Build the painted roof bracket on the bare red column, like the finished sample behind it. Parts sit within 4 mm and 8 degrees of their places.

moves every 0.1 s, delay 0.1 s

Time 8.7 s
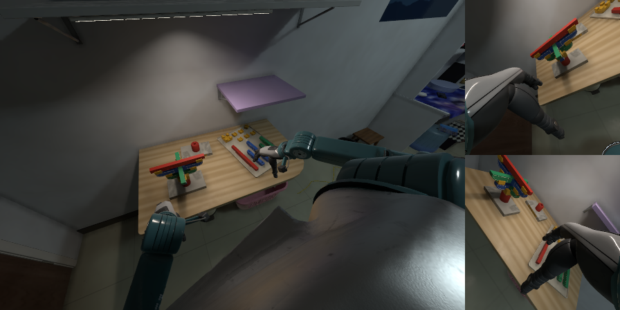C546 R533633356500600500435500576096t515488623i521606624m504606625e607569299 L450633297500600500564500424096t515512623i521394624m504394625e448614213

hold
R495496501500502500500t500506501i500494501m500494500 L495497499500501500500e491499500
R488491502500506500500t500511501i500489501m500488500 L486492498500503500500e478498501
R478483503500510500500t500511501i500488501m500488500 L475487497500505500500e470497500
R469476504500515500500t500504500i500495500m500501500 L465482496500507500500e468496498
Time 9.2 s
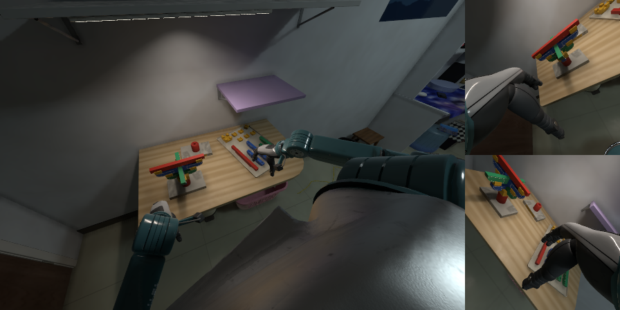C546 R529631357500600500440500580087t515496624i521597626m504598625e606570300 L446631296500600500562500422096t515512623i521394624m504394625e443613213

R465472505500517500500t500509501i500495501m500498500 L459478495500509500500e464493497
R465471505500518500500t500503500i500498500m500497500 L458477495500509500500e452487497
R465471505500518500500t500504500i500497500m500495500e460524530 L458477495500509500500e444481496
R464471505500518500500m500495500 L457477495499509500500e452480494
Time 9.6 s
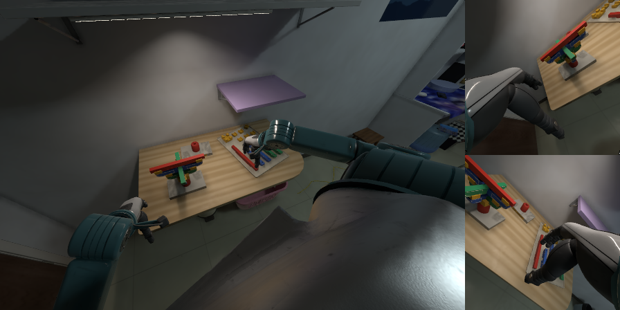C546 R515619359500600500462500592075t515503625i521591626m504594625e596575312 L430622294500600500552501415096t515512623i521394624m504394625e427610212

R463471505500518500500t500507500i500497500m500497500 L458477494499509500500e464483493
R463470506500518500500t501518499i500490500m500494499 L459477495500509499500e470484492
R466472505500516500500t500502500i500499500m500499500 L462479495500508499500
R471476504500514500500t500494500i500503500 L467482496500507500500
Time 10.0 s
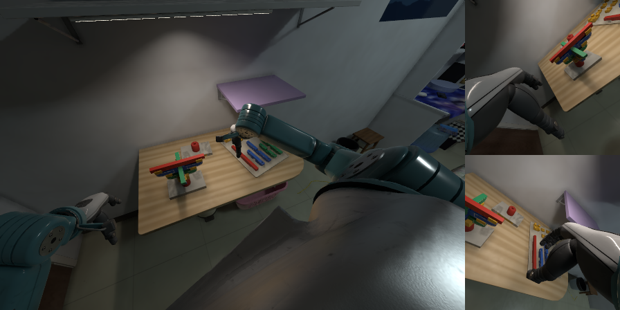C546 R500607361500600500487500599059t516513624i521585626m504589625e573586323 L412612292500600500540500408096t515512623i521394624m504394625e410602209

R473478503500512500500e462486524 L470485496500506500500
R473479503500511500500e477454537 L471484496500506500500
R475479504500512500500e482437539 L470483497500506500500
R475479505500514500500e478437532 L469483496500506500500
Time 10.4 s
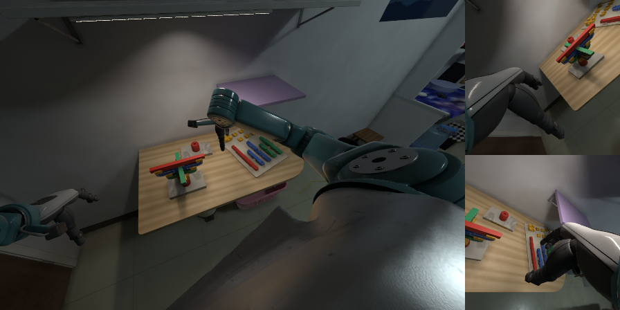C546 R488598362500600500505500600071t515504625i521590626m504590625e555579334 L399605290500600500531500405096t515512623i521394624m504394625e402597206

R471476504500515501500e468439524 L465482495500507500500
R469473504500516501500e462442516 L463480495500508500500
R473476504500514500500e465453508 L467482496500507500500
R479482504500510500500e474467503 L476487497500505500500
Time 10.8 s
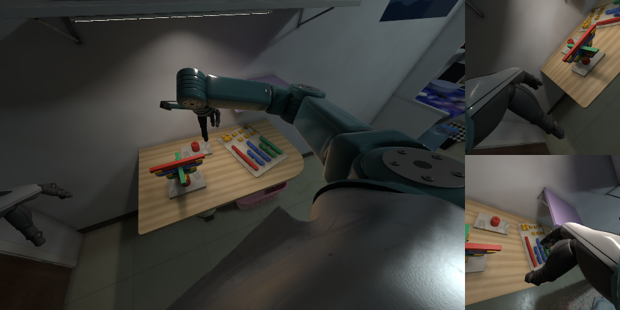C546 R477589363500600500525500597072t515504625i521590626m504590625e543554345 L386598288500600500522500402096t515512623i521394624m504394625e394589205

R488490502500506501500e484484500 L487493499
R496496501e496494500
Re500499500 L500499500
hold
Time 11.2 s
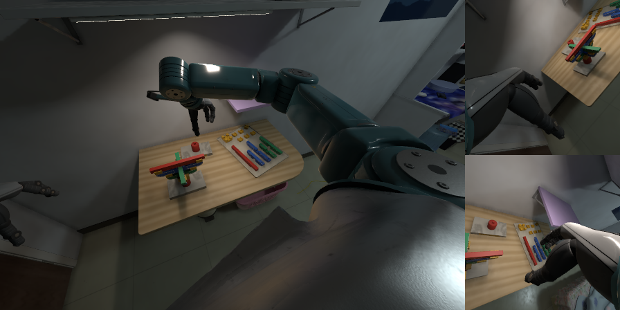C546 R471584364500600500535500594072t515504625i521590626m504590625e535545345 L379594287500600500517500402096t515512623i521394624m504394625e392586205

hold
B506499498
B518497493
B531494487
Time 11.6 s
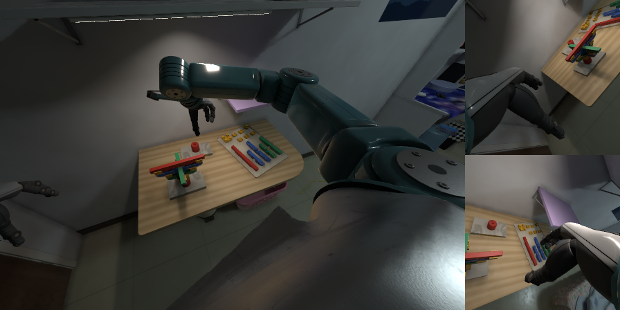C546 R471584364499600500535500594072t515504625i521590626m504590625e535545346 L379594287500600500518500402096t515512623i521394624m504394625e391586206

B543491483
B552489480
B557488477
B559487476
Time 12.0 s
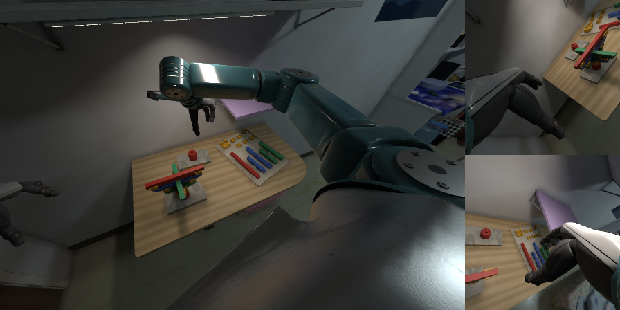C546 R471584364500600500535500594072t515504625i521590626m504590625e536545343 L379594287500600500518500402096t515512623i521394624m504394625e394586201

B558487477
B553488478
B546490481
B536493485
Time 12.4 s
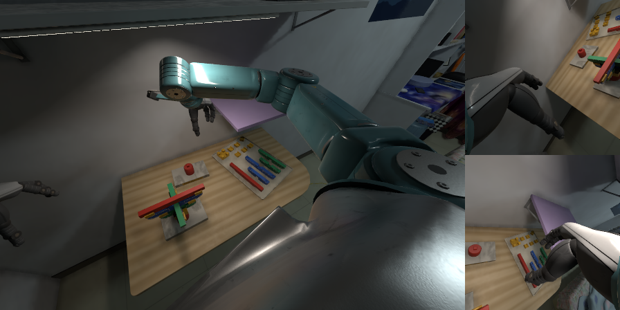C546 R471584364500600500535501594072t515504625i521590626m504590625e536545343 L380594287500600500518499402096t515512623i521394624m504394625e394586201

B524496491
B510498496
hold
hold
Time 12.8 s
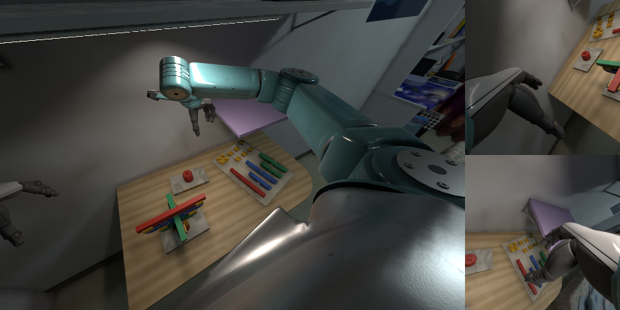C546 R472584364500600500535501594072t515504625i521590626m504590625e536545345 L380594287500600499518499402096t515512623i521394624m504394625e392586204

hold
hold
hold
hold
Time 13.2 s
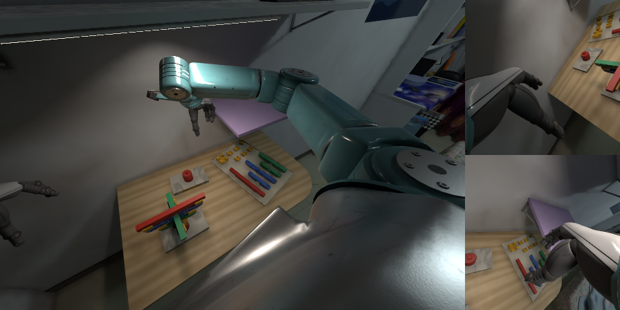C546 R471584364500600500535500594072t515504625i521590626m504590625e535545345 L379594287500600500518500402096t515512623i521394624m504394625e392586205

hold
hold
hold
hold
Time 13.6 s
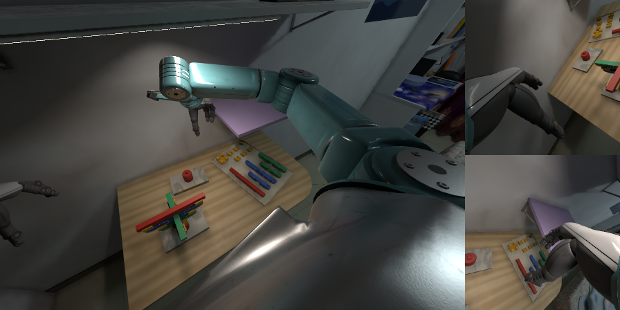C546 R471584364500600500535500594072t515504625i521590626m504590625e535545345 L379594287500600500518500402096t515512623i521394624m504394625e392586205

R500502500 L500502500
R500505500e500506500 L500505500e499504499
R500509500e500510501 L500509500e498508499
R500513500e500514501 L500513500e497513499
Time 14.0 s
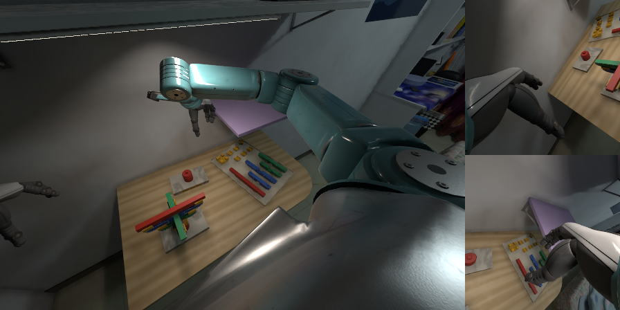C546 R471585364500600500535500594072t515504625i521590626m504590625e535545345 L379595287500600500518500402096t515512623i521394624m504394625e392585205

R500517500e500517501 L500517500e497517499
R500521500e500520502 L500521500e498520499
R500524500e500521502 L500524500e498521499
R500528500e500523502 L500528500e499523497
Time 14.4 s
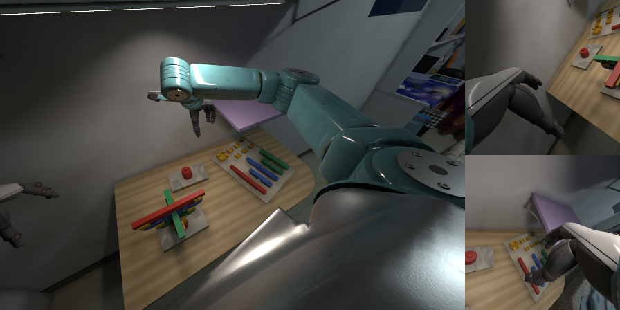C546 R472585363500600500535500594072t515504625i521590626m504590625e536544345 L380595286500600500518500402096t515512623i521394624m504394625e391584203

R500525500e500522502 L500526500e499522498
R500521500e500520502 L500521500e498520500
R500520500e499518502 L500519500e497520501
R500521500e499520503 L500521500e497521501
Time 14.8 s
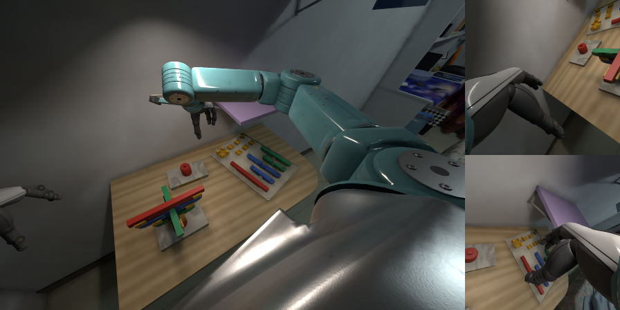C546 R473586362500600500535500594072t515504625i521590626m504590625e537544345 L381596285500600500518500402096t515512623i521394624m504394625e392585201

R500521501e499520503 L500522501e497522501
R500522501e499521503 L500522501e497522501
R500523500e499521503 L500523500e497522500
R500523500e499521503 L499523499e498523500
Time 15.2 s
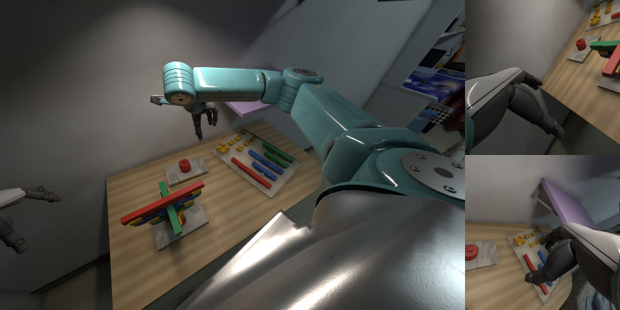C546 R474586361500600500535500594072t515504625i521590626m504590625e538543345 L382596284500600500518500402096t515512623i521394624m504394625e392585200

R500522500e499519503 L499522500e497522500
R500522500e499519503 L500522500e497522500
R500521500e499519504 L500521500e497521501
R500520500e499519504 L500521500e497521501
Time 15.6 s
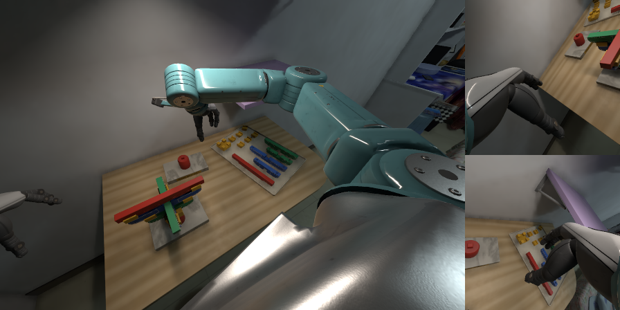C546 R476586359500600500535500594072t515504625i521590626m504590625e539542344 L383596282500600500518500402096t515512623i521394624m504394625e392585198

R500521500e499519504 L500521500e497521501
R500522500e499519504 L500521500e497521501
R500522500e499519504 L500522500e497521501
R500520500e499518504 L500521500e496521501
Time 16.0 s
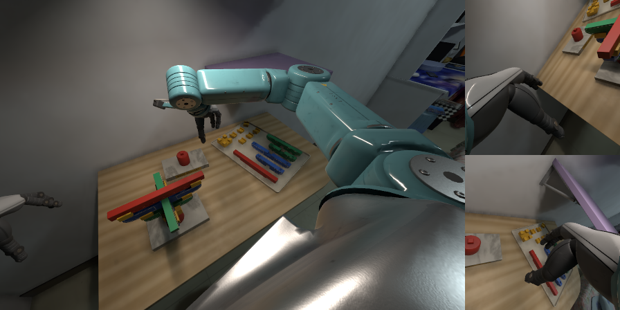C546 R477586358500600500535500594072t515504625i521590626m504590625e540543344 L385596281500600500518500402096t515512623i521394624m504394625e392586196

R500521500e498519504 L500521500e496521501
R500521500e498519504 L500520500e496521501
R500521501e498518505 L500521500e496521501
R500521500e499518505 L500522500e496521501
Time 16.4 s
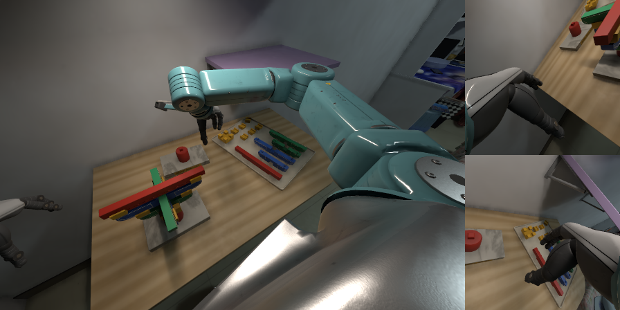C546 R479586355500600500535500594072t515504625i521590626m504590625e542540343 L387596278500600500518500402096t515512623i521394624m504394625e393585194

R500521500e498518505 L500521500e495521501
R500521500e498519505 L500521500e495521501
R500521500e498519505 L500521500e495521501
R500521500e498518505 L500521500e495521501
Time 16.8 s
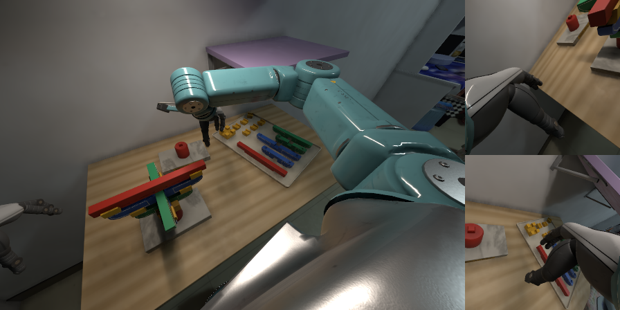C546 R481586352499600500535500594072t515504625i521590626m504590625e544539343 L389596275500600500518500402096t515512623i521394624m504394625e393585191

R500520500e498518505 L500520500e495521501
R500518500e498517505 L500518500e494520501
R500515500e498515505 L500514500e493518503
R501510500e499511504 L500510499e494512502
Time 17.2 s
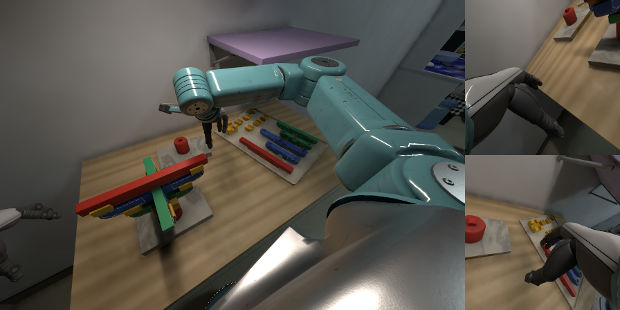C546 R484584349499600500535500594072t515504625i521590626m504590625e546537342 L392594272500600500518500402096t515512623i521394624m504394625e394585188

R501505499 L500506499e496506499
Le498500499
L501501500
hold
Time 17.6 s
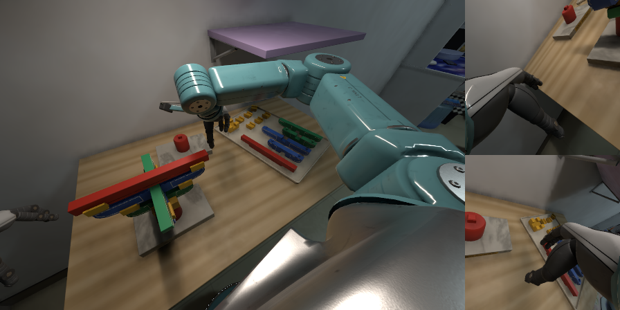C546 R485583348499600500535500594072t515504625i521590626m504590625e547537342 L393593271500600500518500402096t515512623i521394624m504394625e393585187

hold
hold
R507503507501503502500t500502500i500499500m500497500e508495499
R515507515502506504500i500500499m500499500e521493499
R523513522503510506500t500511500i500494500m500496500e527492497
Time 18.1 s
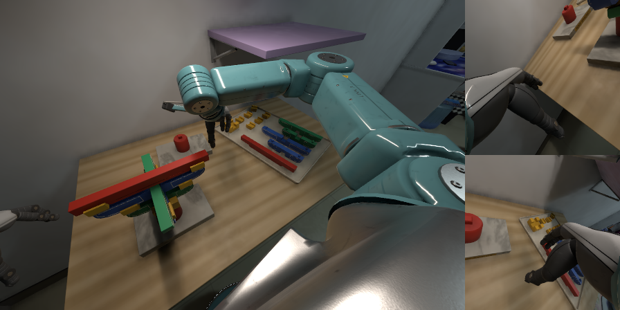C546 R487584350498600501537500593070t515504625i521590626m504589625e548536342 L393593271500600500518500402096t515512623i521394624m504394625e393585187

R526518528504513508500t500501500i500498500m500499500e530500496
R524522532505514509500t500508500i500495501m500496500
R520525536505515508500t500496500i500501500m500501500
R513524541506515508500m500501500
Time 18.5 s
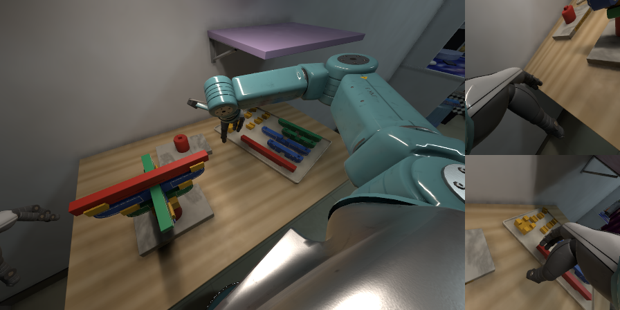C546 R496592362487599508554500584061t515510625i521586626m504586625e560537341 L393593271500600500518500402096t515512623i521394624m504394625e393585187

R507521546506513507500
R500514550505510505500
R493506551504507504500
R490499548503504503500
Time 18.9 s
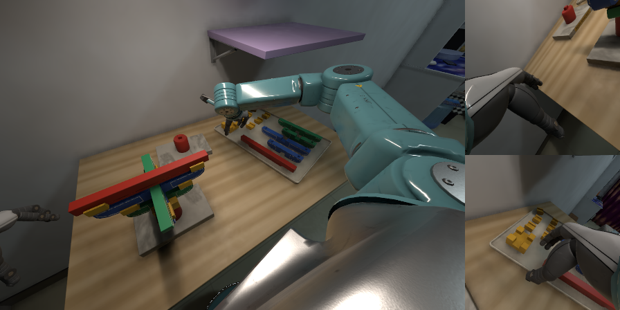C546 R498599383481597518568500573066t515507625i521587626m504588625e561542341 L393593271500600500518500402096t515512623i521394624m504394625e393585187

R490495541502502501500
R492496530
R494499518
R497500508
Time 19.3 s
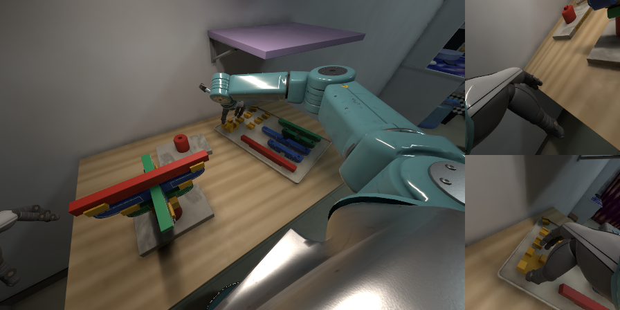C546 R495598398480596520570500571066t515506625i521587626m504588625e554543342 L393593271500600500518500402096t515512623i521394624m504394625e393585187

hold
hold
hold
R498505499
R496510497500500501500
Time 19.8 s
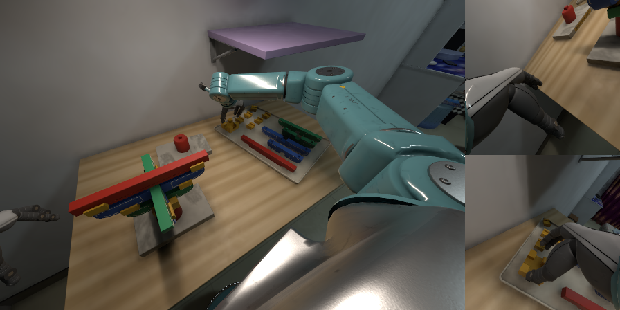C546 R494598399480596520570500572066t515506625i521587626m504588625e552543342 L393593271500600500518500402096t515512623i521394624m504394625e393585187

R496515497
R498517499
R500519500
R501518500t500501500i500498500m500497500e498504500
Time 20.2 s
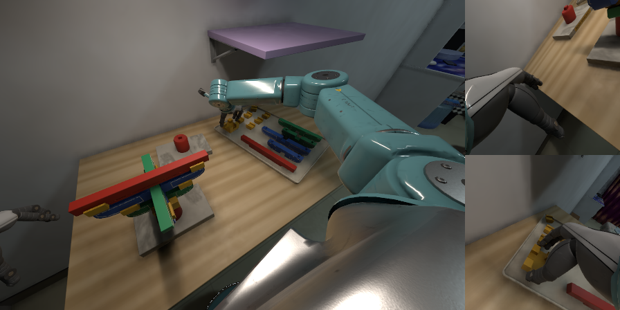C546 R493604399479596520570500572066t515506625i521587626m504588625e551545342 L393593271500600500518500402096t515512623i521394624m504394625e393585187

R501512501t500503500i500496500m500495500
R501504502m500495500
Rt500503500i500496500m500495500
Rt500503500i500496500m500495500
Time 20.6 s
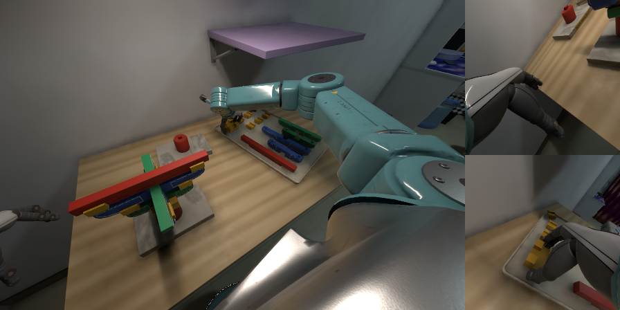C546 R493609399479596520570500572061t515508625i521584626m504584625e551547342 L393593271500600500518500402096t515512623i521394624m504394625e393585187

Rt500503500i500495500m500495500
Rt500503500i500495500m500498500
Rt500499500i500495500m500501500
Rt500505499i500498499m500498499
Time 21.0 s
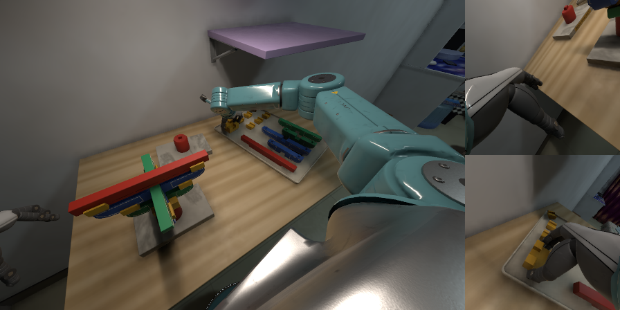C546 R493609399479596520570500572056t515510625i521580626m504580626e551547342 L393593271500600500518500402096t515512623i521394624m504394625e393585187

Rt500512499i500494499m500496499
Rt501518498i500492499m500494499
R500499500t501516499i500491499
R498494500500501500500t501517498i500489499m500492499
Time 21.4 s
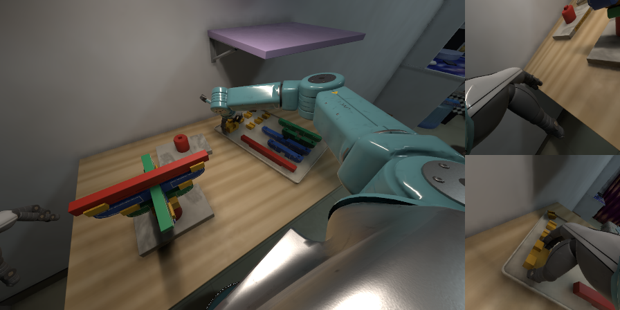C546 R493609399479596520570500572054t515511624i521579625m504580625e551547342 L393593271500600500518500402096t515512623i521394624m504394625e393585187

R494487501500502500500
R480484500500506500500
R465484497500510500500
R457481489500512500500
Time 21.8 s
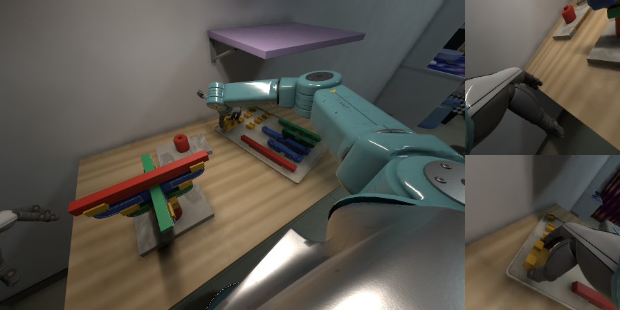C546 R490604399479596521573501569053t515511624i521579625m504579625e546545342 L393593271500600500518500402096t515512623i521394624m504394625e392585187

R457478481500512499500
R460475474500510500500e455489492
R462475470500508500500e461487490
R465475467500507500500e465488489
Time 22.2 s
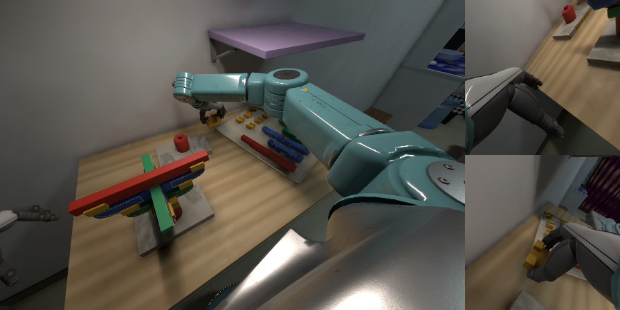C546 R472596392483596524583501555053t515511624i521579625m504579625e526543339 L393593271500600500518500402096t515512623i521394624m504394625e393585187

R467477465500506500500e468491487
R468479463500504500500e469492486
R468482462500503500500e470492485
R471488463500502500500e472495485
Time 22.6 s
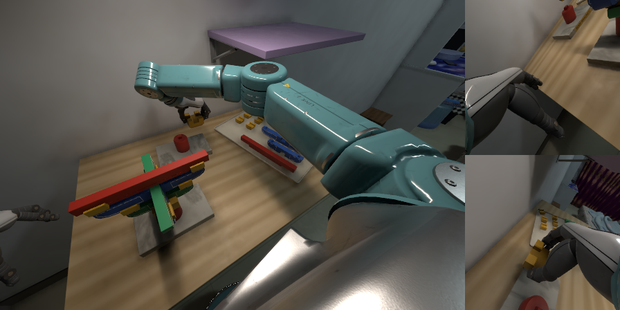C546 R458586377485596526588501548053t515511624i521579625m504579625e512539334 L393593271500600500518500402096t515512623i521394624m504394625e393585187

R476494467499502500500e477495486
R484503477e484495489
R491509488
R496508496
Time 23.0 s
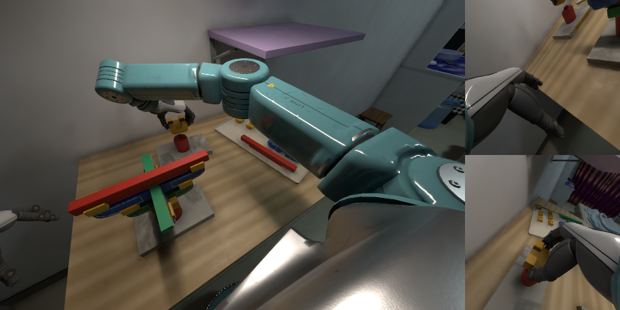C546 R448583364486596526589501545053t515511624i521579625m504579625e503536328 L393593271500600500518500402096t515512623i521394624m504394625e393585187

hold
hold
hold
R502503501499500499500
R503505501499499498500
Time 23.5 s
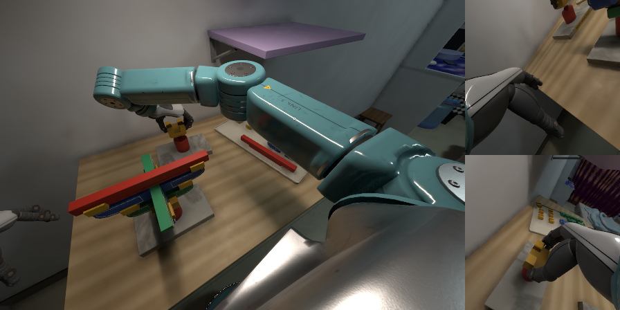C546 R447585362486596525589501546053t515511624i521579625m504579625e502537328 L393593271500600500518500402096t515512623i521394624m504394625e393585187

R503507500499499498500
R501508500
R500509500
R500508500
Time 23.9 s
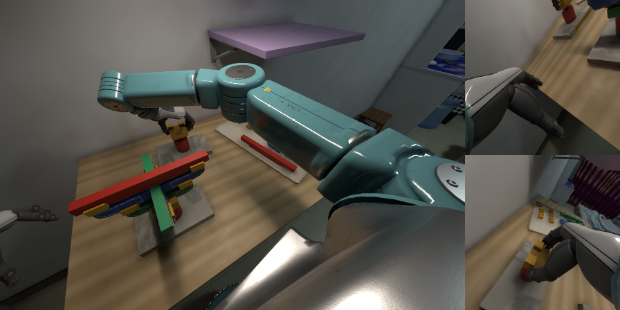C546 R448588363488596524589500546053t515511624i521579625m504579625e502538328 L393593271500600500518500402096t515512623i521394624m504394625e393585187

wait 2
R500500500
hold
Rt501513499i499492499m500495499
R500501500t500504500i500497500m500498500
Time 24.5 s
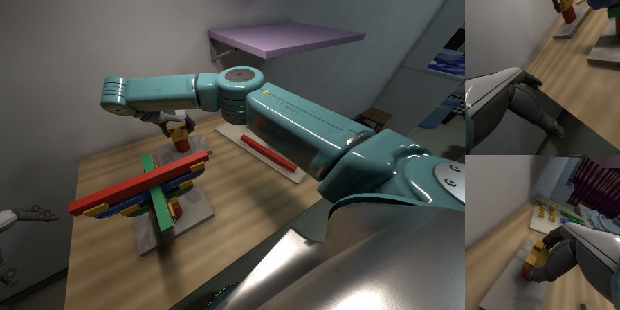C546 R448590363488596524589500546053t515511624i521579625m504579625e502540328 L393593271500600500518500402096t515512623i521394624m504394625e393585187

R500502500t500499500i500501500m500501500
R500502500t500499500
Rt500499500i500502500m500502500
Rt500498500i500503500m500503500
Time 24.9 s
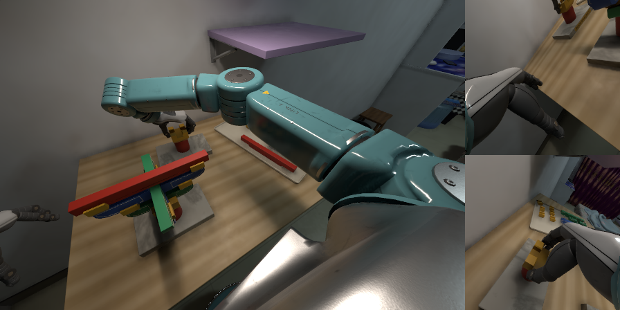C546 R448590363488596524589500546056t515509624i521580626m504580626e502540328 L393593271500600500518500402096t515512623i521394624m504394625e393585187

R500499500t500495500i500508500m500507500
R500490500t500494500i500508500m500508500
R501480498t500497500
R507475488499500500500i500502500e507478504
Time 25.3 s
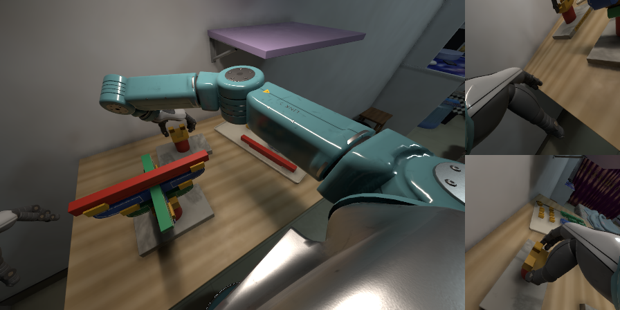C546 R448588362488596524589500546069t515504624i521588626m504587626e502539328 L393593271500600500518500402096t515512623i521394624m504394625e393585187

R515475477497499499500t500503500i500498500m500497500e516471508
R526482467496497498500t500509500i500492500m500490500e524469511
R535491462494496496500t500501500i500501500m500501500e529471511
R542497463493496496500i500503500e532470509
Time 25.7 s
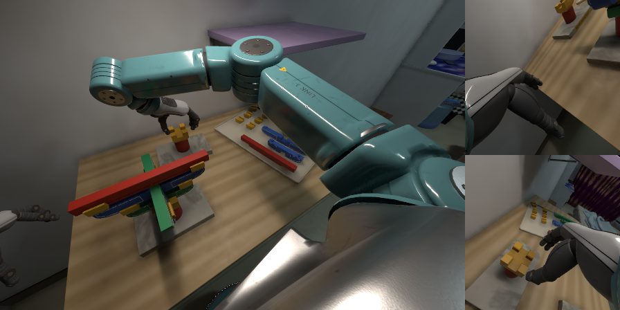C546 R456579352489597520587500549060t516508625i521584626m504583626e508528331 L393593271500600500518500402096t515512623i521394624m504394625e393585187

R546502467492496495500t500502500i500498500m500497500e533469506
R550507474492496495500t500509500i500489500m500488500e534471504 Le500499499
R552510481491496494500t500512500e537472502
R554514490491495494500t500511500i500489500m500488500e538477501
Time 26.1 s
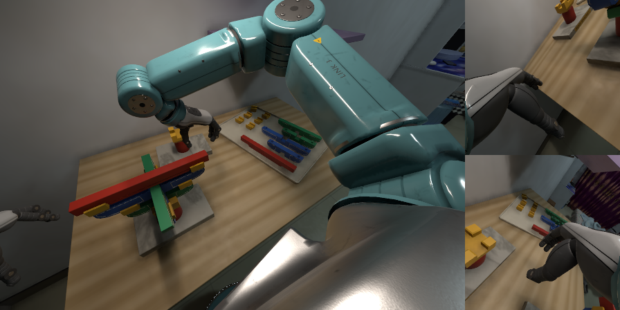C546 R476581339494599510584500555053t515512625i521580626m504579626e522516334 L393593271500600500518500402096t515512623i521394624m504394625e393585187

R555516499491495494500t500510500i500494500m500494500e542491505
R554517506492496494500t500508500i500494500m500494500e546502508
R553518513493496495500t500503500i500495500
R550517519494496495500t500500499i500498499m500498499
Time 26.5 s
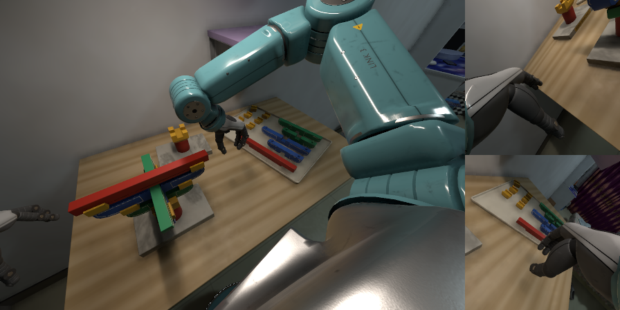C546 R499587339502600498580500560033t516523625i521572626m504570626e540511336 L393593271500600500518500402096t515512623i521394624m504394625e392584187

R549516523494496495500t500504499i500495499m500497499
R548516526495496495500t500502500i500499500m500500499
R547515529495496495500
R545513532496497496500m500501500e543524494
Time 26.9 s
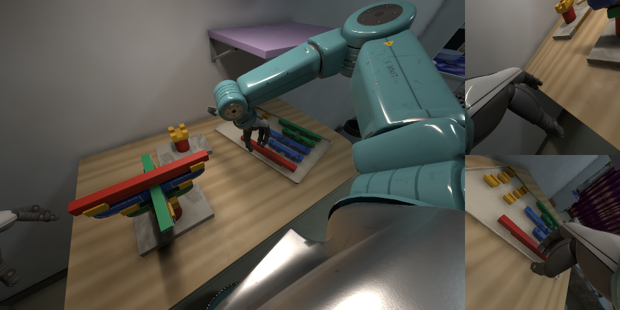C546 R520594349509599490576500565027t516526624i521568625m504568625e561518337 L393593271500600500518500402096t515512623i521394624m504394625e392584187

R544511534496497496500e541526492
R544510535497497496500e537526490
R543507537497497496500e531523489 Le500502502
R542505538497497497500e526520489 Le502501501
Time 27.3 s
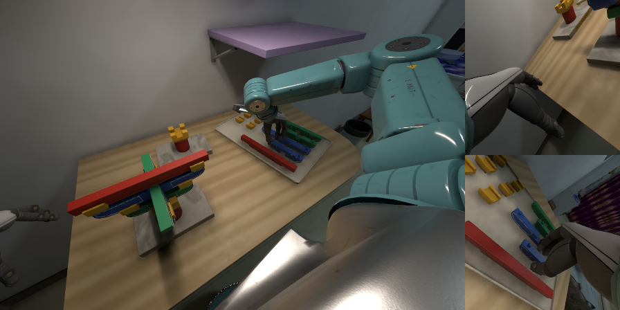C546 R539598363515598484573500568028t516525624i521569626m504569625e578528334 L393593271500600500518500402096t515512623i521394624m504394625e393584187

R542502538498497497500e519514490
R539500536498498497500e513511492
R533498532498498497500e508510495
R524499524e505505497
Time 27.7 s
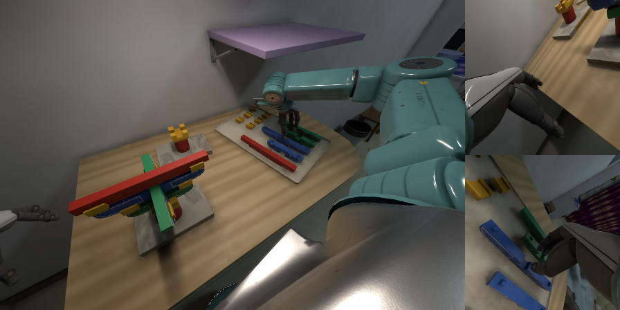C546 R556600379519596480571501570028t516525624i521569626m504569625e587535330 L393593271500600500518500402096t515512623i521394624m504394625e393585187

R515501515
R507501507
hold
hold
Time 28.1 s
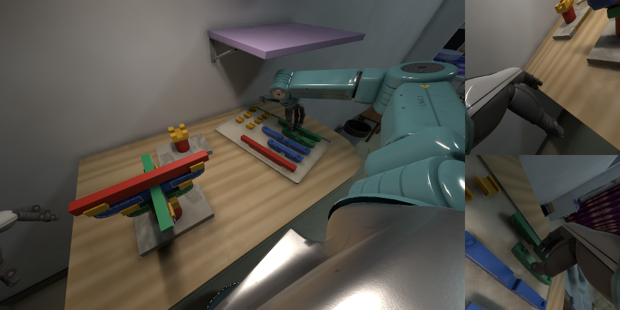C546 R562600384521596480570500571028t516525624i521569626m504569625e588537329 L393593271500600500518500402096t515512623i521394624m504394625e393585187

hold
R499510500500499500500
R498519500
R499521500
R500516500t500503500i500497500m500498500
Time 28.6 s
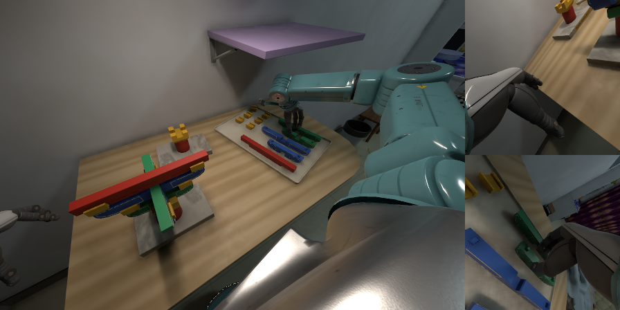C546 R562604384521596480570500572028t516525624i521569626m504569625e588538330 L393593271500600500518500402096t515512623i521394624m504394625e393585187

R500509500500500500500t500505500i500494500m500496500
R500504501m500496500
Rt499505500i500494500m500496500
Rt499504500i500494500m500496500
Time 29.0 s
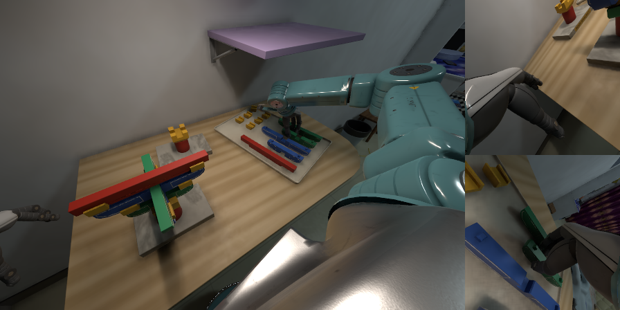C546 R562608384521596480570500572022t516528624i521565626m504566625e587538331 L393593271500600500518500402096t515512623i521394624m504394625e393585187

Rt500499500i500499500m500496501
Rm500495500
Rt501507498i499495498m500500499
Rt501516496i499490497m500498498
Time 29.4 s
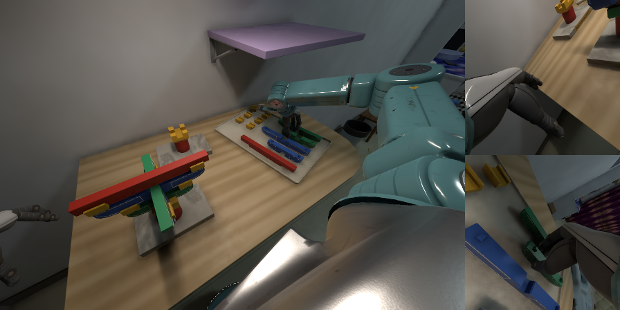C546 R562608385521596480570500572019t515528625i521562626m504562626e587538331 L393593271500600500518500402096t515512623i521394624m504394625e393585187

R500499500t502522493i499486495m500497497
R501492500t502521493i499485495m500495498
R501485499500498500500
R500484496500492499500
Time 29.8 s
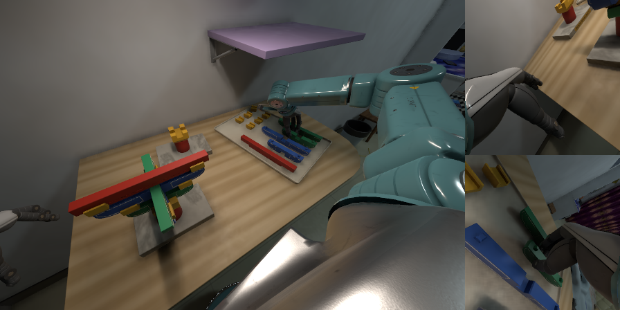C546 R562608385521596480570500572015t515532624i521561626m504562625e587538330 L393593271500600500518500402096t515512623i521394624m504394625e393585187

R497486492500486499500m501494498
R491487486499483500500
R485487482499482500500
R477486478500481499500
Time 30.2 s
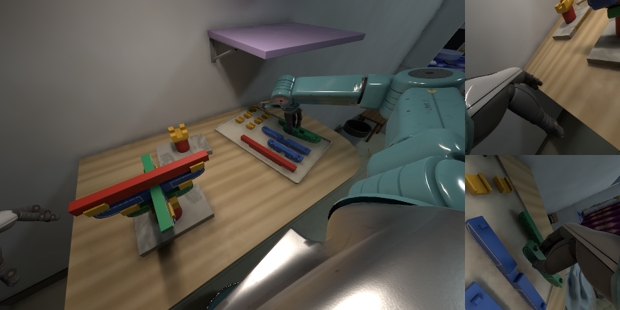C546 R560601381525595483556500583015t515532624i520561626m504562625e593539326 L393593271500600500518500402096t515512623i521394624m504394625e393585187

R470485476500481499500
R463484474499481500500
R458483473499482500500
R454483474499483499500
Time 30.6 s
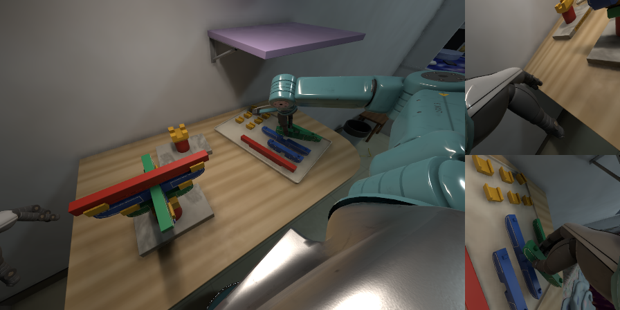C546 R548595372529595491531499595015t515532624i520561626m505562625e595539325 L393593271500600500518500402096t515512623i521394624m504394625e393585187

R452484476499484499500e475484517 Le499500500
R451485478499485500500e470481518
R450485480500486500500e466480518
R449486482500487500500e460480517
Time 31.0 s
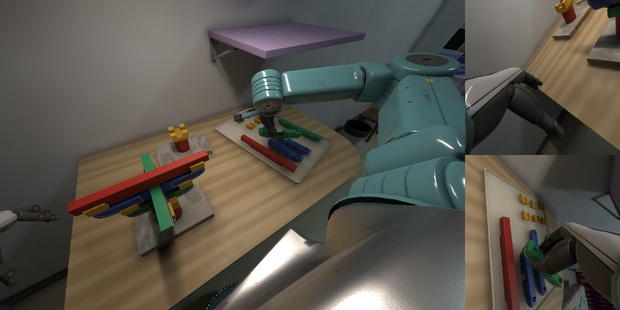C546 R529587361532595498507500600015t515532624i520561626m505562625e585533331 L393593271500600500518500402096t515512623i521394624m504394625e393585187

R448487484499488500500e457482516
R447487487499488500500e456481512
R447489488500489500500
R447490490500489500500
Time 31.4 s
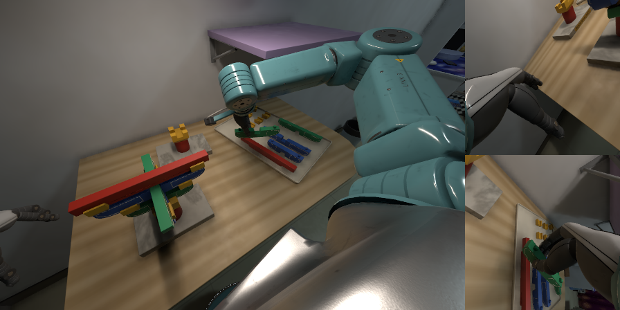C546 R507582354532595504488500599015t515532624i520561626m505562625e566525338 L393593271500600500518500402096t515512623i521394624m504394625e393585187

R446491492500490500500
R446491496500490500500
R445492497500491501500e455493498
R445494500500491501500e456493495
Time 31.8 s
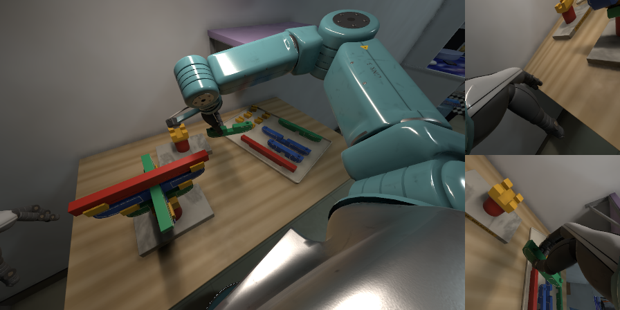C546 R484578351532594509473500596015t515532624i520561626m505562625e546520339 L393593271500600500518500402096t515512623i521394624m504394625e393585187

R445495502500491500500
R445497506500492500500
R446499508500493501500
R451501510501494501500
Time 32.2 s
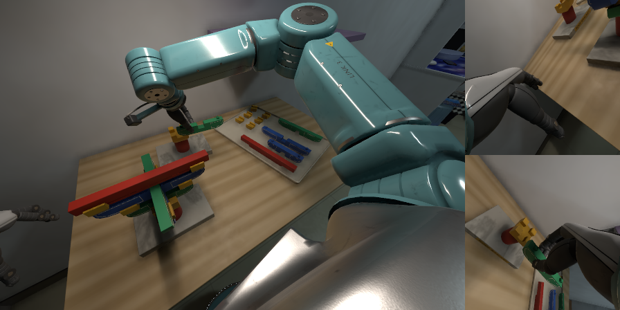C546 R460576351531594512462501592015t515532624i520561626m505562625e527519336 L393593271500600500518500402096t515512623i521394624m504394625e393585187

R459503512501494500500
R471505511
R482508508501498501500e486504494
R492506504
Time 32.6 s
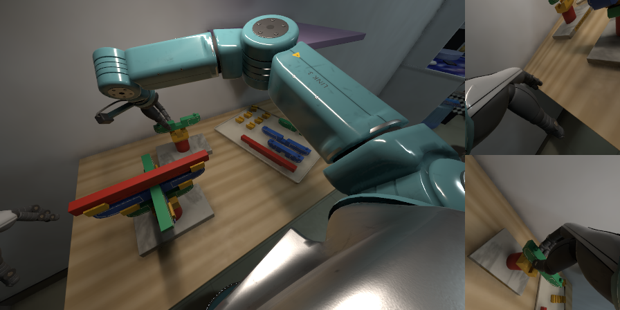C546 R442577355530594514455501589015t515532624i520561626m505562625e512522332 L393593271500600500518500402096t515512623i521394624m504394625e393585187

hold
hold
hold
R501502502500501501500
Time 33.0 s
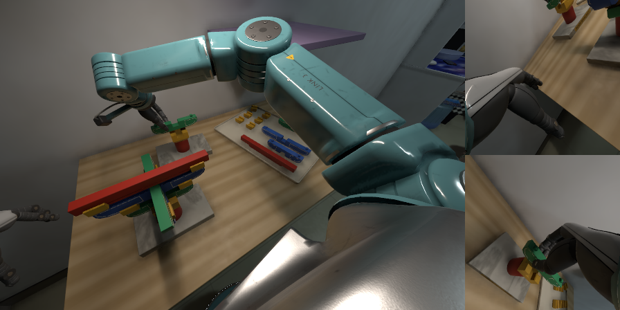C546 R440578356529595515454500589015t515532624i520561626m505562625e511523331 L393593271500600500518500402096t515512623i521394624m504394625e393585187

R501505503501502502500
R501507503
R501508501
R500509500
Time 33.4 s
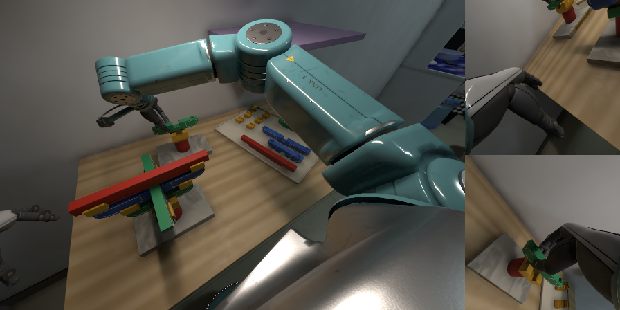C546 R440580357527595515456498590015t515532624i520561626m505562625e511524331 L393593271500600500518500402096t515512623i521394624m504394625e393585187

R500509500
R500506500
hold
hold
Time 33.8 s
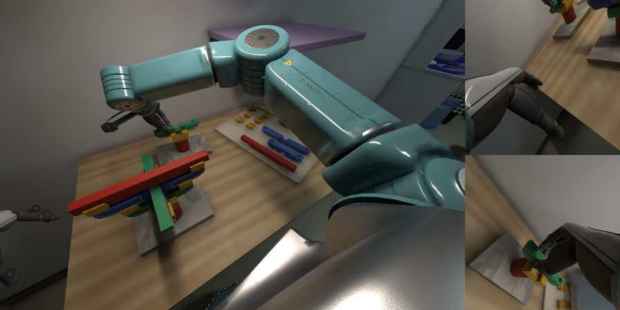C546 R440583357527595516456498590015t515532624i520561626m505562625e511525332 L393593271500600500518500402096t515512623i521394624m504394625e393585187

R500502500t501514496i500489496m500496498
R500503501t500505499i500496499m500499499
Rt500499500i500501500m500501500
Rm500501500
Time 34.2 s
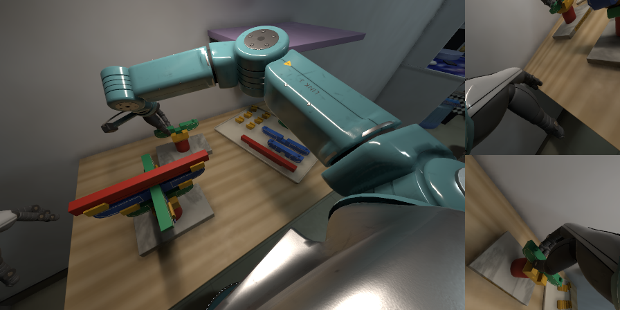C546 R440584357527595516456498590016t514531624i521561626m505563625e511526332 L393593271500600500518500402096t515512623i521394624m504394625e393585187

Rt501498500i500502500m500502500
R501502500t501497500i500502500m500502500
R501494500t501494500i500507500m500505500
R503485501500501500500t501492500m500506500
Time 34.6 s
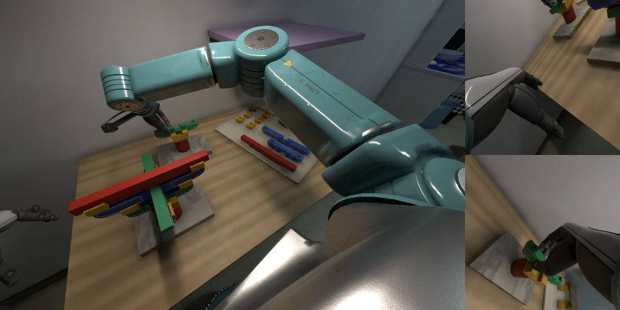C546 R440584357527595515456498590020t515529624i521564626m505565625e511526332 L393593271500600500518500402096t515512623i521394624m504394625e393585187

R516480500500504501500t500495500m500504500
R533481499499507502500t500499500i500500499m499500500
R546487499499510503500t500502500m500499500e540486512
R552494500499512503500t500501500i500501499m499500500
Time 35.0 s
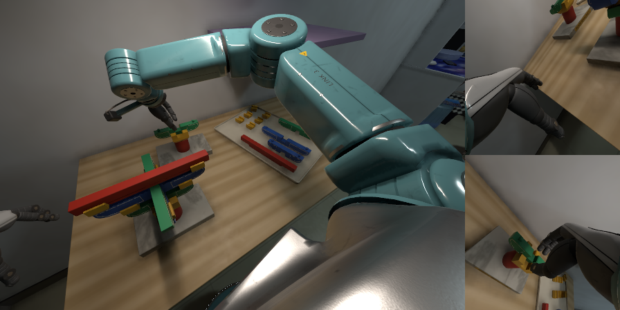C546 R450576357526596513462498593030t515524624i521569625m504569625e517522334 L393593271500600500518500402096t515512623i521394624m504394625e393585187

R555500500498514503500i500502500m500501500
R555504501498516503500i500501500m500501500
R554508503498518504500t500504500i500497500m500498500
R552511504499519504500t500501500i500499500m500499500
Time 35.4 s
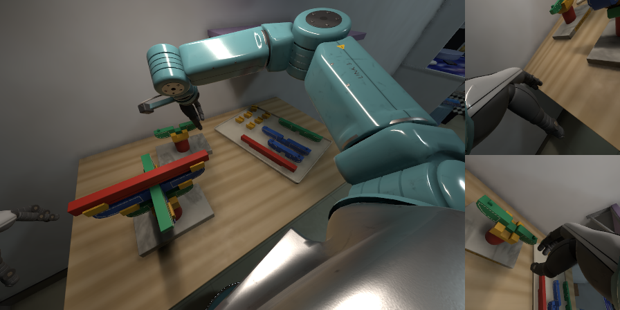C546 R472576357523597506482498598030t515525624i521570625m504570625e536520339 L393593271500600500518500402096t515512623i521394624m504394625e393585187

R549514504499519504500t500503500i500499500m500499500e537507502
R546516505499518504500t500499500
R544516506500518504500
R543517506500518504500
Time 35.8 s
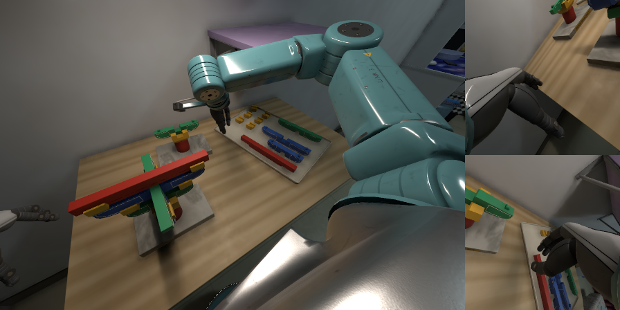C546 R493583359516599500509499600027t515527624i521568625m504568625e553524340 L393593271500600500518500402096t515512623i521394624m504394625e393585187

R541517507501518504500t500499500
R540518508501518504500
R540517509501518504500
R541516509501518504500e528510491
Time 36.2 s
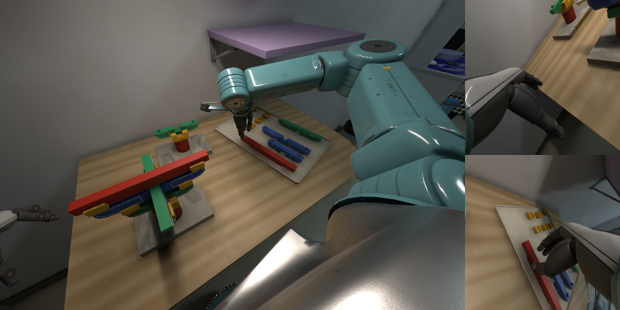C546 R510590362509600497536499593028t515526624i521568625m504568625e567530339 L393593271500600500518500402096t515512623i521394624m504394625e393585187

R542516509502519504500e529509489
R542514510502518504500e530510487
R541512510502516503500
R537511509502514502500
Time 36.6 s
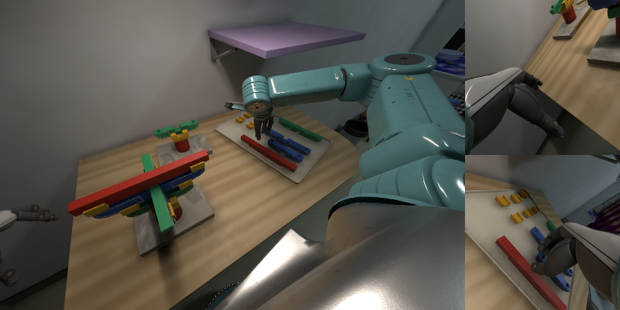C546 R527596367502600498559500581028t515525624i521568625m504568625e580534334 L393593271500600500518500402096t515512623i521394624m504394625e393585187

R528509507502511501500
R518507505501506501500
R508504502501503501500
R502502501
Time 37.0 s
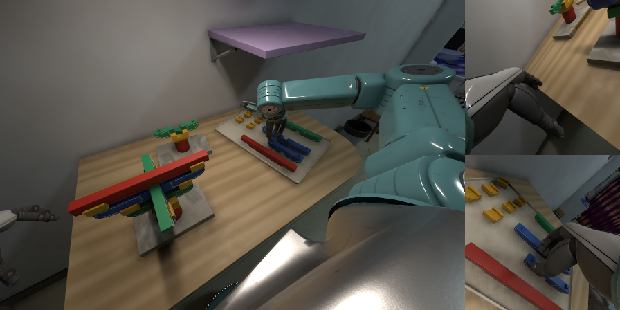C546 R538600369500600500569500572028t515525624i521568625m504568625e588538329 L393593271500600500518500402096t515512623i521394624m504394625e393585187

hold
R500500500
R500501499
R499506499
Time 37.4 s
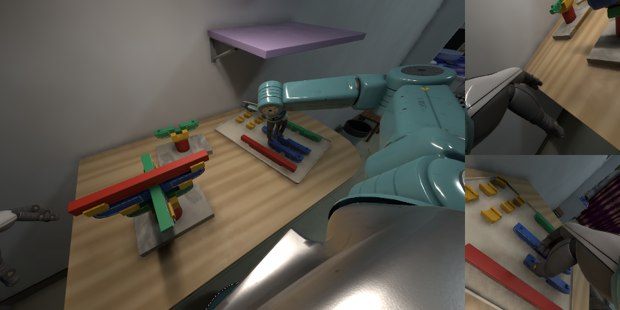C546 R538600370500600500570500572028t515525624i521568625m504568625e589538329 L393593271500600500518500402096t515512623i521394624m504394625e393585187

R499512498
R499513499500500499500
R499512499
R500511500
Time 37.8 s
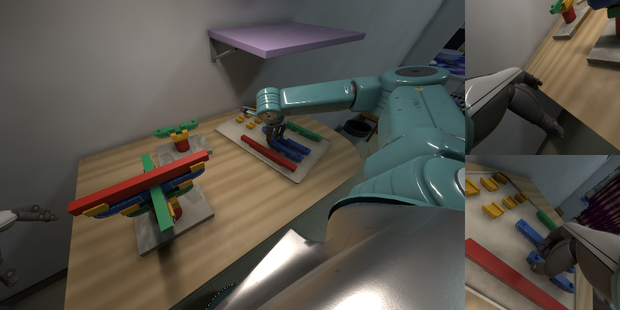C546 R538604369501600500570499572028t515525624i521568625m504568625e588539330 L393593271500600500518500402096t515512623i521394624m504394625e393585187

R501509500t500502500i500499500m500498500
R501506501t500504500i500497500m500495500
R501503501t500504500
R501501501t500504500i500496500m500495500
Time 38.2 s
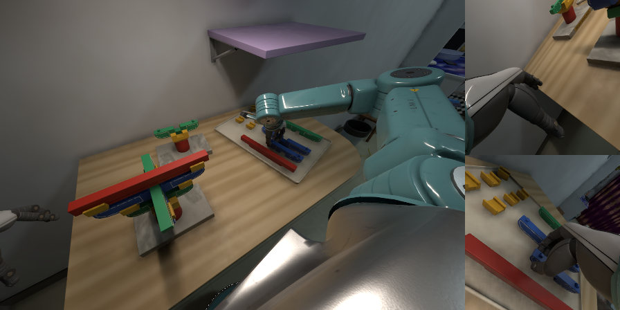C546 R538608369501600500570499572023t515528624i521567625m504566625e587540330 L393593271500600500518500402096t515512623i521394624m504394625e393585187

Rt500504500i500496500m500495500
Rm500495500
Rt500499500i500496500m500501500
hold
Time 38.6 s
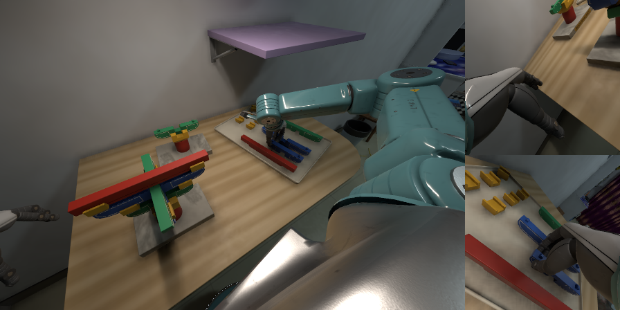C546 R538608369501600500570499572018t515530625i521563625m504562626e587540330 L393593271500600500518500402096t515512623i521394624m504394625e393585187

Rt500506499i500498500m500497499
R499500500t501514496i500496498m500494498
R497500501t502519495i500493497m500493498
R495499501t501516495i500492497
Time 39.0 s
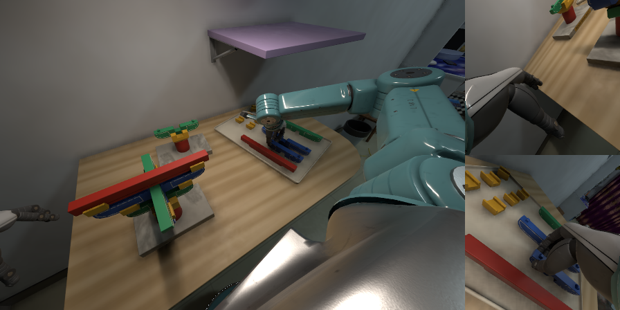C546 R538608369501600500570499572016t515531624i521562625m504562625e587540330 L393593271500600500518500402096t515512623i521394624m504394625e393585187

R492499502i500491497m501493497
R490500503
R491500503
R493500502
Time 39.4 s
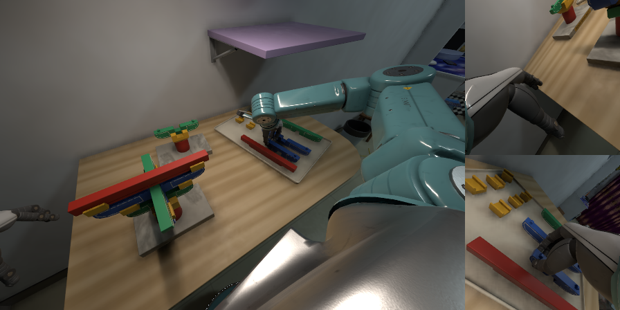C546 R534608370501600500570499572015t516532624i521562625m504562625e584539332 L393593271500600500518500402096t515512623i521394624m504394625e393585187

hold
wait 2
Rt500507498i499496499m500496499
Rt500501500i500499500m500499500
R500501500t500499500i500501500m500501500
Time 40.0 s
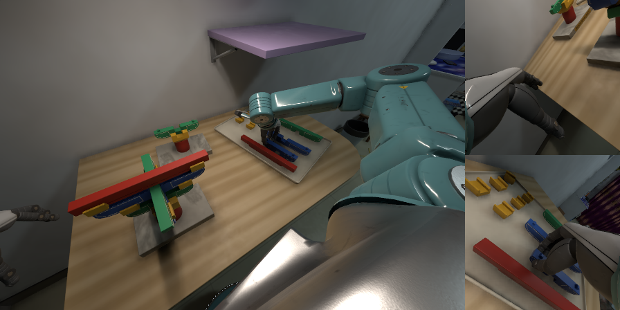C546 R533608371501600500570499572016t515531624i521562625m504562626e583539333 L393593271500600500518500402096t515512623i521394624m504394625e393585187

Rt500499500i500502500m500502500
Rt500498500i500503500m500503500
R500499500t500498500i500503500m500503500
R500493500t500495500i500506500m500506500
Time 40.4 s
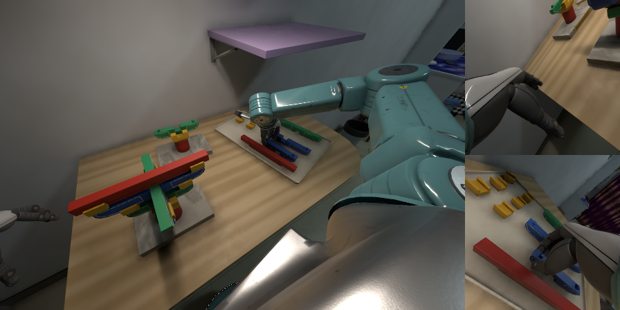C546 R533608371501600500570499572021t515529624i521565625m504564626e583539333 L393593271500600500518500402096t515512623i521394624m504394625e393585187

R500485499500500501500t500498500i500502500m500502500
R501480498502500503500t500497500i500502500m500503500
R503478498506500506500
R504483497509500509500
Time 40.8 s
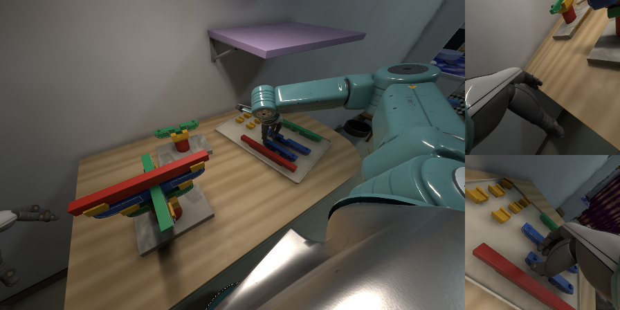C546 R533601370497600502570500572027t515526624i521568625m504568626e585538332 L393593271500600500518500402096t515512623i521394624m504394625e393585187

R505491495510501510500i500501500
R505497496509501510500
R504501496508501508500
R503505497506500506500
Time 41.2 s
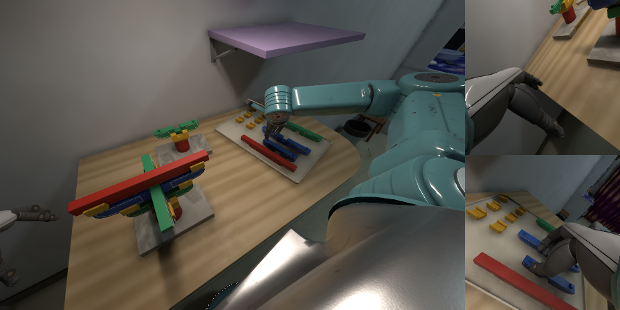C546 R535598369483597516570500571029t515525624i521569625m504569626e594540325 L393593271500600500518500402096t515512623i521394624m504394625e393585187

R501508498503500503500
R501506500501500501500
R500502500
hold
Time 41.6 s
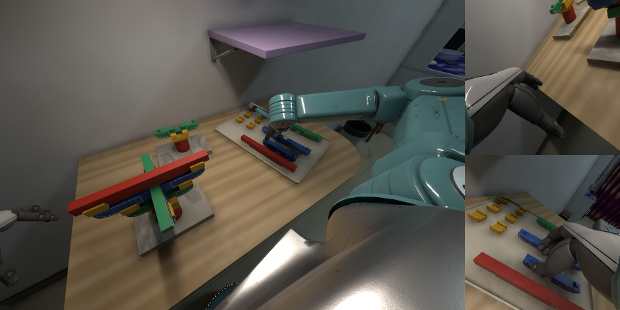C546 R535600369479596520570500571029t515525624i521569625m504569626e597541323 L393593271500600500518500402096t515512623i521394624m504394625e393585187

hold
R500510500
R500519500501501500500t500503500i500498500m500496499
R500521500t500505500i500496500m500494499
R499517500t500505500m500494500
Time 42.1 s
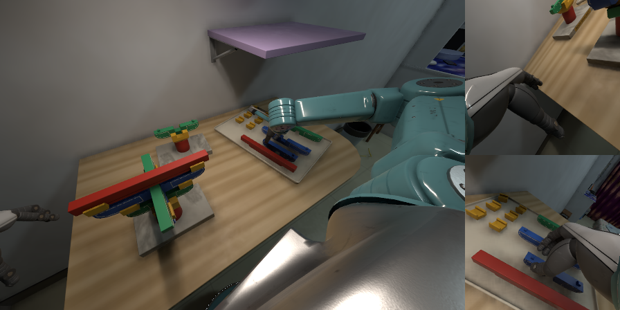C546 R535604369480596521571500571029t515525624i521569625m504569626e596542324 L393593271500600500518500402096t515512623i521394624m504394625e393585187

R500510500t500505500i500496500m500495500
Rt500504500i500496500m500496500
Rt500499500i500496500
Ri500496500m500500499
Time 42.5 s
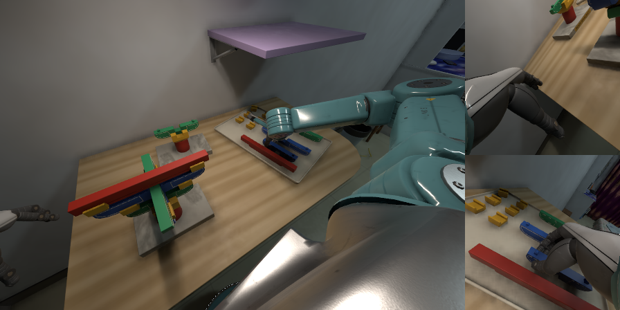C546 R535608369480596521571499570018t515530625i521564625m504563626e595542325 L393593271500600500518500402096t515512623i521394624m504394625e393585187

Rt500503499i499500500m500499499
Rt501512497i500497499m500498499
R500499500t502519494i499493497m500495498
R498492500t502521493i500488496m500493498
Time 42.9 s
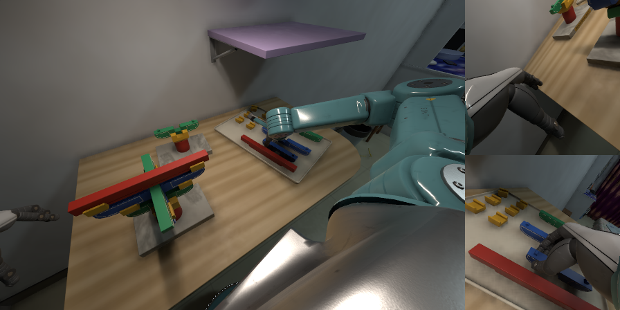C546 R535608369480596521571499570017t515530624i521562625m504562625e595542325 L393593271500600500518500402096t515512623i521394624m504394625e393585187

R494484501t501519494m500492497
R483475504500502500500t501518494e488490511
R472469505499503500500e475484519
R465463502499504500500
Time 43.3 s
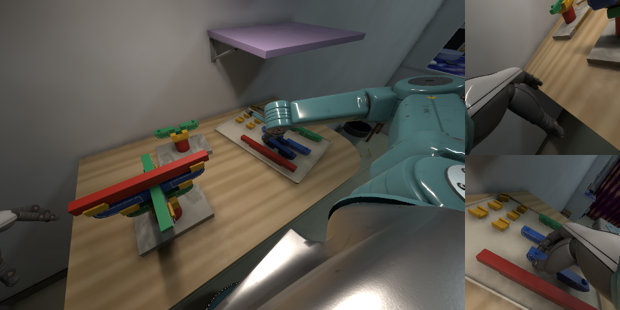C546 R532602369480596521572500570015t516532624i522562625m504562625e593541326 L393593271500600500518500402096t515512623i521394624m504394625e393585187

R462461498499505499500
R462460493500505499500
R462460489500505499500
R462461486499506499500e457474513
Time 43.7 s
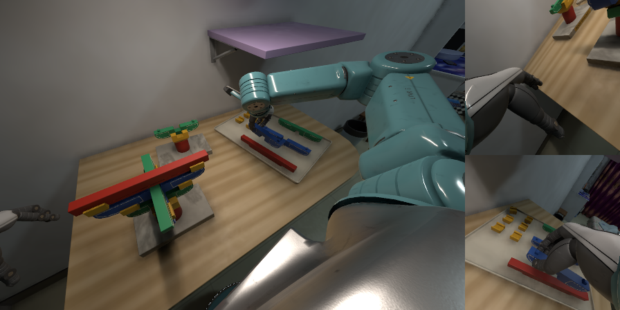C546 R517586369482596522576500565015t516532624i522562625m504562625e578533335 L393593271500600500518500402096t515512623i521394624m504394625e393585187

R460463484499506500500e454466507 Le500500501
R458465484499505500500e451460501
R457467485499505499500e450461496
R454472488500505499500e449470494
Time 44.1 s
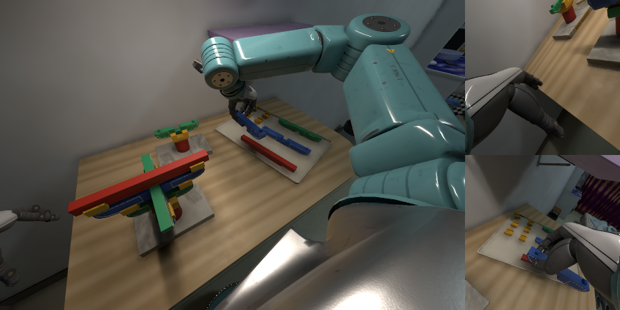C546 R500570362484596522581500558015t516532624i522562625m504562625e558519338 L393593271500600500518500402096t515512623i521394624m504394625e393585187

R451477491500505500500
R448484497499505500500
R446491503499505500500
R446499510500504500500
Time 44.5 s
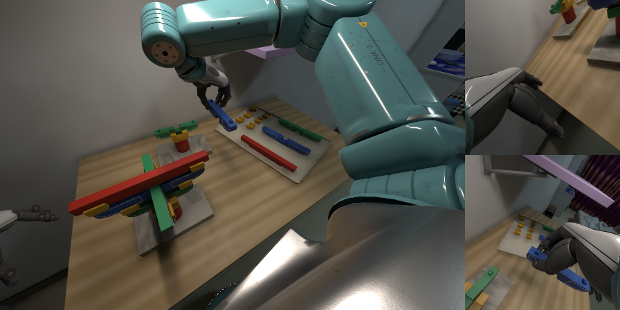C546 R479560358487596523586499551015t516532624i522562625m504562625e535510335 L393593271500600500518500402096t515512623i521394624m504394625e393585187

R447505515500503500500
R452511519500502500500
R456516522
R463520522501501501500
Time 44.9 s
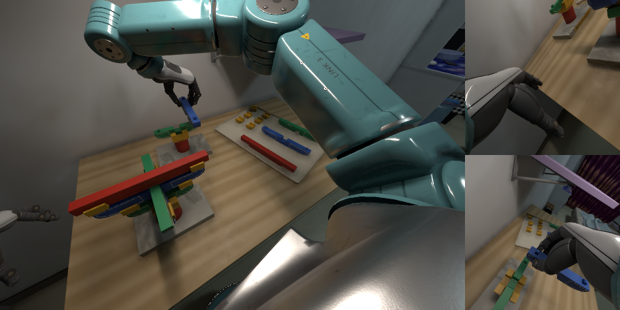C546 R457562363489597522588499547015t516532624i522562625m504562625e511515328 L393593271500600500518500402096t515512623i521394624m504394625e393585187

R469523521501501501500
R479523516m501491496
R490522510501500500500
R497515506
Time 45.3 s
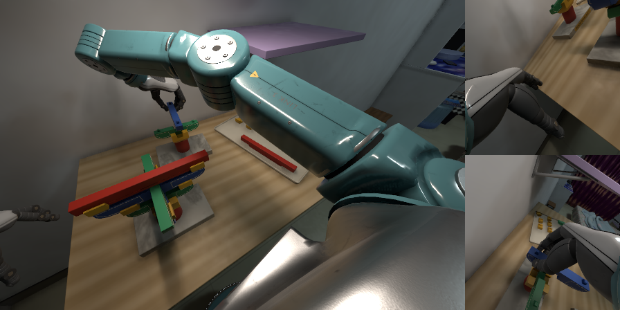C546 R444571371489597522589500545015t516532624i522562625m504562625e492527318 L393593271500600500518500402096t515512623i521394624m504394625e393585187

hold
R500501501
hold
hold
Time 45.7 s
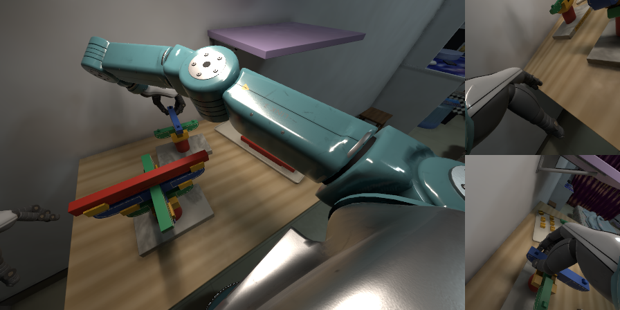C546 R443575372489597523589500545015t516532624i522562625m505562625e490530316 L393593271500600500518500402096t515512623i521394624m504394625e393585187

R499502500500499499500
R497506500500498496500
R497508499500498496500
R498508499
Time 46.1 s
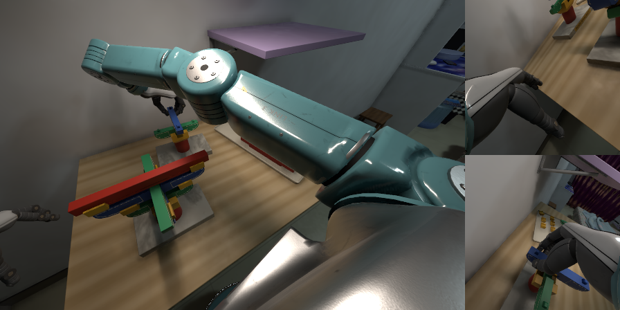C546 R442576372491597523588498547015t516532624i522562625m505562625e488532314 L393593271500600500518500402096t515512623i521394624m504394625e393585187

R501510500
R501512500
R500513500
R500513500e498512501
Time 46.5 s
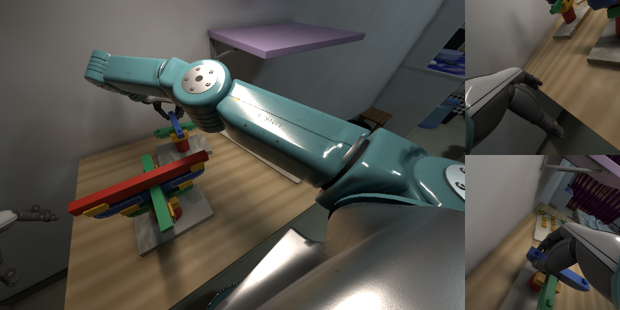C546 R442580372492597523588496547015t516532624i522562625m505562625e487534314 L393593271500600500518500402096t515512623i521394624m504394625e393585187

R500510500e498511501
Re499505501
hold
R500500500
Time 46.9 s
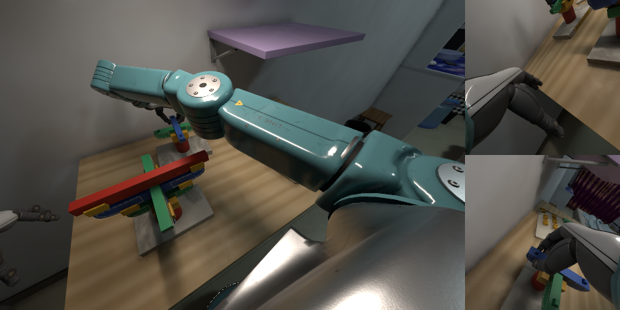C546 R442584372492597523588496547015t516532624i522562625m505562625e487538314 L393593271500600500518500402096t515512623i521394624m504394625e393585187

Rt501516495i499489496
R500501500500501500500t500508498i499495498m500496498
R501501500t500499500i500501500m500501500
R501501500500501499500
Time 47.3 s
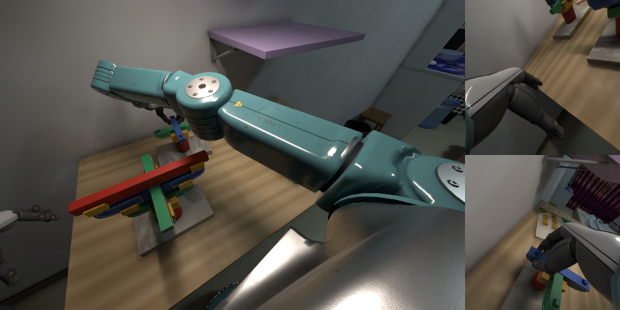C546 R442585372492597523588496547016t515531624i521562625m505562625e487538314 L393593271500600500518500402096t515512623i521394624m504394625e393585187

Rt500499500i500502500m500502500
Rt500499500i500502500m500502500
Rt500497500i500503500m500504500
R500494500t500493500i500506500m500505500
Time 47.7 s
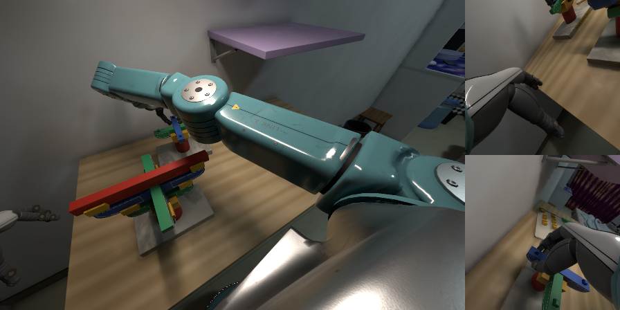C546 R443585372493597523589496546020t515530624i521565625m505564625e486539312 L393593271500600500518500402096t515512623i521394624m504394625e393585187

R499485500t500498500i500502500m500502500
R504479504t500495500i500504500m500504500
R512479510500499500500t500496500i500504500m500505500
R523489521500498500500t500498500i500502500m500502500
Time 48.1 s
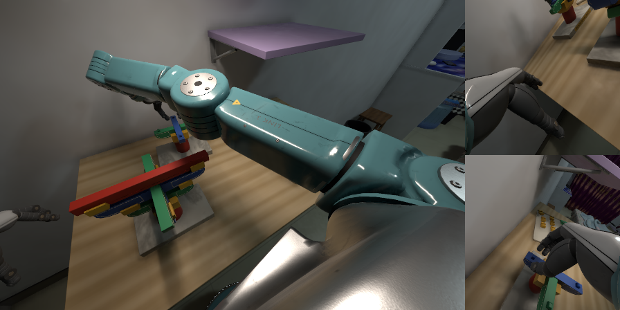C546 R444578373493597523589495546029t515525624i522569625m505569625e486536312 L393594271500600500518500402096t515512623i521394624m504394625e393585188

R533503529500497500500e542491539
R539513532500495500500t500501500
R542517531499494499500t500499500i500501500m500501500
R543518529499494499500t500495500i500505500m500506500
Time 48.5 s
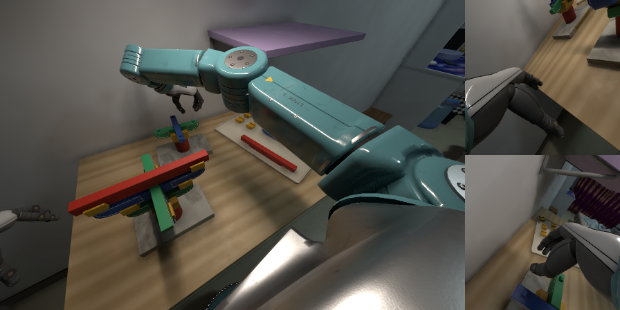C546 R458580385492597523586495551032t515523624i521570625m505570625e503532328 L393593271500600500518500402096t515512623i521394624m504394625e393585187

R543520527500493499500
R544521525500492499500e548503519
R545522522500491499500t500498500e549502515
R546522519500490498500
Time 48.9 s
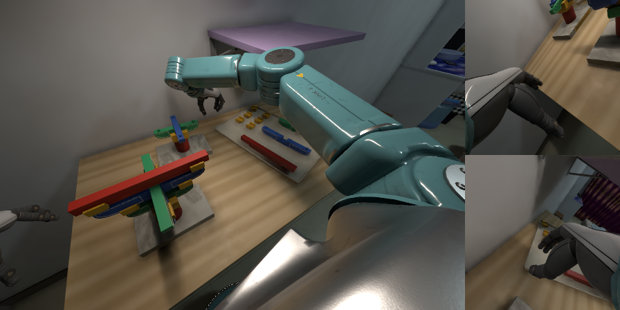C546 R476588396491597521580494560042t515519624i522575625m505576625e522534338 L393593271500600500518500402096t515512623i521394624m504394625e393585187

R547523517500489498500
R499501500500499500500
hold
hold
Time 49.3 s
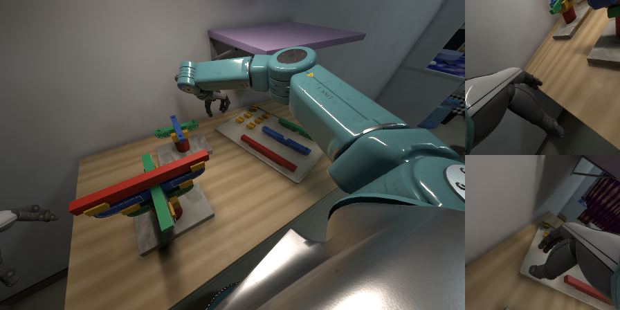C546 R480591398491597521577493564043t515518624i522575625m505576625e530534340 L393593271500600500518500402096t515512623i521394624m504394625e393585188

hold
hold
R497506503
R492512506
R489515506
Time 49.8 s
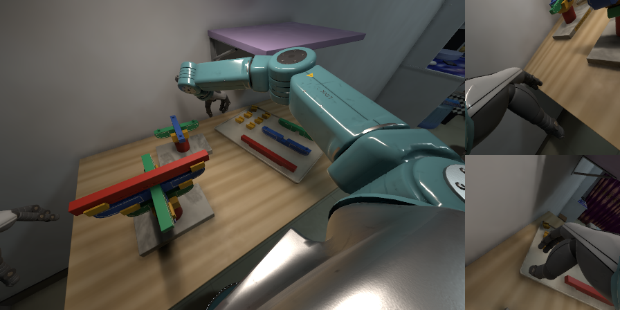C546 R480591398491597521577493564043t515518624i522575625m505576625e529535340 L393593271500600500518500402096t515512623i521394624m504394625e393585188

R489512505
R494508503
hold
hold
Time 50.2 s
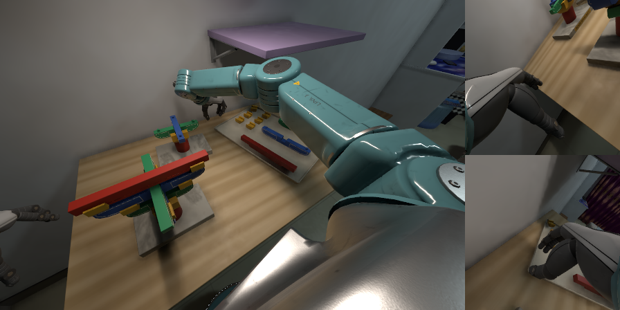C546 R476597400491597521577493563043t515518624i522575625m505576625e523539338 L393593271500600500518500402096t515512623i521394624m504394625e393585187

hold
hold
R499500500e500510501
Re502518501
Re503520500
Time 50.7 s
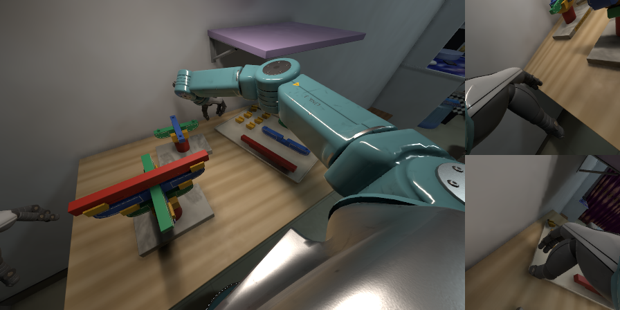C546 R475597400491597521577493563043t515518624i522575625m505576625e523540339 L393593271500600500518500402096t515512623i521394624m504394625e393585187

Re501519500
Re501519499
Re500519498
R500500500e499518497
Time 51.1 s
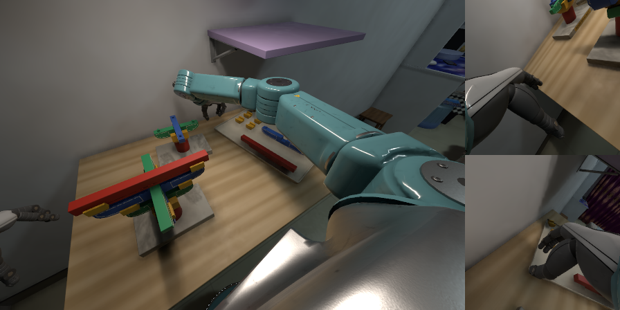C546 R475597400491597521577494563043t515518624i522575625m505576625e524548338 L393593271500600500518500402096t515512623i521394624m504394625e393585187

Re497518496
Re496518496
Re495517495
Re494516495
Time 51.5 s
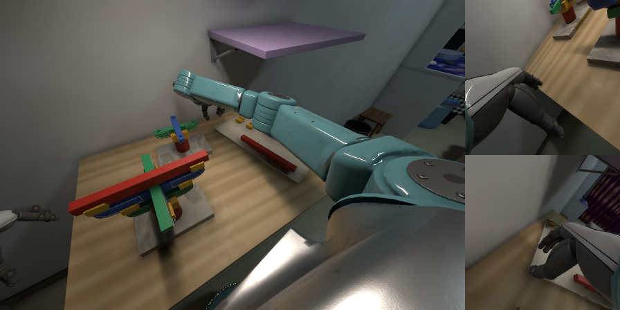C546 R475597400491597521577494563043t515518624i522575625m505576625e523556337 L393593271500600500518500402096t515512623i521394624m504394625e393585187

hold
hold
hold
R511501503500497499500
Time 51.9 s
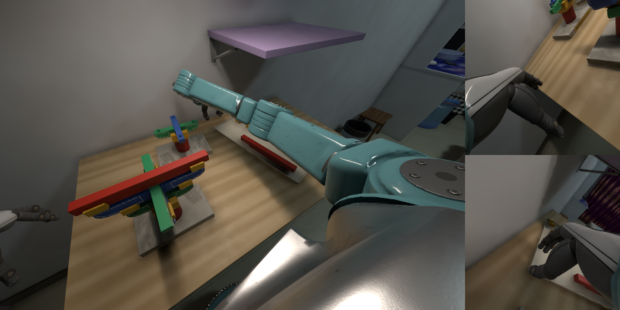C546 R475597400491597521577494563043t515518624i522575625m505576625e522560335 L393593271500600500518500402096t515512623i521394624m504394625e393585187

R523502505500493499500
R537504505500489498500
R546506504500485498500
R552505504500484498500
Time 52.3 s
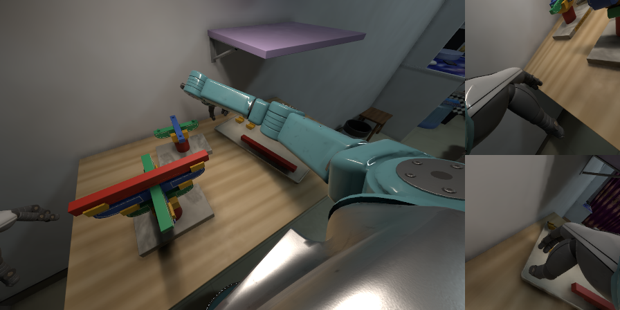C546 R482597402491597520572492568043t515518624i522575625m505576625e533563338 L393593271500600500518500402096t515512623i521394624m504394625e393585187

R555503505500484497500
R554502510501483497500
R552501517501484498500
R546499528500485498500
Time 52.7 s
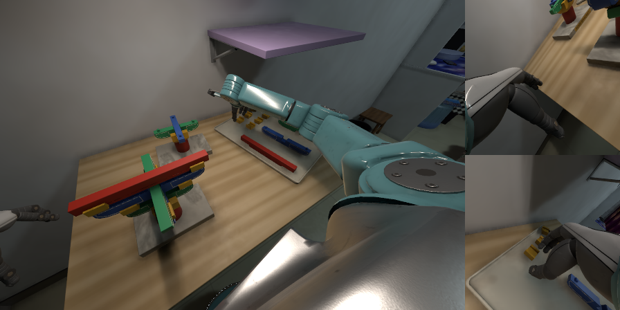C546 R507599405490598519551489585043t515518624i522575625m505576625e561564337 L393593271500600500518500402096t515512623i521394624m504394625e393585187

R538497538500487498500
R528498546501489499500
R519498551501491499500
R510499550501493499500
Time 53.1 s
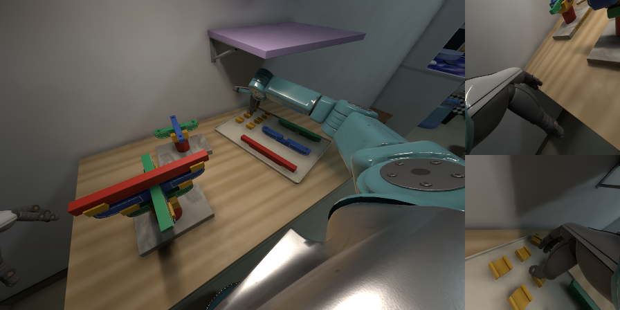C546 R522599417489598517535487593043t515518624i522575625m505576625e571560335 L393593271500600500518500402096t515512623i521394624m504394625e393585187

R503500545501495499500
R499503532
R498505520501499500500
R498503510
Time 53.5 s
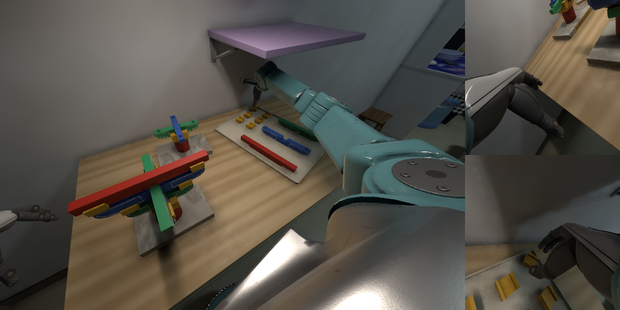C546 R526599438489598517525487596043t515518624i522575625m505576625e556558340 L393593271500600500518500402096t515512623i521394624m504394625e393585187

hold
hold
hold
hold
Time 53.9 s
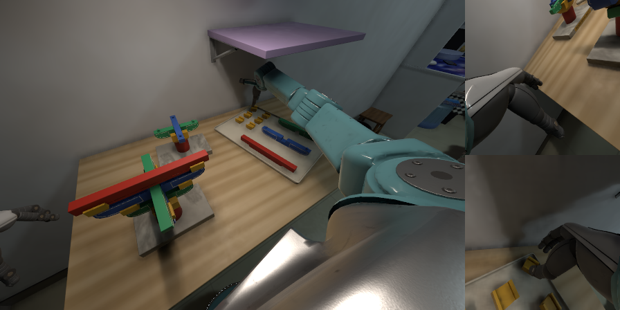C546 R525600440489598517525486596043t515518624i522575625m505576625e552557340 L393593271500600500518500402096t515512623i521394624m504394625e393585187

R499512500
R499524500500499500500t500503500i500498500m500497500
R499526500t500505500i500496500m500495500
R499520500t500505500
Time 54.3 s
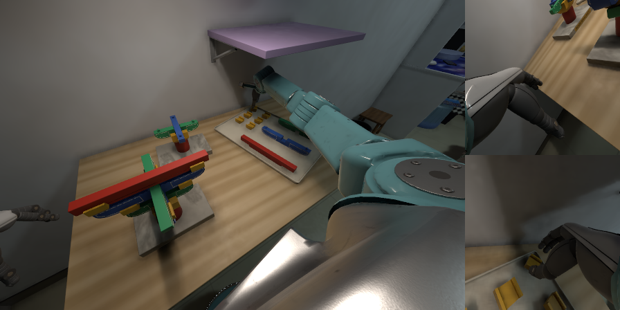C546 R525603440489598517525486596043t515518624i522575625m505576625e550559340 L393593271500600500518500402096t515512623i521394624m504394625e393585187

R500511500t500505500i500496500m500495500
R500504500t500504500i500496500m500495500
Rt500504500i500496500m500495500
Rt500499500i500496500m500498500
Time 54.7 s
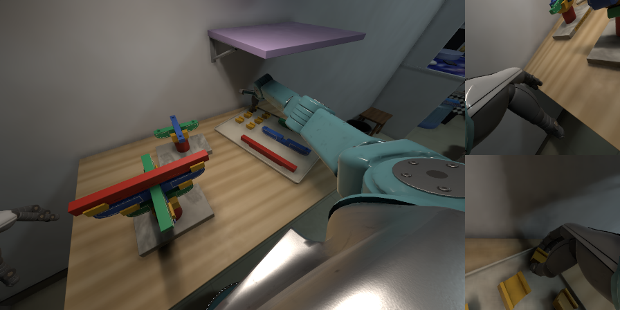C546 R525610440488598517524486596031t515524624i521570625m505570625e549560340 L393593271500600500518500402096t515512623i521394624m504394625e393585187

Rt500503499i500499500
Rt500508498i499497499m500499499
R500499500t501514497i499495499m500497499
R500492499
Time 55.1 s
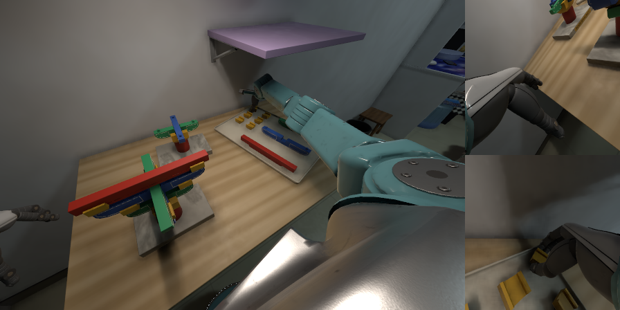C546 R525610440488598517524486596029t515524624i521569625m505569625e549560340 L393593271500600500518500402096t515512623i521394624m504394625e393585187

R499485496i500493499m500496499
R495483485i500492498m500495498
R492485472e540503494
R490488461500499500500e544501491
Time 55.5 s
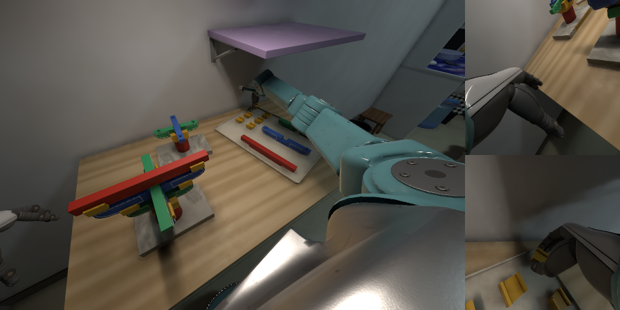C546 R524605438488598517524486596028t515526624i521569625m504569625e555561339 L393593271500600500518500402096t515512623i521394624m504394625e393585187

R488490453e541499489
R486491448499498500500
R485492445499497500500
R485492445499497500500
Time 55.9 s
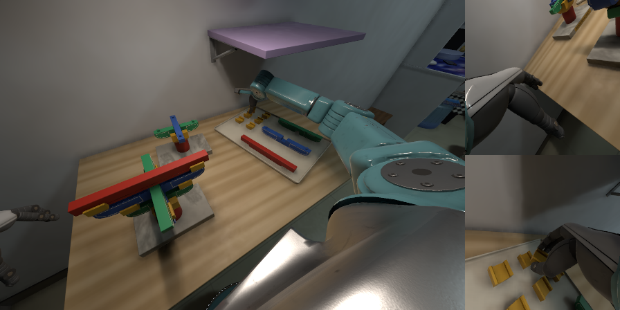C546 R519600419489598518523485596028t515526624i521568625m504568625e572560335 L393593271500600500518500402096t515512623i521394624m504394625e393585187

R486491446499497500500
R486491447499497500500
R486491446499496500500
R485490447499495500500
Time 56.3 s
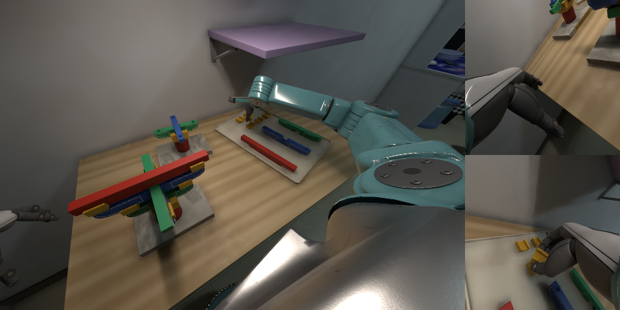C546 R514596396488598518519485597028t515526624i521568625m504568625e581558331 L393593271500600500518500402096t515512623i521394624m504394625e393585187

R484489447499494500500e505493499
R482485450499492500500
R479481453499488500500
R473479463499485500500
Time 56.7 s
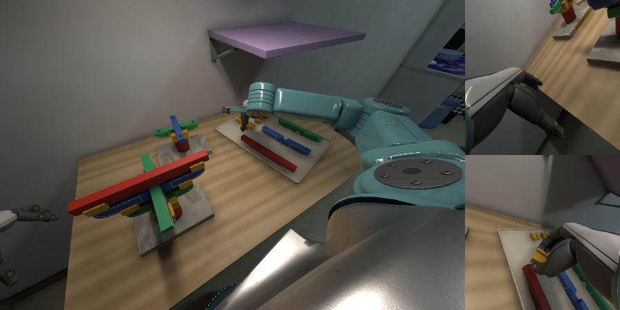C546 R507591374486598517510484598028t515526624i521568625m504568625e584556330 L393593271500600500518500402096t515512623i521394624m504394625e393585187

R468477478499483500500
R462477494499481500500
R457479505499480500500
R452482511499481500500
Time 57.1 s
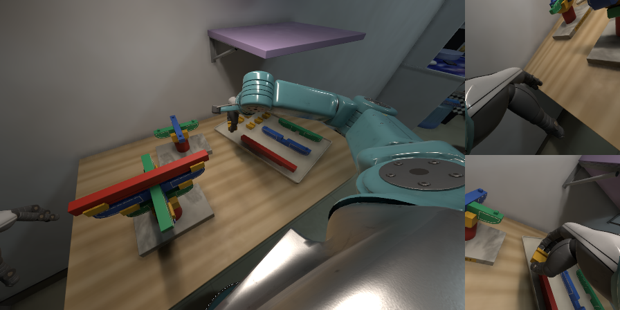C546 R494582363483598512486485598028t515526624i521568625m504568625e577557334 L393593271500600500518500402096t515512623i521394624m504394625e393585187

R449485512500483500500
R449489509500486500500
R452492505500489501500
R461497502501492501500e469499505
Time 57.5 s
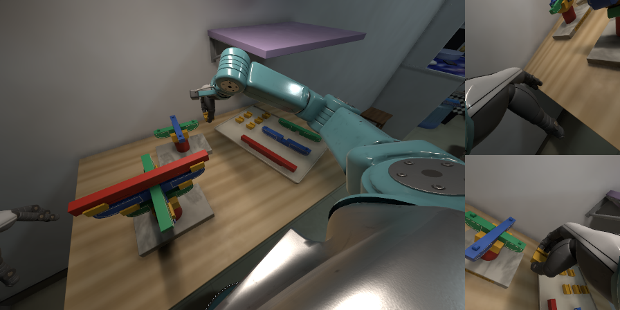C546 R473575367482598507462486592028t515526624i521568625m504568625e560559339 L393593271500600500518500402096t515512623i521394624m504394625e393585187

R474502500501494501500
R486503500
R495502500
hold
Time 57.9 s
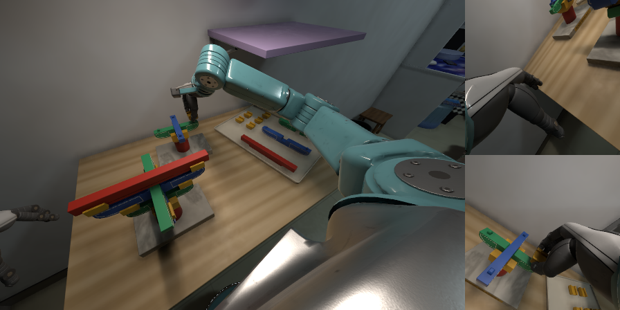C546 R461575367480598506454486588028t515526624i521568625m504568625e550559340 L393593271500600500518500402096t515512623i521394624m504394625e393585187

hold
hold
R501502500498500500500
R501504500497499501500
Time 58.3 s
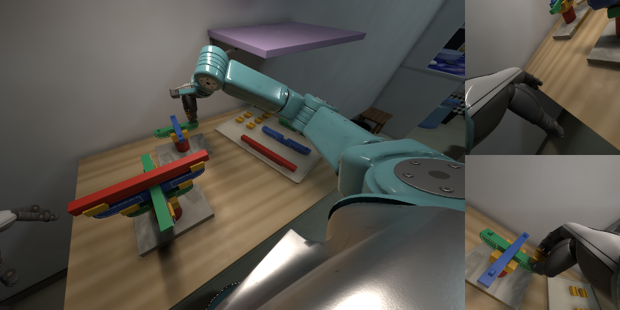C546 R461575367480598505454486588028t515526624i521568625m504568625e550559340 L393593271500600500518500402096t515512623i521394624m504394625e393585187

R501507500497499501500
R501508500
R500505500
hold
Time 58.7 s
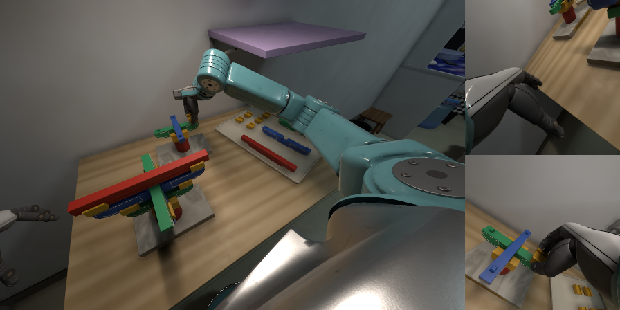C546 R461578367479598502453488588028t515526624i521568625m504568625e551560339 L393593271500600500518500402096t515512623i521394624m504394625e393585187

hold
R500501500t500506499i500497499m500498500
R500502500t501500500i500499500m500499500
Rt500499500i500501500m500501500
Rt500499500i500502500m500502500
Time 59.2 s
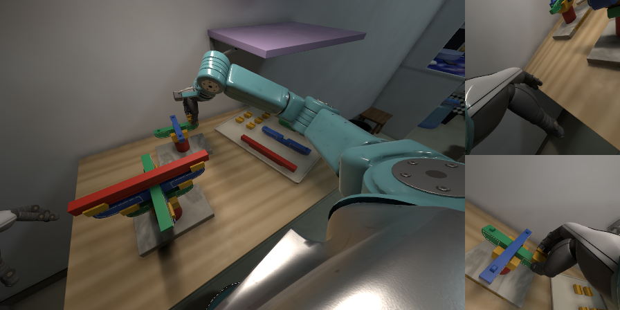C546 R461578367479598502453488588029t516525624i521569625m504569625e551560339 L393593271500600500518500402096t515512623i521394624m504394625e393585187

Rt500498500i500502500m500503500
R500499500t500497500i500503500m500503500
R500492500t500494500i500505500m500505500
R500487501
R506500504
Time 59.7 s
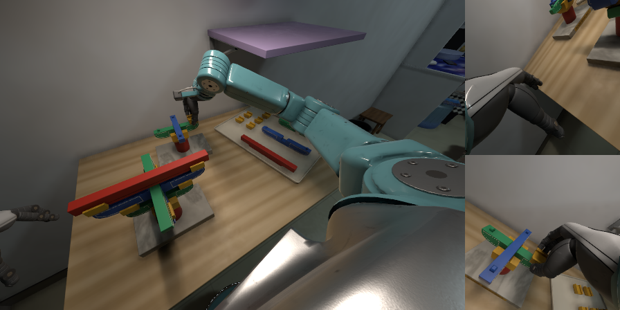C546 R461577367479598502453488588036t515521624i521573625m504573625e551560339 L393593271500600500518500402096t515512623i521394624m504394625e393585187

R513519508500499499500
R521531515
R526534522500498498500
R530533527500497497500
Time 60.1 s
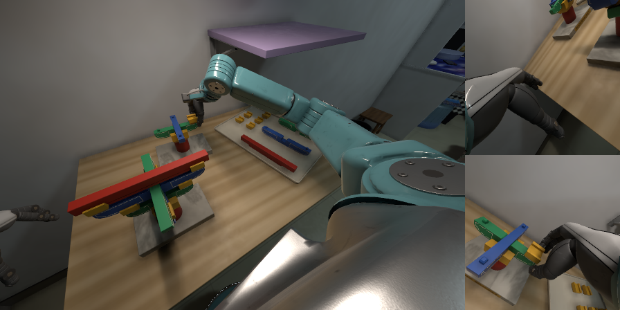C546 R466583371480598502453489587043t515518624i521576625m504575625e557562338 L393593271500600500518500402096t515512623i521394624m504394625e393585187

R531529530500496497500
R532524532500495497500
R533520534500494496500e517494496
R534516536500494495500e512492498
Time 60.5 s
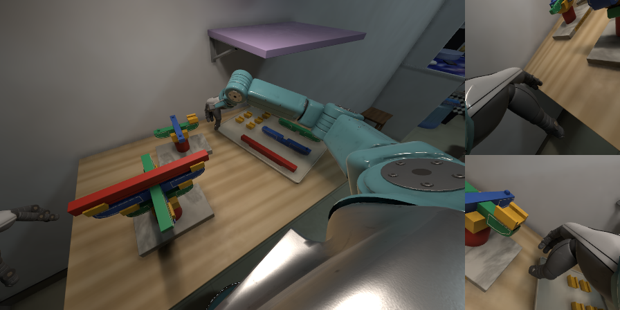C546 R479595383484599501447491584043t515518624i521576625m504575625e567563336 L393593271500600500518500402096t515512623i521394624m504394625e393585187

R535511537500493495500
R534508537500492494500
R533503538501492494500
R529498534501492494500
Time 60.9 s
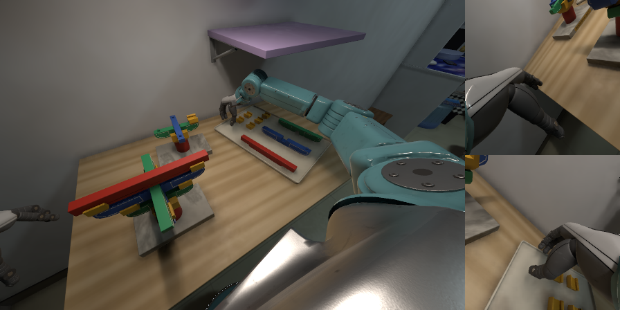C546 R494601399492600499438496578043t515518624i521576625m504575625e570560336 L393593271500600500518500402096t515512623i521394624m504394625e393585187

R525495529501492495500
R518497521501494496500
R511500513501497497500
R504501506
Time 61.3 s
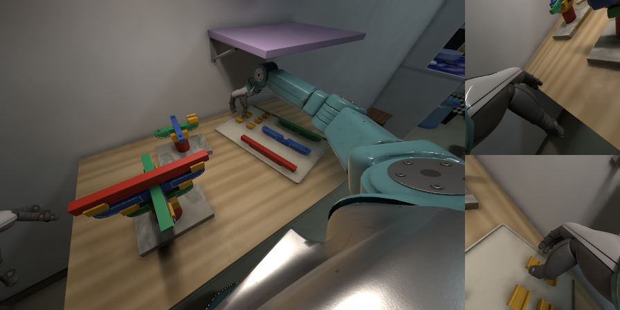C546 R505600411498600499430499571043t515518624i521576625m504575625e565558338 L393593271500600500518500402096t515512623i521394624m504394625e393585187

R501501502
hold
R500500500
R500502500500499499500
R500512500
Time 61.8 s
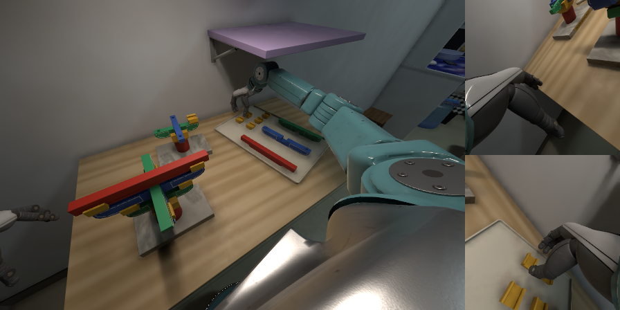C546 R506600413500600500429500571043t515518624i521576625m504575625e564558338 L393593271500600500518500402096t515512623i521394624m504394625e393585187

R499522499500499500500t500504500i500498500m500497500
R500525500t500506500i500495500m500495500
R500520500t500506500
R500512500t500505500i500495500m500495500
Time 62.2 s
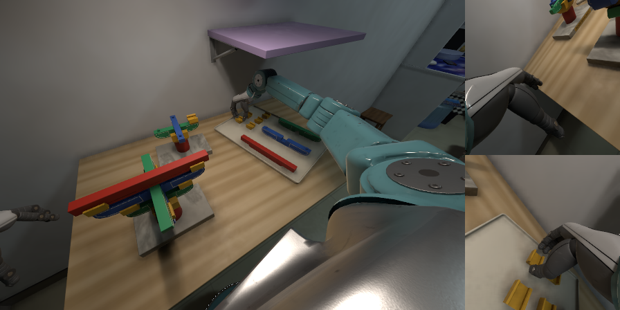C546 R506607413500600500428501570038t516521624i521574625m504573625e563561338 L393593271500600500518500402096t515512623i521394624m504394625e393585187

Rt500504500i500495500m500495500
Rt499504500m500495500
Rt499500500i499500500m500499500
Rt500505498i500498499m500499499
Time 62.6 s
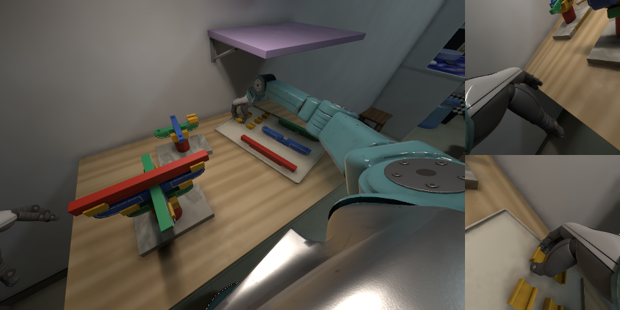C546 R506610413500600500428500570029t515524625i521569625m504568626e562562337 L393593271500600500518500402096t515512623i521394624m504394625e393585187

Rt501510498i500495499m500498499
R500499500t501513497i500493499m500497499
R499493498m500496499
R497488494i500492498m500495498
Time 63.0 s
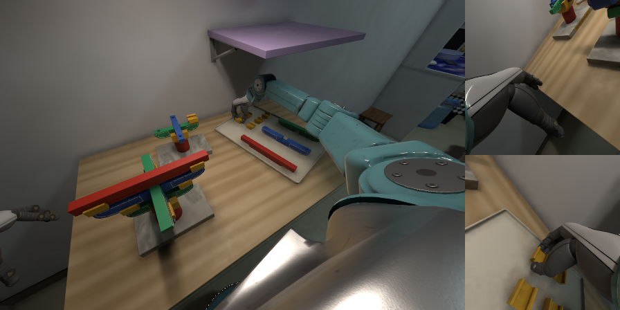C546 R506610413500600500428500570028t516526624i521569626m504569626e562562337 L393593271500600500518500402096t515512623i521394624m504394625e393585187

R490487482500502500500
R482489469500504500500
R474490461500505500500e516496496
R469490459500507500500
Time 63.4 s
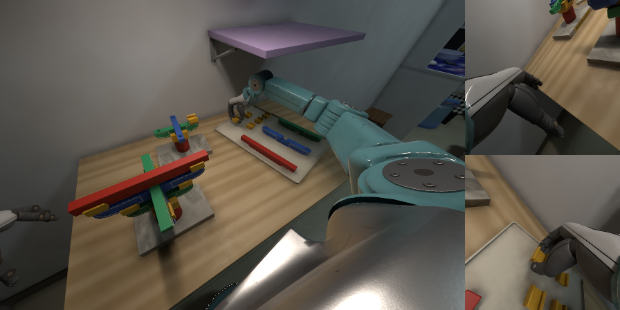C546 R500605404500600500431500572027t515526624i521568625m504568625e567561336 L393593271500600500518500402096t515512623i521394624m504394625e393585187

R463489463500509500500
R459488469499510500500
R454484481499510500500
R452480491500510500500
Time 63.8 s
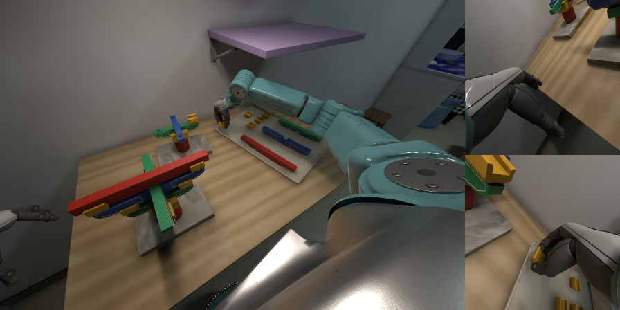C546 R484600389501600500441500581027t515526624i521568625m504568625e565561337 L393593271500600500518500402096t515512623i521394624m504394625e393585187

R452476498500509500500
R454472501500507500500
R456469498500505500500
R458468493500504500500
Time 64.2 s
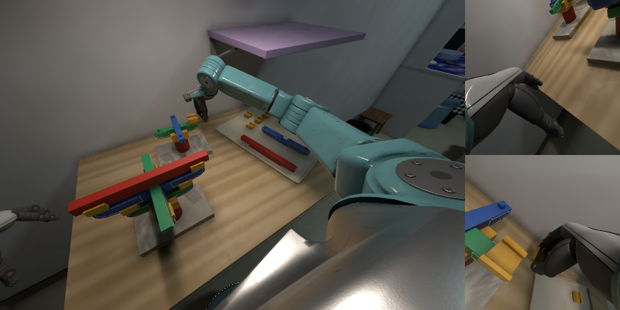C546 R464589388501600500451501587027t515526624i521568625m504568625e545559340 L393593271500600500518500402096t515512623i521394624m504394625e393585187

R460468486
R463470480501501500500e465480496
R467476476501501500500
R473484475
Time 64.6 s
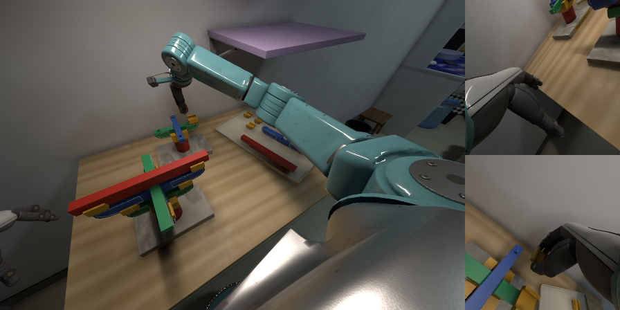C546 R450578382501600500454501589027t515526624i521568625m504568625e527552339 L393593271500600500518500402096t515512623i521394624m504394625e393585187

R482497481
R490506489
R496507495
R499503499
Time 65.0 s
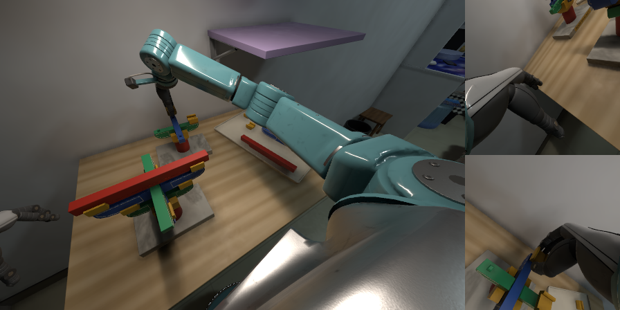C546 R441575374501600500454500589027t515526624i521568625m504568625e520550337 L393593271500600500518500402096t515512623i521394624m504394625e393585187

hold
hold
R501503501499500502500
R501506501498499503500
R501508501
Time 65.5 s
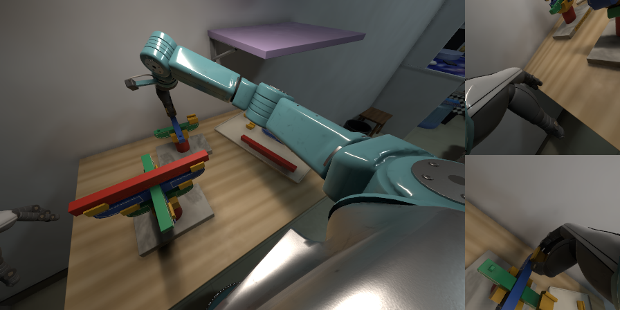C546 R441576374500600500454500589027t515526624i521568625m504568625e520551337 L393593271500600500518500402096t515512623i521394624m504394625e393585187

R500507500
R499505500
hold
hold
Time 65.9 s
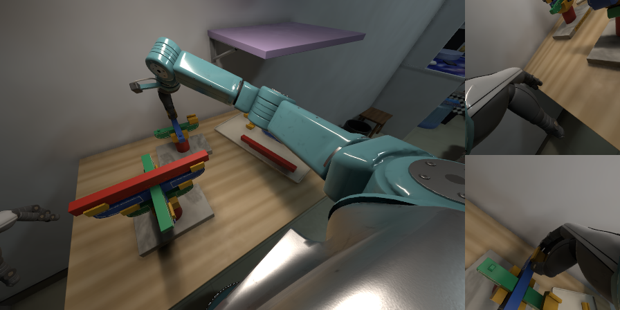C546 R441579374498600499454500589027t515526624i521568625m504568625e521553337 L393593271500600500518500402096t515512623i521394624m504394625e393585187

hold
R500500499t501506499i500496499m500498500
R499501499t500499500i500499500m500499500
Ri500501500m500501500
Rt500499500i500502500m500502500
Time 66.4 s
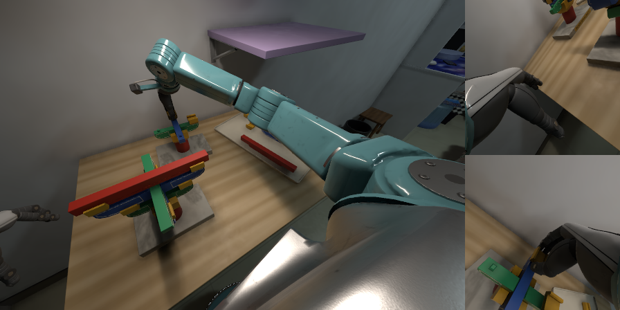C546 R441579374498600499454500589029t516525624i522568625m504569625e521553337 L393593271500600500518500402096t515512623i521394624m504394625e393585187

Rt500499500i500503500m500503500
R500498500t500498500i500503500m500503500
R500490500t500494500i500505500m500505500
R500480501
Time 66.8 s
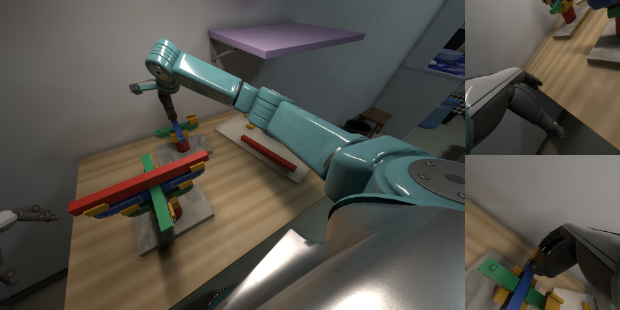C546 R441579374498600499454500589033t515523624i522571625m504571625e521553337 L393593271500600500518500402096t515512623i521394624m504394625e393585187

R501473505
R503475511500499500500
R508499521500497500500m500501500
R514526528500495500500
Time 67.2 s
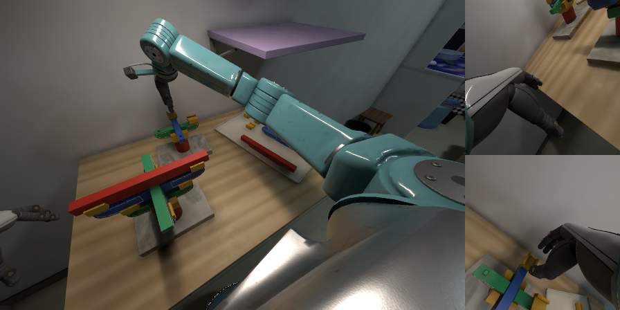C546 R441570377498600499453500588042t515518624i522575625m504575625e520548337 L393593271500600500518500402096t515512623i521394624m504394625e393585187

R522542527500494500500
R528543521501494500500e533521506
R535541514501493500500
R540539509500493500500
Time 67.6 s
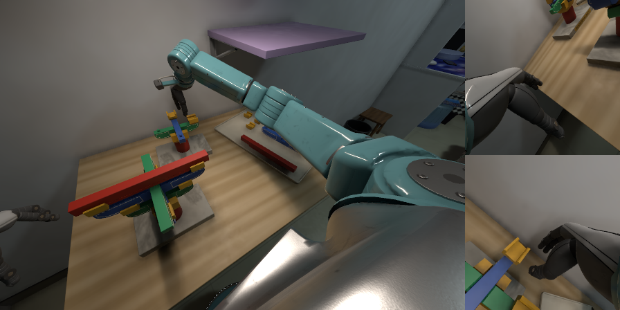C546 R450584387499600499446500584043t515518624i522575625m504576625e528554339 L393593271500600500518500402096t515512623i521394624m504394625e393585187

R544534506500494500500
R547529505500494500500
R550523507500494500500
R552518510500495500500
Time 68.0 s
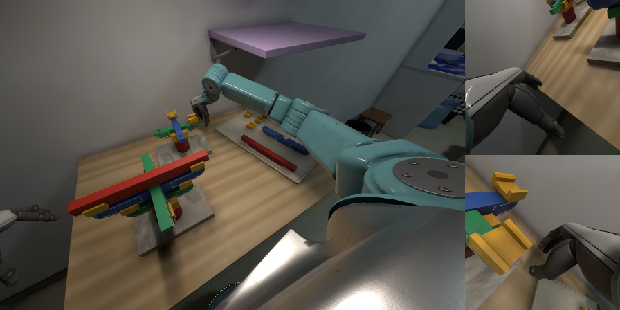C546 R468598390499600499438500579043t515518624i522575625m504576625e548562339 L393593271500600500518500402096t515512623i521394624m504394625e393585187

R552512515500496500500
R551507520500496499500
R549502526500496499500
R546499531500497500500
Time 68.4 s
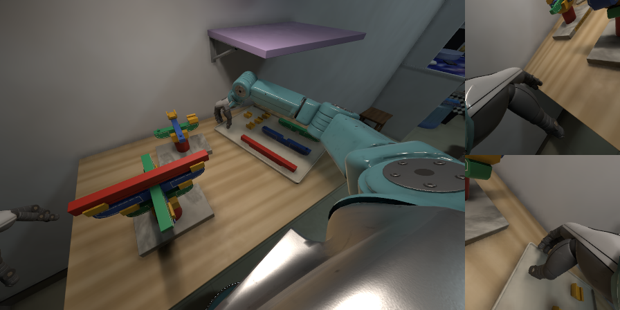C546 R490604397499600500433500574043t515518624i522575625m504576625e565562337 L393593271500600500518500402096t515512623i521394624m504394625e393585187

R542495536500498500500
R539492539500498500500
R532492539
R526493536500499499500
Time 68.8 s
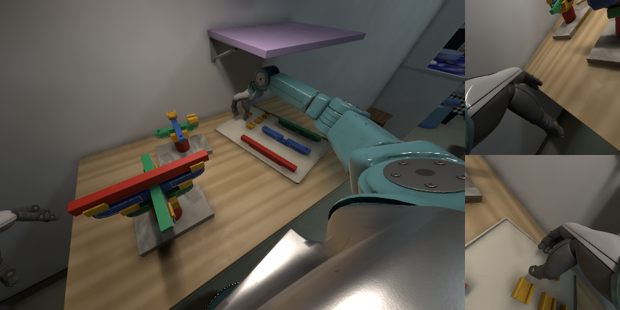C546 R508602411499600499430500571043t515518624i522575625m504576625e567559337 L393593271500600500518500402096t515512623i521394624m504394625e393585187

R517497527
R510500517
R504501509
hold
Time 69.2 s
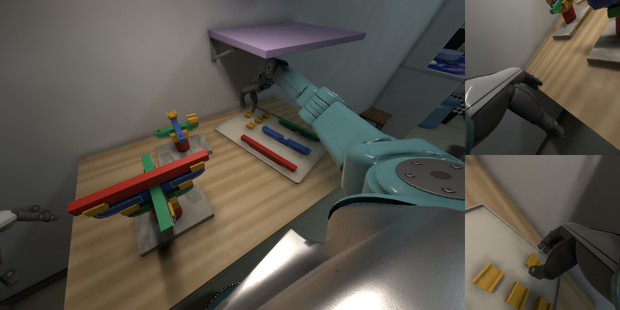C546 R516600423499600499429500571043t515518624i522575625m504576625e556555340 L393593271500600500518500402096t515512623i521394624m504394625e393585187

hold
hold
R501512500501499500500
R500523500t500503500i499497500m500497500
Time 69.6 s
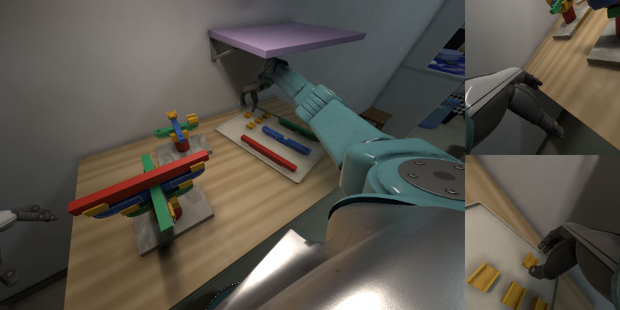C546 R516600424500600499429500571043t515518624i522575625m504576625e554554341 L393593271500600500518500402096t515512623i521394624m504394625e393585187

R500525500t500505500i499495500m500495500
R499519500t500505500m500495500
R500510500t500505500i500495500m500495500
R500504500t500504500i500495500m500495500
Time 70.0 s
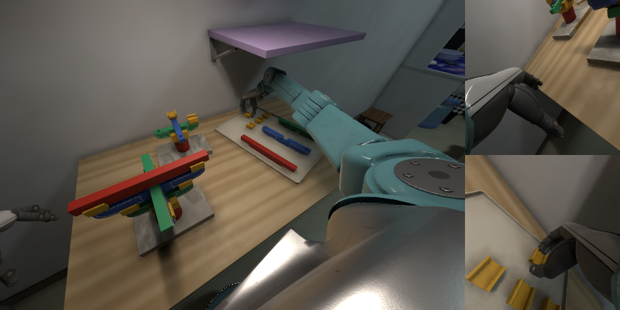C546 R516609424500600500429500570035t515521624i521571625m504572625e552558340 L393593271500600500518500402096t515512623i521394624m504394625e393585187

Rt500504500i500495500m500495500
Rt500499500i500499500m500495500
Rt500504499i500498499m500499499
Rt500509498i500496499m500499499
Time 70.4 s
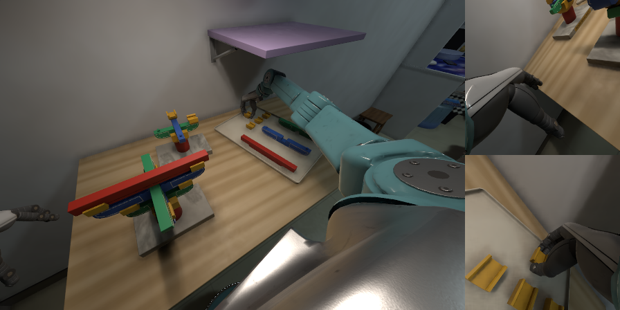C546 R516610424500600500429500570030t515523625i521568626m504567626e552558340 L393593271500600500518500402096t515512623i521394624m504394625e393585187

R500499500t501514496i500493498m500498498
R500491500t501513497
R499483499i500492498m500495498
R494483489m500495499e524499497
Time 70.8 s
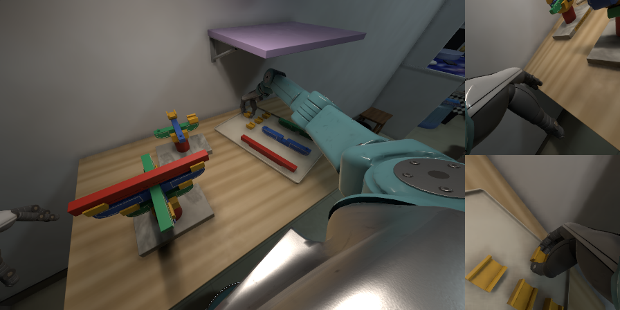C546 R516609424500600500429500570028t516525624i521568625m504568625e553558340 L393593271500600500518500402096t515512623i521394624m504394625e393585187

R487488478500501500500
R482493467500502500500
R478496458500502500500
R475497450500503500500 L500500500
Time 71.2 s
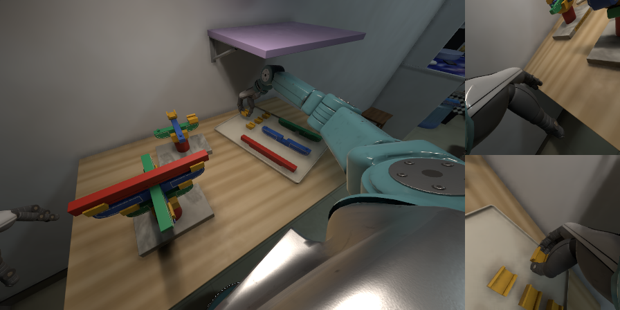C546 R513604418500600500430500571028t516525624i521567625m504568625e565559338 L393593271500600500518500402096t515512623i521394624m504394625e393585187

R475497447499503501500
R476496446499504501500
R478495445499504500500
R480492445499504500500
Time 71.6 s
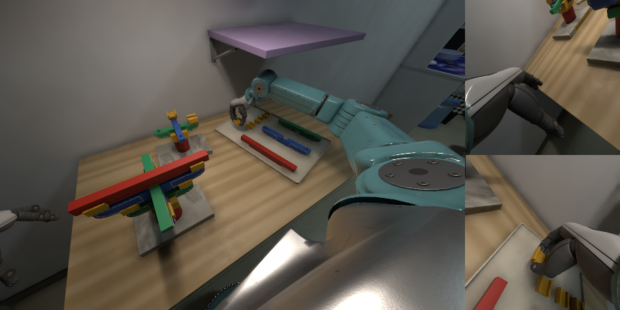C546 R502602394500600501434500575027t516525624i521567625m504568625e577559333 L393593271500600500518500402096t515512623i521394624m504394625e393585187

R482489445499505501500
R484486446500506501500
R485482447500506500500e498497502
R485477449499506500500
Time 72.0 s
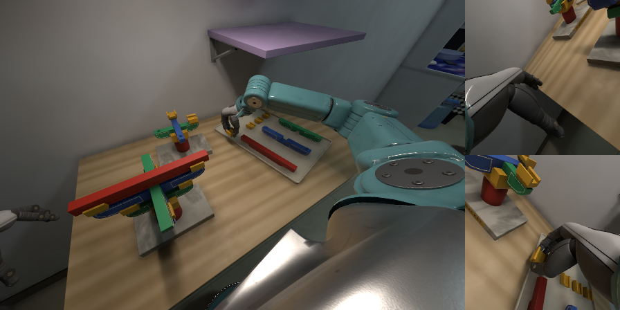C546 R495598371500600501439499580027t516525624i521567625m504568625e580558332 L393593271500600500518500402096t515512623i521394624m504394625e393585187

R484471453499507500500
R478468461499507500500
R468465472499507500500
R458468483499506500500
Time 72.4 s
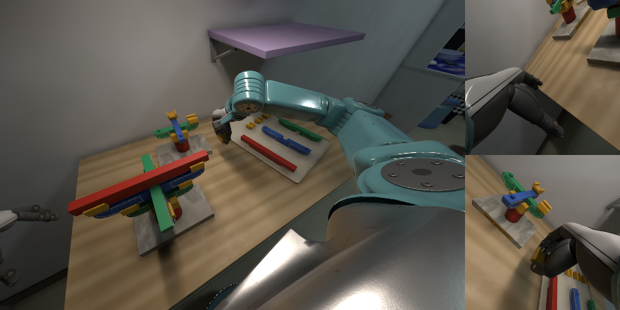C546 R489589353500600501447499585027t516525624i521567625m504568625e572559336 L393593271500600500518500402096t515512623i521394624m504394625e393585187

R450475492500504500500e434494512
R447483498500503500500e441485508
R449490501500502500500e449484503
R458496502e460491499
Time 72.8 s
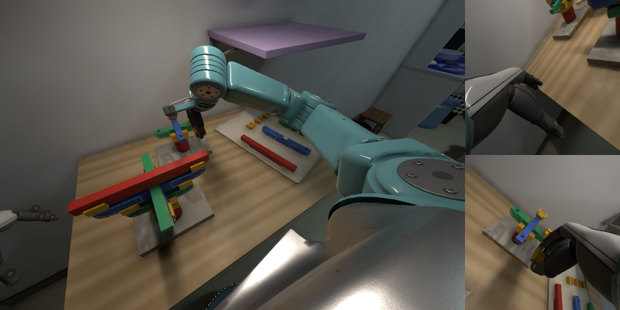C546 R468576347500600501454499589027t516525624i521567625m504568625e545556341 L393593271500600500518500402096t515512623i521394624m504394625e393585187

R471502501e474498497
R484505501
R494503501
hold
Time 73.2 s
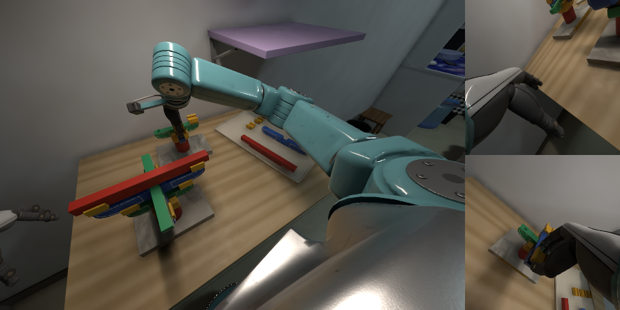C546 R455576347500600501455500589027t516525624i521567625m504568625e533554340 L393593271500600500518500402096t515512623i521394624m504394625e393585187

hold
R500503501501501501500
R499505501
R499507501
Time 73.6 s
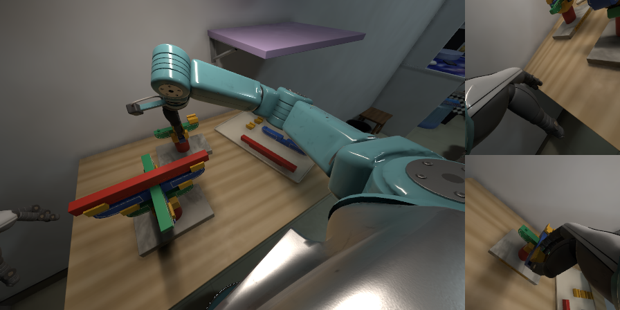C546 R454576347499600501455499589027t516525624i521567625m504568625e533555340 L393593271500600500518500402096t515512623i521394624m504394625e393585187

R500507500
R500505500
hold
hold
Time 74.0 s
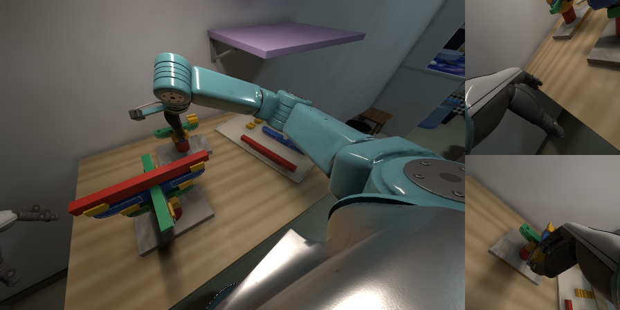C546 R454579348499600502455498590027t516525624i521567625m504568625e533556339 L393593271500600500518500402096t515512623i521394624m504394625e393585187

hold
R500501500t500505499i500496499m500498499
Rt500499500i500499500m500499500
R500501500i500501500m500501500
Rt500499500i500502500m500502500
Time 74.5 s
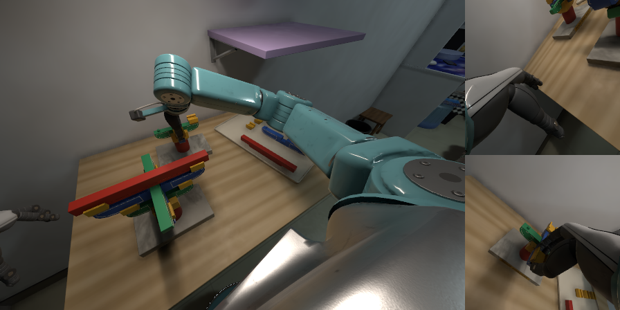C546 R454579348499600502455498589030t515523624i521568625m504568625e533556339 L393593271500600500518500402096t515512623i521394624m504394625e393585187

Rt500499500i500503500m500503500
R500499500t500498500i500503500m500503500
R500491500t500494500i500506500m500506500
R503483499500501501500t500496500
R515483499500505502500t500497500e511490504
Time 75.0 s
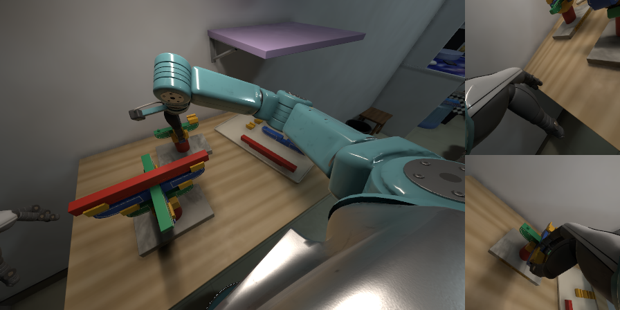C546 R454578348499600502455498589036t515521624i521572625m504572625e533556339 L393593271500600500518500402096t515512623i521394624m504394625e393585187

R530488499499509503500e526486506
R540499502498513505500e540486505
R543509505497516506500e545494502
R542515509497517507500
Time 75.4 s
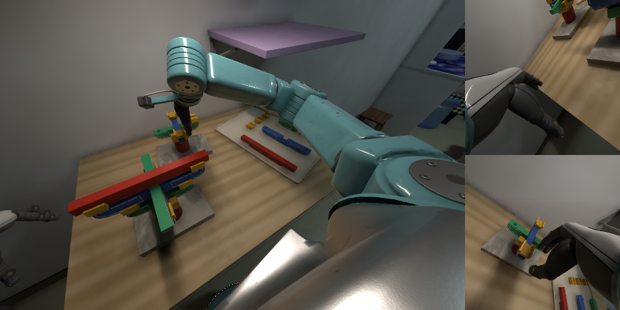C546 R465573347494600501466497594042t515518624i521575625m504576625e543550341 L393593271500600500518500402096t515512623i521394624m504394625e393585187

R539517513498517507500
R536518517499517507500
R534518520499517507500
R532519523499517507500
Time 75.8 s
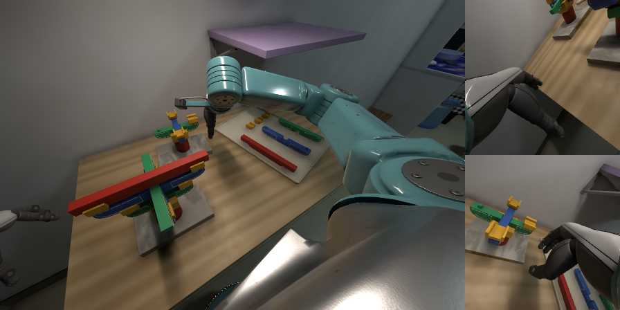C546 R481580353484599501491498600042t515518624i521575625m504576625e561553340 L393593271500600500518500402096t515512623i521394624m504394625e393585187

R530520526500517507500
R530520530501517507500
R530519534501517507500
R530518537501517506500
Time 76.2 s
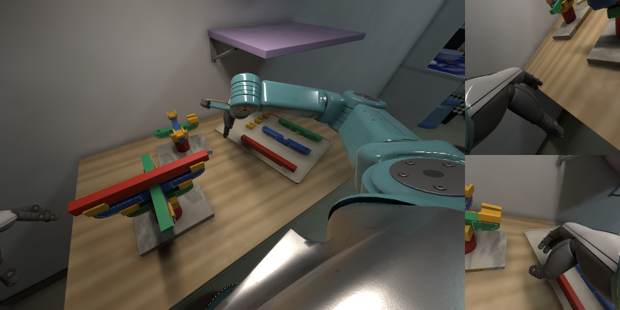C546 R494588364474596506516499599042t515518624i521575625m504576625e575555335 L393593271500600500518500402096t515512623i521394624m504394625e393585187

R530517540502517506500
R530516541503516506500
R531514542503515506500
R531511542503513505500
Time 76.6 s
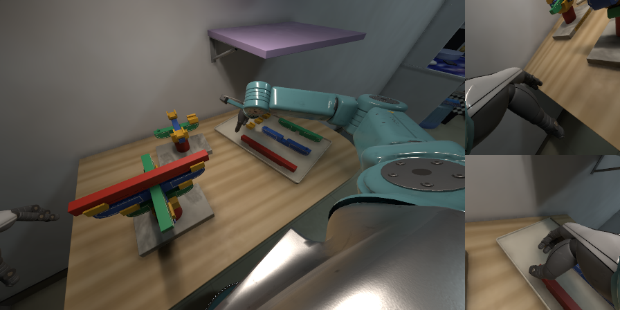C546 R506596381467593515540499592042t515518624i521575625m504576625e583554331 L393593271500600500518500402096t515512623i521394624m504394625e393585187

R531509542503512505500
R532506542503512504500
R533504542503511504500
R534502541503510503500e501496500
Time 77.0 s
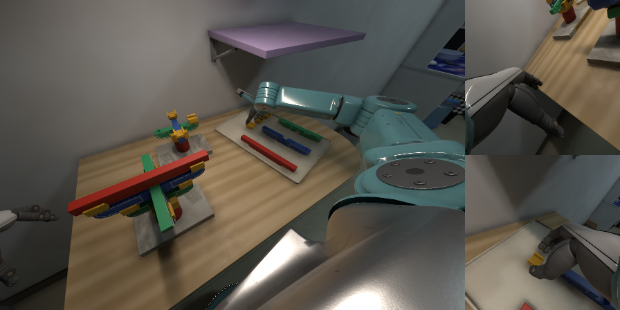C546 R518599397464590523554500584042t515518624i521575625m504576625e586554330 L393593271500600500518500402096t515512623i521394624m504394625e393585187

R535501539503509503500
R533498535502508502500
R530498529502507502500
R522500520
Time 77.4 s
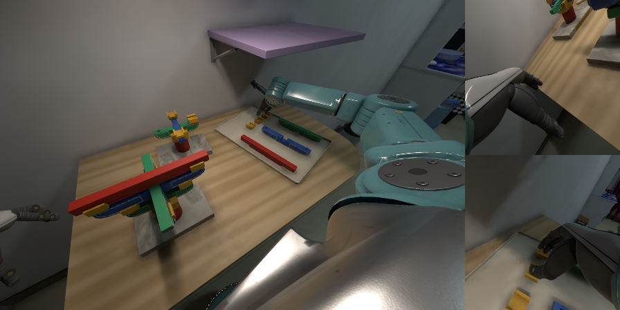C546 R534600417464588532567500574042t515518624i521575625m504576625e585553330 L393593271500600500518500402096t515512623i521394624m504394625e393585187

R514502512501502501500
R507502505
hold
hold
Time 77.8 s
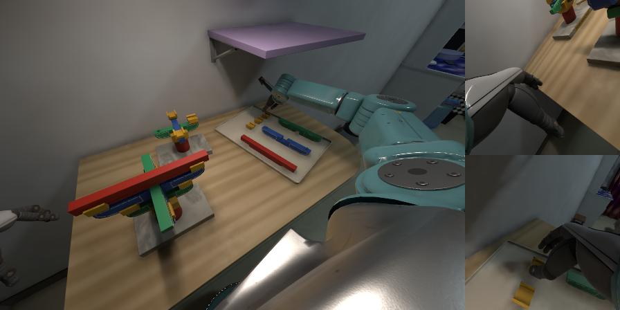C546 R541600423464587535570501572042t515518624i521575625m504576625e585554330 L393593271500600500518500402096t515512623i521394624m504394625e393585187

hold
R499511500500501499500
R498521501t500503500i500497500m500497500
R498524501t500505500i500495500m500495500
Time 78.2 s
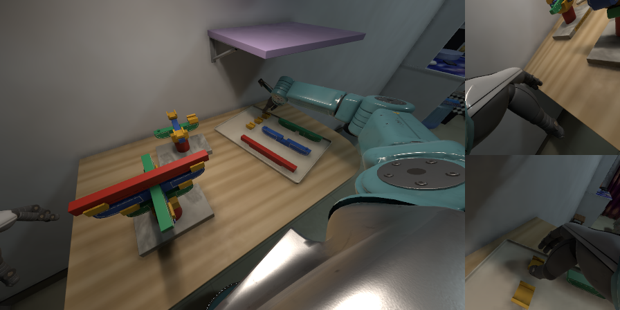C546 R540603423465587535570500571042t515518624i521575625m504576625e585554330 L393593271500600500518500402096t515512623i521394624m504394625e393585187

R500519500501500500500t500505500m500495500
R500510500t500504500i500495500m500495500
Rt500504500i500495500m500495500
Ri500495500m500495500
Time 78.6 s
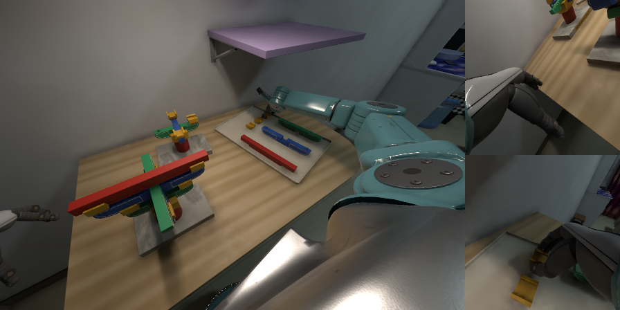C546 R540610423465587536570499571031t515523624i521570625m504570625e583557330 L393593271500600500518500402096t515512623i521394624m504394625e393585187

Rt500499500i500499500m500495500
Rt500503499i500498499m500499499
Rt500509498i500496499m500499499
R500499500t501514497i499493498m500498498
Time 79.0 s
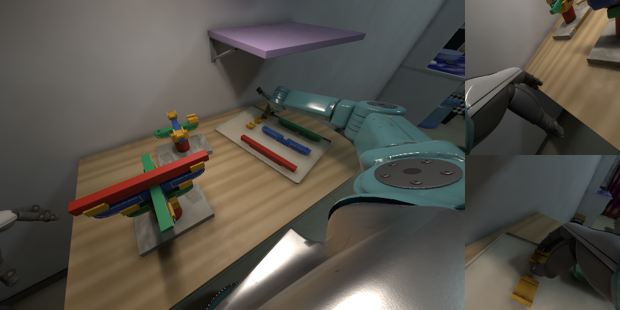C546 R540610423465587536570499571030t515523624i521567625m504567626e583557330 L393593271500600500518500402096t515512623i521394624m504394625e393585187

R500492500t501512498
R499484498i499492498m500496499
R490479489500498500500i500492498
R480480478500496500500
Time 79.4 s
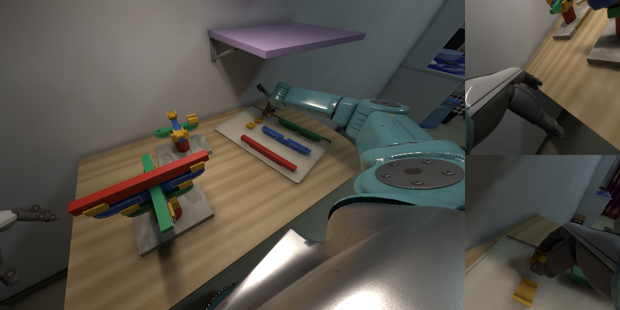C546 R540605422465586536570499571028t515525624i521567625m504568625e584556330 L393593271500600500518500402096t515512623i521394624m504394625e393585187

R472484468500494500500
R467488462499493500500
R465489459499492500500
R464488458500492500500e502494500
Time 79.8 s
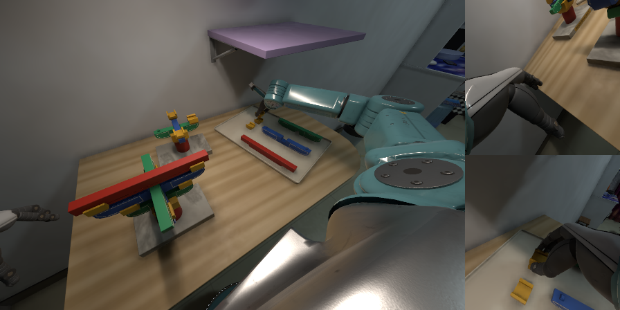C546 R527598408462587532564499577028t515525624i521567625m504568625e587553329 L393593271500600500518500402096t515512623i521394624m504394625e393585187

R465487459500491500500
R465486460499491500500
R465485460499490500500
R465483460499490500500
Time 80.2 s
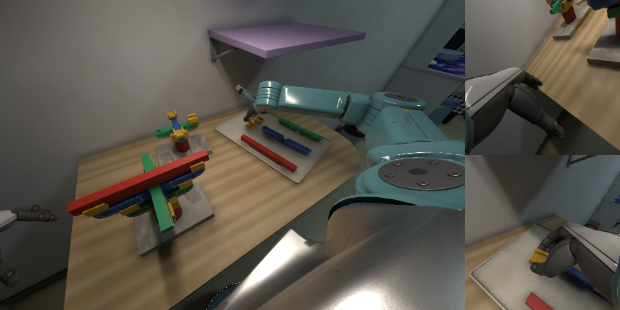C546 R512593390458587527553499585028t515525624i521567625m504568625e588552329 L393593271500600500518500402096t515512623i521394624m504394625e393585187

R465482461500489500500
R465482462500488500500
R464481463499488500500
R464480464499488500500e477503511
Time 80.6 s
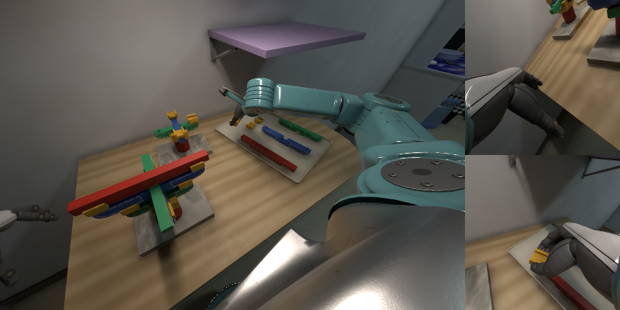C546 R498585373455587520539499592028t515525624i521567625m504568625e583554331 L393593271500600500518500402096t515512623i521394624m504394625e393585187

R463479465500486500500e474502511
R461479467500485500500e471501512
R459479469500484500500
R458479472500483500500
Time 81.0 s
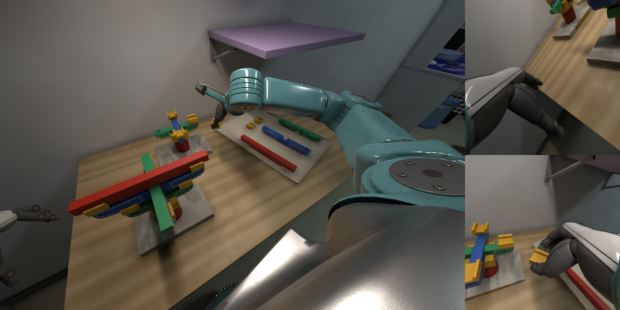C546 R482576358452587511520499598028t515525624i521567625m504568625e572555336 L393593271500600500518500402096t515512623i521394624m504394625e393585187

R457481476499482500500
R455483481499482500500
R454487488500481501500
R454491495500481501500e471497503
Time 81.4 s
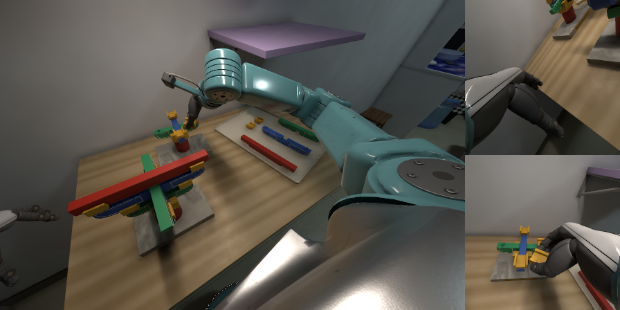C546 R463568348451587497493499600028t515525624i521567625m504568625e556555340 L393593271500600500518500402096t515512623i521394624m504394625e393585187

R454498504500481500500e473498502
R453504510500481500500e473501500
R457511517500483501500e476505498
R465516520500487501500e480506497
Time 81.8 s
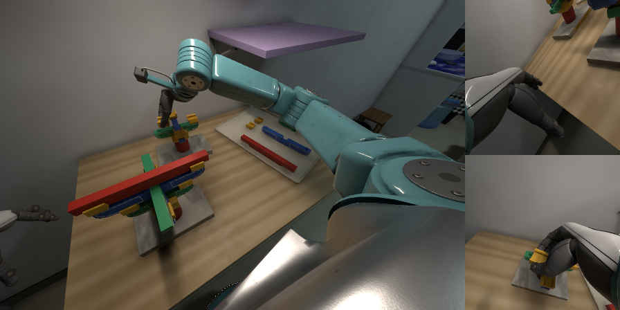C546 R443568349454587483466500594028t515525624i521567625m504568625e543555341 L393593271500600500518500402096t515512623i521394624m504394625e393585187

R477519516500492501500e488507497
R487517511501496501500
R496511506
hold
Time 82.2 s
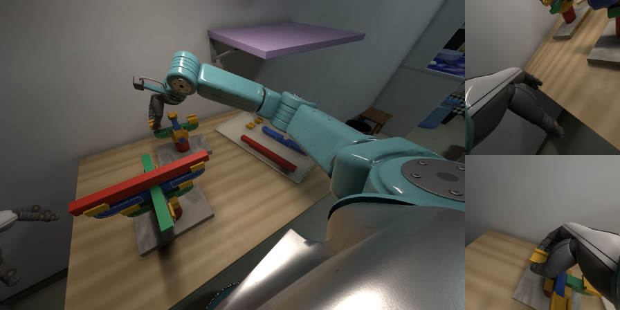C546 R434575355455587479456499590028t515525624i521567625m504568625e537557340 L393593271500600500518500402096t515512623i521394624m504394625e393585187

R501501500500500500500
R500500500
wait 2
R501502500499499500500
R502504499
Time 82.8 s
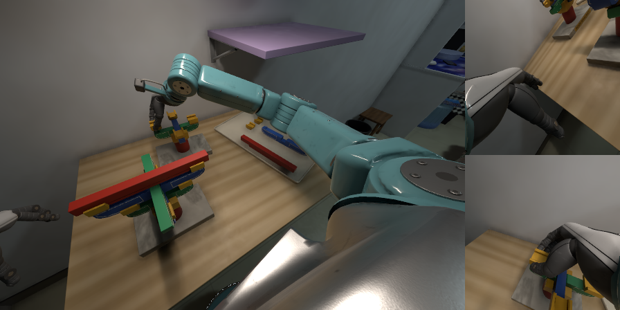C546 R434575355455587479456499590028t515525624i521567625m504568625e537558340 L393593271500600500518500402096t515512623i521394624m504394625e393585187

R502506500499499501500
R501506500
R500504500
R500502500
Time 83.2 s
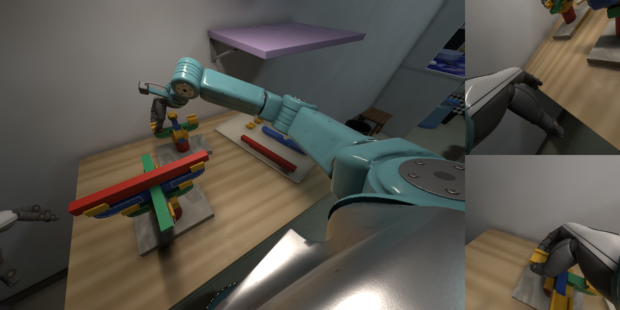C546 R435578355455586477454500589028t515525624i521567625m504568625e538559339 L393593271500600500518500402096t515512623i521394624m504394625e393585187

hold
hold
Rt500508498i500495499m500497499
R500501500t500503500i500498500m500499500
Rt500499500i500501500m500501500
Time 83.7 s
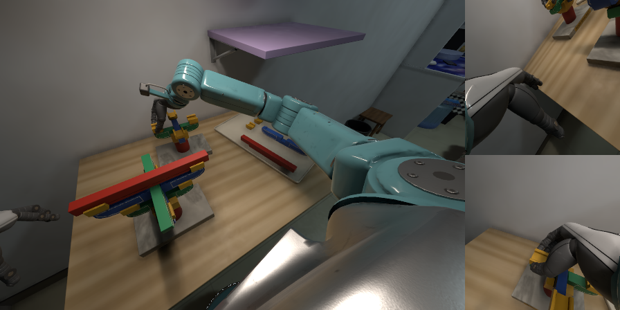C546 R435578355455586477454500589028t515525624i521567625m504568625e538559339 L393593271500600500518500402096t515512623i521394624m504394625e393585187

Rt500499500i500501500
Rt500498500i500502500m500502500
R500499500t500498500i500503500m500503500
R500491500t500495500i500506500m500507500
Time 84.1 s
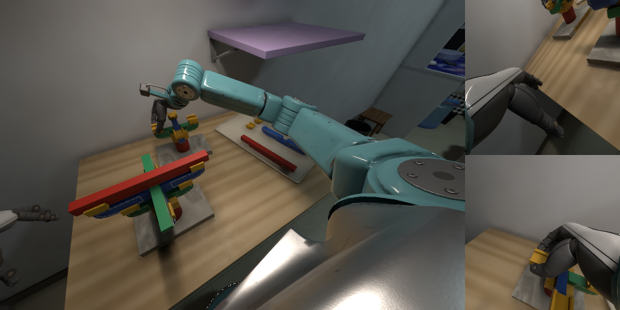C546 R435578355455586477454500589032t515522624i521569625m504569626e538559339 L393593271500600500518500402096t515512623i521394624m504394625e393585187

R503483499
R516480495500504499500i500504500
R531483491501509498500t500505500i500496500m500496500
R544489491501513497500i500497500m500498500
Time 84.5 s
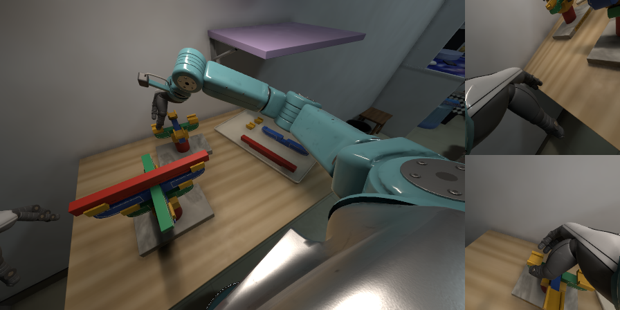C546 R439572353455587479458500591042t515518624i521575625m504576626e539557340 L393593271500600500518500402096t515512623i521394624m504394625e393585187

R550495493501516497500t500507499i500496499m500498499
R553500497500517497500t500502499i500500499e537494499
R553503501500518496500t500501500i500499500m500497500e537493498
R552507506500518496500t500501500i500499500m500499500
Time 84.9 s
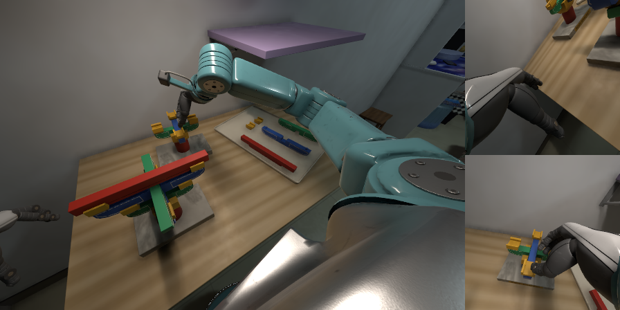C546 R460570352454589491480500598032t515525624i521571625m504573625e553555340 L393593271500600500518500402096t515512623i521394624m504394625e393585187

R551510509500518496500t500499501i500500501
R550512512500518496500t500501500i500499500m500499500
R549513515499518496500t500505499i500497500m500498500
R548515517499518496500t500501500i500499500m500501500
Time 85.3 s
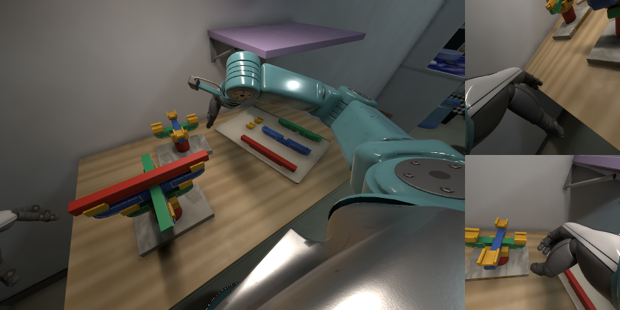C546 R482574357458591503506500600031t515525624i521570625m504571625e568553338 L393593271500600500518500402096t515512623i521394624m504394625e393585187

R547517519499517496500t500498500m500499500
R546518519499517496500
R545518520499517497500
R545518520499516497500
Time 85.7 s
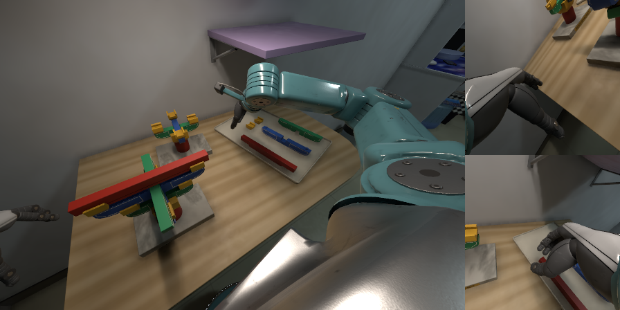C546 R502581365464593511531501595031t515524624i521569625m504570625e582551333 L393593271500600500518500402096t515512623i521394624m504394625e393585187

R545519520499515497500
R545519519499515497500
R546519518499514497500
R546519516499514498500
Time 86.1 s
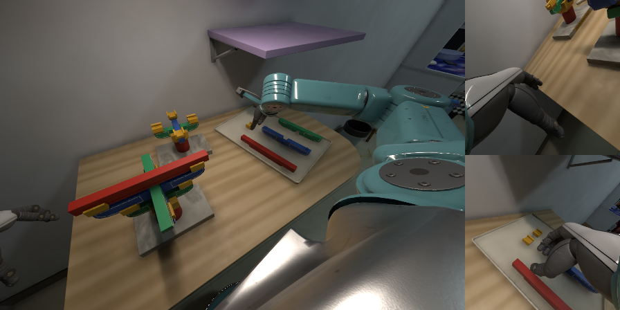C546 R521589374471594517552500586031t515524624i521569625m504570625e592547326 L393593271500600500518500402096t515512623i521394624m504394625e393585187

R546519513499513498500
R544517510499511498500
R539514507499509498500
R528512503499507499500
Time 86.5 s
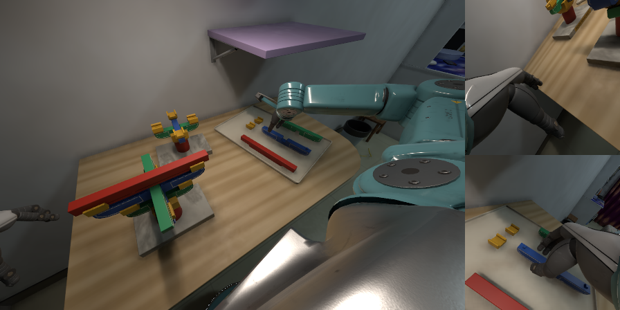C546 R541597379477595520566500575031t515524624i521569625m504570625e600541320 L393593271500600500518500402096t515512623i521394624m504394625e393585187

R517510501499504499500
R508506500
R502502500500501500500
hold
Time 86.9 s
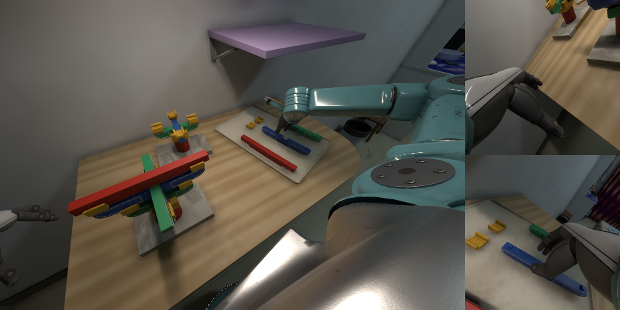C546 R547600380479596520570500572031t515524624i521569625m504570625e602538317 L393593271500600500518500402096t515512623i521394624m504394625e393585187

hold
hold
hold
R500509500
R500518500500499500500t500502500i500498500m500498500
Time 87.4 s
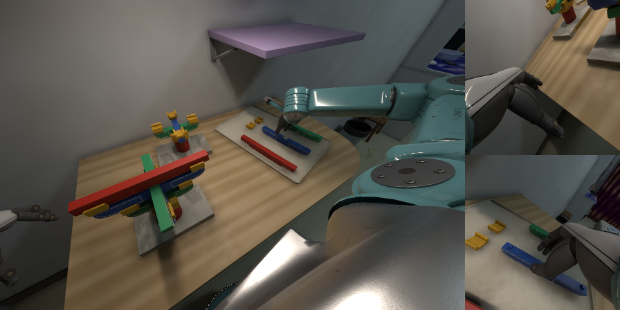C546 R547601380479596521570500571031t515524624i521569625m504570625e602538318 L393593271500600500518500402096t515512623i521394624m504394625e393585187

R500520500t500504500i500495500m500496500
R500516499m500496500
R500508499t500504500i500495500m500496500
R500503500t500503500i500495500m500496500
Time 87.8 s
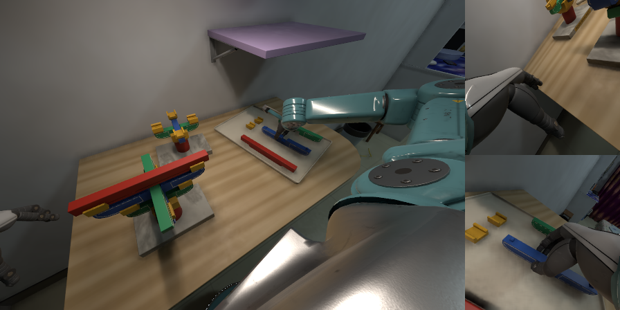C546 R547608380479596520570500572024t515527624i521565625m504566625e601540318 L393593271500600500518500402096t515512623i521394624m504394625e393585187

Rt500503500i500495500m500496500
Rt500503500i500495500m500496500
Rt500499500i500500499m500496500
Ri500498499m500501500
R500499500t501508498i499494498m500499499
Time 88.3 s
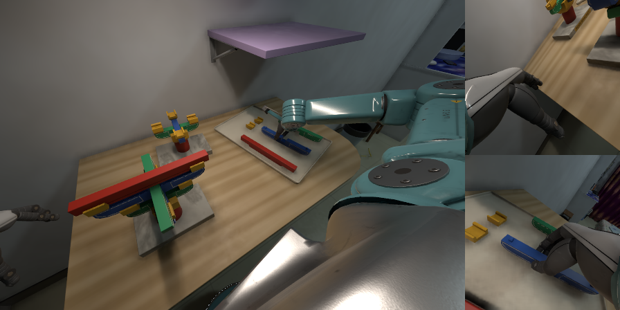C546 R547608380479596520570500572018t515529624i521561626m504562625e601541319 L393593271500600500518500402096t515512623i521394624m504394625e393585187

R500492500t501516495i499490497m500497498
R498483499t502521494i499487496m500494498
R488474495500496500500t502519494
R476469489500491500500
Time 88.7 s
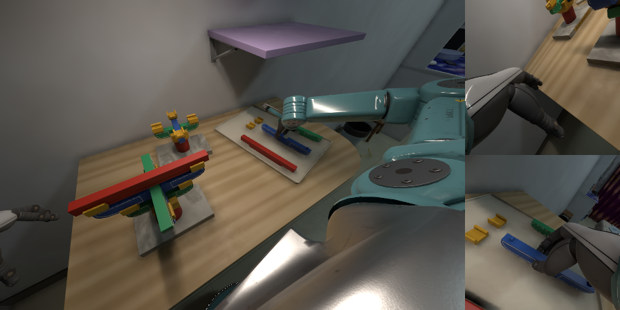C546 R547605380479596520570500572015t515531624i521560625m504562625e602540318 L393593271500600500518500402096t515512623i521394624m504394625e393585187

R468468483500487499500
R463469478500485499500
R461471475499484500500
R461472473499483500500
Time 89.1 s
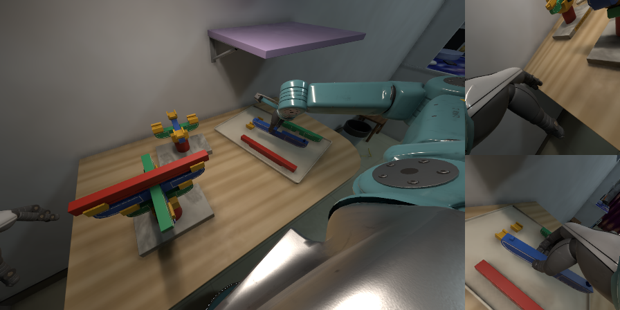C546 R535592373477596517556499583015t515531624i521560625m504561625e600540319 L393593271500600500518500402096t515512623i521394624m504394625e393585187

R461474473500482500500
R460475473500482500500e482508516
R458477473499481500500
R457478474499481500500
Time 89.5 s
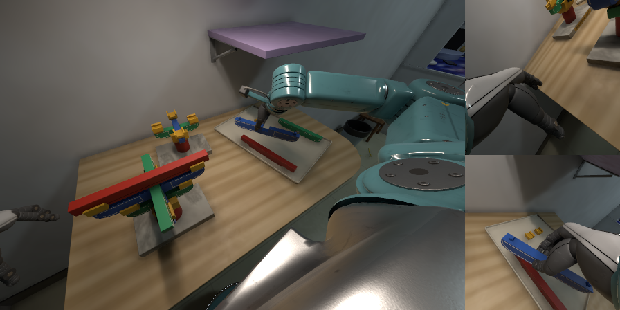C546 R518581361473596510534500594015t515531624i521560625m504561625e595544325 L393593271500600500518500402096t515512623i521394624m504394625e393585187

R456480476499481499500
R453481479500481499500
R450483483500481500500
R449485487500482500500
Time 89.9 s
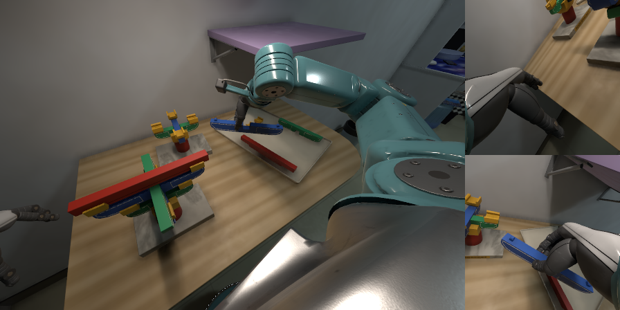C546 R499572350473596502506500600015t515531624i521560625m504561625e579548334 L393593271500600500518500402096t515512623i521394624m504394625e393585187

R448487493500483500500
R446489498500483500500e456500511
R446492504500484500500e458498508
R447494509500486500500e459499505
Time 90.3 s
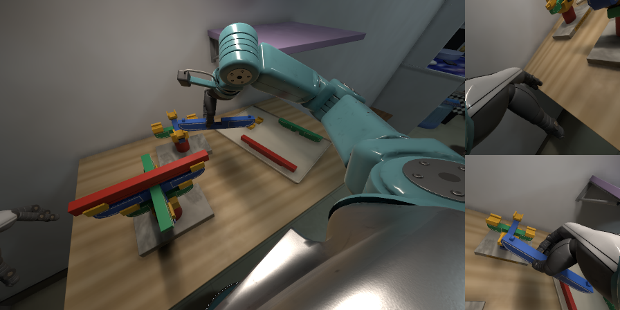C546 R477566346474596494480500598015t515531624i521560625m504561625e559550340 L393593271500600500518500402096t515512623i521394624m504394625e393585187

R447497515500487501500e461500502
R449499519500488501500m501494497e464498500
R455504522500491501500
R462506522501493501500
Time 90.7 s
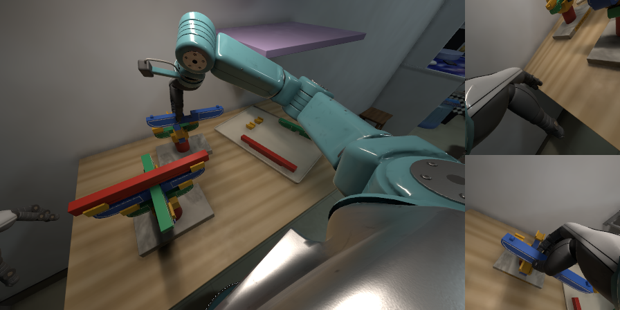C546 R454564351476596489461501592015t515531624i521560625m504561625e542549342 L393593271500600500518500402096t515512623i521394624m504394625e393585187

R474510517501496501500
R486511510501498501500
R495508505
hold
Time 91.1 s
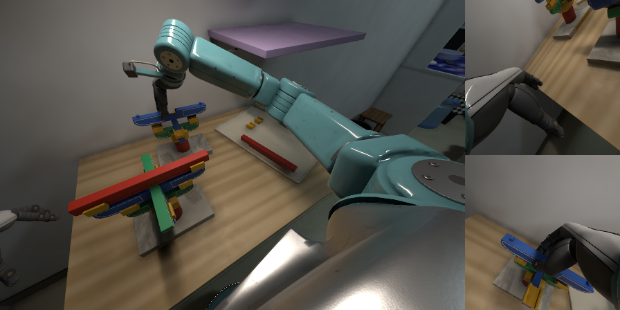C546 R442568357477596487454501589015t515531624i521560625m504561625e533550340 L393593271500600500518500402096t515512623i521394624m504394625e393585187

R500501501
hold
hold
R501503501503503498500
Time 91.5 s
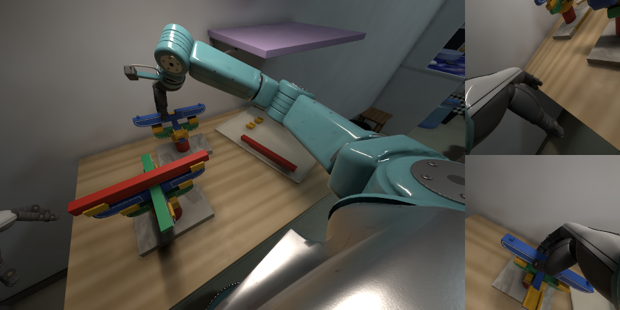C546 R442569358476596488454500589015t515531624i521560625m504561625e533551340 L393593271500600500518500402096t515512623i521394624m504394625e393585187

R500506501505505497500
R499507500504504497500
R500507500
R501507500
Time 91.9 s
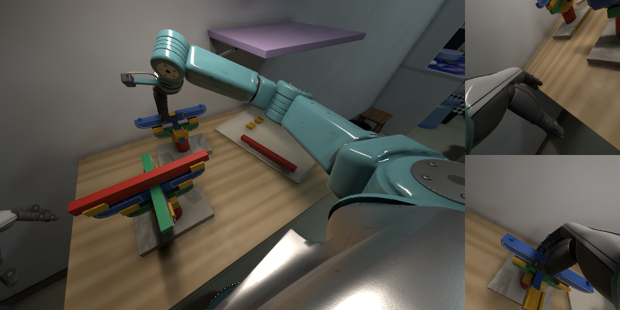C546 R442571358479598494458497591015t515531624i521560625m504561625e531551340 L393593271500600500518500402096t515512623i521394624m504394625e393585187

R501505500
R500502500
hold
hold
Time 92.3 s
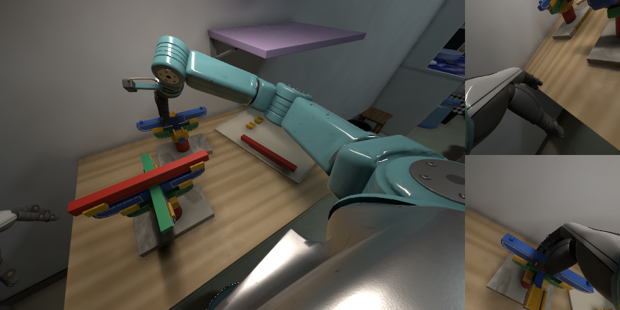C546 R442573358479598494458497591015t515531624i521560625m504561625e532552340 L393593271500600500518500402096t515512623i521394624m504394625e393585187

R500500500t501509498i500494498m500497499
R500501500t500501500i500499500m500499500
Rt500499500i500501500m500501500
Rt500499500i500502500m500502500
Rt500498500i500502500m500503500
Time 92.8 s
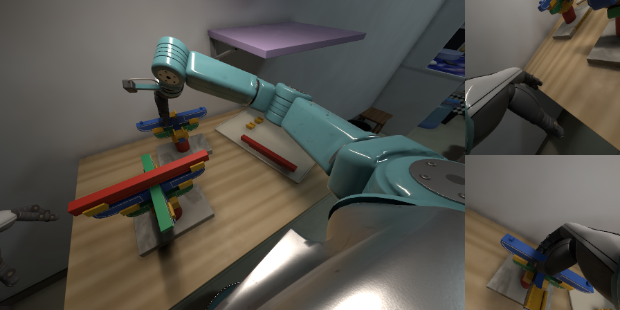C546 R442573358479598494458497591019t515528624i521562626m504563625e532552340 L393593271500600500518500402096t515512623i521394624m504394625e393585187

R500499500t500498500i500503500m500503500
R500491500t500494500i500508500m500506500
R503482499t500496500i500507500
R517481492500504500500m500504500
R534486486500509501500
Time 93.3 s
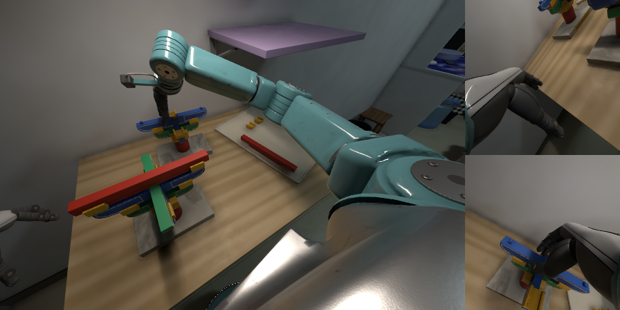C546 R442571358479598494459497591027t515525624i521567626m504567625e531550340 L393593271500600500518500402096t515512623i521394624m504394625e393585187

R547495485499512501500e535499504
R554505488499514500500
R556512494499516500500
R555516499499517501500
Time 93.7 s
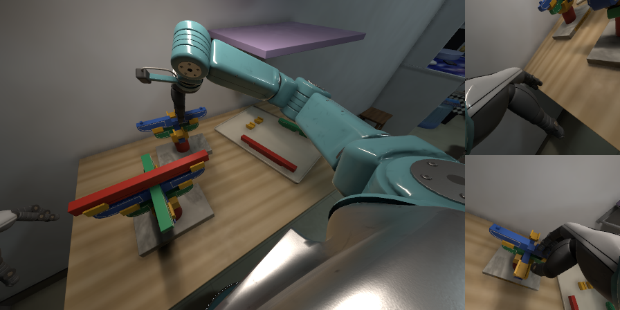C546 R460567353477597497474497596031t515524624i521570626m504570625e544550342 L393593271500600500518500402096t515512623i521394624m504394625e393585187

R554519504499517501500
R553520509499516500500
R551522514499516500500
R549523517499516500500
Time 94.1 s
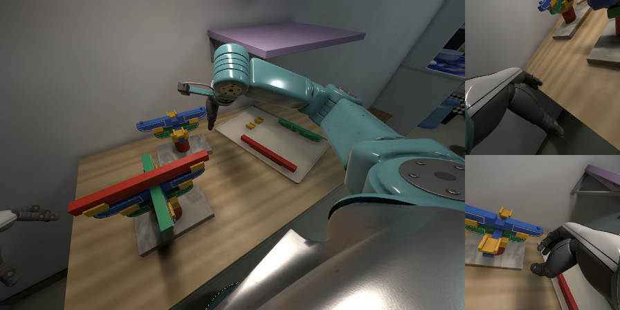C546 R483574355475597502498497600031t515524624i521570626m504570625e564553339 L393593271500600500518500402096t515512623i521394624m504394625e393585187

R548523519499516501500e544492483
R548522522500515501500
R547521523500514501500
R546521525500514500500
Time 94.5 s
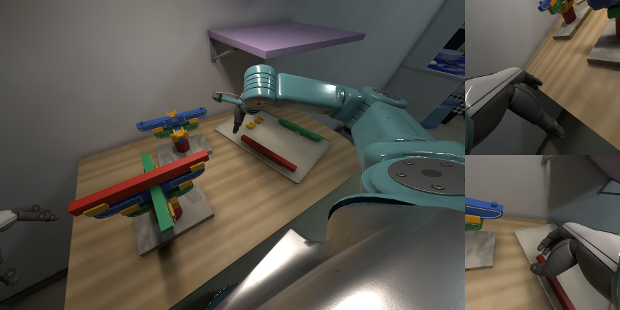C546 R503584363475597507521498598031t515524624i521570626m504570625e583551332 L393593271500600500518500402096t515512623i521394624m504394625e393585187

R546519526500514500500
R546518527500514501500
R547516527500514501500
R547515527500513501500
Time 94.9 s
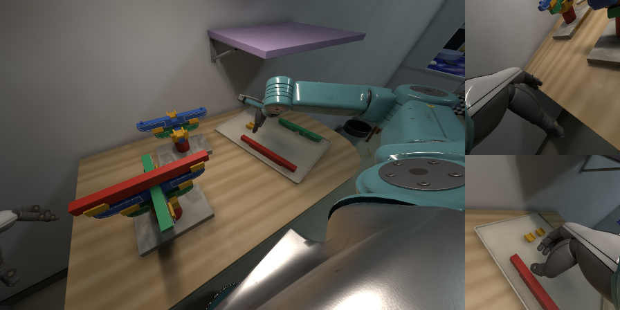C546 R523592374476596512540499592031t515524624i521570626m504570625e595545324 L393593271500600500518500402096t515512623i521394624m504394625e393585187

R547513527500512501500
R548511527500512500500
R549508526501512500500
R549506525501511500500
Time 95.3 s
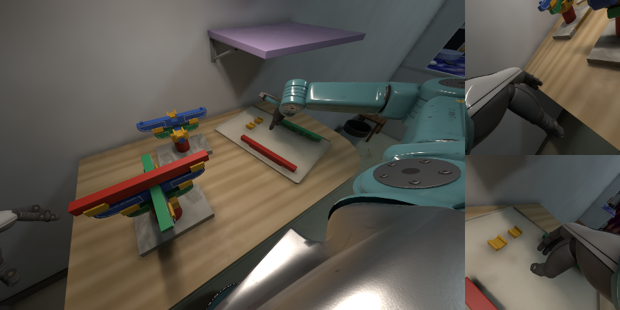C546 R540598385476596515554500584031t515524624i521570626m504570625e601540319 L393593271500600500518500402096t515512623i521394624m504394625e393585187

R546502522500510501500
R542500518500508501500
R531501512501506500500
R520503507
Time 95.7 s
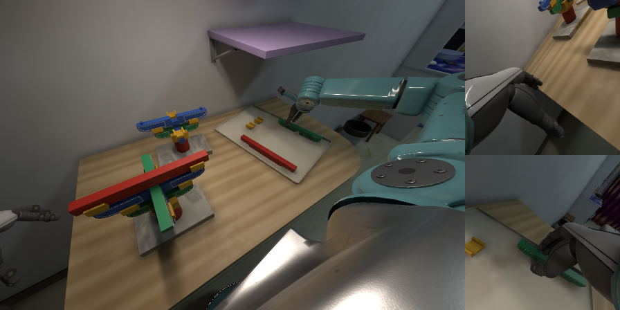C546 R563600396478596519568501574031t515524624i521570626m504570625e604536315 L393593271500600500518500402096t515512623i521394624m504394625e393585187

R509502503500502500500
R503500501500501500500
hold
hold
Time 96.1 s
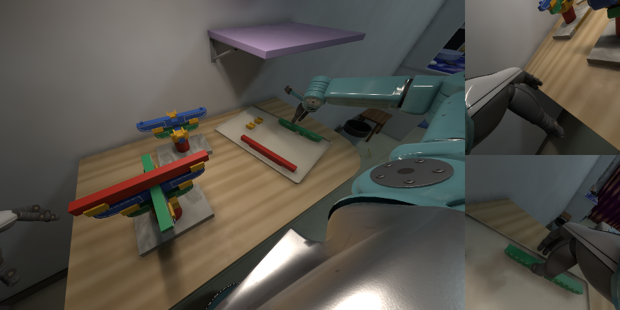C546 R568600398479596520570500571031t515524624i521570626m504570625e604535315 L393593271500600500518500402096t515512623i521394624m504394625e393585187

hold
hold
R498510500
R498519500t500503500i500496500m500498500
R499521501500499500500t500505500i500494500m500495500
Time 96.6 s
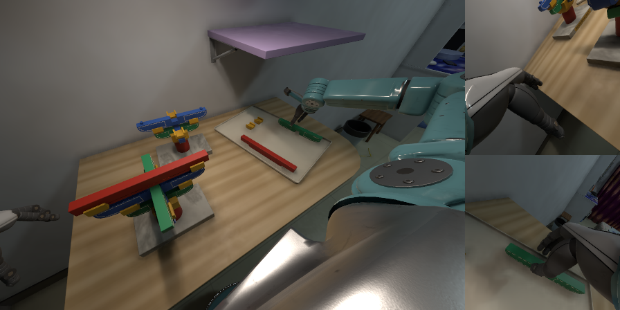C546 R568603398479596520570500571031t515524624i521570626m504570625e604535315 L393593271500600500518500402096t515512623i521394624m504394625e393585187

R499517500i500494500
R500510500t500504500i500494500m500495500
Rt500504500i500494500m500495500
Rt500504500i500494500m500495500
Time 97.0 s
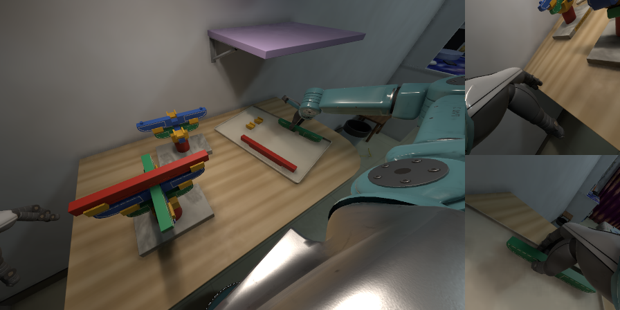C546 R567609398479596520569500572021t515528624i521564626m504565625e603538316 L393593271500600500518500402096t515512623i521394624m504394625e393585187

Rt500499500i500499499m500495500
Rt500501500i500497499m500500499
Rt501509498i500493498m500499499
R500499500t502518495i499489497m500497498
R499492499t502522493i499486495m500495498
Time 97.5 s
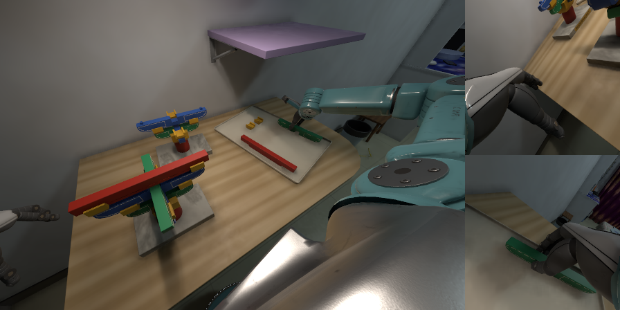C546 R567609398479596520569500572017t515528625i521560626m504561625e603538316 L393593271500600500518500402096t515512623i521394624m504394625e393585187

R496484498t502520493m500494498
R485480490500501500500i499485495m500493498
R471480480500502500500
R462482473500503500500
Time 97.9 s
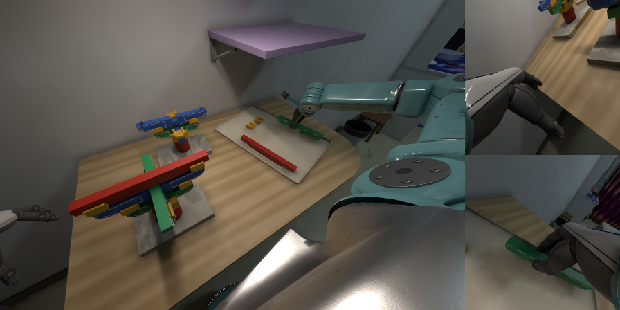C546 R565603396479596520570500572015t514531624i521560626m504561625e604536316 L393593271500600500518500402096t515512623i521394624m504394625e393585187

R458484471499503500500
R457484470499503499500
R456483469499503499500
R457481469499504500500
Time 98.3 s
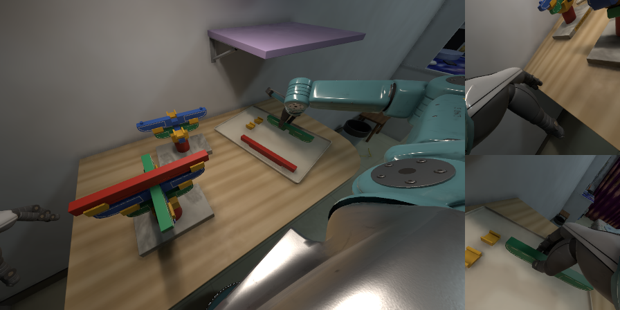C546 R548596384480596521573500568015t514530624i521559626m504561625e601540319 L393593271500600500518500402096t515512623i521394624m504394625e393585187

R459481470499504500500e476520521
R469484478e477513518
R479488486500502500500
R484491489
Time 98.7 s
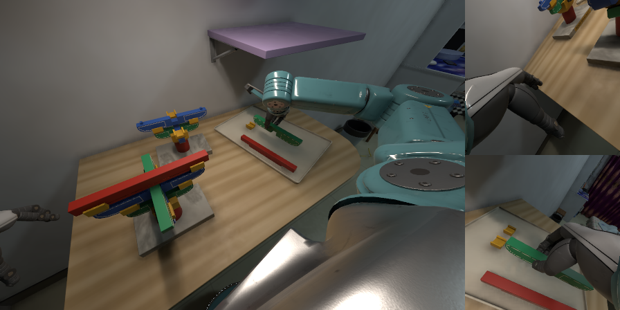C546 R532588372482596522576500565015t514530624i521559626m504561625e592547327 L393593271500600500518500402096t515512623i521394624m504394625e393585187

R485492490499501500500
R484492490499501500500e485493510
R484491490499502500500e484480511
R484488490e485473510
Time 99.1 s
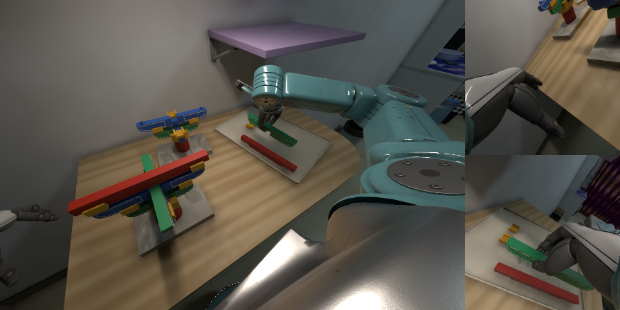C546 R525585368482596522577500563015t514530624i521559626m504561625e585548331 L393593271500600500518500402096t515512623i521394624m504394625e393585187

R484488490500502500500e485471509
R483487490500502500500e484472508
R483487490e482475507
R477483488499502500500e474470508
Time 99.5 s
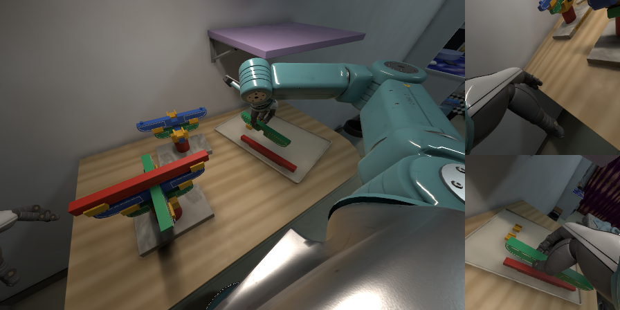C546 R518580364483596522579500561015t514530624i521559626m504561625e578537335 L393593271500600500518500402096t515512623i521394624m504394625e393585187

R467476484499504500500e462462508 Le499501500
R459469484499504499500e454455505
R457467486500504499500t504520494e450452498
R455468490500505500500e450454492
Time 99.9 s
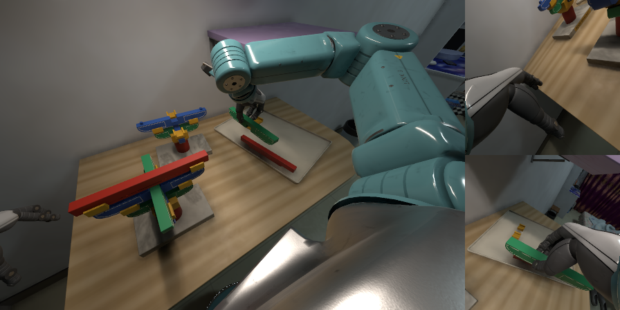C546 R508573358484596522582500558015t514530624i521559626m504561625e563522338 L393594271500600500518500402096t515512623i521394624m504394625e393585187

R453471494499505500500e448457486
R450475499499504500500e447462481
R449480505500503500500e446470478
R448486510500503500500e446487482
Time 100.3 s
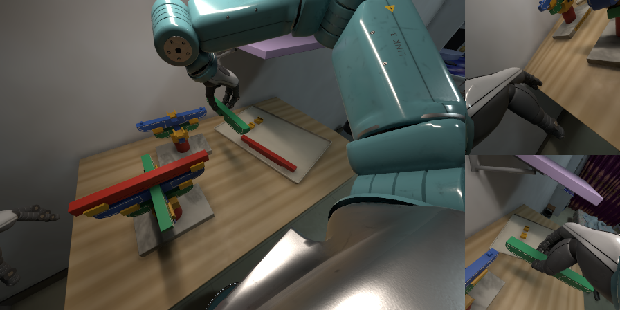C546 R486558355487596523586500551015t515530624i521559626m504560625e541503332 L393593271500600500518500402096t515512623i521394624m504394625e393585187

R447492514500503501500e446502486
R448501517500502501500e445513488
R449508519500502500500
R453513518
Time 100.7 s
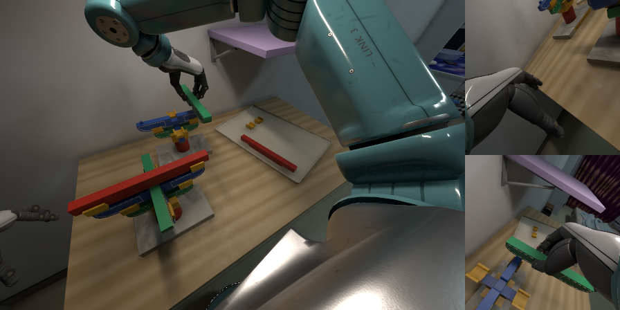C546 R464554360487597523588500547015t515530624i521559626m504560625e518501325 L393593271500600500518500402096t515512623i521394624m504394625e393585187

R459518517
R471520514501500501500
R484520509
R494514504
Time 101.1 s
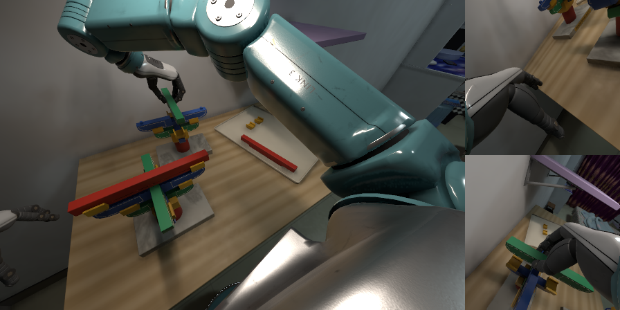C546 R447561366488597523589500546015t515530624i521559626m504560625e498514318 L393593271500600500518500402096t515512623i521394624m504394625e393585187

R498507502500500500500
hold
hold
R501500500501501499500
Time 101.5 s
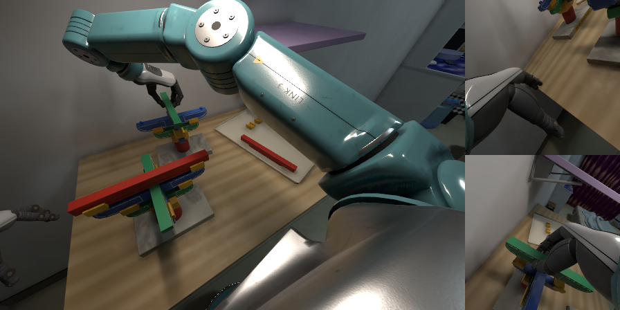C546 R445564367488597523589501546015t515530624i521559626m504560625e495518317 L393593271500600500518500402096t515512623i521394624m504394625e393585187

R501502501501502497500
R501505501501503496500
R501507500501503497500
R501509500e497510502
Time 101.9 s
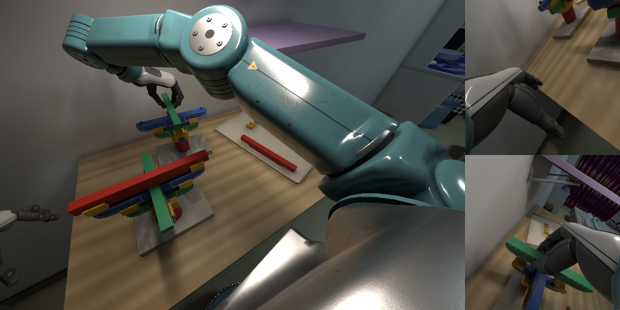C546 R445565368491597524590497543015t515530624i521559626m504560625e493520316 L393593271500600500518500402096t515512623i521394624m504394625e393585187

R500511500t502520493m501494497e500511505
R500514500e501511506
R500510500
hold
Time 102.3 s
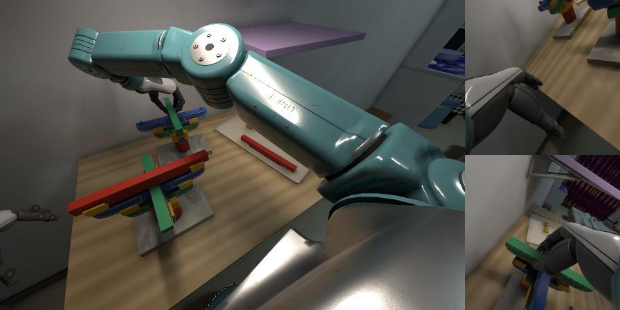C546 R445570368493597525591496542015t515530624i521559626m504560625e492524317 L393593271500600500518500402096t515512623i521394624m504394625e393585187

hold
hold
R500500500500501499500
R500503500
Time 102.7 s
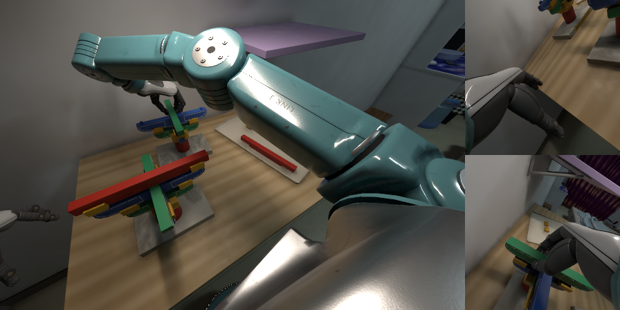C546 R445571368493597525591496542015t515530624i521559626m505561625e492525317 L393593271500600500518500402096t515512623i521394624m504394625e393585187

R500507499
hold
R500502500
hold
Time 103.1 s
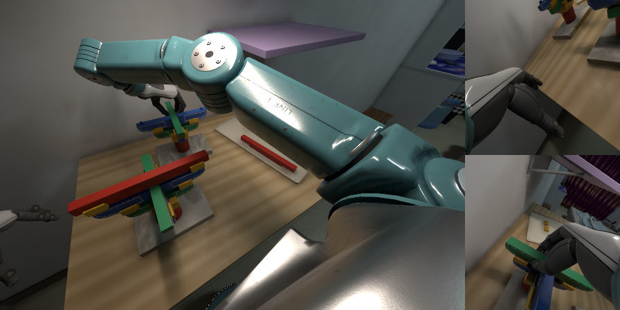C546 R445573368494597525591495541015t515530624i521559626m505561625e492526317 L393593271500600500518500402096t515512623i521394624m504394625e393585187

hold
R500501500t501510498i499493498m500497499
R499502500t501500500i500499500m500499500
R499502500t500499500i500501500m500501500
Rt500499500i500502500m500502500
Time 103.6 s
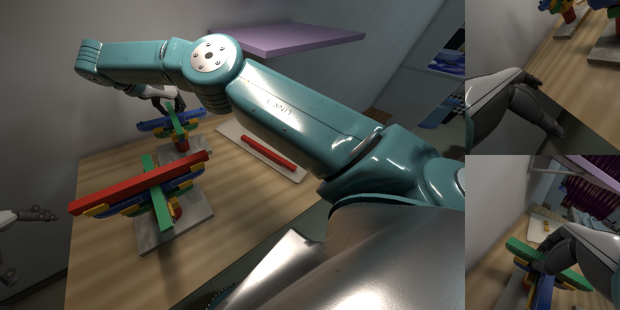C546 R445574368494597525591495541016t515529625i521560626m505561625e491527317 L393593271500600500518500402096t515512623i521394624m504394625e393585187

Rt500499500i500502500m500503500
R500499500t500498500i500503500m500503500
R500491500t500493500i500510499m500508500e502500501
R502481499t500498500i500504499m500503500e505495503
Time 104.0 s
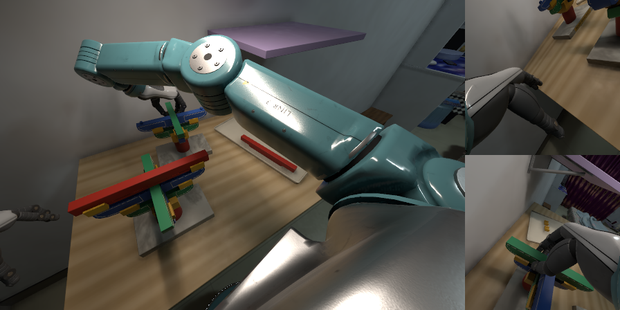C546 R445573368494597525591495541022t515527625i521563626m505564625e491527317 L393593271500600500518500402096t515512623i521394624m504394625e393585187

R511477494500498500500t500495500i500507499m500506500
R521477488500495500500t501499500i500501500m499501500
R531487483499493500500i500502500m499502500e548467525
R537499480498491500500t500501500e550467520
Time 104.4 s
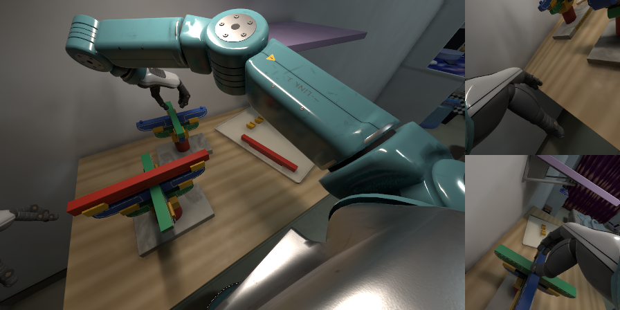C546 R451564364492596525589495546032t515523625i521570625m504570625e500520322 L393592271500600500518500402096t515512623i521394624m504394625e393585187

R541509479498489499500t500501500e549470515
R545516478497487499500e552475512
R546521480496484498500t500496500i500505500m500505500e552485512
R543522483496482498500t500494500i500506500m500506500e548496512
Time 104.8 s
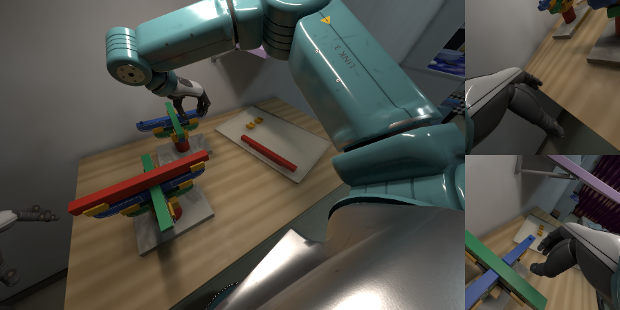C546 R468568355489597521579496561032t515523625i521570625m504570626e521508330 L393593271500600500518500402096t515512623i521394624m504394625e393585187

R538524489497482498500t500495500e543504511
R532525495497482498500
R527523499497481498500
R524522503498481498500
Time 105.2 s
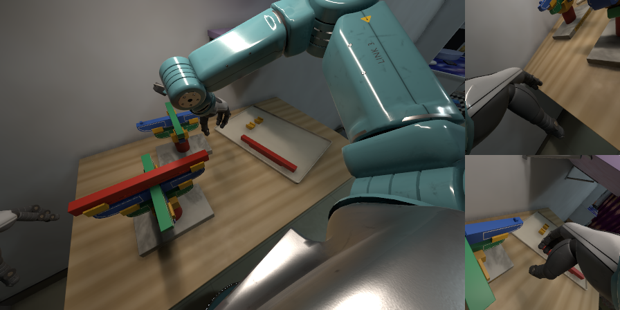C546 R482577351487598515562496578042t515518625i521576625m504576626e540508335 L393593271500600500518500402096t515512623i521394624m504394625e393585187

R521521507498481498500e538522507
R519520510498481498500e538525505
R518519514498481498500e541529503
R517517516499481497500e539530500
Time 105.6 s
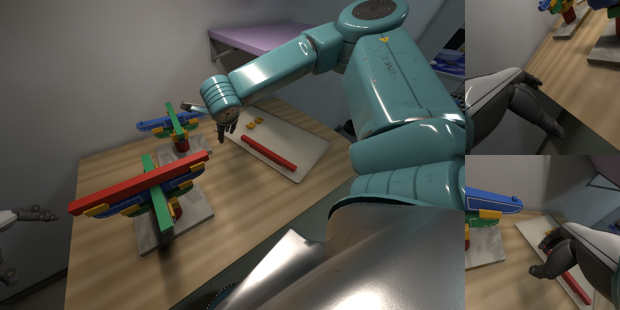C546 R492587354486599508534498594043t515518625i521576625m504576626e556517338 L393593271500600500518500402096t515512623i521394624m504394625e393585187

R517516519499481497500e538528497
R515516522499481498500e537523492
R515513524500481498500e534521490
R516512525500481498500e530519489
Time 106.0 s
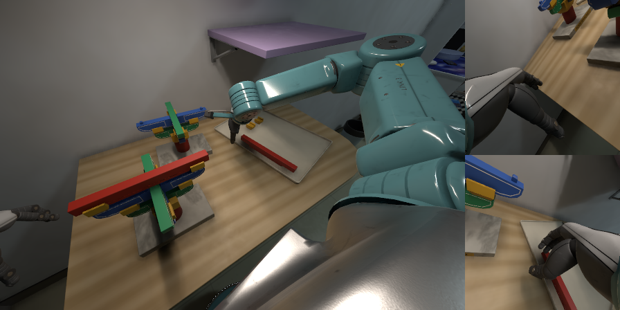C546 R499594363489599502507498600043t515518625i521576625m504576626e573528336 L393593271500600500518500402096t515512623i521394624m504394625e393585187

R516511528500482497500
R516510531500482497500
R517509531500481498500
R518507533500480498500
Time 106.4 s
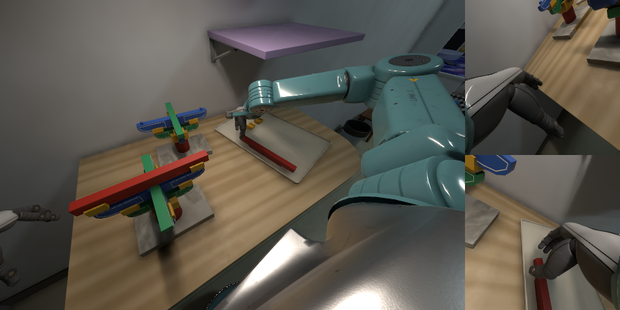C546 R506599375493600499480499598043t515518625i521576625m504576626e583535333 L393594271500600500518500402096t515512623i521394624m504394625e393585187

R520505535500481498500
R521503538501481497500
R523501540501481497500
R526500541501481497500
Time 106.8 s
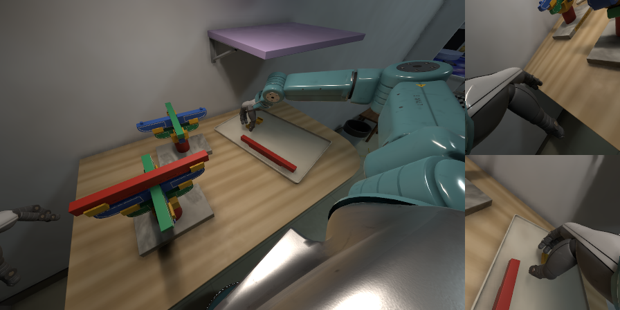C546 R514601390496600498453500588043t515518625i521576625m504576626e587537330 L393593271500600500518500402096t515512623i521394624m504394625e393585187

R527498541502481498500
R527496539502483498500
R523496532502487499500
R517499522501491499500
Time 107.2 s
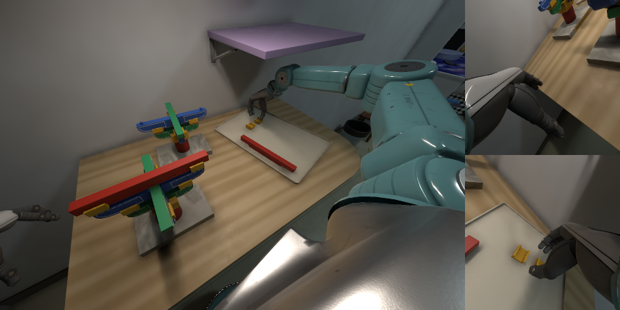C546 R525600407499600499433501574043t515518625i521576625m504576626e583537332 L393593271500600500518500402096t515512623i521394624m504394625e393585187

R510501512501495499500
R504501505
hold
hold
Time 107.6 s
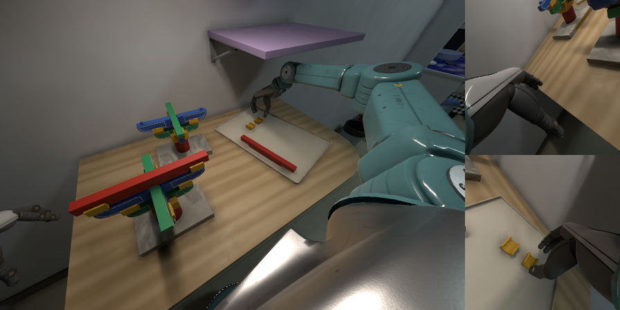C546 R529600412500600500428501570043t515518625i521576625m504576626e580539334 L393593271500600500518500402096t515512623i521394624m504394625e393585187

R499513500
R499524500t500505500i500497500m500497500
R500527500t500507500i500495500m500494500
R500521500i500495500
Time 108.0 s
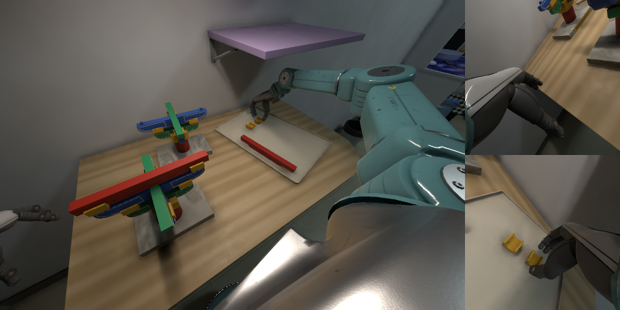C546 R529607412500600500428501570040t515520625i521575625m504575626e579540335 L393593271500600500518500402096t515512623i521394624m504394625e393585187

R500512500501500500500t500505500i500495500m500494500
Rt500505500i500495500m500494500
Rt500499500i500494500m500494500
Rt500503499i500498499m500499499
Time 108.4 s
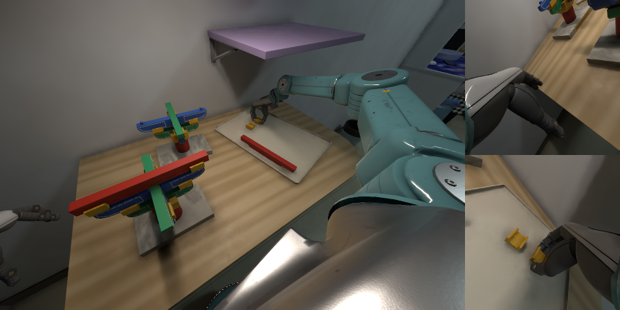C546 R529611412500600501428500570029t515525625i521569626m504568626e578542335 L393593271500600500518500402096t515512623i521394624m504394625e393585187

Rt501508498i500497499m500499499
Rt501515496i500496498m500499498
R500499500i500494499m501497499
R500492499t501512497i499492498m501495498
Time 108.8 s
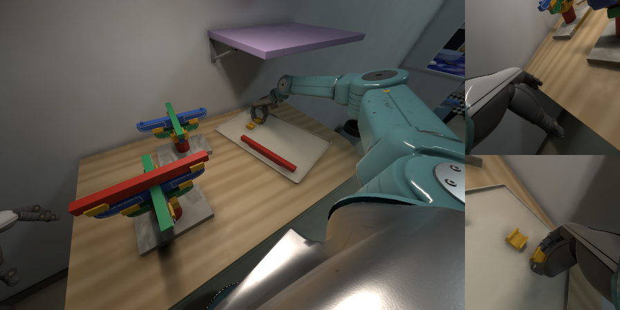C546 R529611412500600500428500570028t515526624i521569625m504569625e578542335 L393593271500600500518500402096t515512623i521394624m504394625e393585187

R499485496500501500500
R494481482500505500500
R490483466500510500500
R486485454499514500500
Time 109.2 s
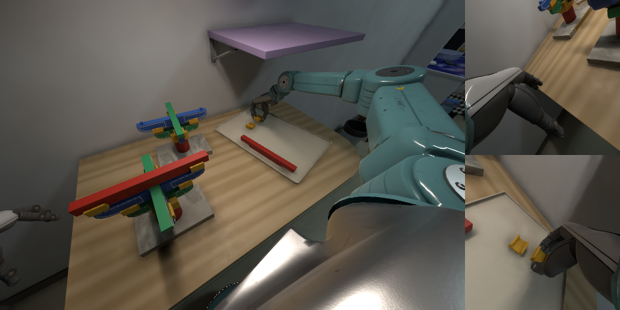C546 R527605407501600500432500573027t515527624i521569625m504569625e582540333 L393593271500600500518500402096t515512623i521394624m504394625e393585187

R484487450499517500500
R482487450500519500500
R481487452500519501500
R481487455500519501500
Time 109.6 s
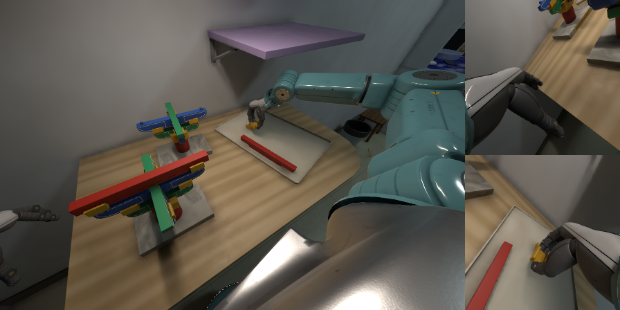C546 R521599386501600500452500588027t515527624i521569625m504569625e593539326 L393593271500600500518500402096t515512623i521394624m504394625e393585187

R482488458500519500500
R481487461499519500500e487490510 Le499500500
R482487463499519500500e480486514
R482486467500520500500e475484516
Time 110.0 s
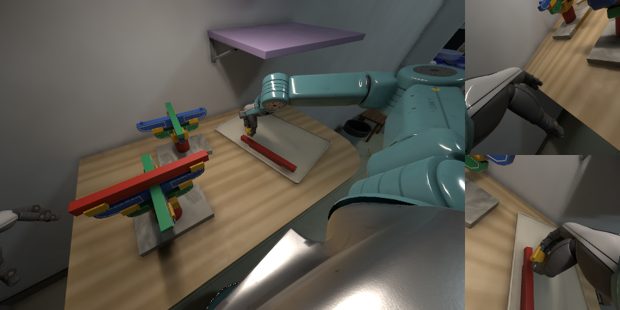C546 R513593368500600501478499598027t515527624i521569625m504569625e591537327 L393593271500600500518500402096t515512623i521394624m504394625e393585187

R482486470500520500500e469482518
R482486473499519500500
R482485476499519500500
R481485480499519500500
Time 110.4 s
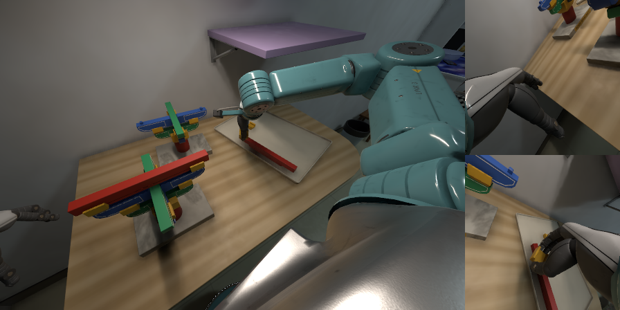C546 R506587356500600501506499600027t515527624i521569625m504569625e579530334 L393593271500600500518500402096t515512623i521394624m504394625e393585187

R480485483499519500500
R480484487499519499500
R480484490500519499500e458477503
R479484494500519500500e461471498
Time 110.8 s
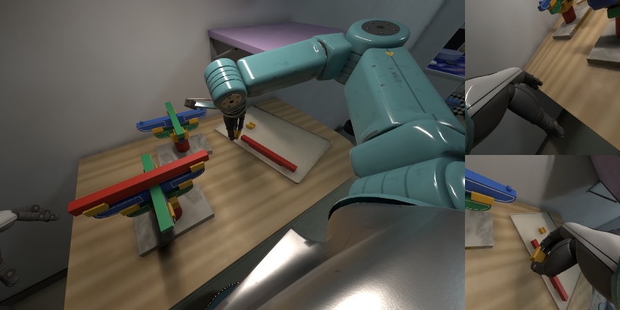C546 R498580349501600500534500594027t515527624i521569625m504569625e562523338 L393593271500600500518500402096t515512623i521394624m504394625e393585187

R479483498500519500500e463470494
R479484503500519500500e464472491
R478484508500519500500e466479491
R477484514500518500500e467489493
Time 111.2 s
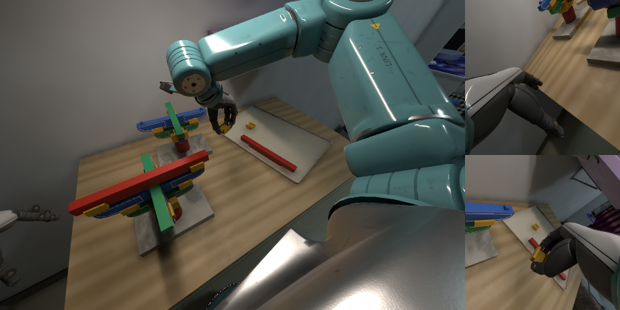C546 R489574349501600500559499581027t515527624i521569625m504569625e546511336 L393593271500600500518500402096t515512623i521394624m504394625e393585187

R476484519500518500500e465490491
R475485527500519500500e462492489
R474486533500519501500e460501491
R475489536501516500500e459510492
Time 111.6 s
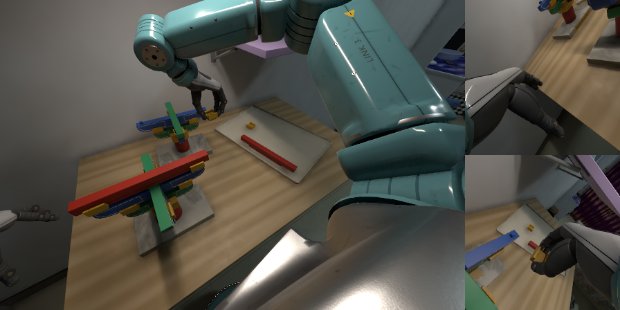C546 R478567358501600499579500561027t515527624i521569625m504569625e530506332 L393593271500600500518500402096t515512623i521394624m504394625e393585187

R479492536501513500500t500511498i500492498m500495499e460515492
R485498528501509500500e468515493
R492503518501506500500
R497503509
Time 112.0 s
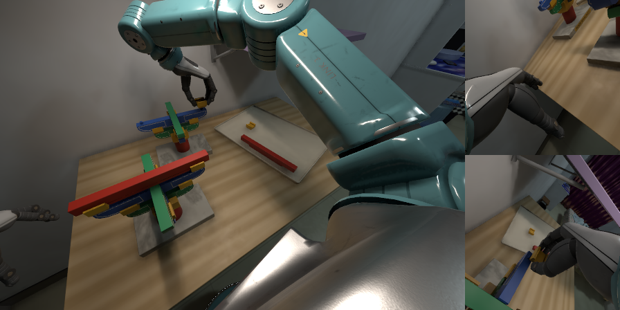C546 R470564371501600499588500547027t515526624i521568625m504568625e514512328 L393593271500600500518500402096t515512623i521394624m504394625e393585187

hold
R500500501
hold
hold
R500503501499499501500
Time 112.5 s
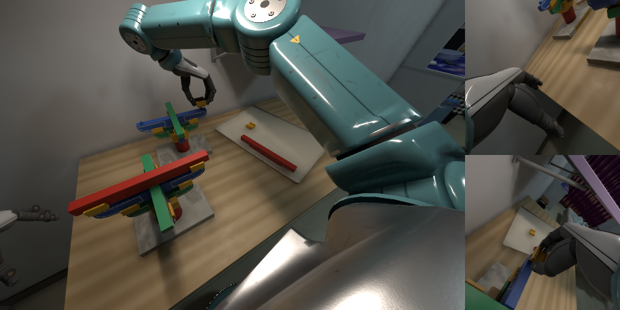C546 R470565372501600500589499546027t515526624i521568625m504568625e511514328 L393593271500600500518500402096t515512623i521394624m504394625e393585187

R499506501499497501500
R500508500
R500508500
hold
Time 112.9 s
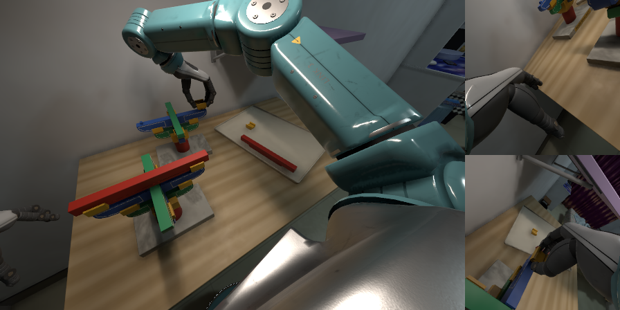C546 R470568372500600499588500548027t515526624i521568625m504568625e512514329 L393593271500600500518500402096t515512623i521394624m504394625e393585187

hold
R500500500
hold
Rt501509498i500495499m500497499
R500501500t500503500i500498500m500499500
R499502501t500499500i500501500m500501500
Rt500499500i500501500m500501500
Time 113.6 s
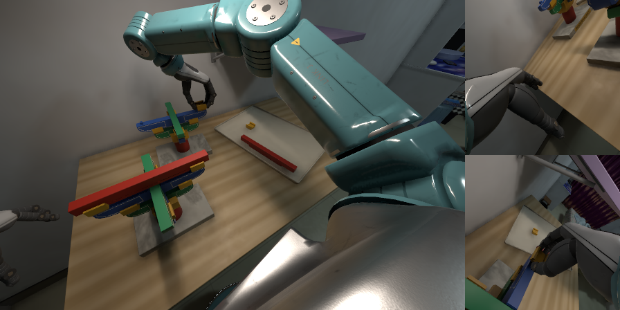C546 R469568372500600499588501548028t515526624i521569625m504569625e512515329 L393593271500600500518500402096t515512623i521394624m504394625e393585187

Rt500498500i500502500m500502500
Rt500498500i500502500m500503500
R500499500t500494500i500506500m500506500
R500492500
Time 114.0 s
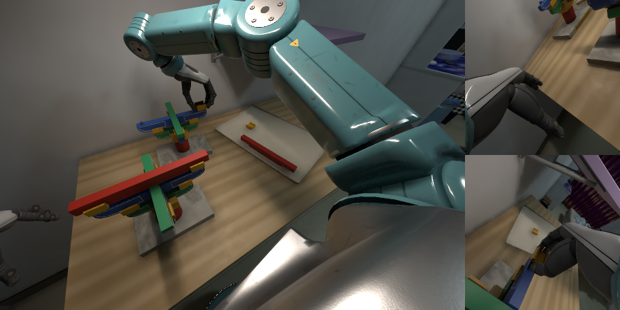C546 R469569373500600499588501548033t515523625i521571625m504571626e512515329 L393593271500600500518500402096t515512623i521394624m504394625e393585187

R502484499i500503500
R509481494504498502500
R517485489508495505500
R525498487511493507500e551479509
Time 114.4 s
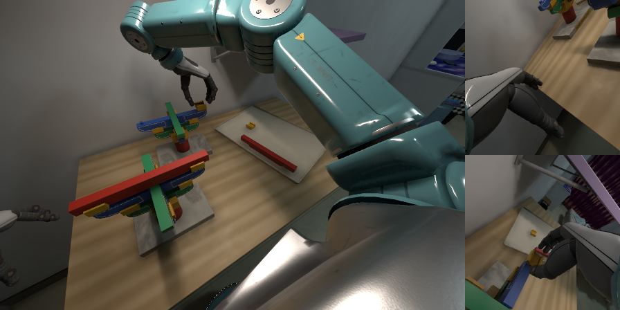C546 R471564372499600501587500549042t515518625i521576625m504576626e515512329 L393593271500600500518500402096t515512623i521394624m504394625e393585187

R530512487512492508500e555487509
R534524490512492508500e556497509
R536530495512491508500e553507509
R537535502510492508500e553519510
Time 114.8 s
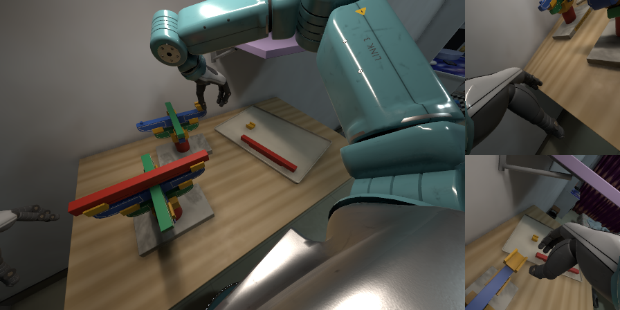C546 R480565368488598516582500557043t515518625i521575625m504576626e538506333 L393593271500600500518500402096t515512623i521394624m504394625e393585187

R537537508509493508500e554534511
R536537515507494507500e553546509
R534534521506495505500e549549504 Le500500501
R532531528506496504500e544546497
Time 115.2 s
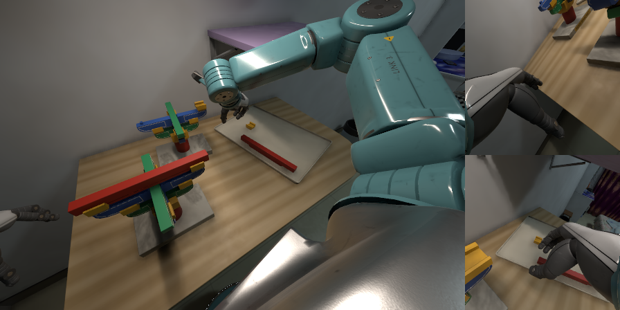C546 R497582372473592529574501567043t515518625i521575625m504576626e561519338 L393593271500600500518500402096t515512623i521394624m504394625e393585187

R531528533505497504500e536534493
R529524537504498503500e530523491
R527521539503498502500e519514493
R523516538
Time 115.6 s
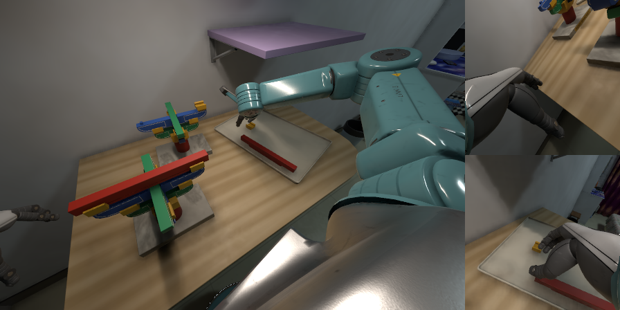C546 R510594385466588534571501570043t515518625i521575625m504576626e576534336 L393593271500600500518500402096t515512623i521394624m504394625e393585187

R518512534501499501500
R512509525
R508508516501500501500
R503504508
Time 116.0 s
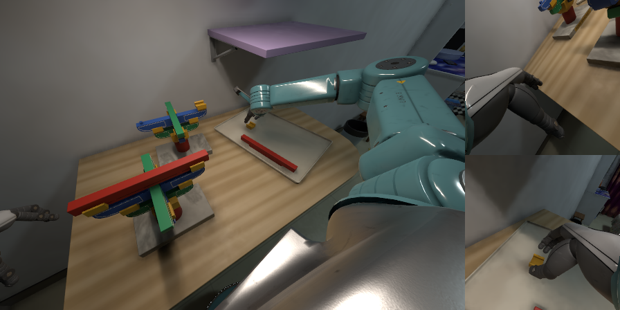C546 R518599399464587534570501572043t515518625i521575625m504576626e580537334 L393593271500600500518500402096t515512623i521394624m504394625e393585187

hold
hold
hold
hold
R500511500
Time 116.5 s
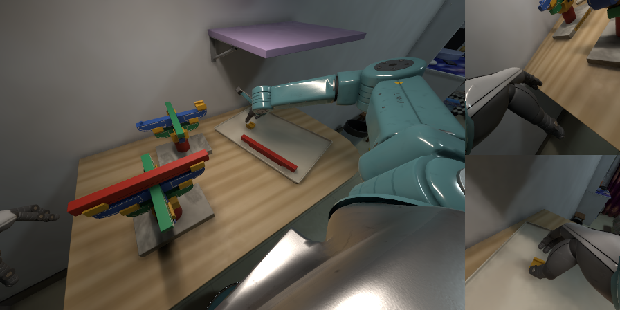C546 R519600401464586535570501571043t515518625i521575625m504576626e580537334 L393593271500600500518500402096t515512623i521394624m504394625e393585187

R500521499500500499500t501505500i500497500m500497500
R500523499t501507500i500495500m500494500
R500518500
R500510500t500505500i500495500m500494500
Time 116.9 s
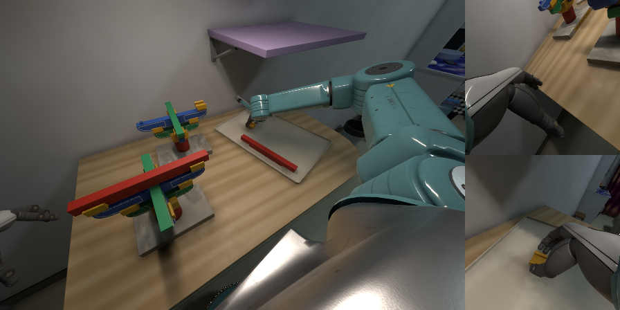C546 R519607401465587535570500571037t515522625i521573625m504573626e578539335 L393593271500600500518500402096t515512623i521394624m504394625e393585187

R500504500t500505500i500495500m500494500
Rt499500500i500495500m500494500
Rt500504499i500499500m500499499
Rt500509498i500497499m500499499
Rt501515496i500495498m500498498
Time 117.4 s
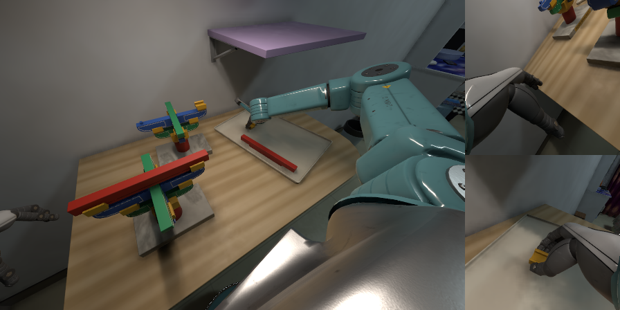C546 R519609401464587535570500572029t515524625i521568626m504568626e577540335 L393593271500600500518500402096t515512623i521394624m504394625e393585187

R500499500t501513497
R500492500t501511498i499494499m500495499
R499483498t500508498m500495499
R493475488500497500500
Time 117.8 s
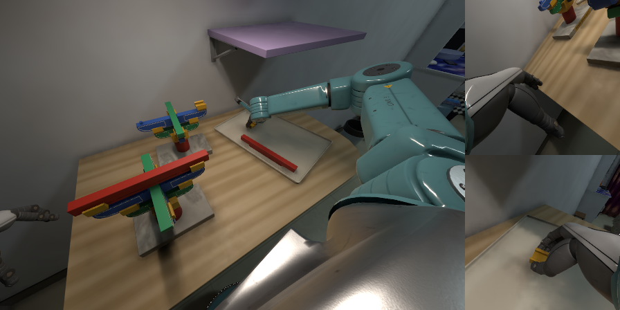C546 R519607401465587535570500571028t516526624i521569625m504569625e578539335 L393593271500600500518500402096t515512623i521394624m504394625e393585187

R485470478500493500500i500494499m500496499
R479470468500490500500
R476472463500488500500t501511498
R474474461500486500500t501512497i500493498
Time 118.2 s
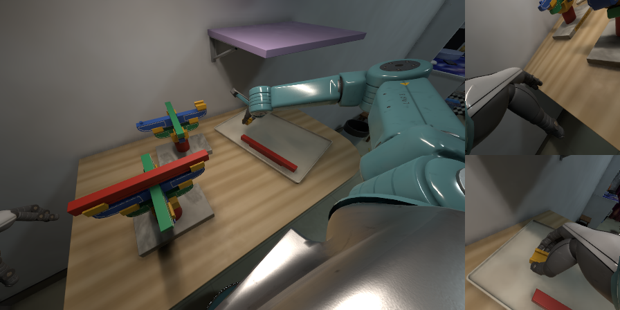C546 R512595390461587531562500579028t515526624i521568626m504568626e582537333 L393593271500600500518500402096t515512623i521394624m504394625e393585187

R472474462500485500500t501513497m500495498
R471473463500485500500
R470473464499484500500
R468473466499483500500e493487503
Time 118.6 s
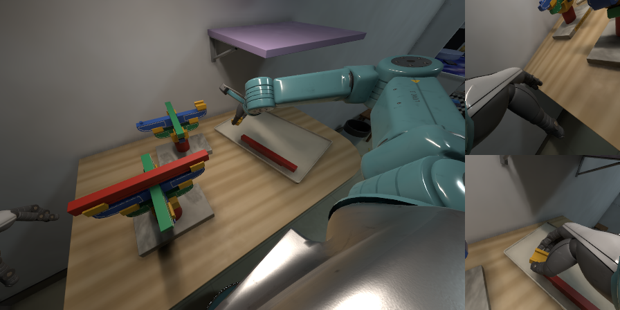C546 R500584373455587522544499590027t515526624i521568625m504568625e583535333 L393593271500600500518500402096t515512623i521394624m504394625e393585187

R465473469500482500500t500511498i500494499m500496499e489485505
R463473472500481500500t500509498i500495499e484484506
R461474474499481500500m500497499e481486506
R457474478499481501500e477483506
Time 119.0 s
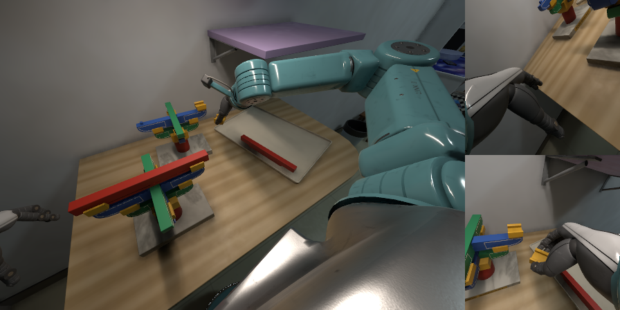C546 R485573360452587510518499598028t515526624i521569625m504568625e578530335 L393593271500600500518500402096t515512623i521394624m504394625e393585187

R455476481500481501500
R453479485500482500500t501511498i500494499m500496499
R450482488500482500500t501512497i500493498m500495499
R448485492500482500500t501513497
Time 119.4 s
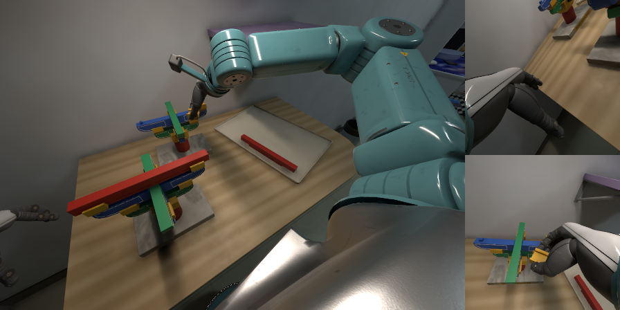C546 R466562351451587496491500600028t515526624i521569625m504569625e566523337 L393593271500600500518500402096t515512623i521394624m504394625e393585187

R447488495500483501500i499492498e461489503
R446493498500484501500
R446497501500485501500
R450503504500488501500
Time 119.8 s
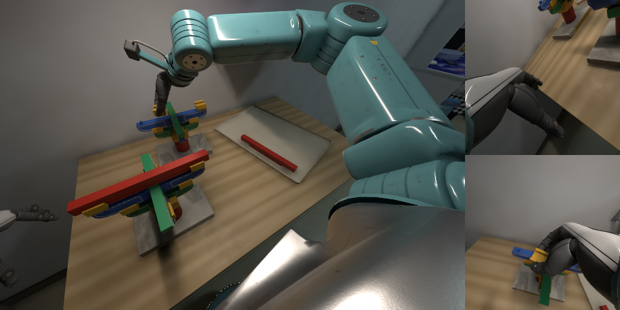C546 R443558348454587483467500594027t515526624i521568625m504568626e549518339 L393592271500600500518500402096t515512623i521394624m504394625e393585187

R458509505500491501500
R472514504500494500500
R486515503501497500500
R495510502t501510498i500494499
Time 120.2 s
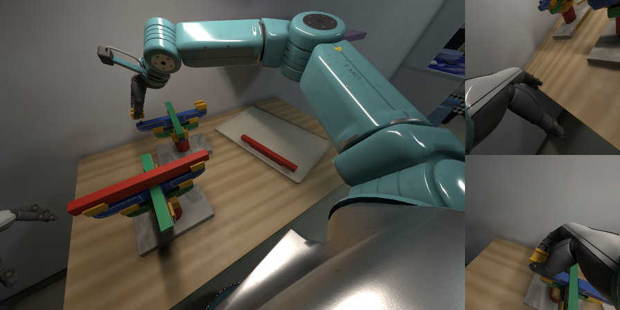C546 R428562349456587477455501589027t515526624i521569625m504568626e534521339 L393592271500600500518500402096t515512623i521394624m504394625e393584187

Rt500509498i500495499m501496499
hold
hold
R501502500500498501500
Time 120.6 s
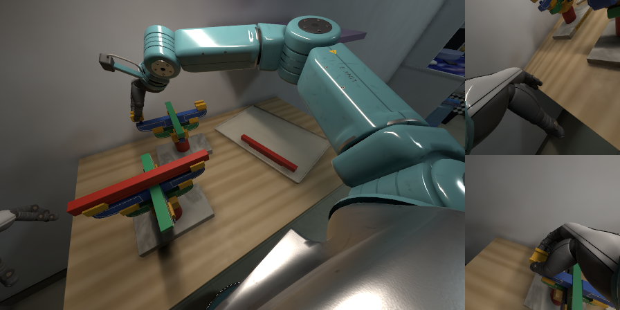C546 R427564350456587478455500589028t515526624i521569625m504569626e533522339 L393592271500600500518500402096t515512623i521394624m504394625e393584187

R502503500501496501500
R502505500501496500500
R501506500
R500506500
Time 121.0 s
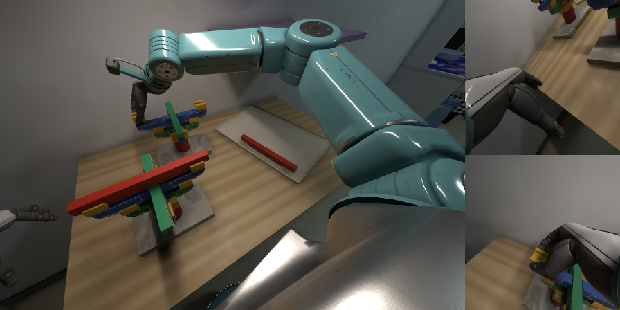C546 R427565350456587477451498587028t515526624i521569625m504569626e534524339 L393592271500600500518500402096t515512623i521394624m504394625e393585187

R500505500
hold
hold
hold
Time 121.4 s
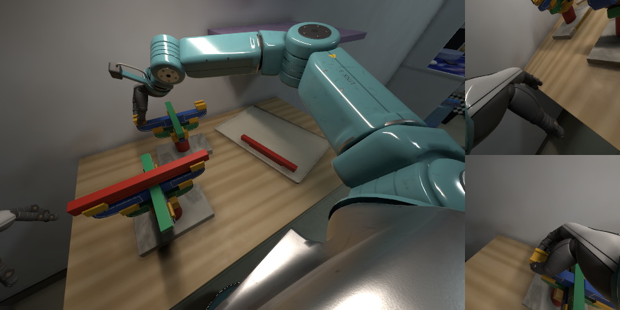C546 R427567350456587477451499587028t515526624i521569625m504569626e534525339 L393592271500600500518500402096t515512623i521394624m504394625e393585187

R499501501t500504499i500497499m500498499e499497499
Rt499500500i500499500m500499500
Rt500499500i500501500m500501500
Rt500499500i500502500m500502500
Rt500498500i500503500m500503500
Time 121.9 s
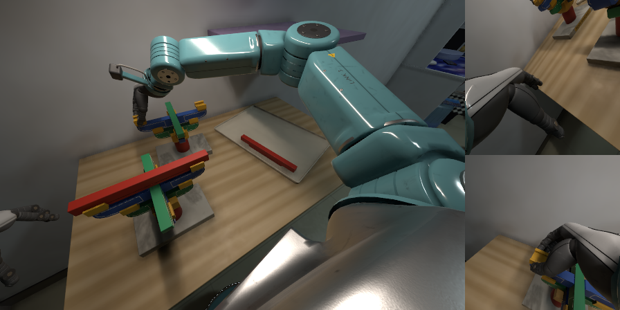C546 R427567350456587477451498587030t515524625i521569625m504569626e534524339 L393593271500600500518500402096t515512623i521394624m504394625e393585187

R500499500t500498500i500503500m500503500
R500491500t500494500i500506500m500506500
R502483500500501500500i500504500
R513482495501506498500m500503499
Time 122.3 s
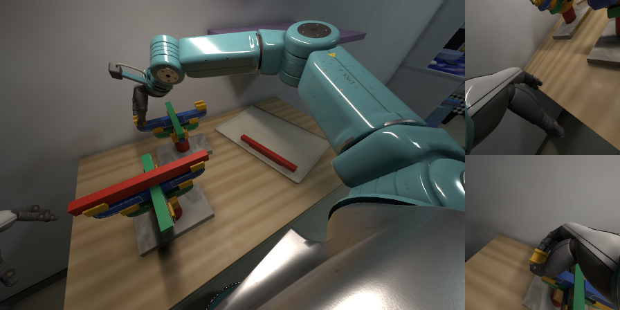C546 R427566350456587477451498587036t515522625i521573625m504573626e534524339 L393593271500600500518500402096t515512623i521394624m504394625e393585187

R525486490502511496500
R535492489502515494500
R540498492502516493500e520485497
R542503495501517493500e520487497
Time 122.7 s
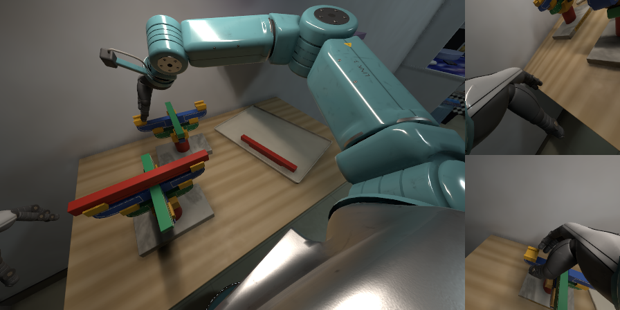C546 R436560347458589485463499593043t515518625i521576625m504576625e539518339 L393593271500600500518500402096t515512623i521394624m504394625e393585187

R544506498501517493500t500505500i500497500m500498500e518490497
R545508500501517492500t500506500i500495500m500495500
R545510502500517492500i500495500
R546513504499518492500t500501500i500499500m500499500
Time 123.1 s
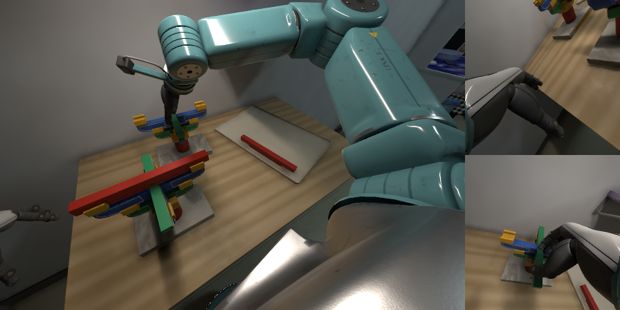C546 R455563347464593497487499599038t515521625i521573625m504574625e547515338 L393593271500600500518500402096t515512623i521394624m504394625e393585187

R547515506499518492500t500505499i500498500m500499500
R548516508499517492500t500501500m500498500
R548518509499517493500t500503499i500497500m500499500e522506499
R548520509498517493500t500498500i500499500m500499500e521506498
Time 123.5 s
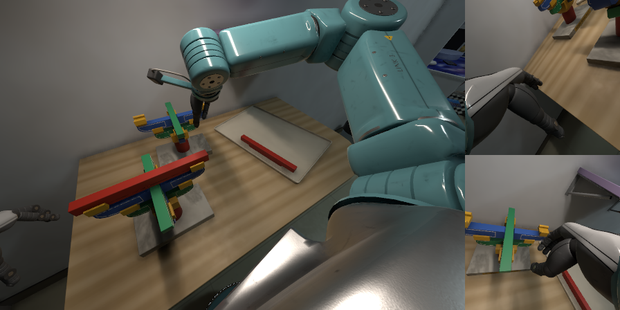C546 R475568350474597504513500599031t515525624i521570625m504571625e556516338 L393593271500600500518500402096t515512623i521394624m504394625e393585187

R548521510498517493500e521509498
R547521510497516493500i500501500e522512498
R547522510497516493500t500499500e523515498
R546524509497516494500e524516497
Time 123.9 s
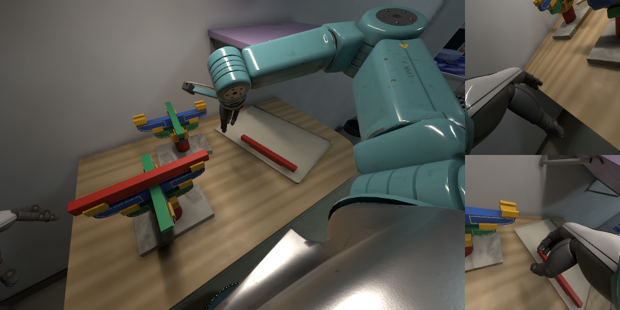C546 R495577354484599506536500593031t515524624i521569625m504570625e566520337 L393593271500600500518500402096t515512623i521394624m504394625e393585187

R546525509497516494500e523516496
R545526507497515494500e523516494
R544527505496514495500e522514492
R539527503496513496500e519514493
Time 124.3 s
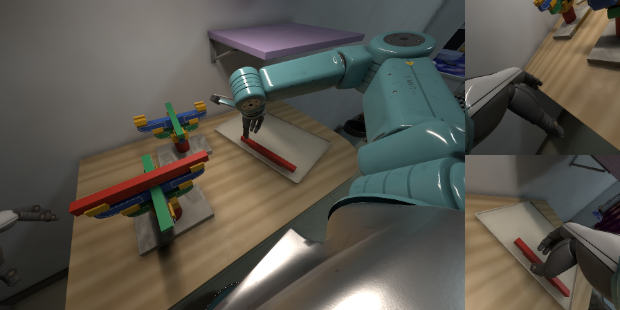C546 R515588358494600504557500582032t515524624i521570625m504570625e575528335 L393593271500600500518500402096t515512623i521394624m504394625e393585187

R532525501497511496500
R521522499498507497500
R510517499499504499500
R503510499
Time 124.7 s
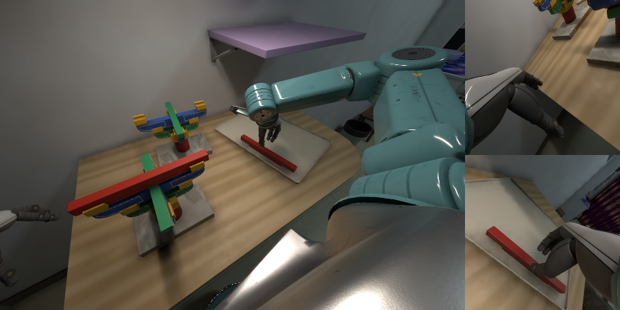C546 R529598358499600500569501573032t515524624i521570625m504570625e582532333 L393593271500600500518500402096t515512623i521394624m504394625e393585187

R501504499
hold
hold
R499509500501500499500
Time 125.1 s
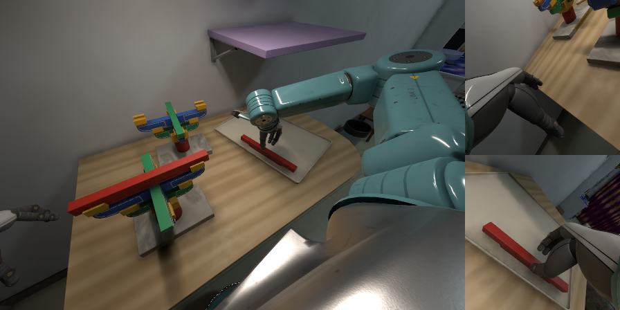C546 R530601358499600499570501572032t515524624i521570625m504570625e583533333 L393593271500600500518500402096t515512623i521394624m504394625e393585187

R499518500t500502500i500497500m500498500
R499520501t500504500i500495500m500496500
R500516500t500504500i500495500m500496500
R501509500t500504500i500495500m500496500
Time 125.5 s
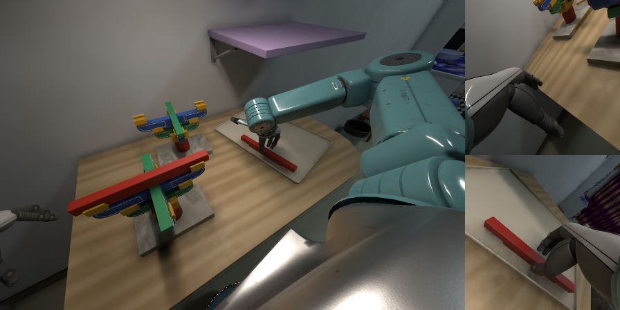C546 R530606358500600500570500572028t515525624i521568625m504569625e580534334 L393593271500600500518500402096t515512623i521394624m504394625e393585187

R500503500t500504500i500495500m500496500
Ri500495500m500496500
Rt500503500i500495500m500496500
Rt500499500i500499500m500495500
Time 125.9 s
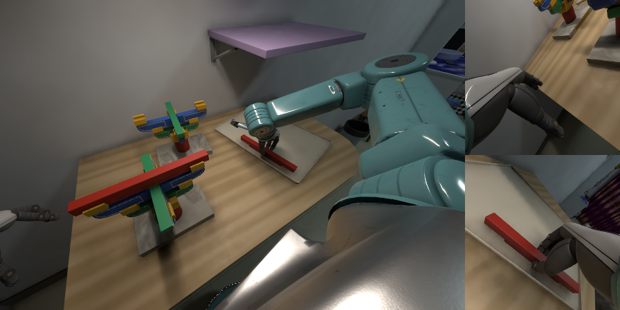C546 R530609358500600500570500572019t515529624i521562626m504564625e580535334 L393593271500600500518500402096t515512623i521394624m504394625e393585187

Rm500495500
R500499500t500501500i500497499m499500500
R500492500t501508498i500494498m500500499
R499483499t501514496i500491497m500499498
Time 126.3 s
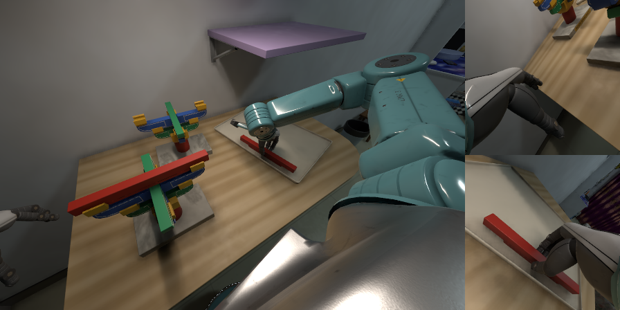C546 R530609358500600500570500572018t515527625i521561626m504560626e580535334 L393593271500600500518500402096t515512623i521394624m504394625e393585187

R495470497500497500500t501517495i499490497m500496498
R488460495500493500500t501515496i499490497
R479457492500488499500
R472458490500484499500t502514496
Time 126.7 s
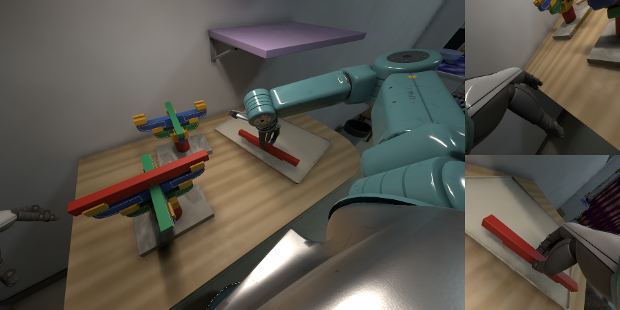C546 R528597357500600500566500575015t515530624i521560626m504561625e581533333 L393593271500600500518500402096t515512623i521394624m504394625e393585187

R468461491500482500500
R466465492500482500500e483479504
R464468494500482500500e479479504
R462470497499481500500e478480503
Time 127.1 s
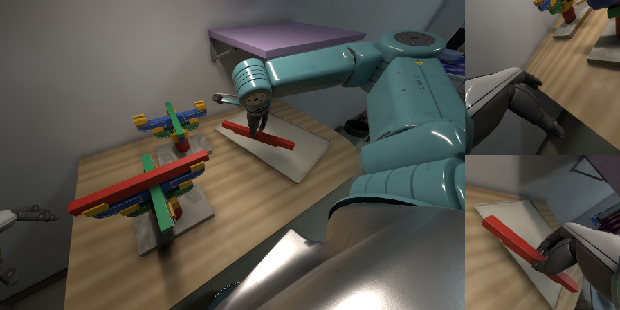C546 R515581353501600501546499589015t515530624i521560626m504561625e575525335 L393593271500600500518500402096t515512623i521394624m504394625e393585187

R462472499499481500500e480482502
R461472500500481500500e478482501
R460473501500481500500e478484501
R458475502500481501500e477485500
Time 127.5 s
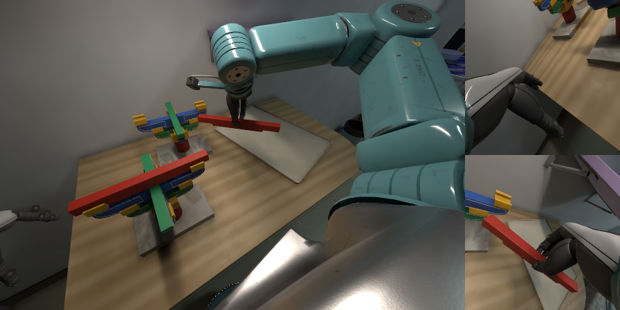C546 R499568352501600500520500598015t515530624i521560626m504561625e566517336 L393593271500600500518500402096t515512623i521394624m504394625e393585187

R457477504500482501500
R456479506500482501500
R453482508500481500500
R451485510500481500500
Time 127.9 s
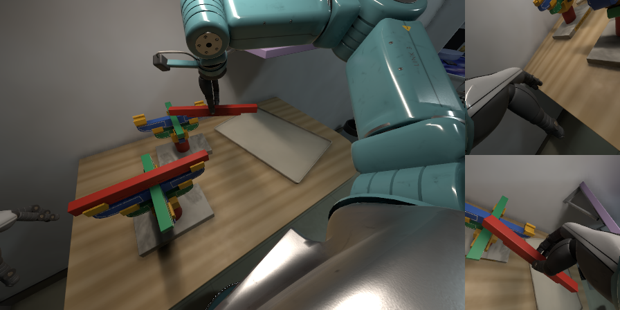C546 R480558353501600500493500600015t515530624i521560626m504561625e555511336 L393593271500600500518500402096t515512623i521394624m504394625e393585187

R449489512500481501500
R449494513501482501500e466500499
R454504512501485501500e468503499
R461512511500488501500e473508500
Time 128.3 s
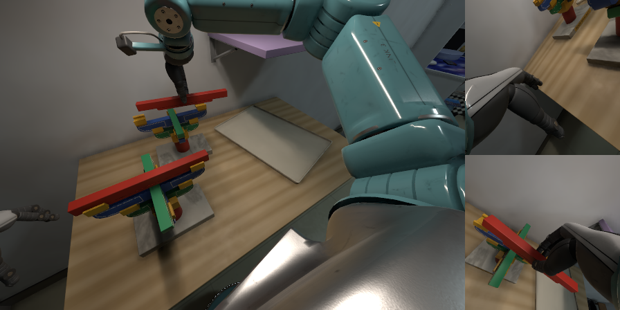C546 R459553358501600500465500594015t515530624i521560626m504561625e541510335 L393593271500600500518500402096t515512623i521394624m504394625e393585187

R476516508500493501500
R489517504500497500500
R497512502
hold
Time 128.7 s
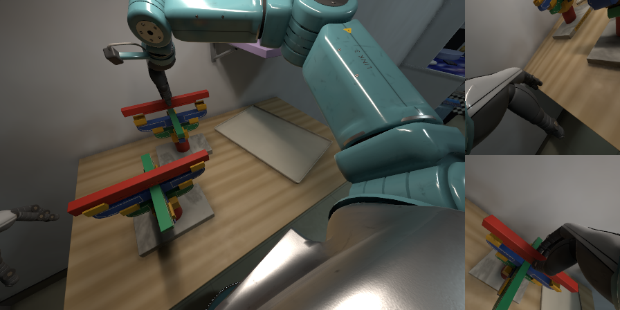C546 R447559361501600500454500589015t515530624i521560626m504561625e532513336 L393593271500600500518500402096t515512623i521394624m504394625e393585187

R501501500501500501500
R501500500
hold
hold
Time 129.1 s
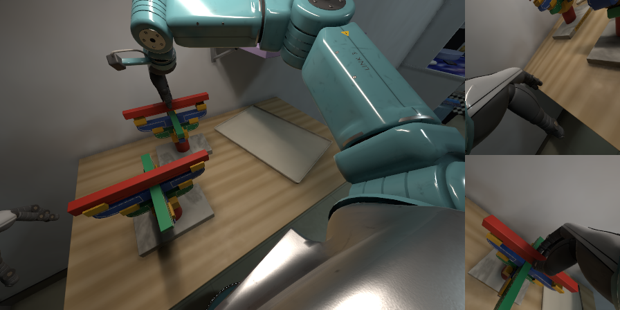C546 R447560361500600501454499589015t515530624i521560626m504561625e532514336 L393593271500600500518500402096t515512623i521394624m504394625e393585187

R500500500501502501500
R500500501502503501500
R500502501
R500505500
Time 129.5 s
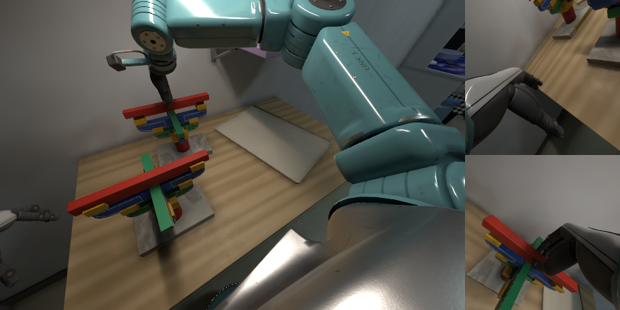C546 R447560361499600502456498590015t515530624i521560626m504561625e532514336 L393593271500600500518500402096t515512623i521394624m504394625e393585187

R500508499
R500509500
R500506500
hold
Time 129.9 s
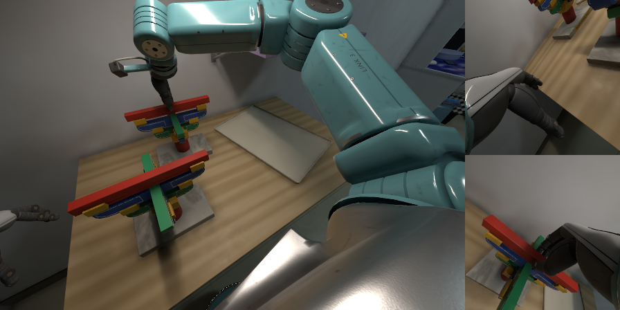C546 R447563361499600503456497590015t515530624i521560626m504561625e532515336 L393593271500600500518500402096t515512623i521394624m504394625e393585187

hold
R500500500t502510497i500492497m500497499
R500501500500501500500t501504499i500497499m500499500
Rt500499500i500501500m500501500
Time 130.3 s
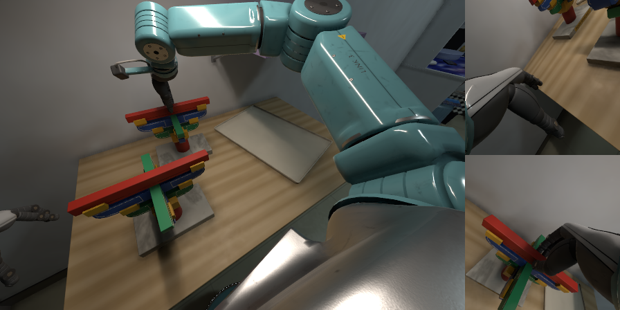C546 R447564361499600503457497590016t515530624i521560626m504561625e532515336 L393593271500600500518500402096t515512623i521394624m504394625e393585187

Rt500499500i500502500m500502500
Rt500498500i500502500m500502500
R500499500t500498500i500502500m500503500
R500492500t500495500i500507500m500506500
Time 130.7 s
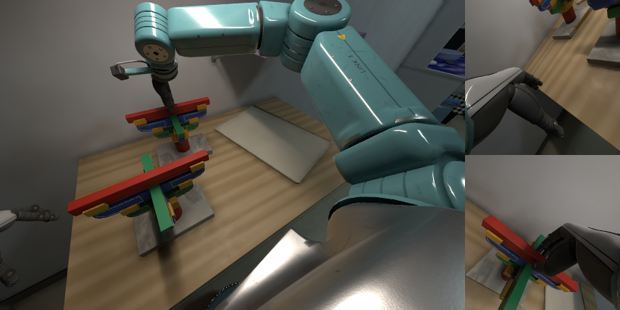C546 R447564361499600503457497590020t515528624i521562626m504563625e532516337 L393593271500600500518500402096t515512623i521394624m504394625e393585187

R501482499t500498500i500505500m500503500
R503470497t500493500i500509500m500507500e503486495
R506463493t500489500i500511500m500511500e505481493
R514463483499500500500t501484500i500515500m501515500
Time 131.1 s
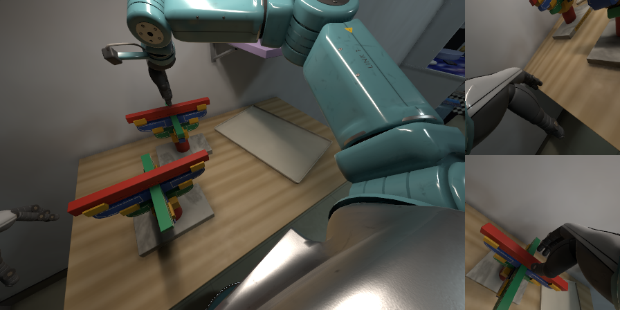C546 R448555360499600503457497590032t515523624i521570626m504569625e533513335 L393593271500600500518500402096t515512623i521394624m504394625e393585187

R523468474t501487500i500514500m501514500
R530476468
R532483465499500499500t500497500
R530490467498500499500e525491496
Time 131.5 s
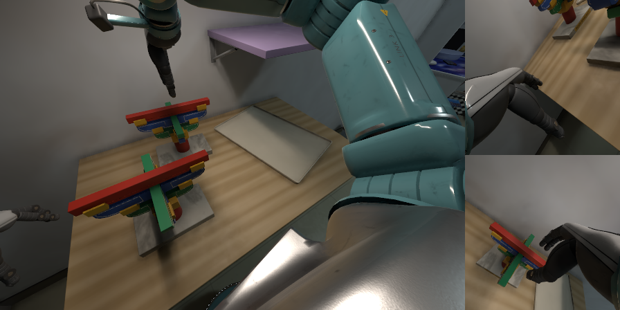C546 R458543349499600502457498590062t515508624i521585626m504585625e541506334 L393593271500600500518500402096t515512623i521394624m504394625e393585187

R526493471498500499500e522491495
R520495478
R513496486
R506498493
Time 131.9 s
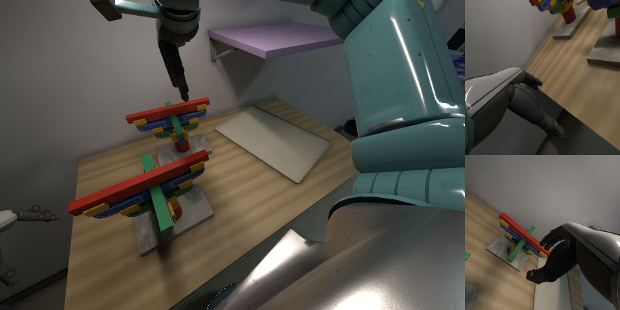C546 R468539338500600501457499590063t515508624i521586626m504585625e550503332 L393593271500600500518500402096t515512623i521394624m504394625e393585187

hold
hold
hold
R500500500
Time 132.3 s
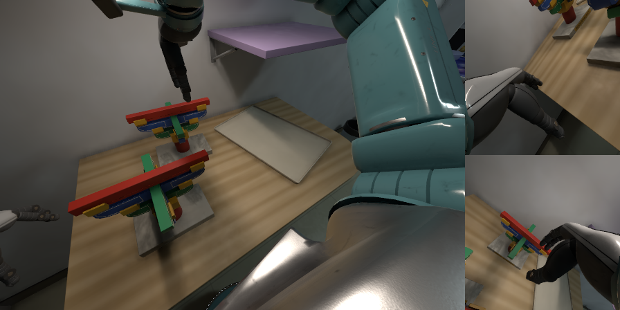C546 R469539337500600500457500590063t515508624i521586626m504585625e551503332 L393593271500600500518500402096t515512623i521394624m504394625e393585187

hold
hold
hold
hold
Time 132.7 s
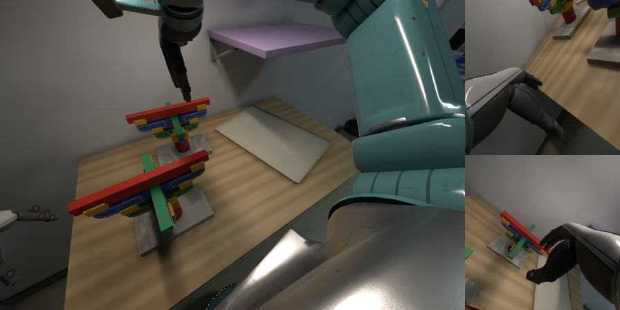C546 R469539337500600500457500590063t515508624i521586626m504585625e551503332 L393593271500600500518500402096t515512623i521394624m504394625e393585187

hold
hold
hold
hold
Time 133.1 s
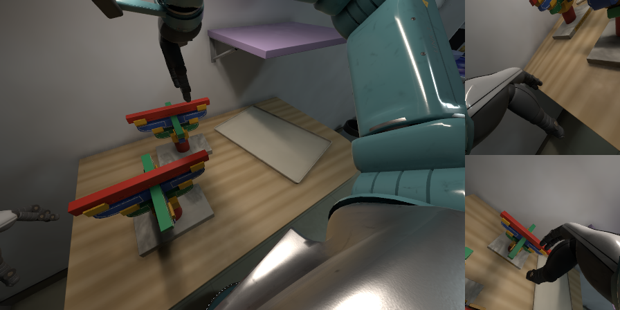C546 R469539337500600500457500590063t515508624i521586626m504585625e551503332 L393593271500600500518500402096t515512623i521394624m504394625e393585187

done
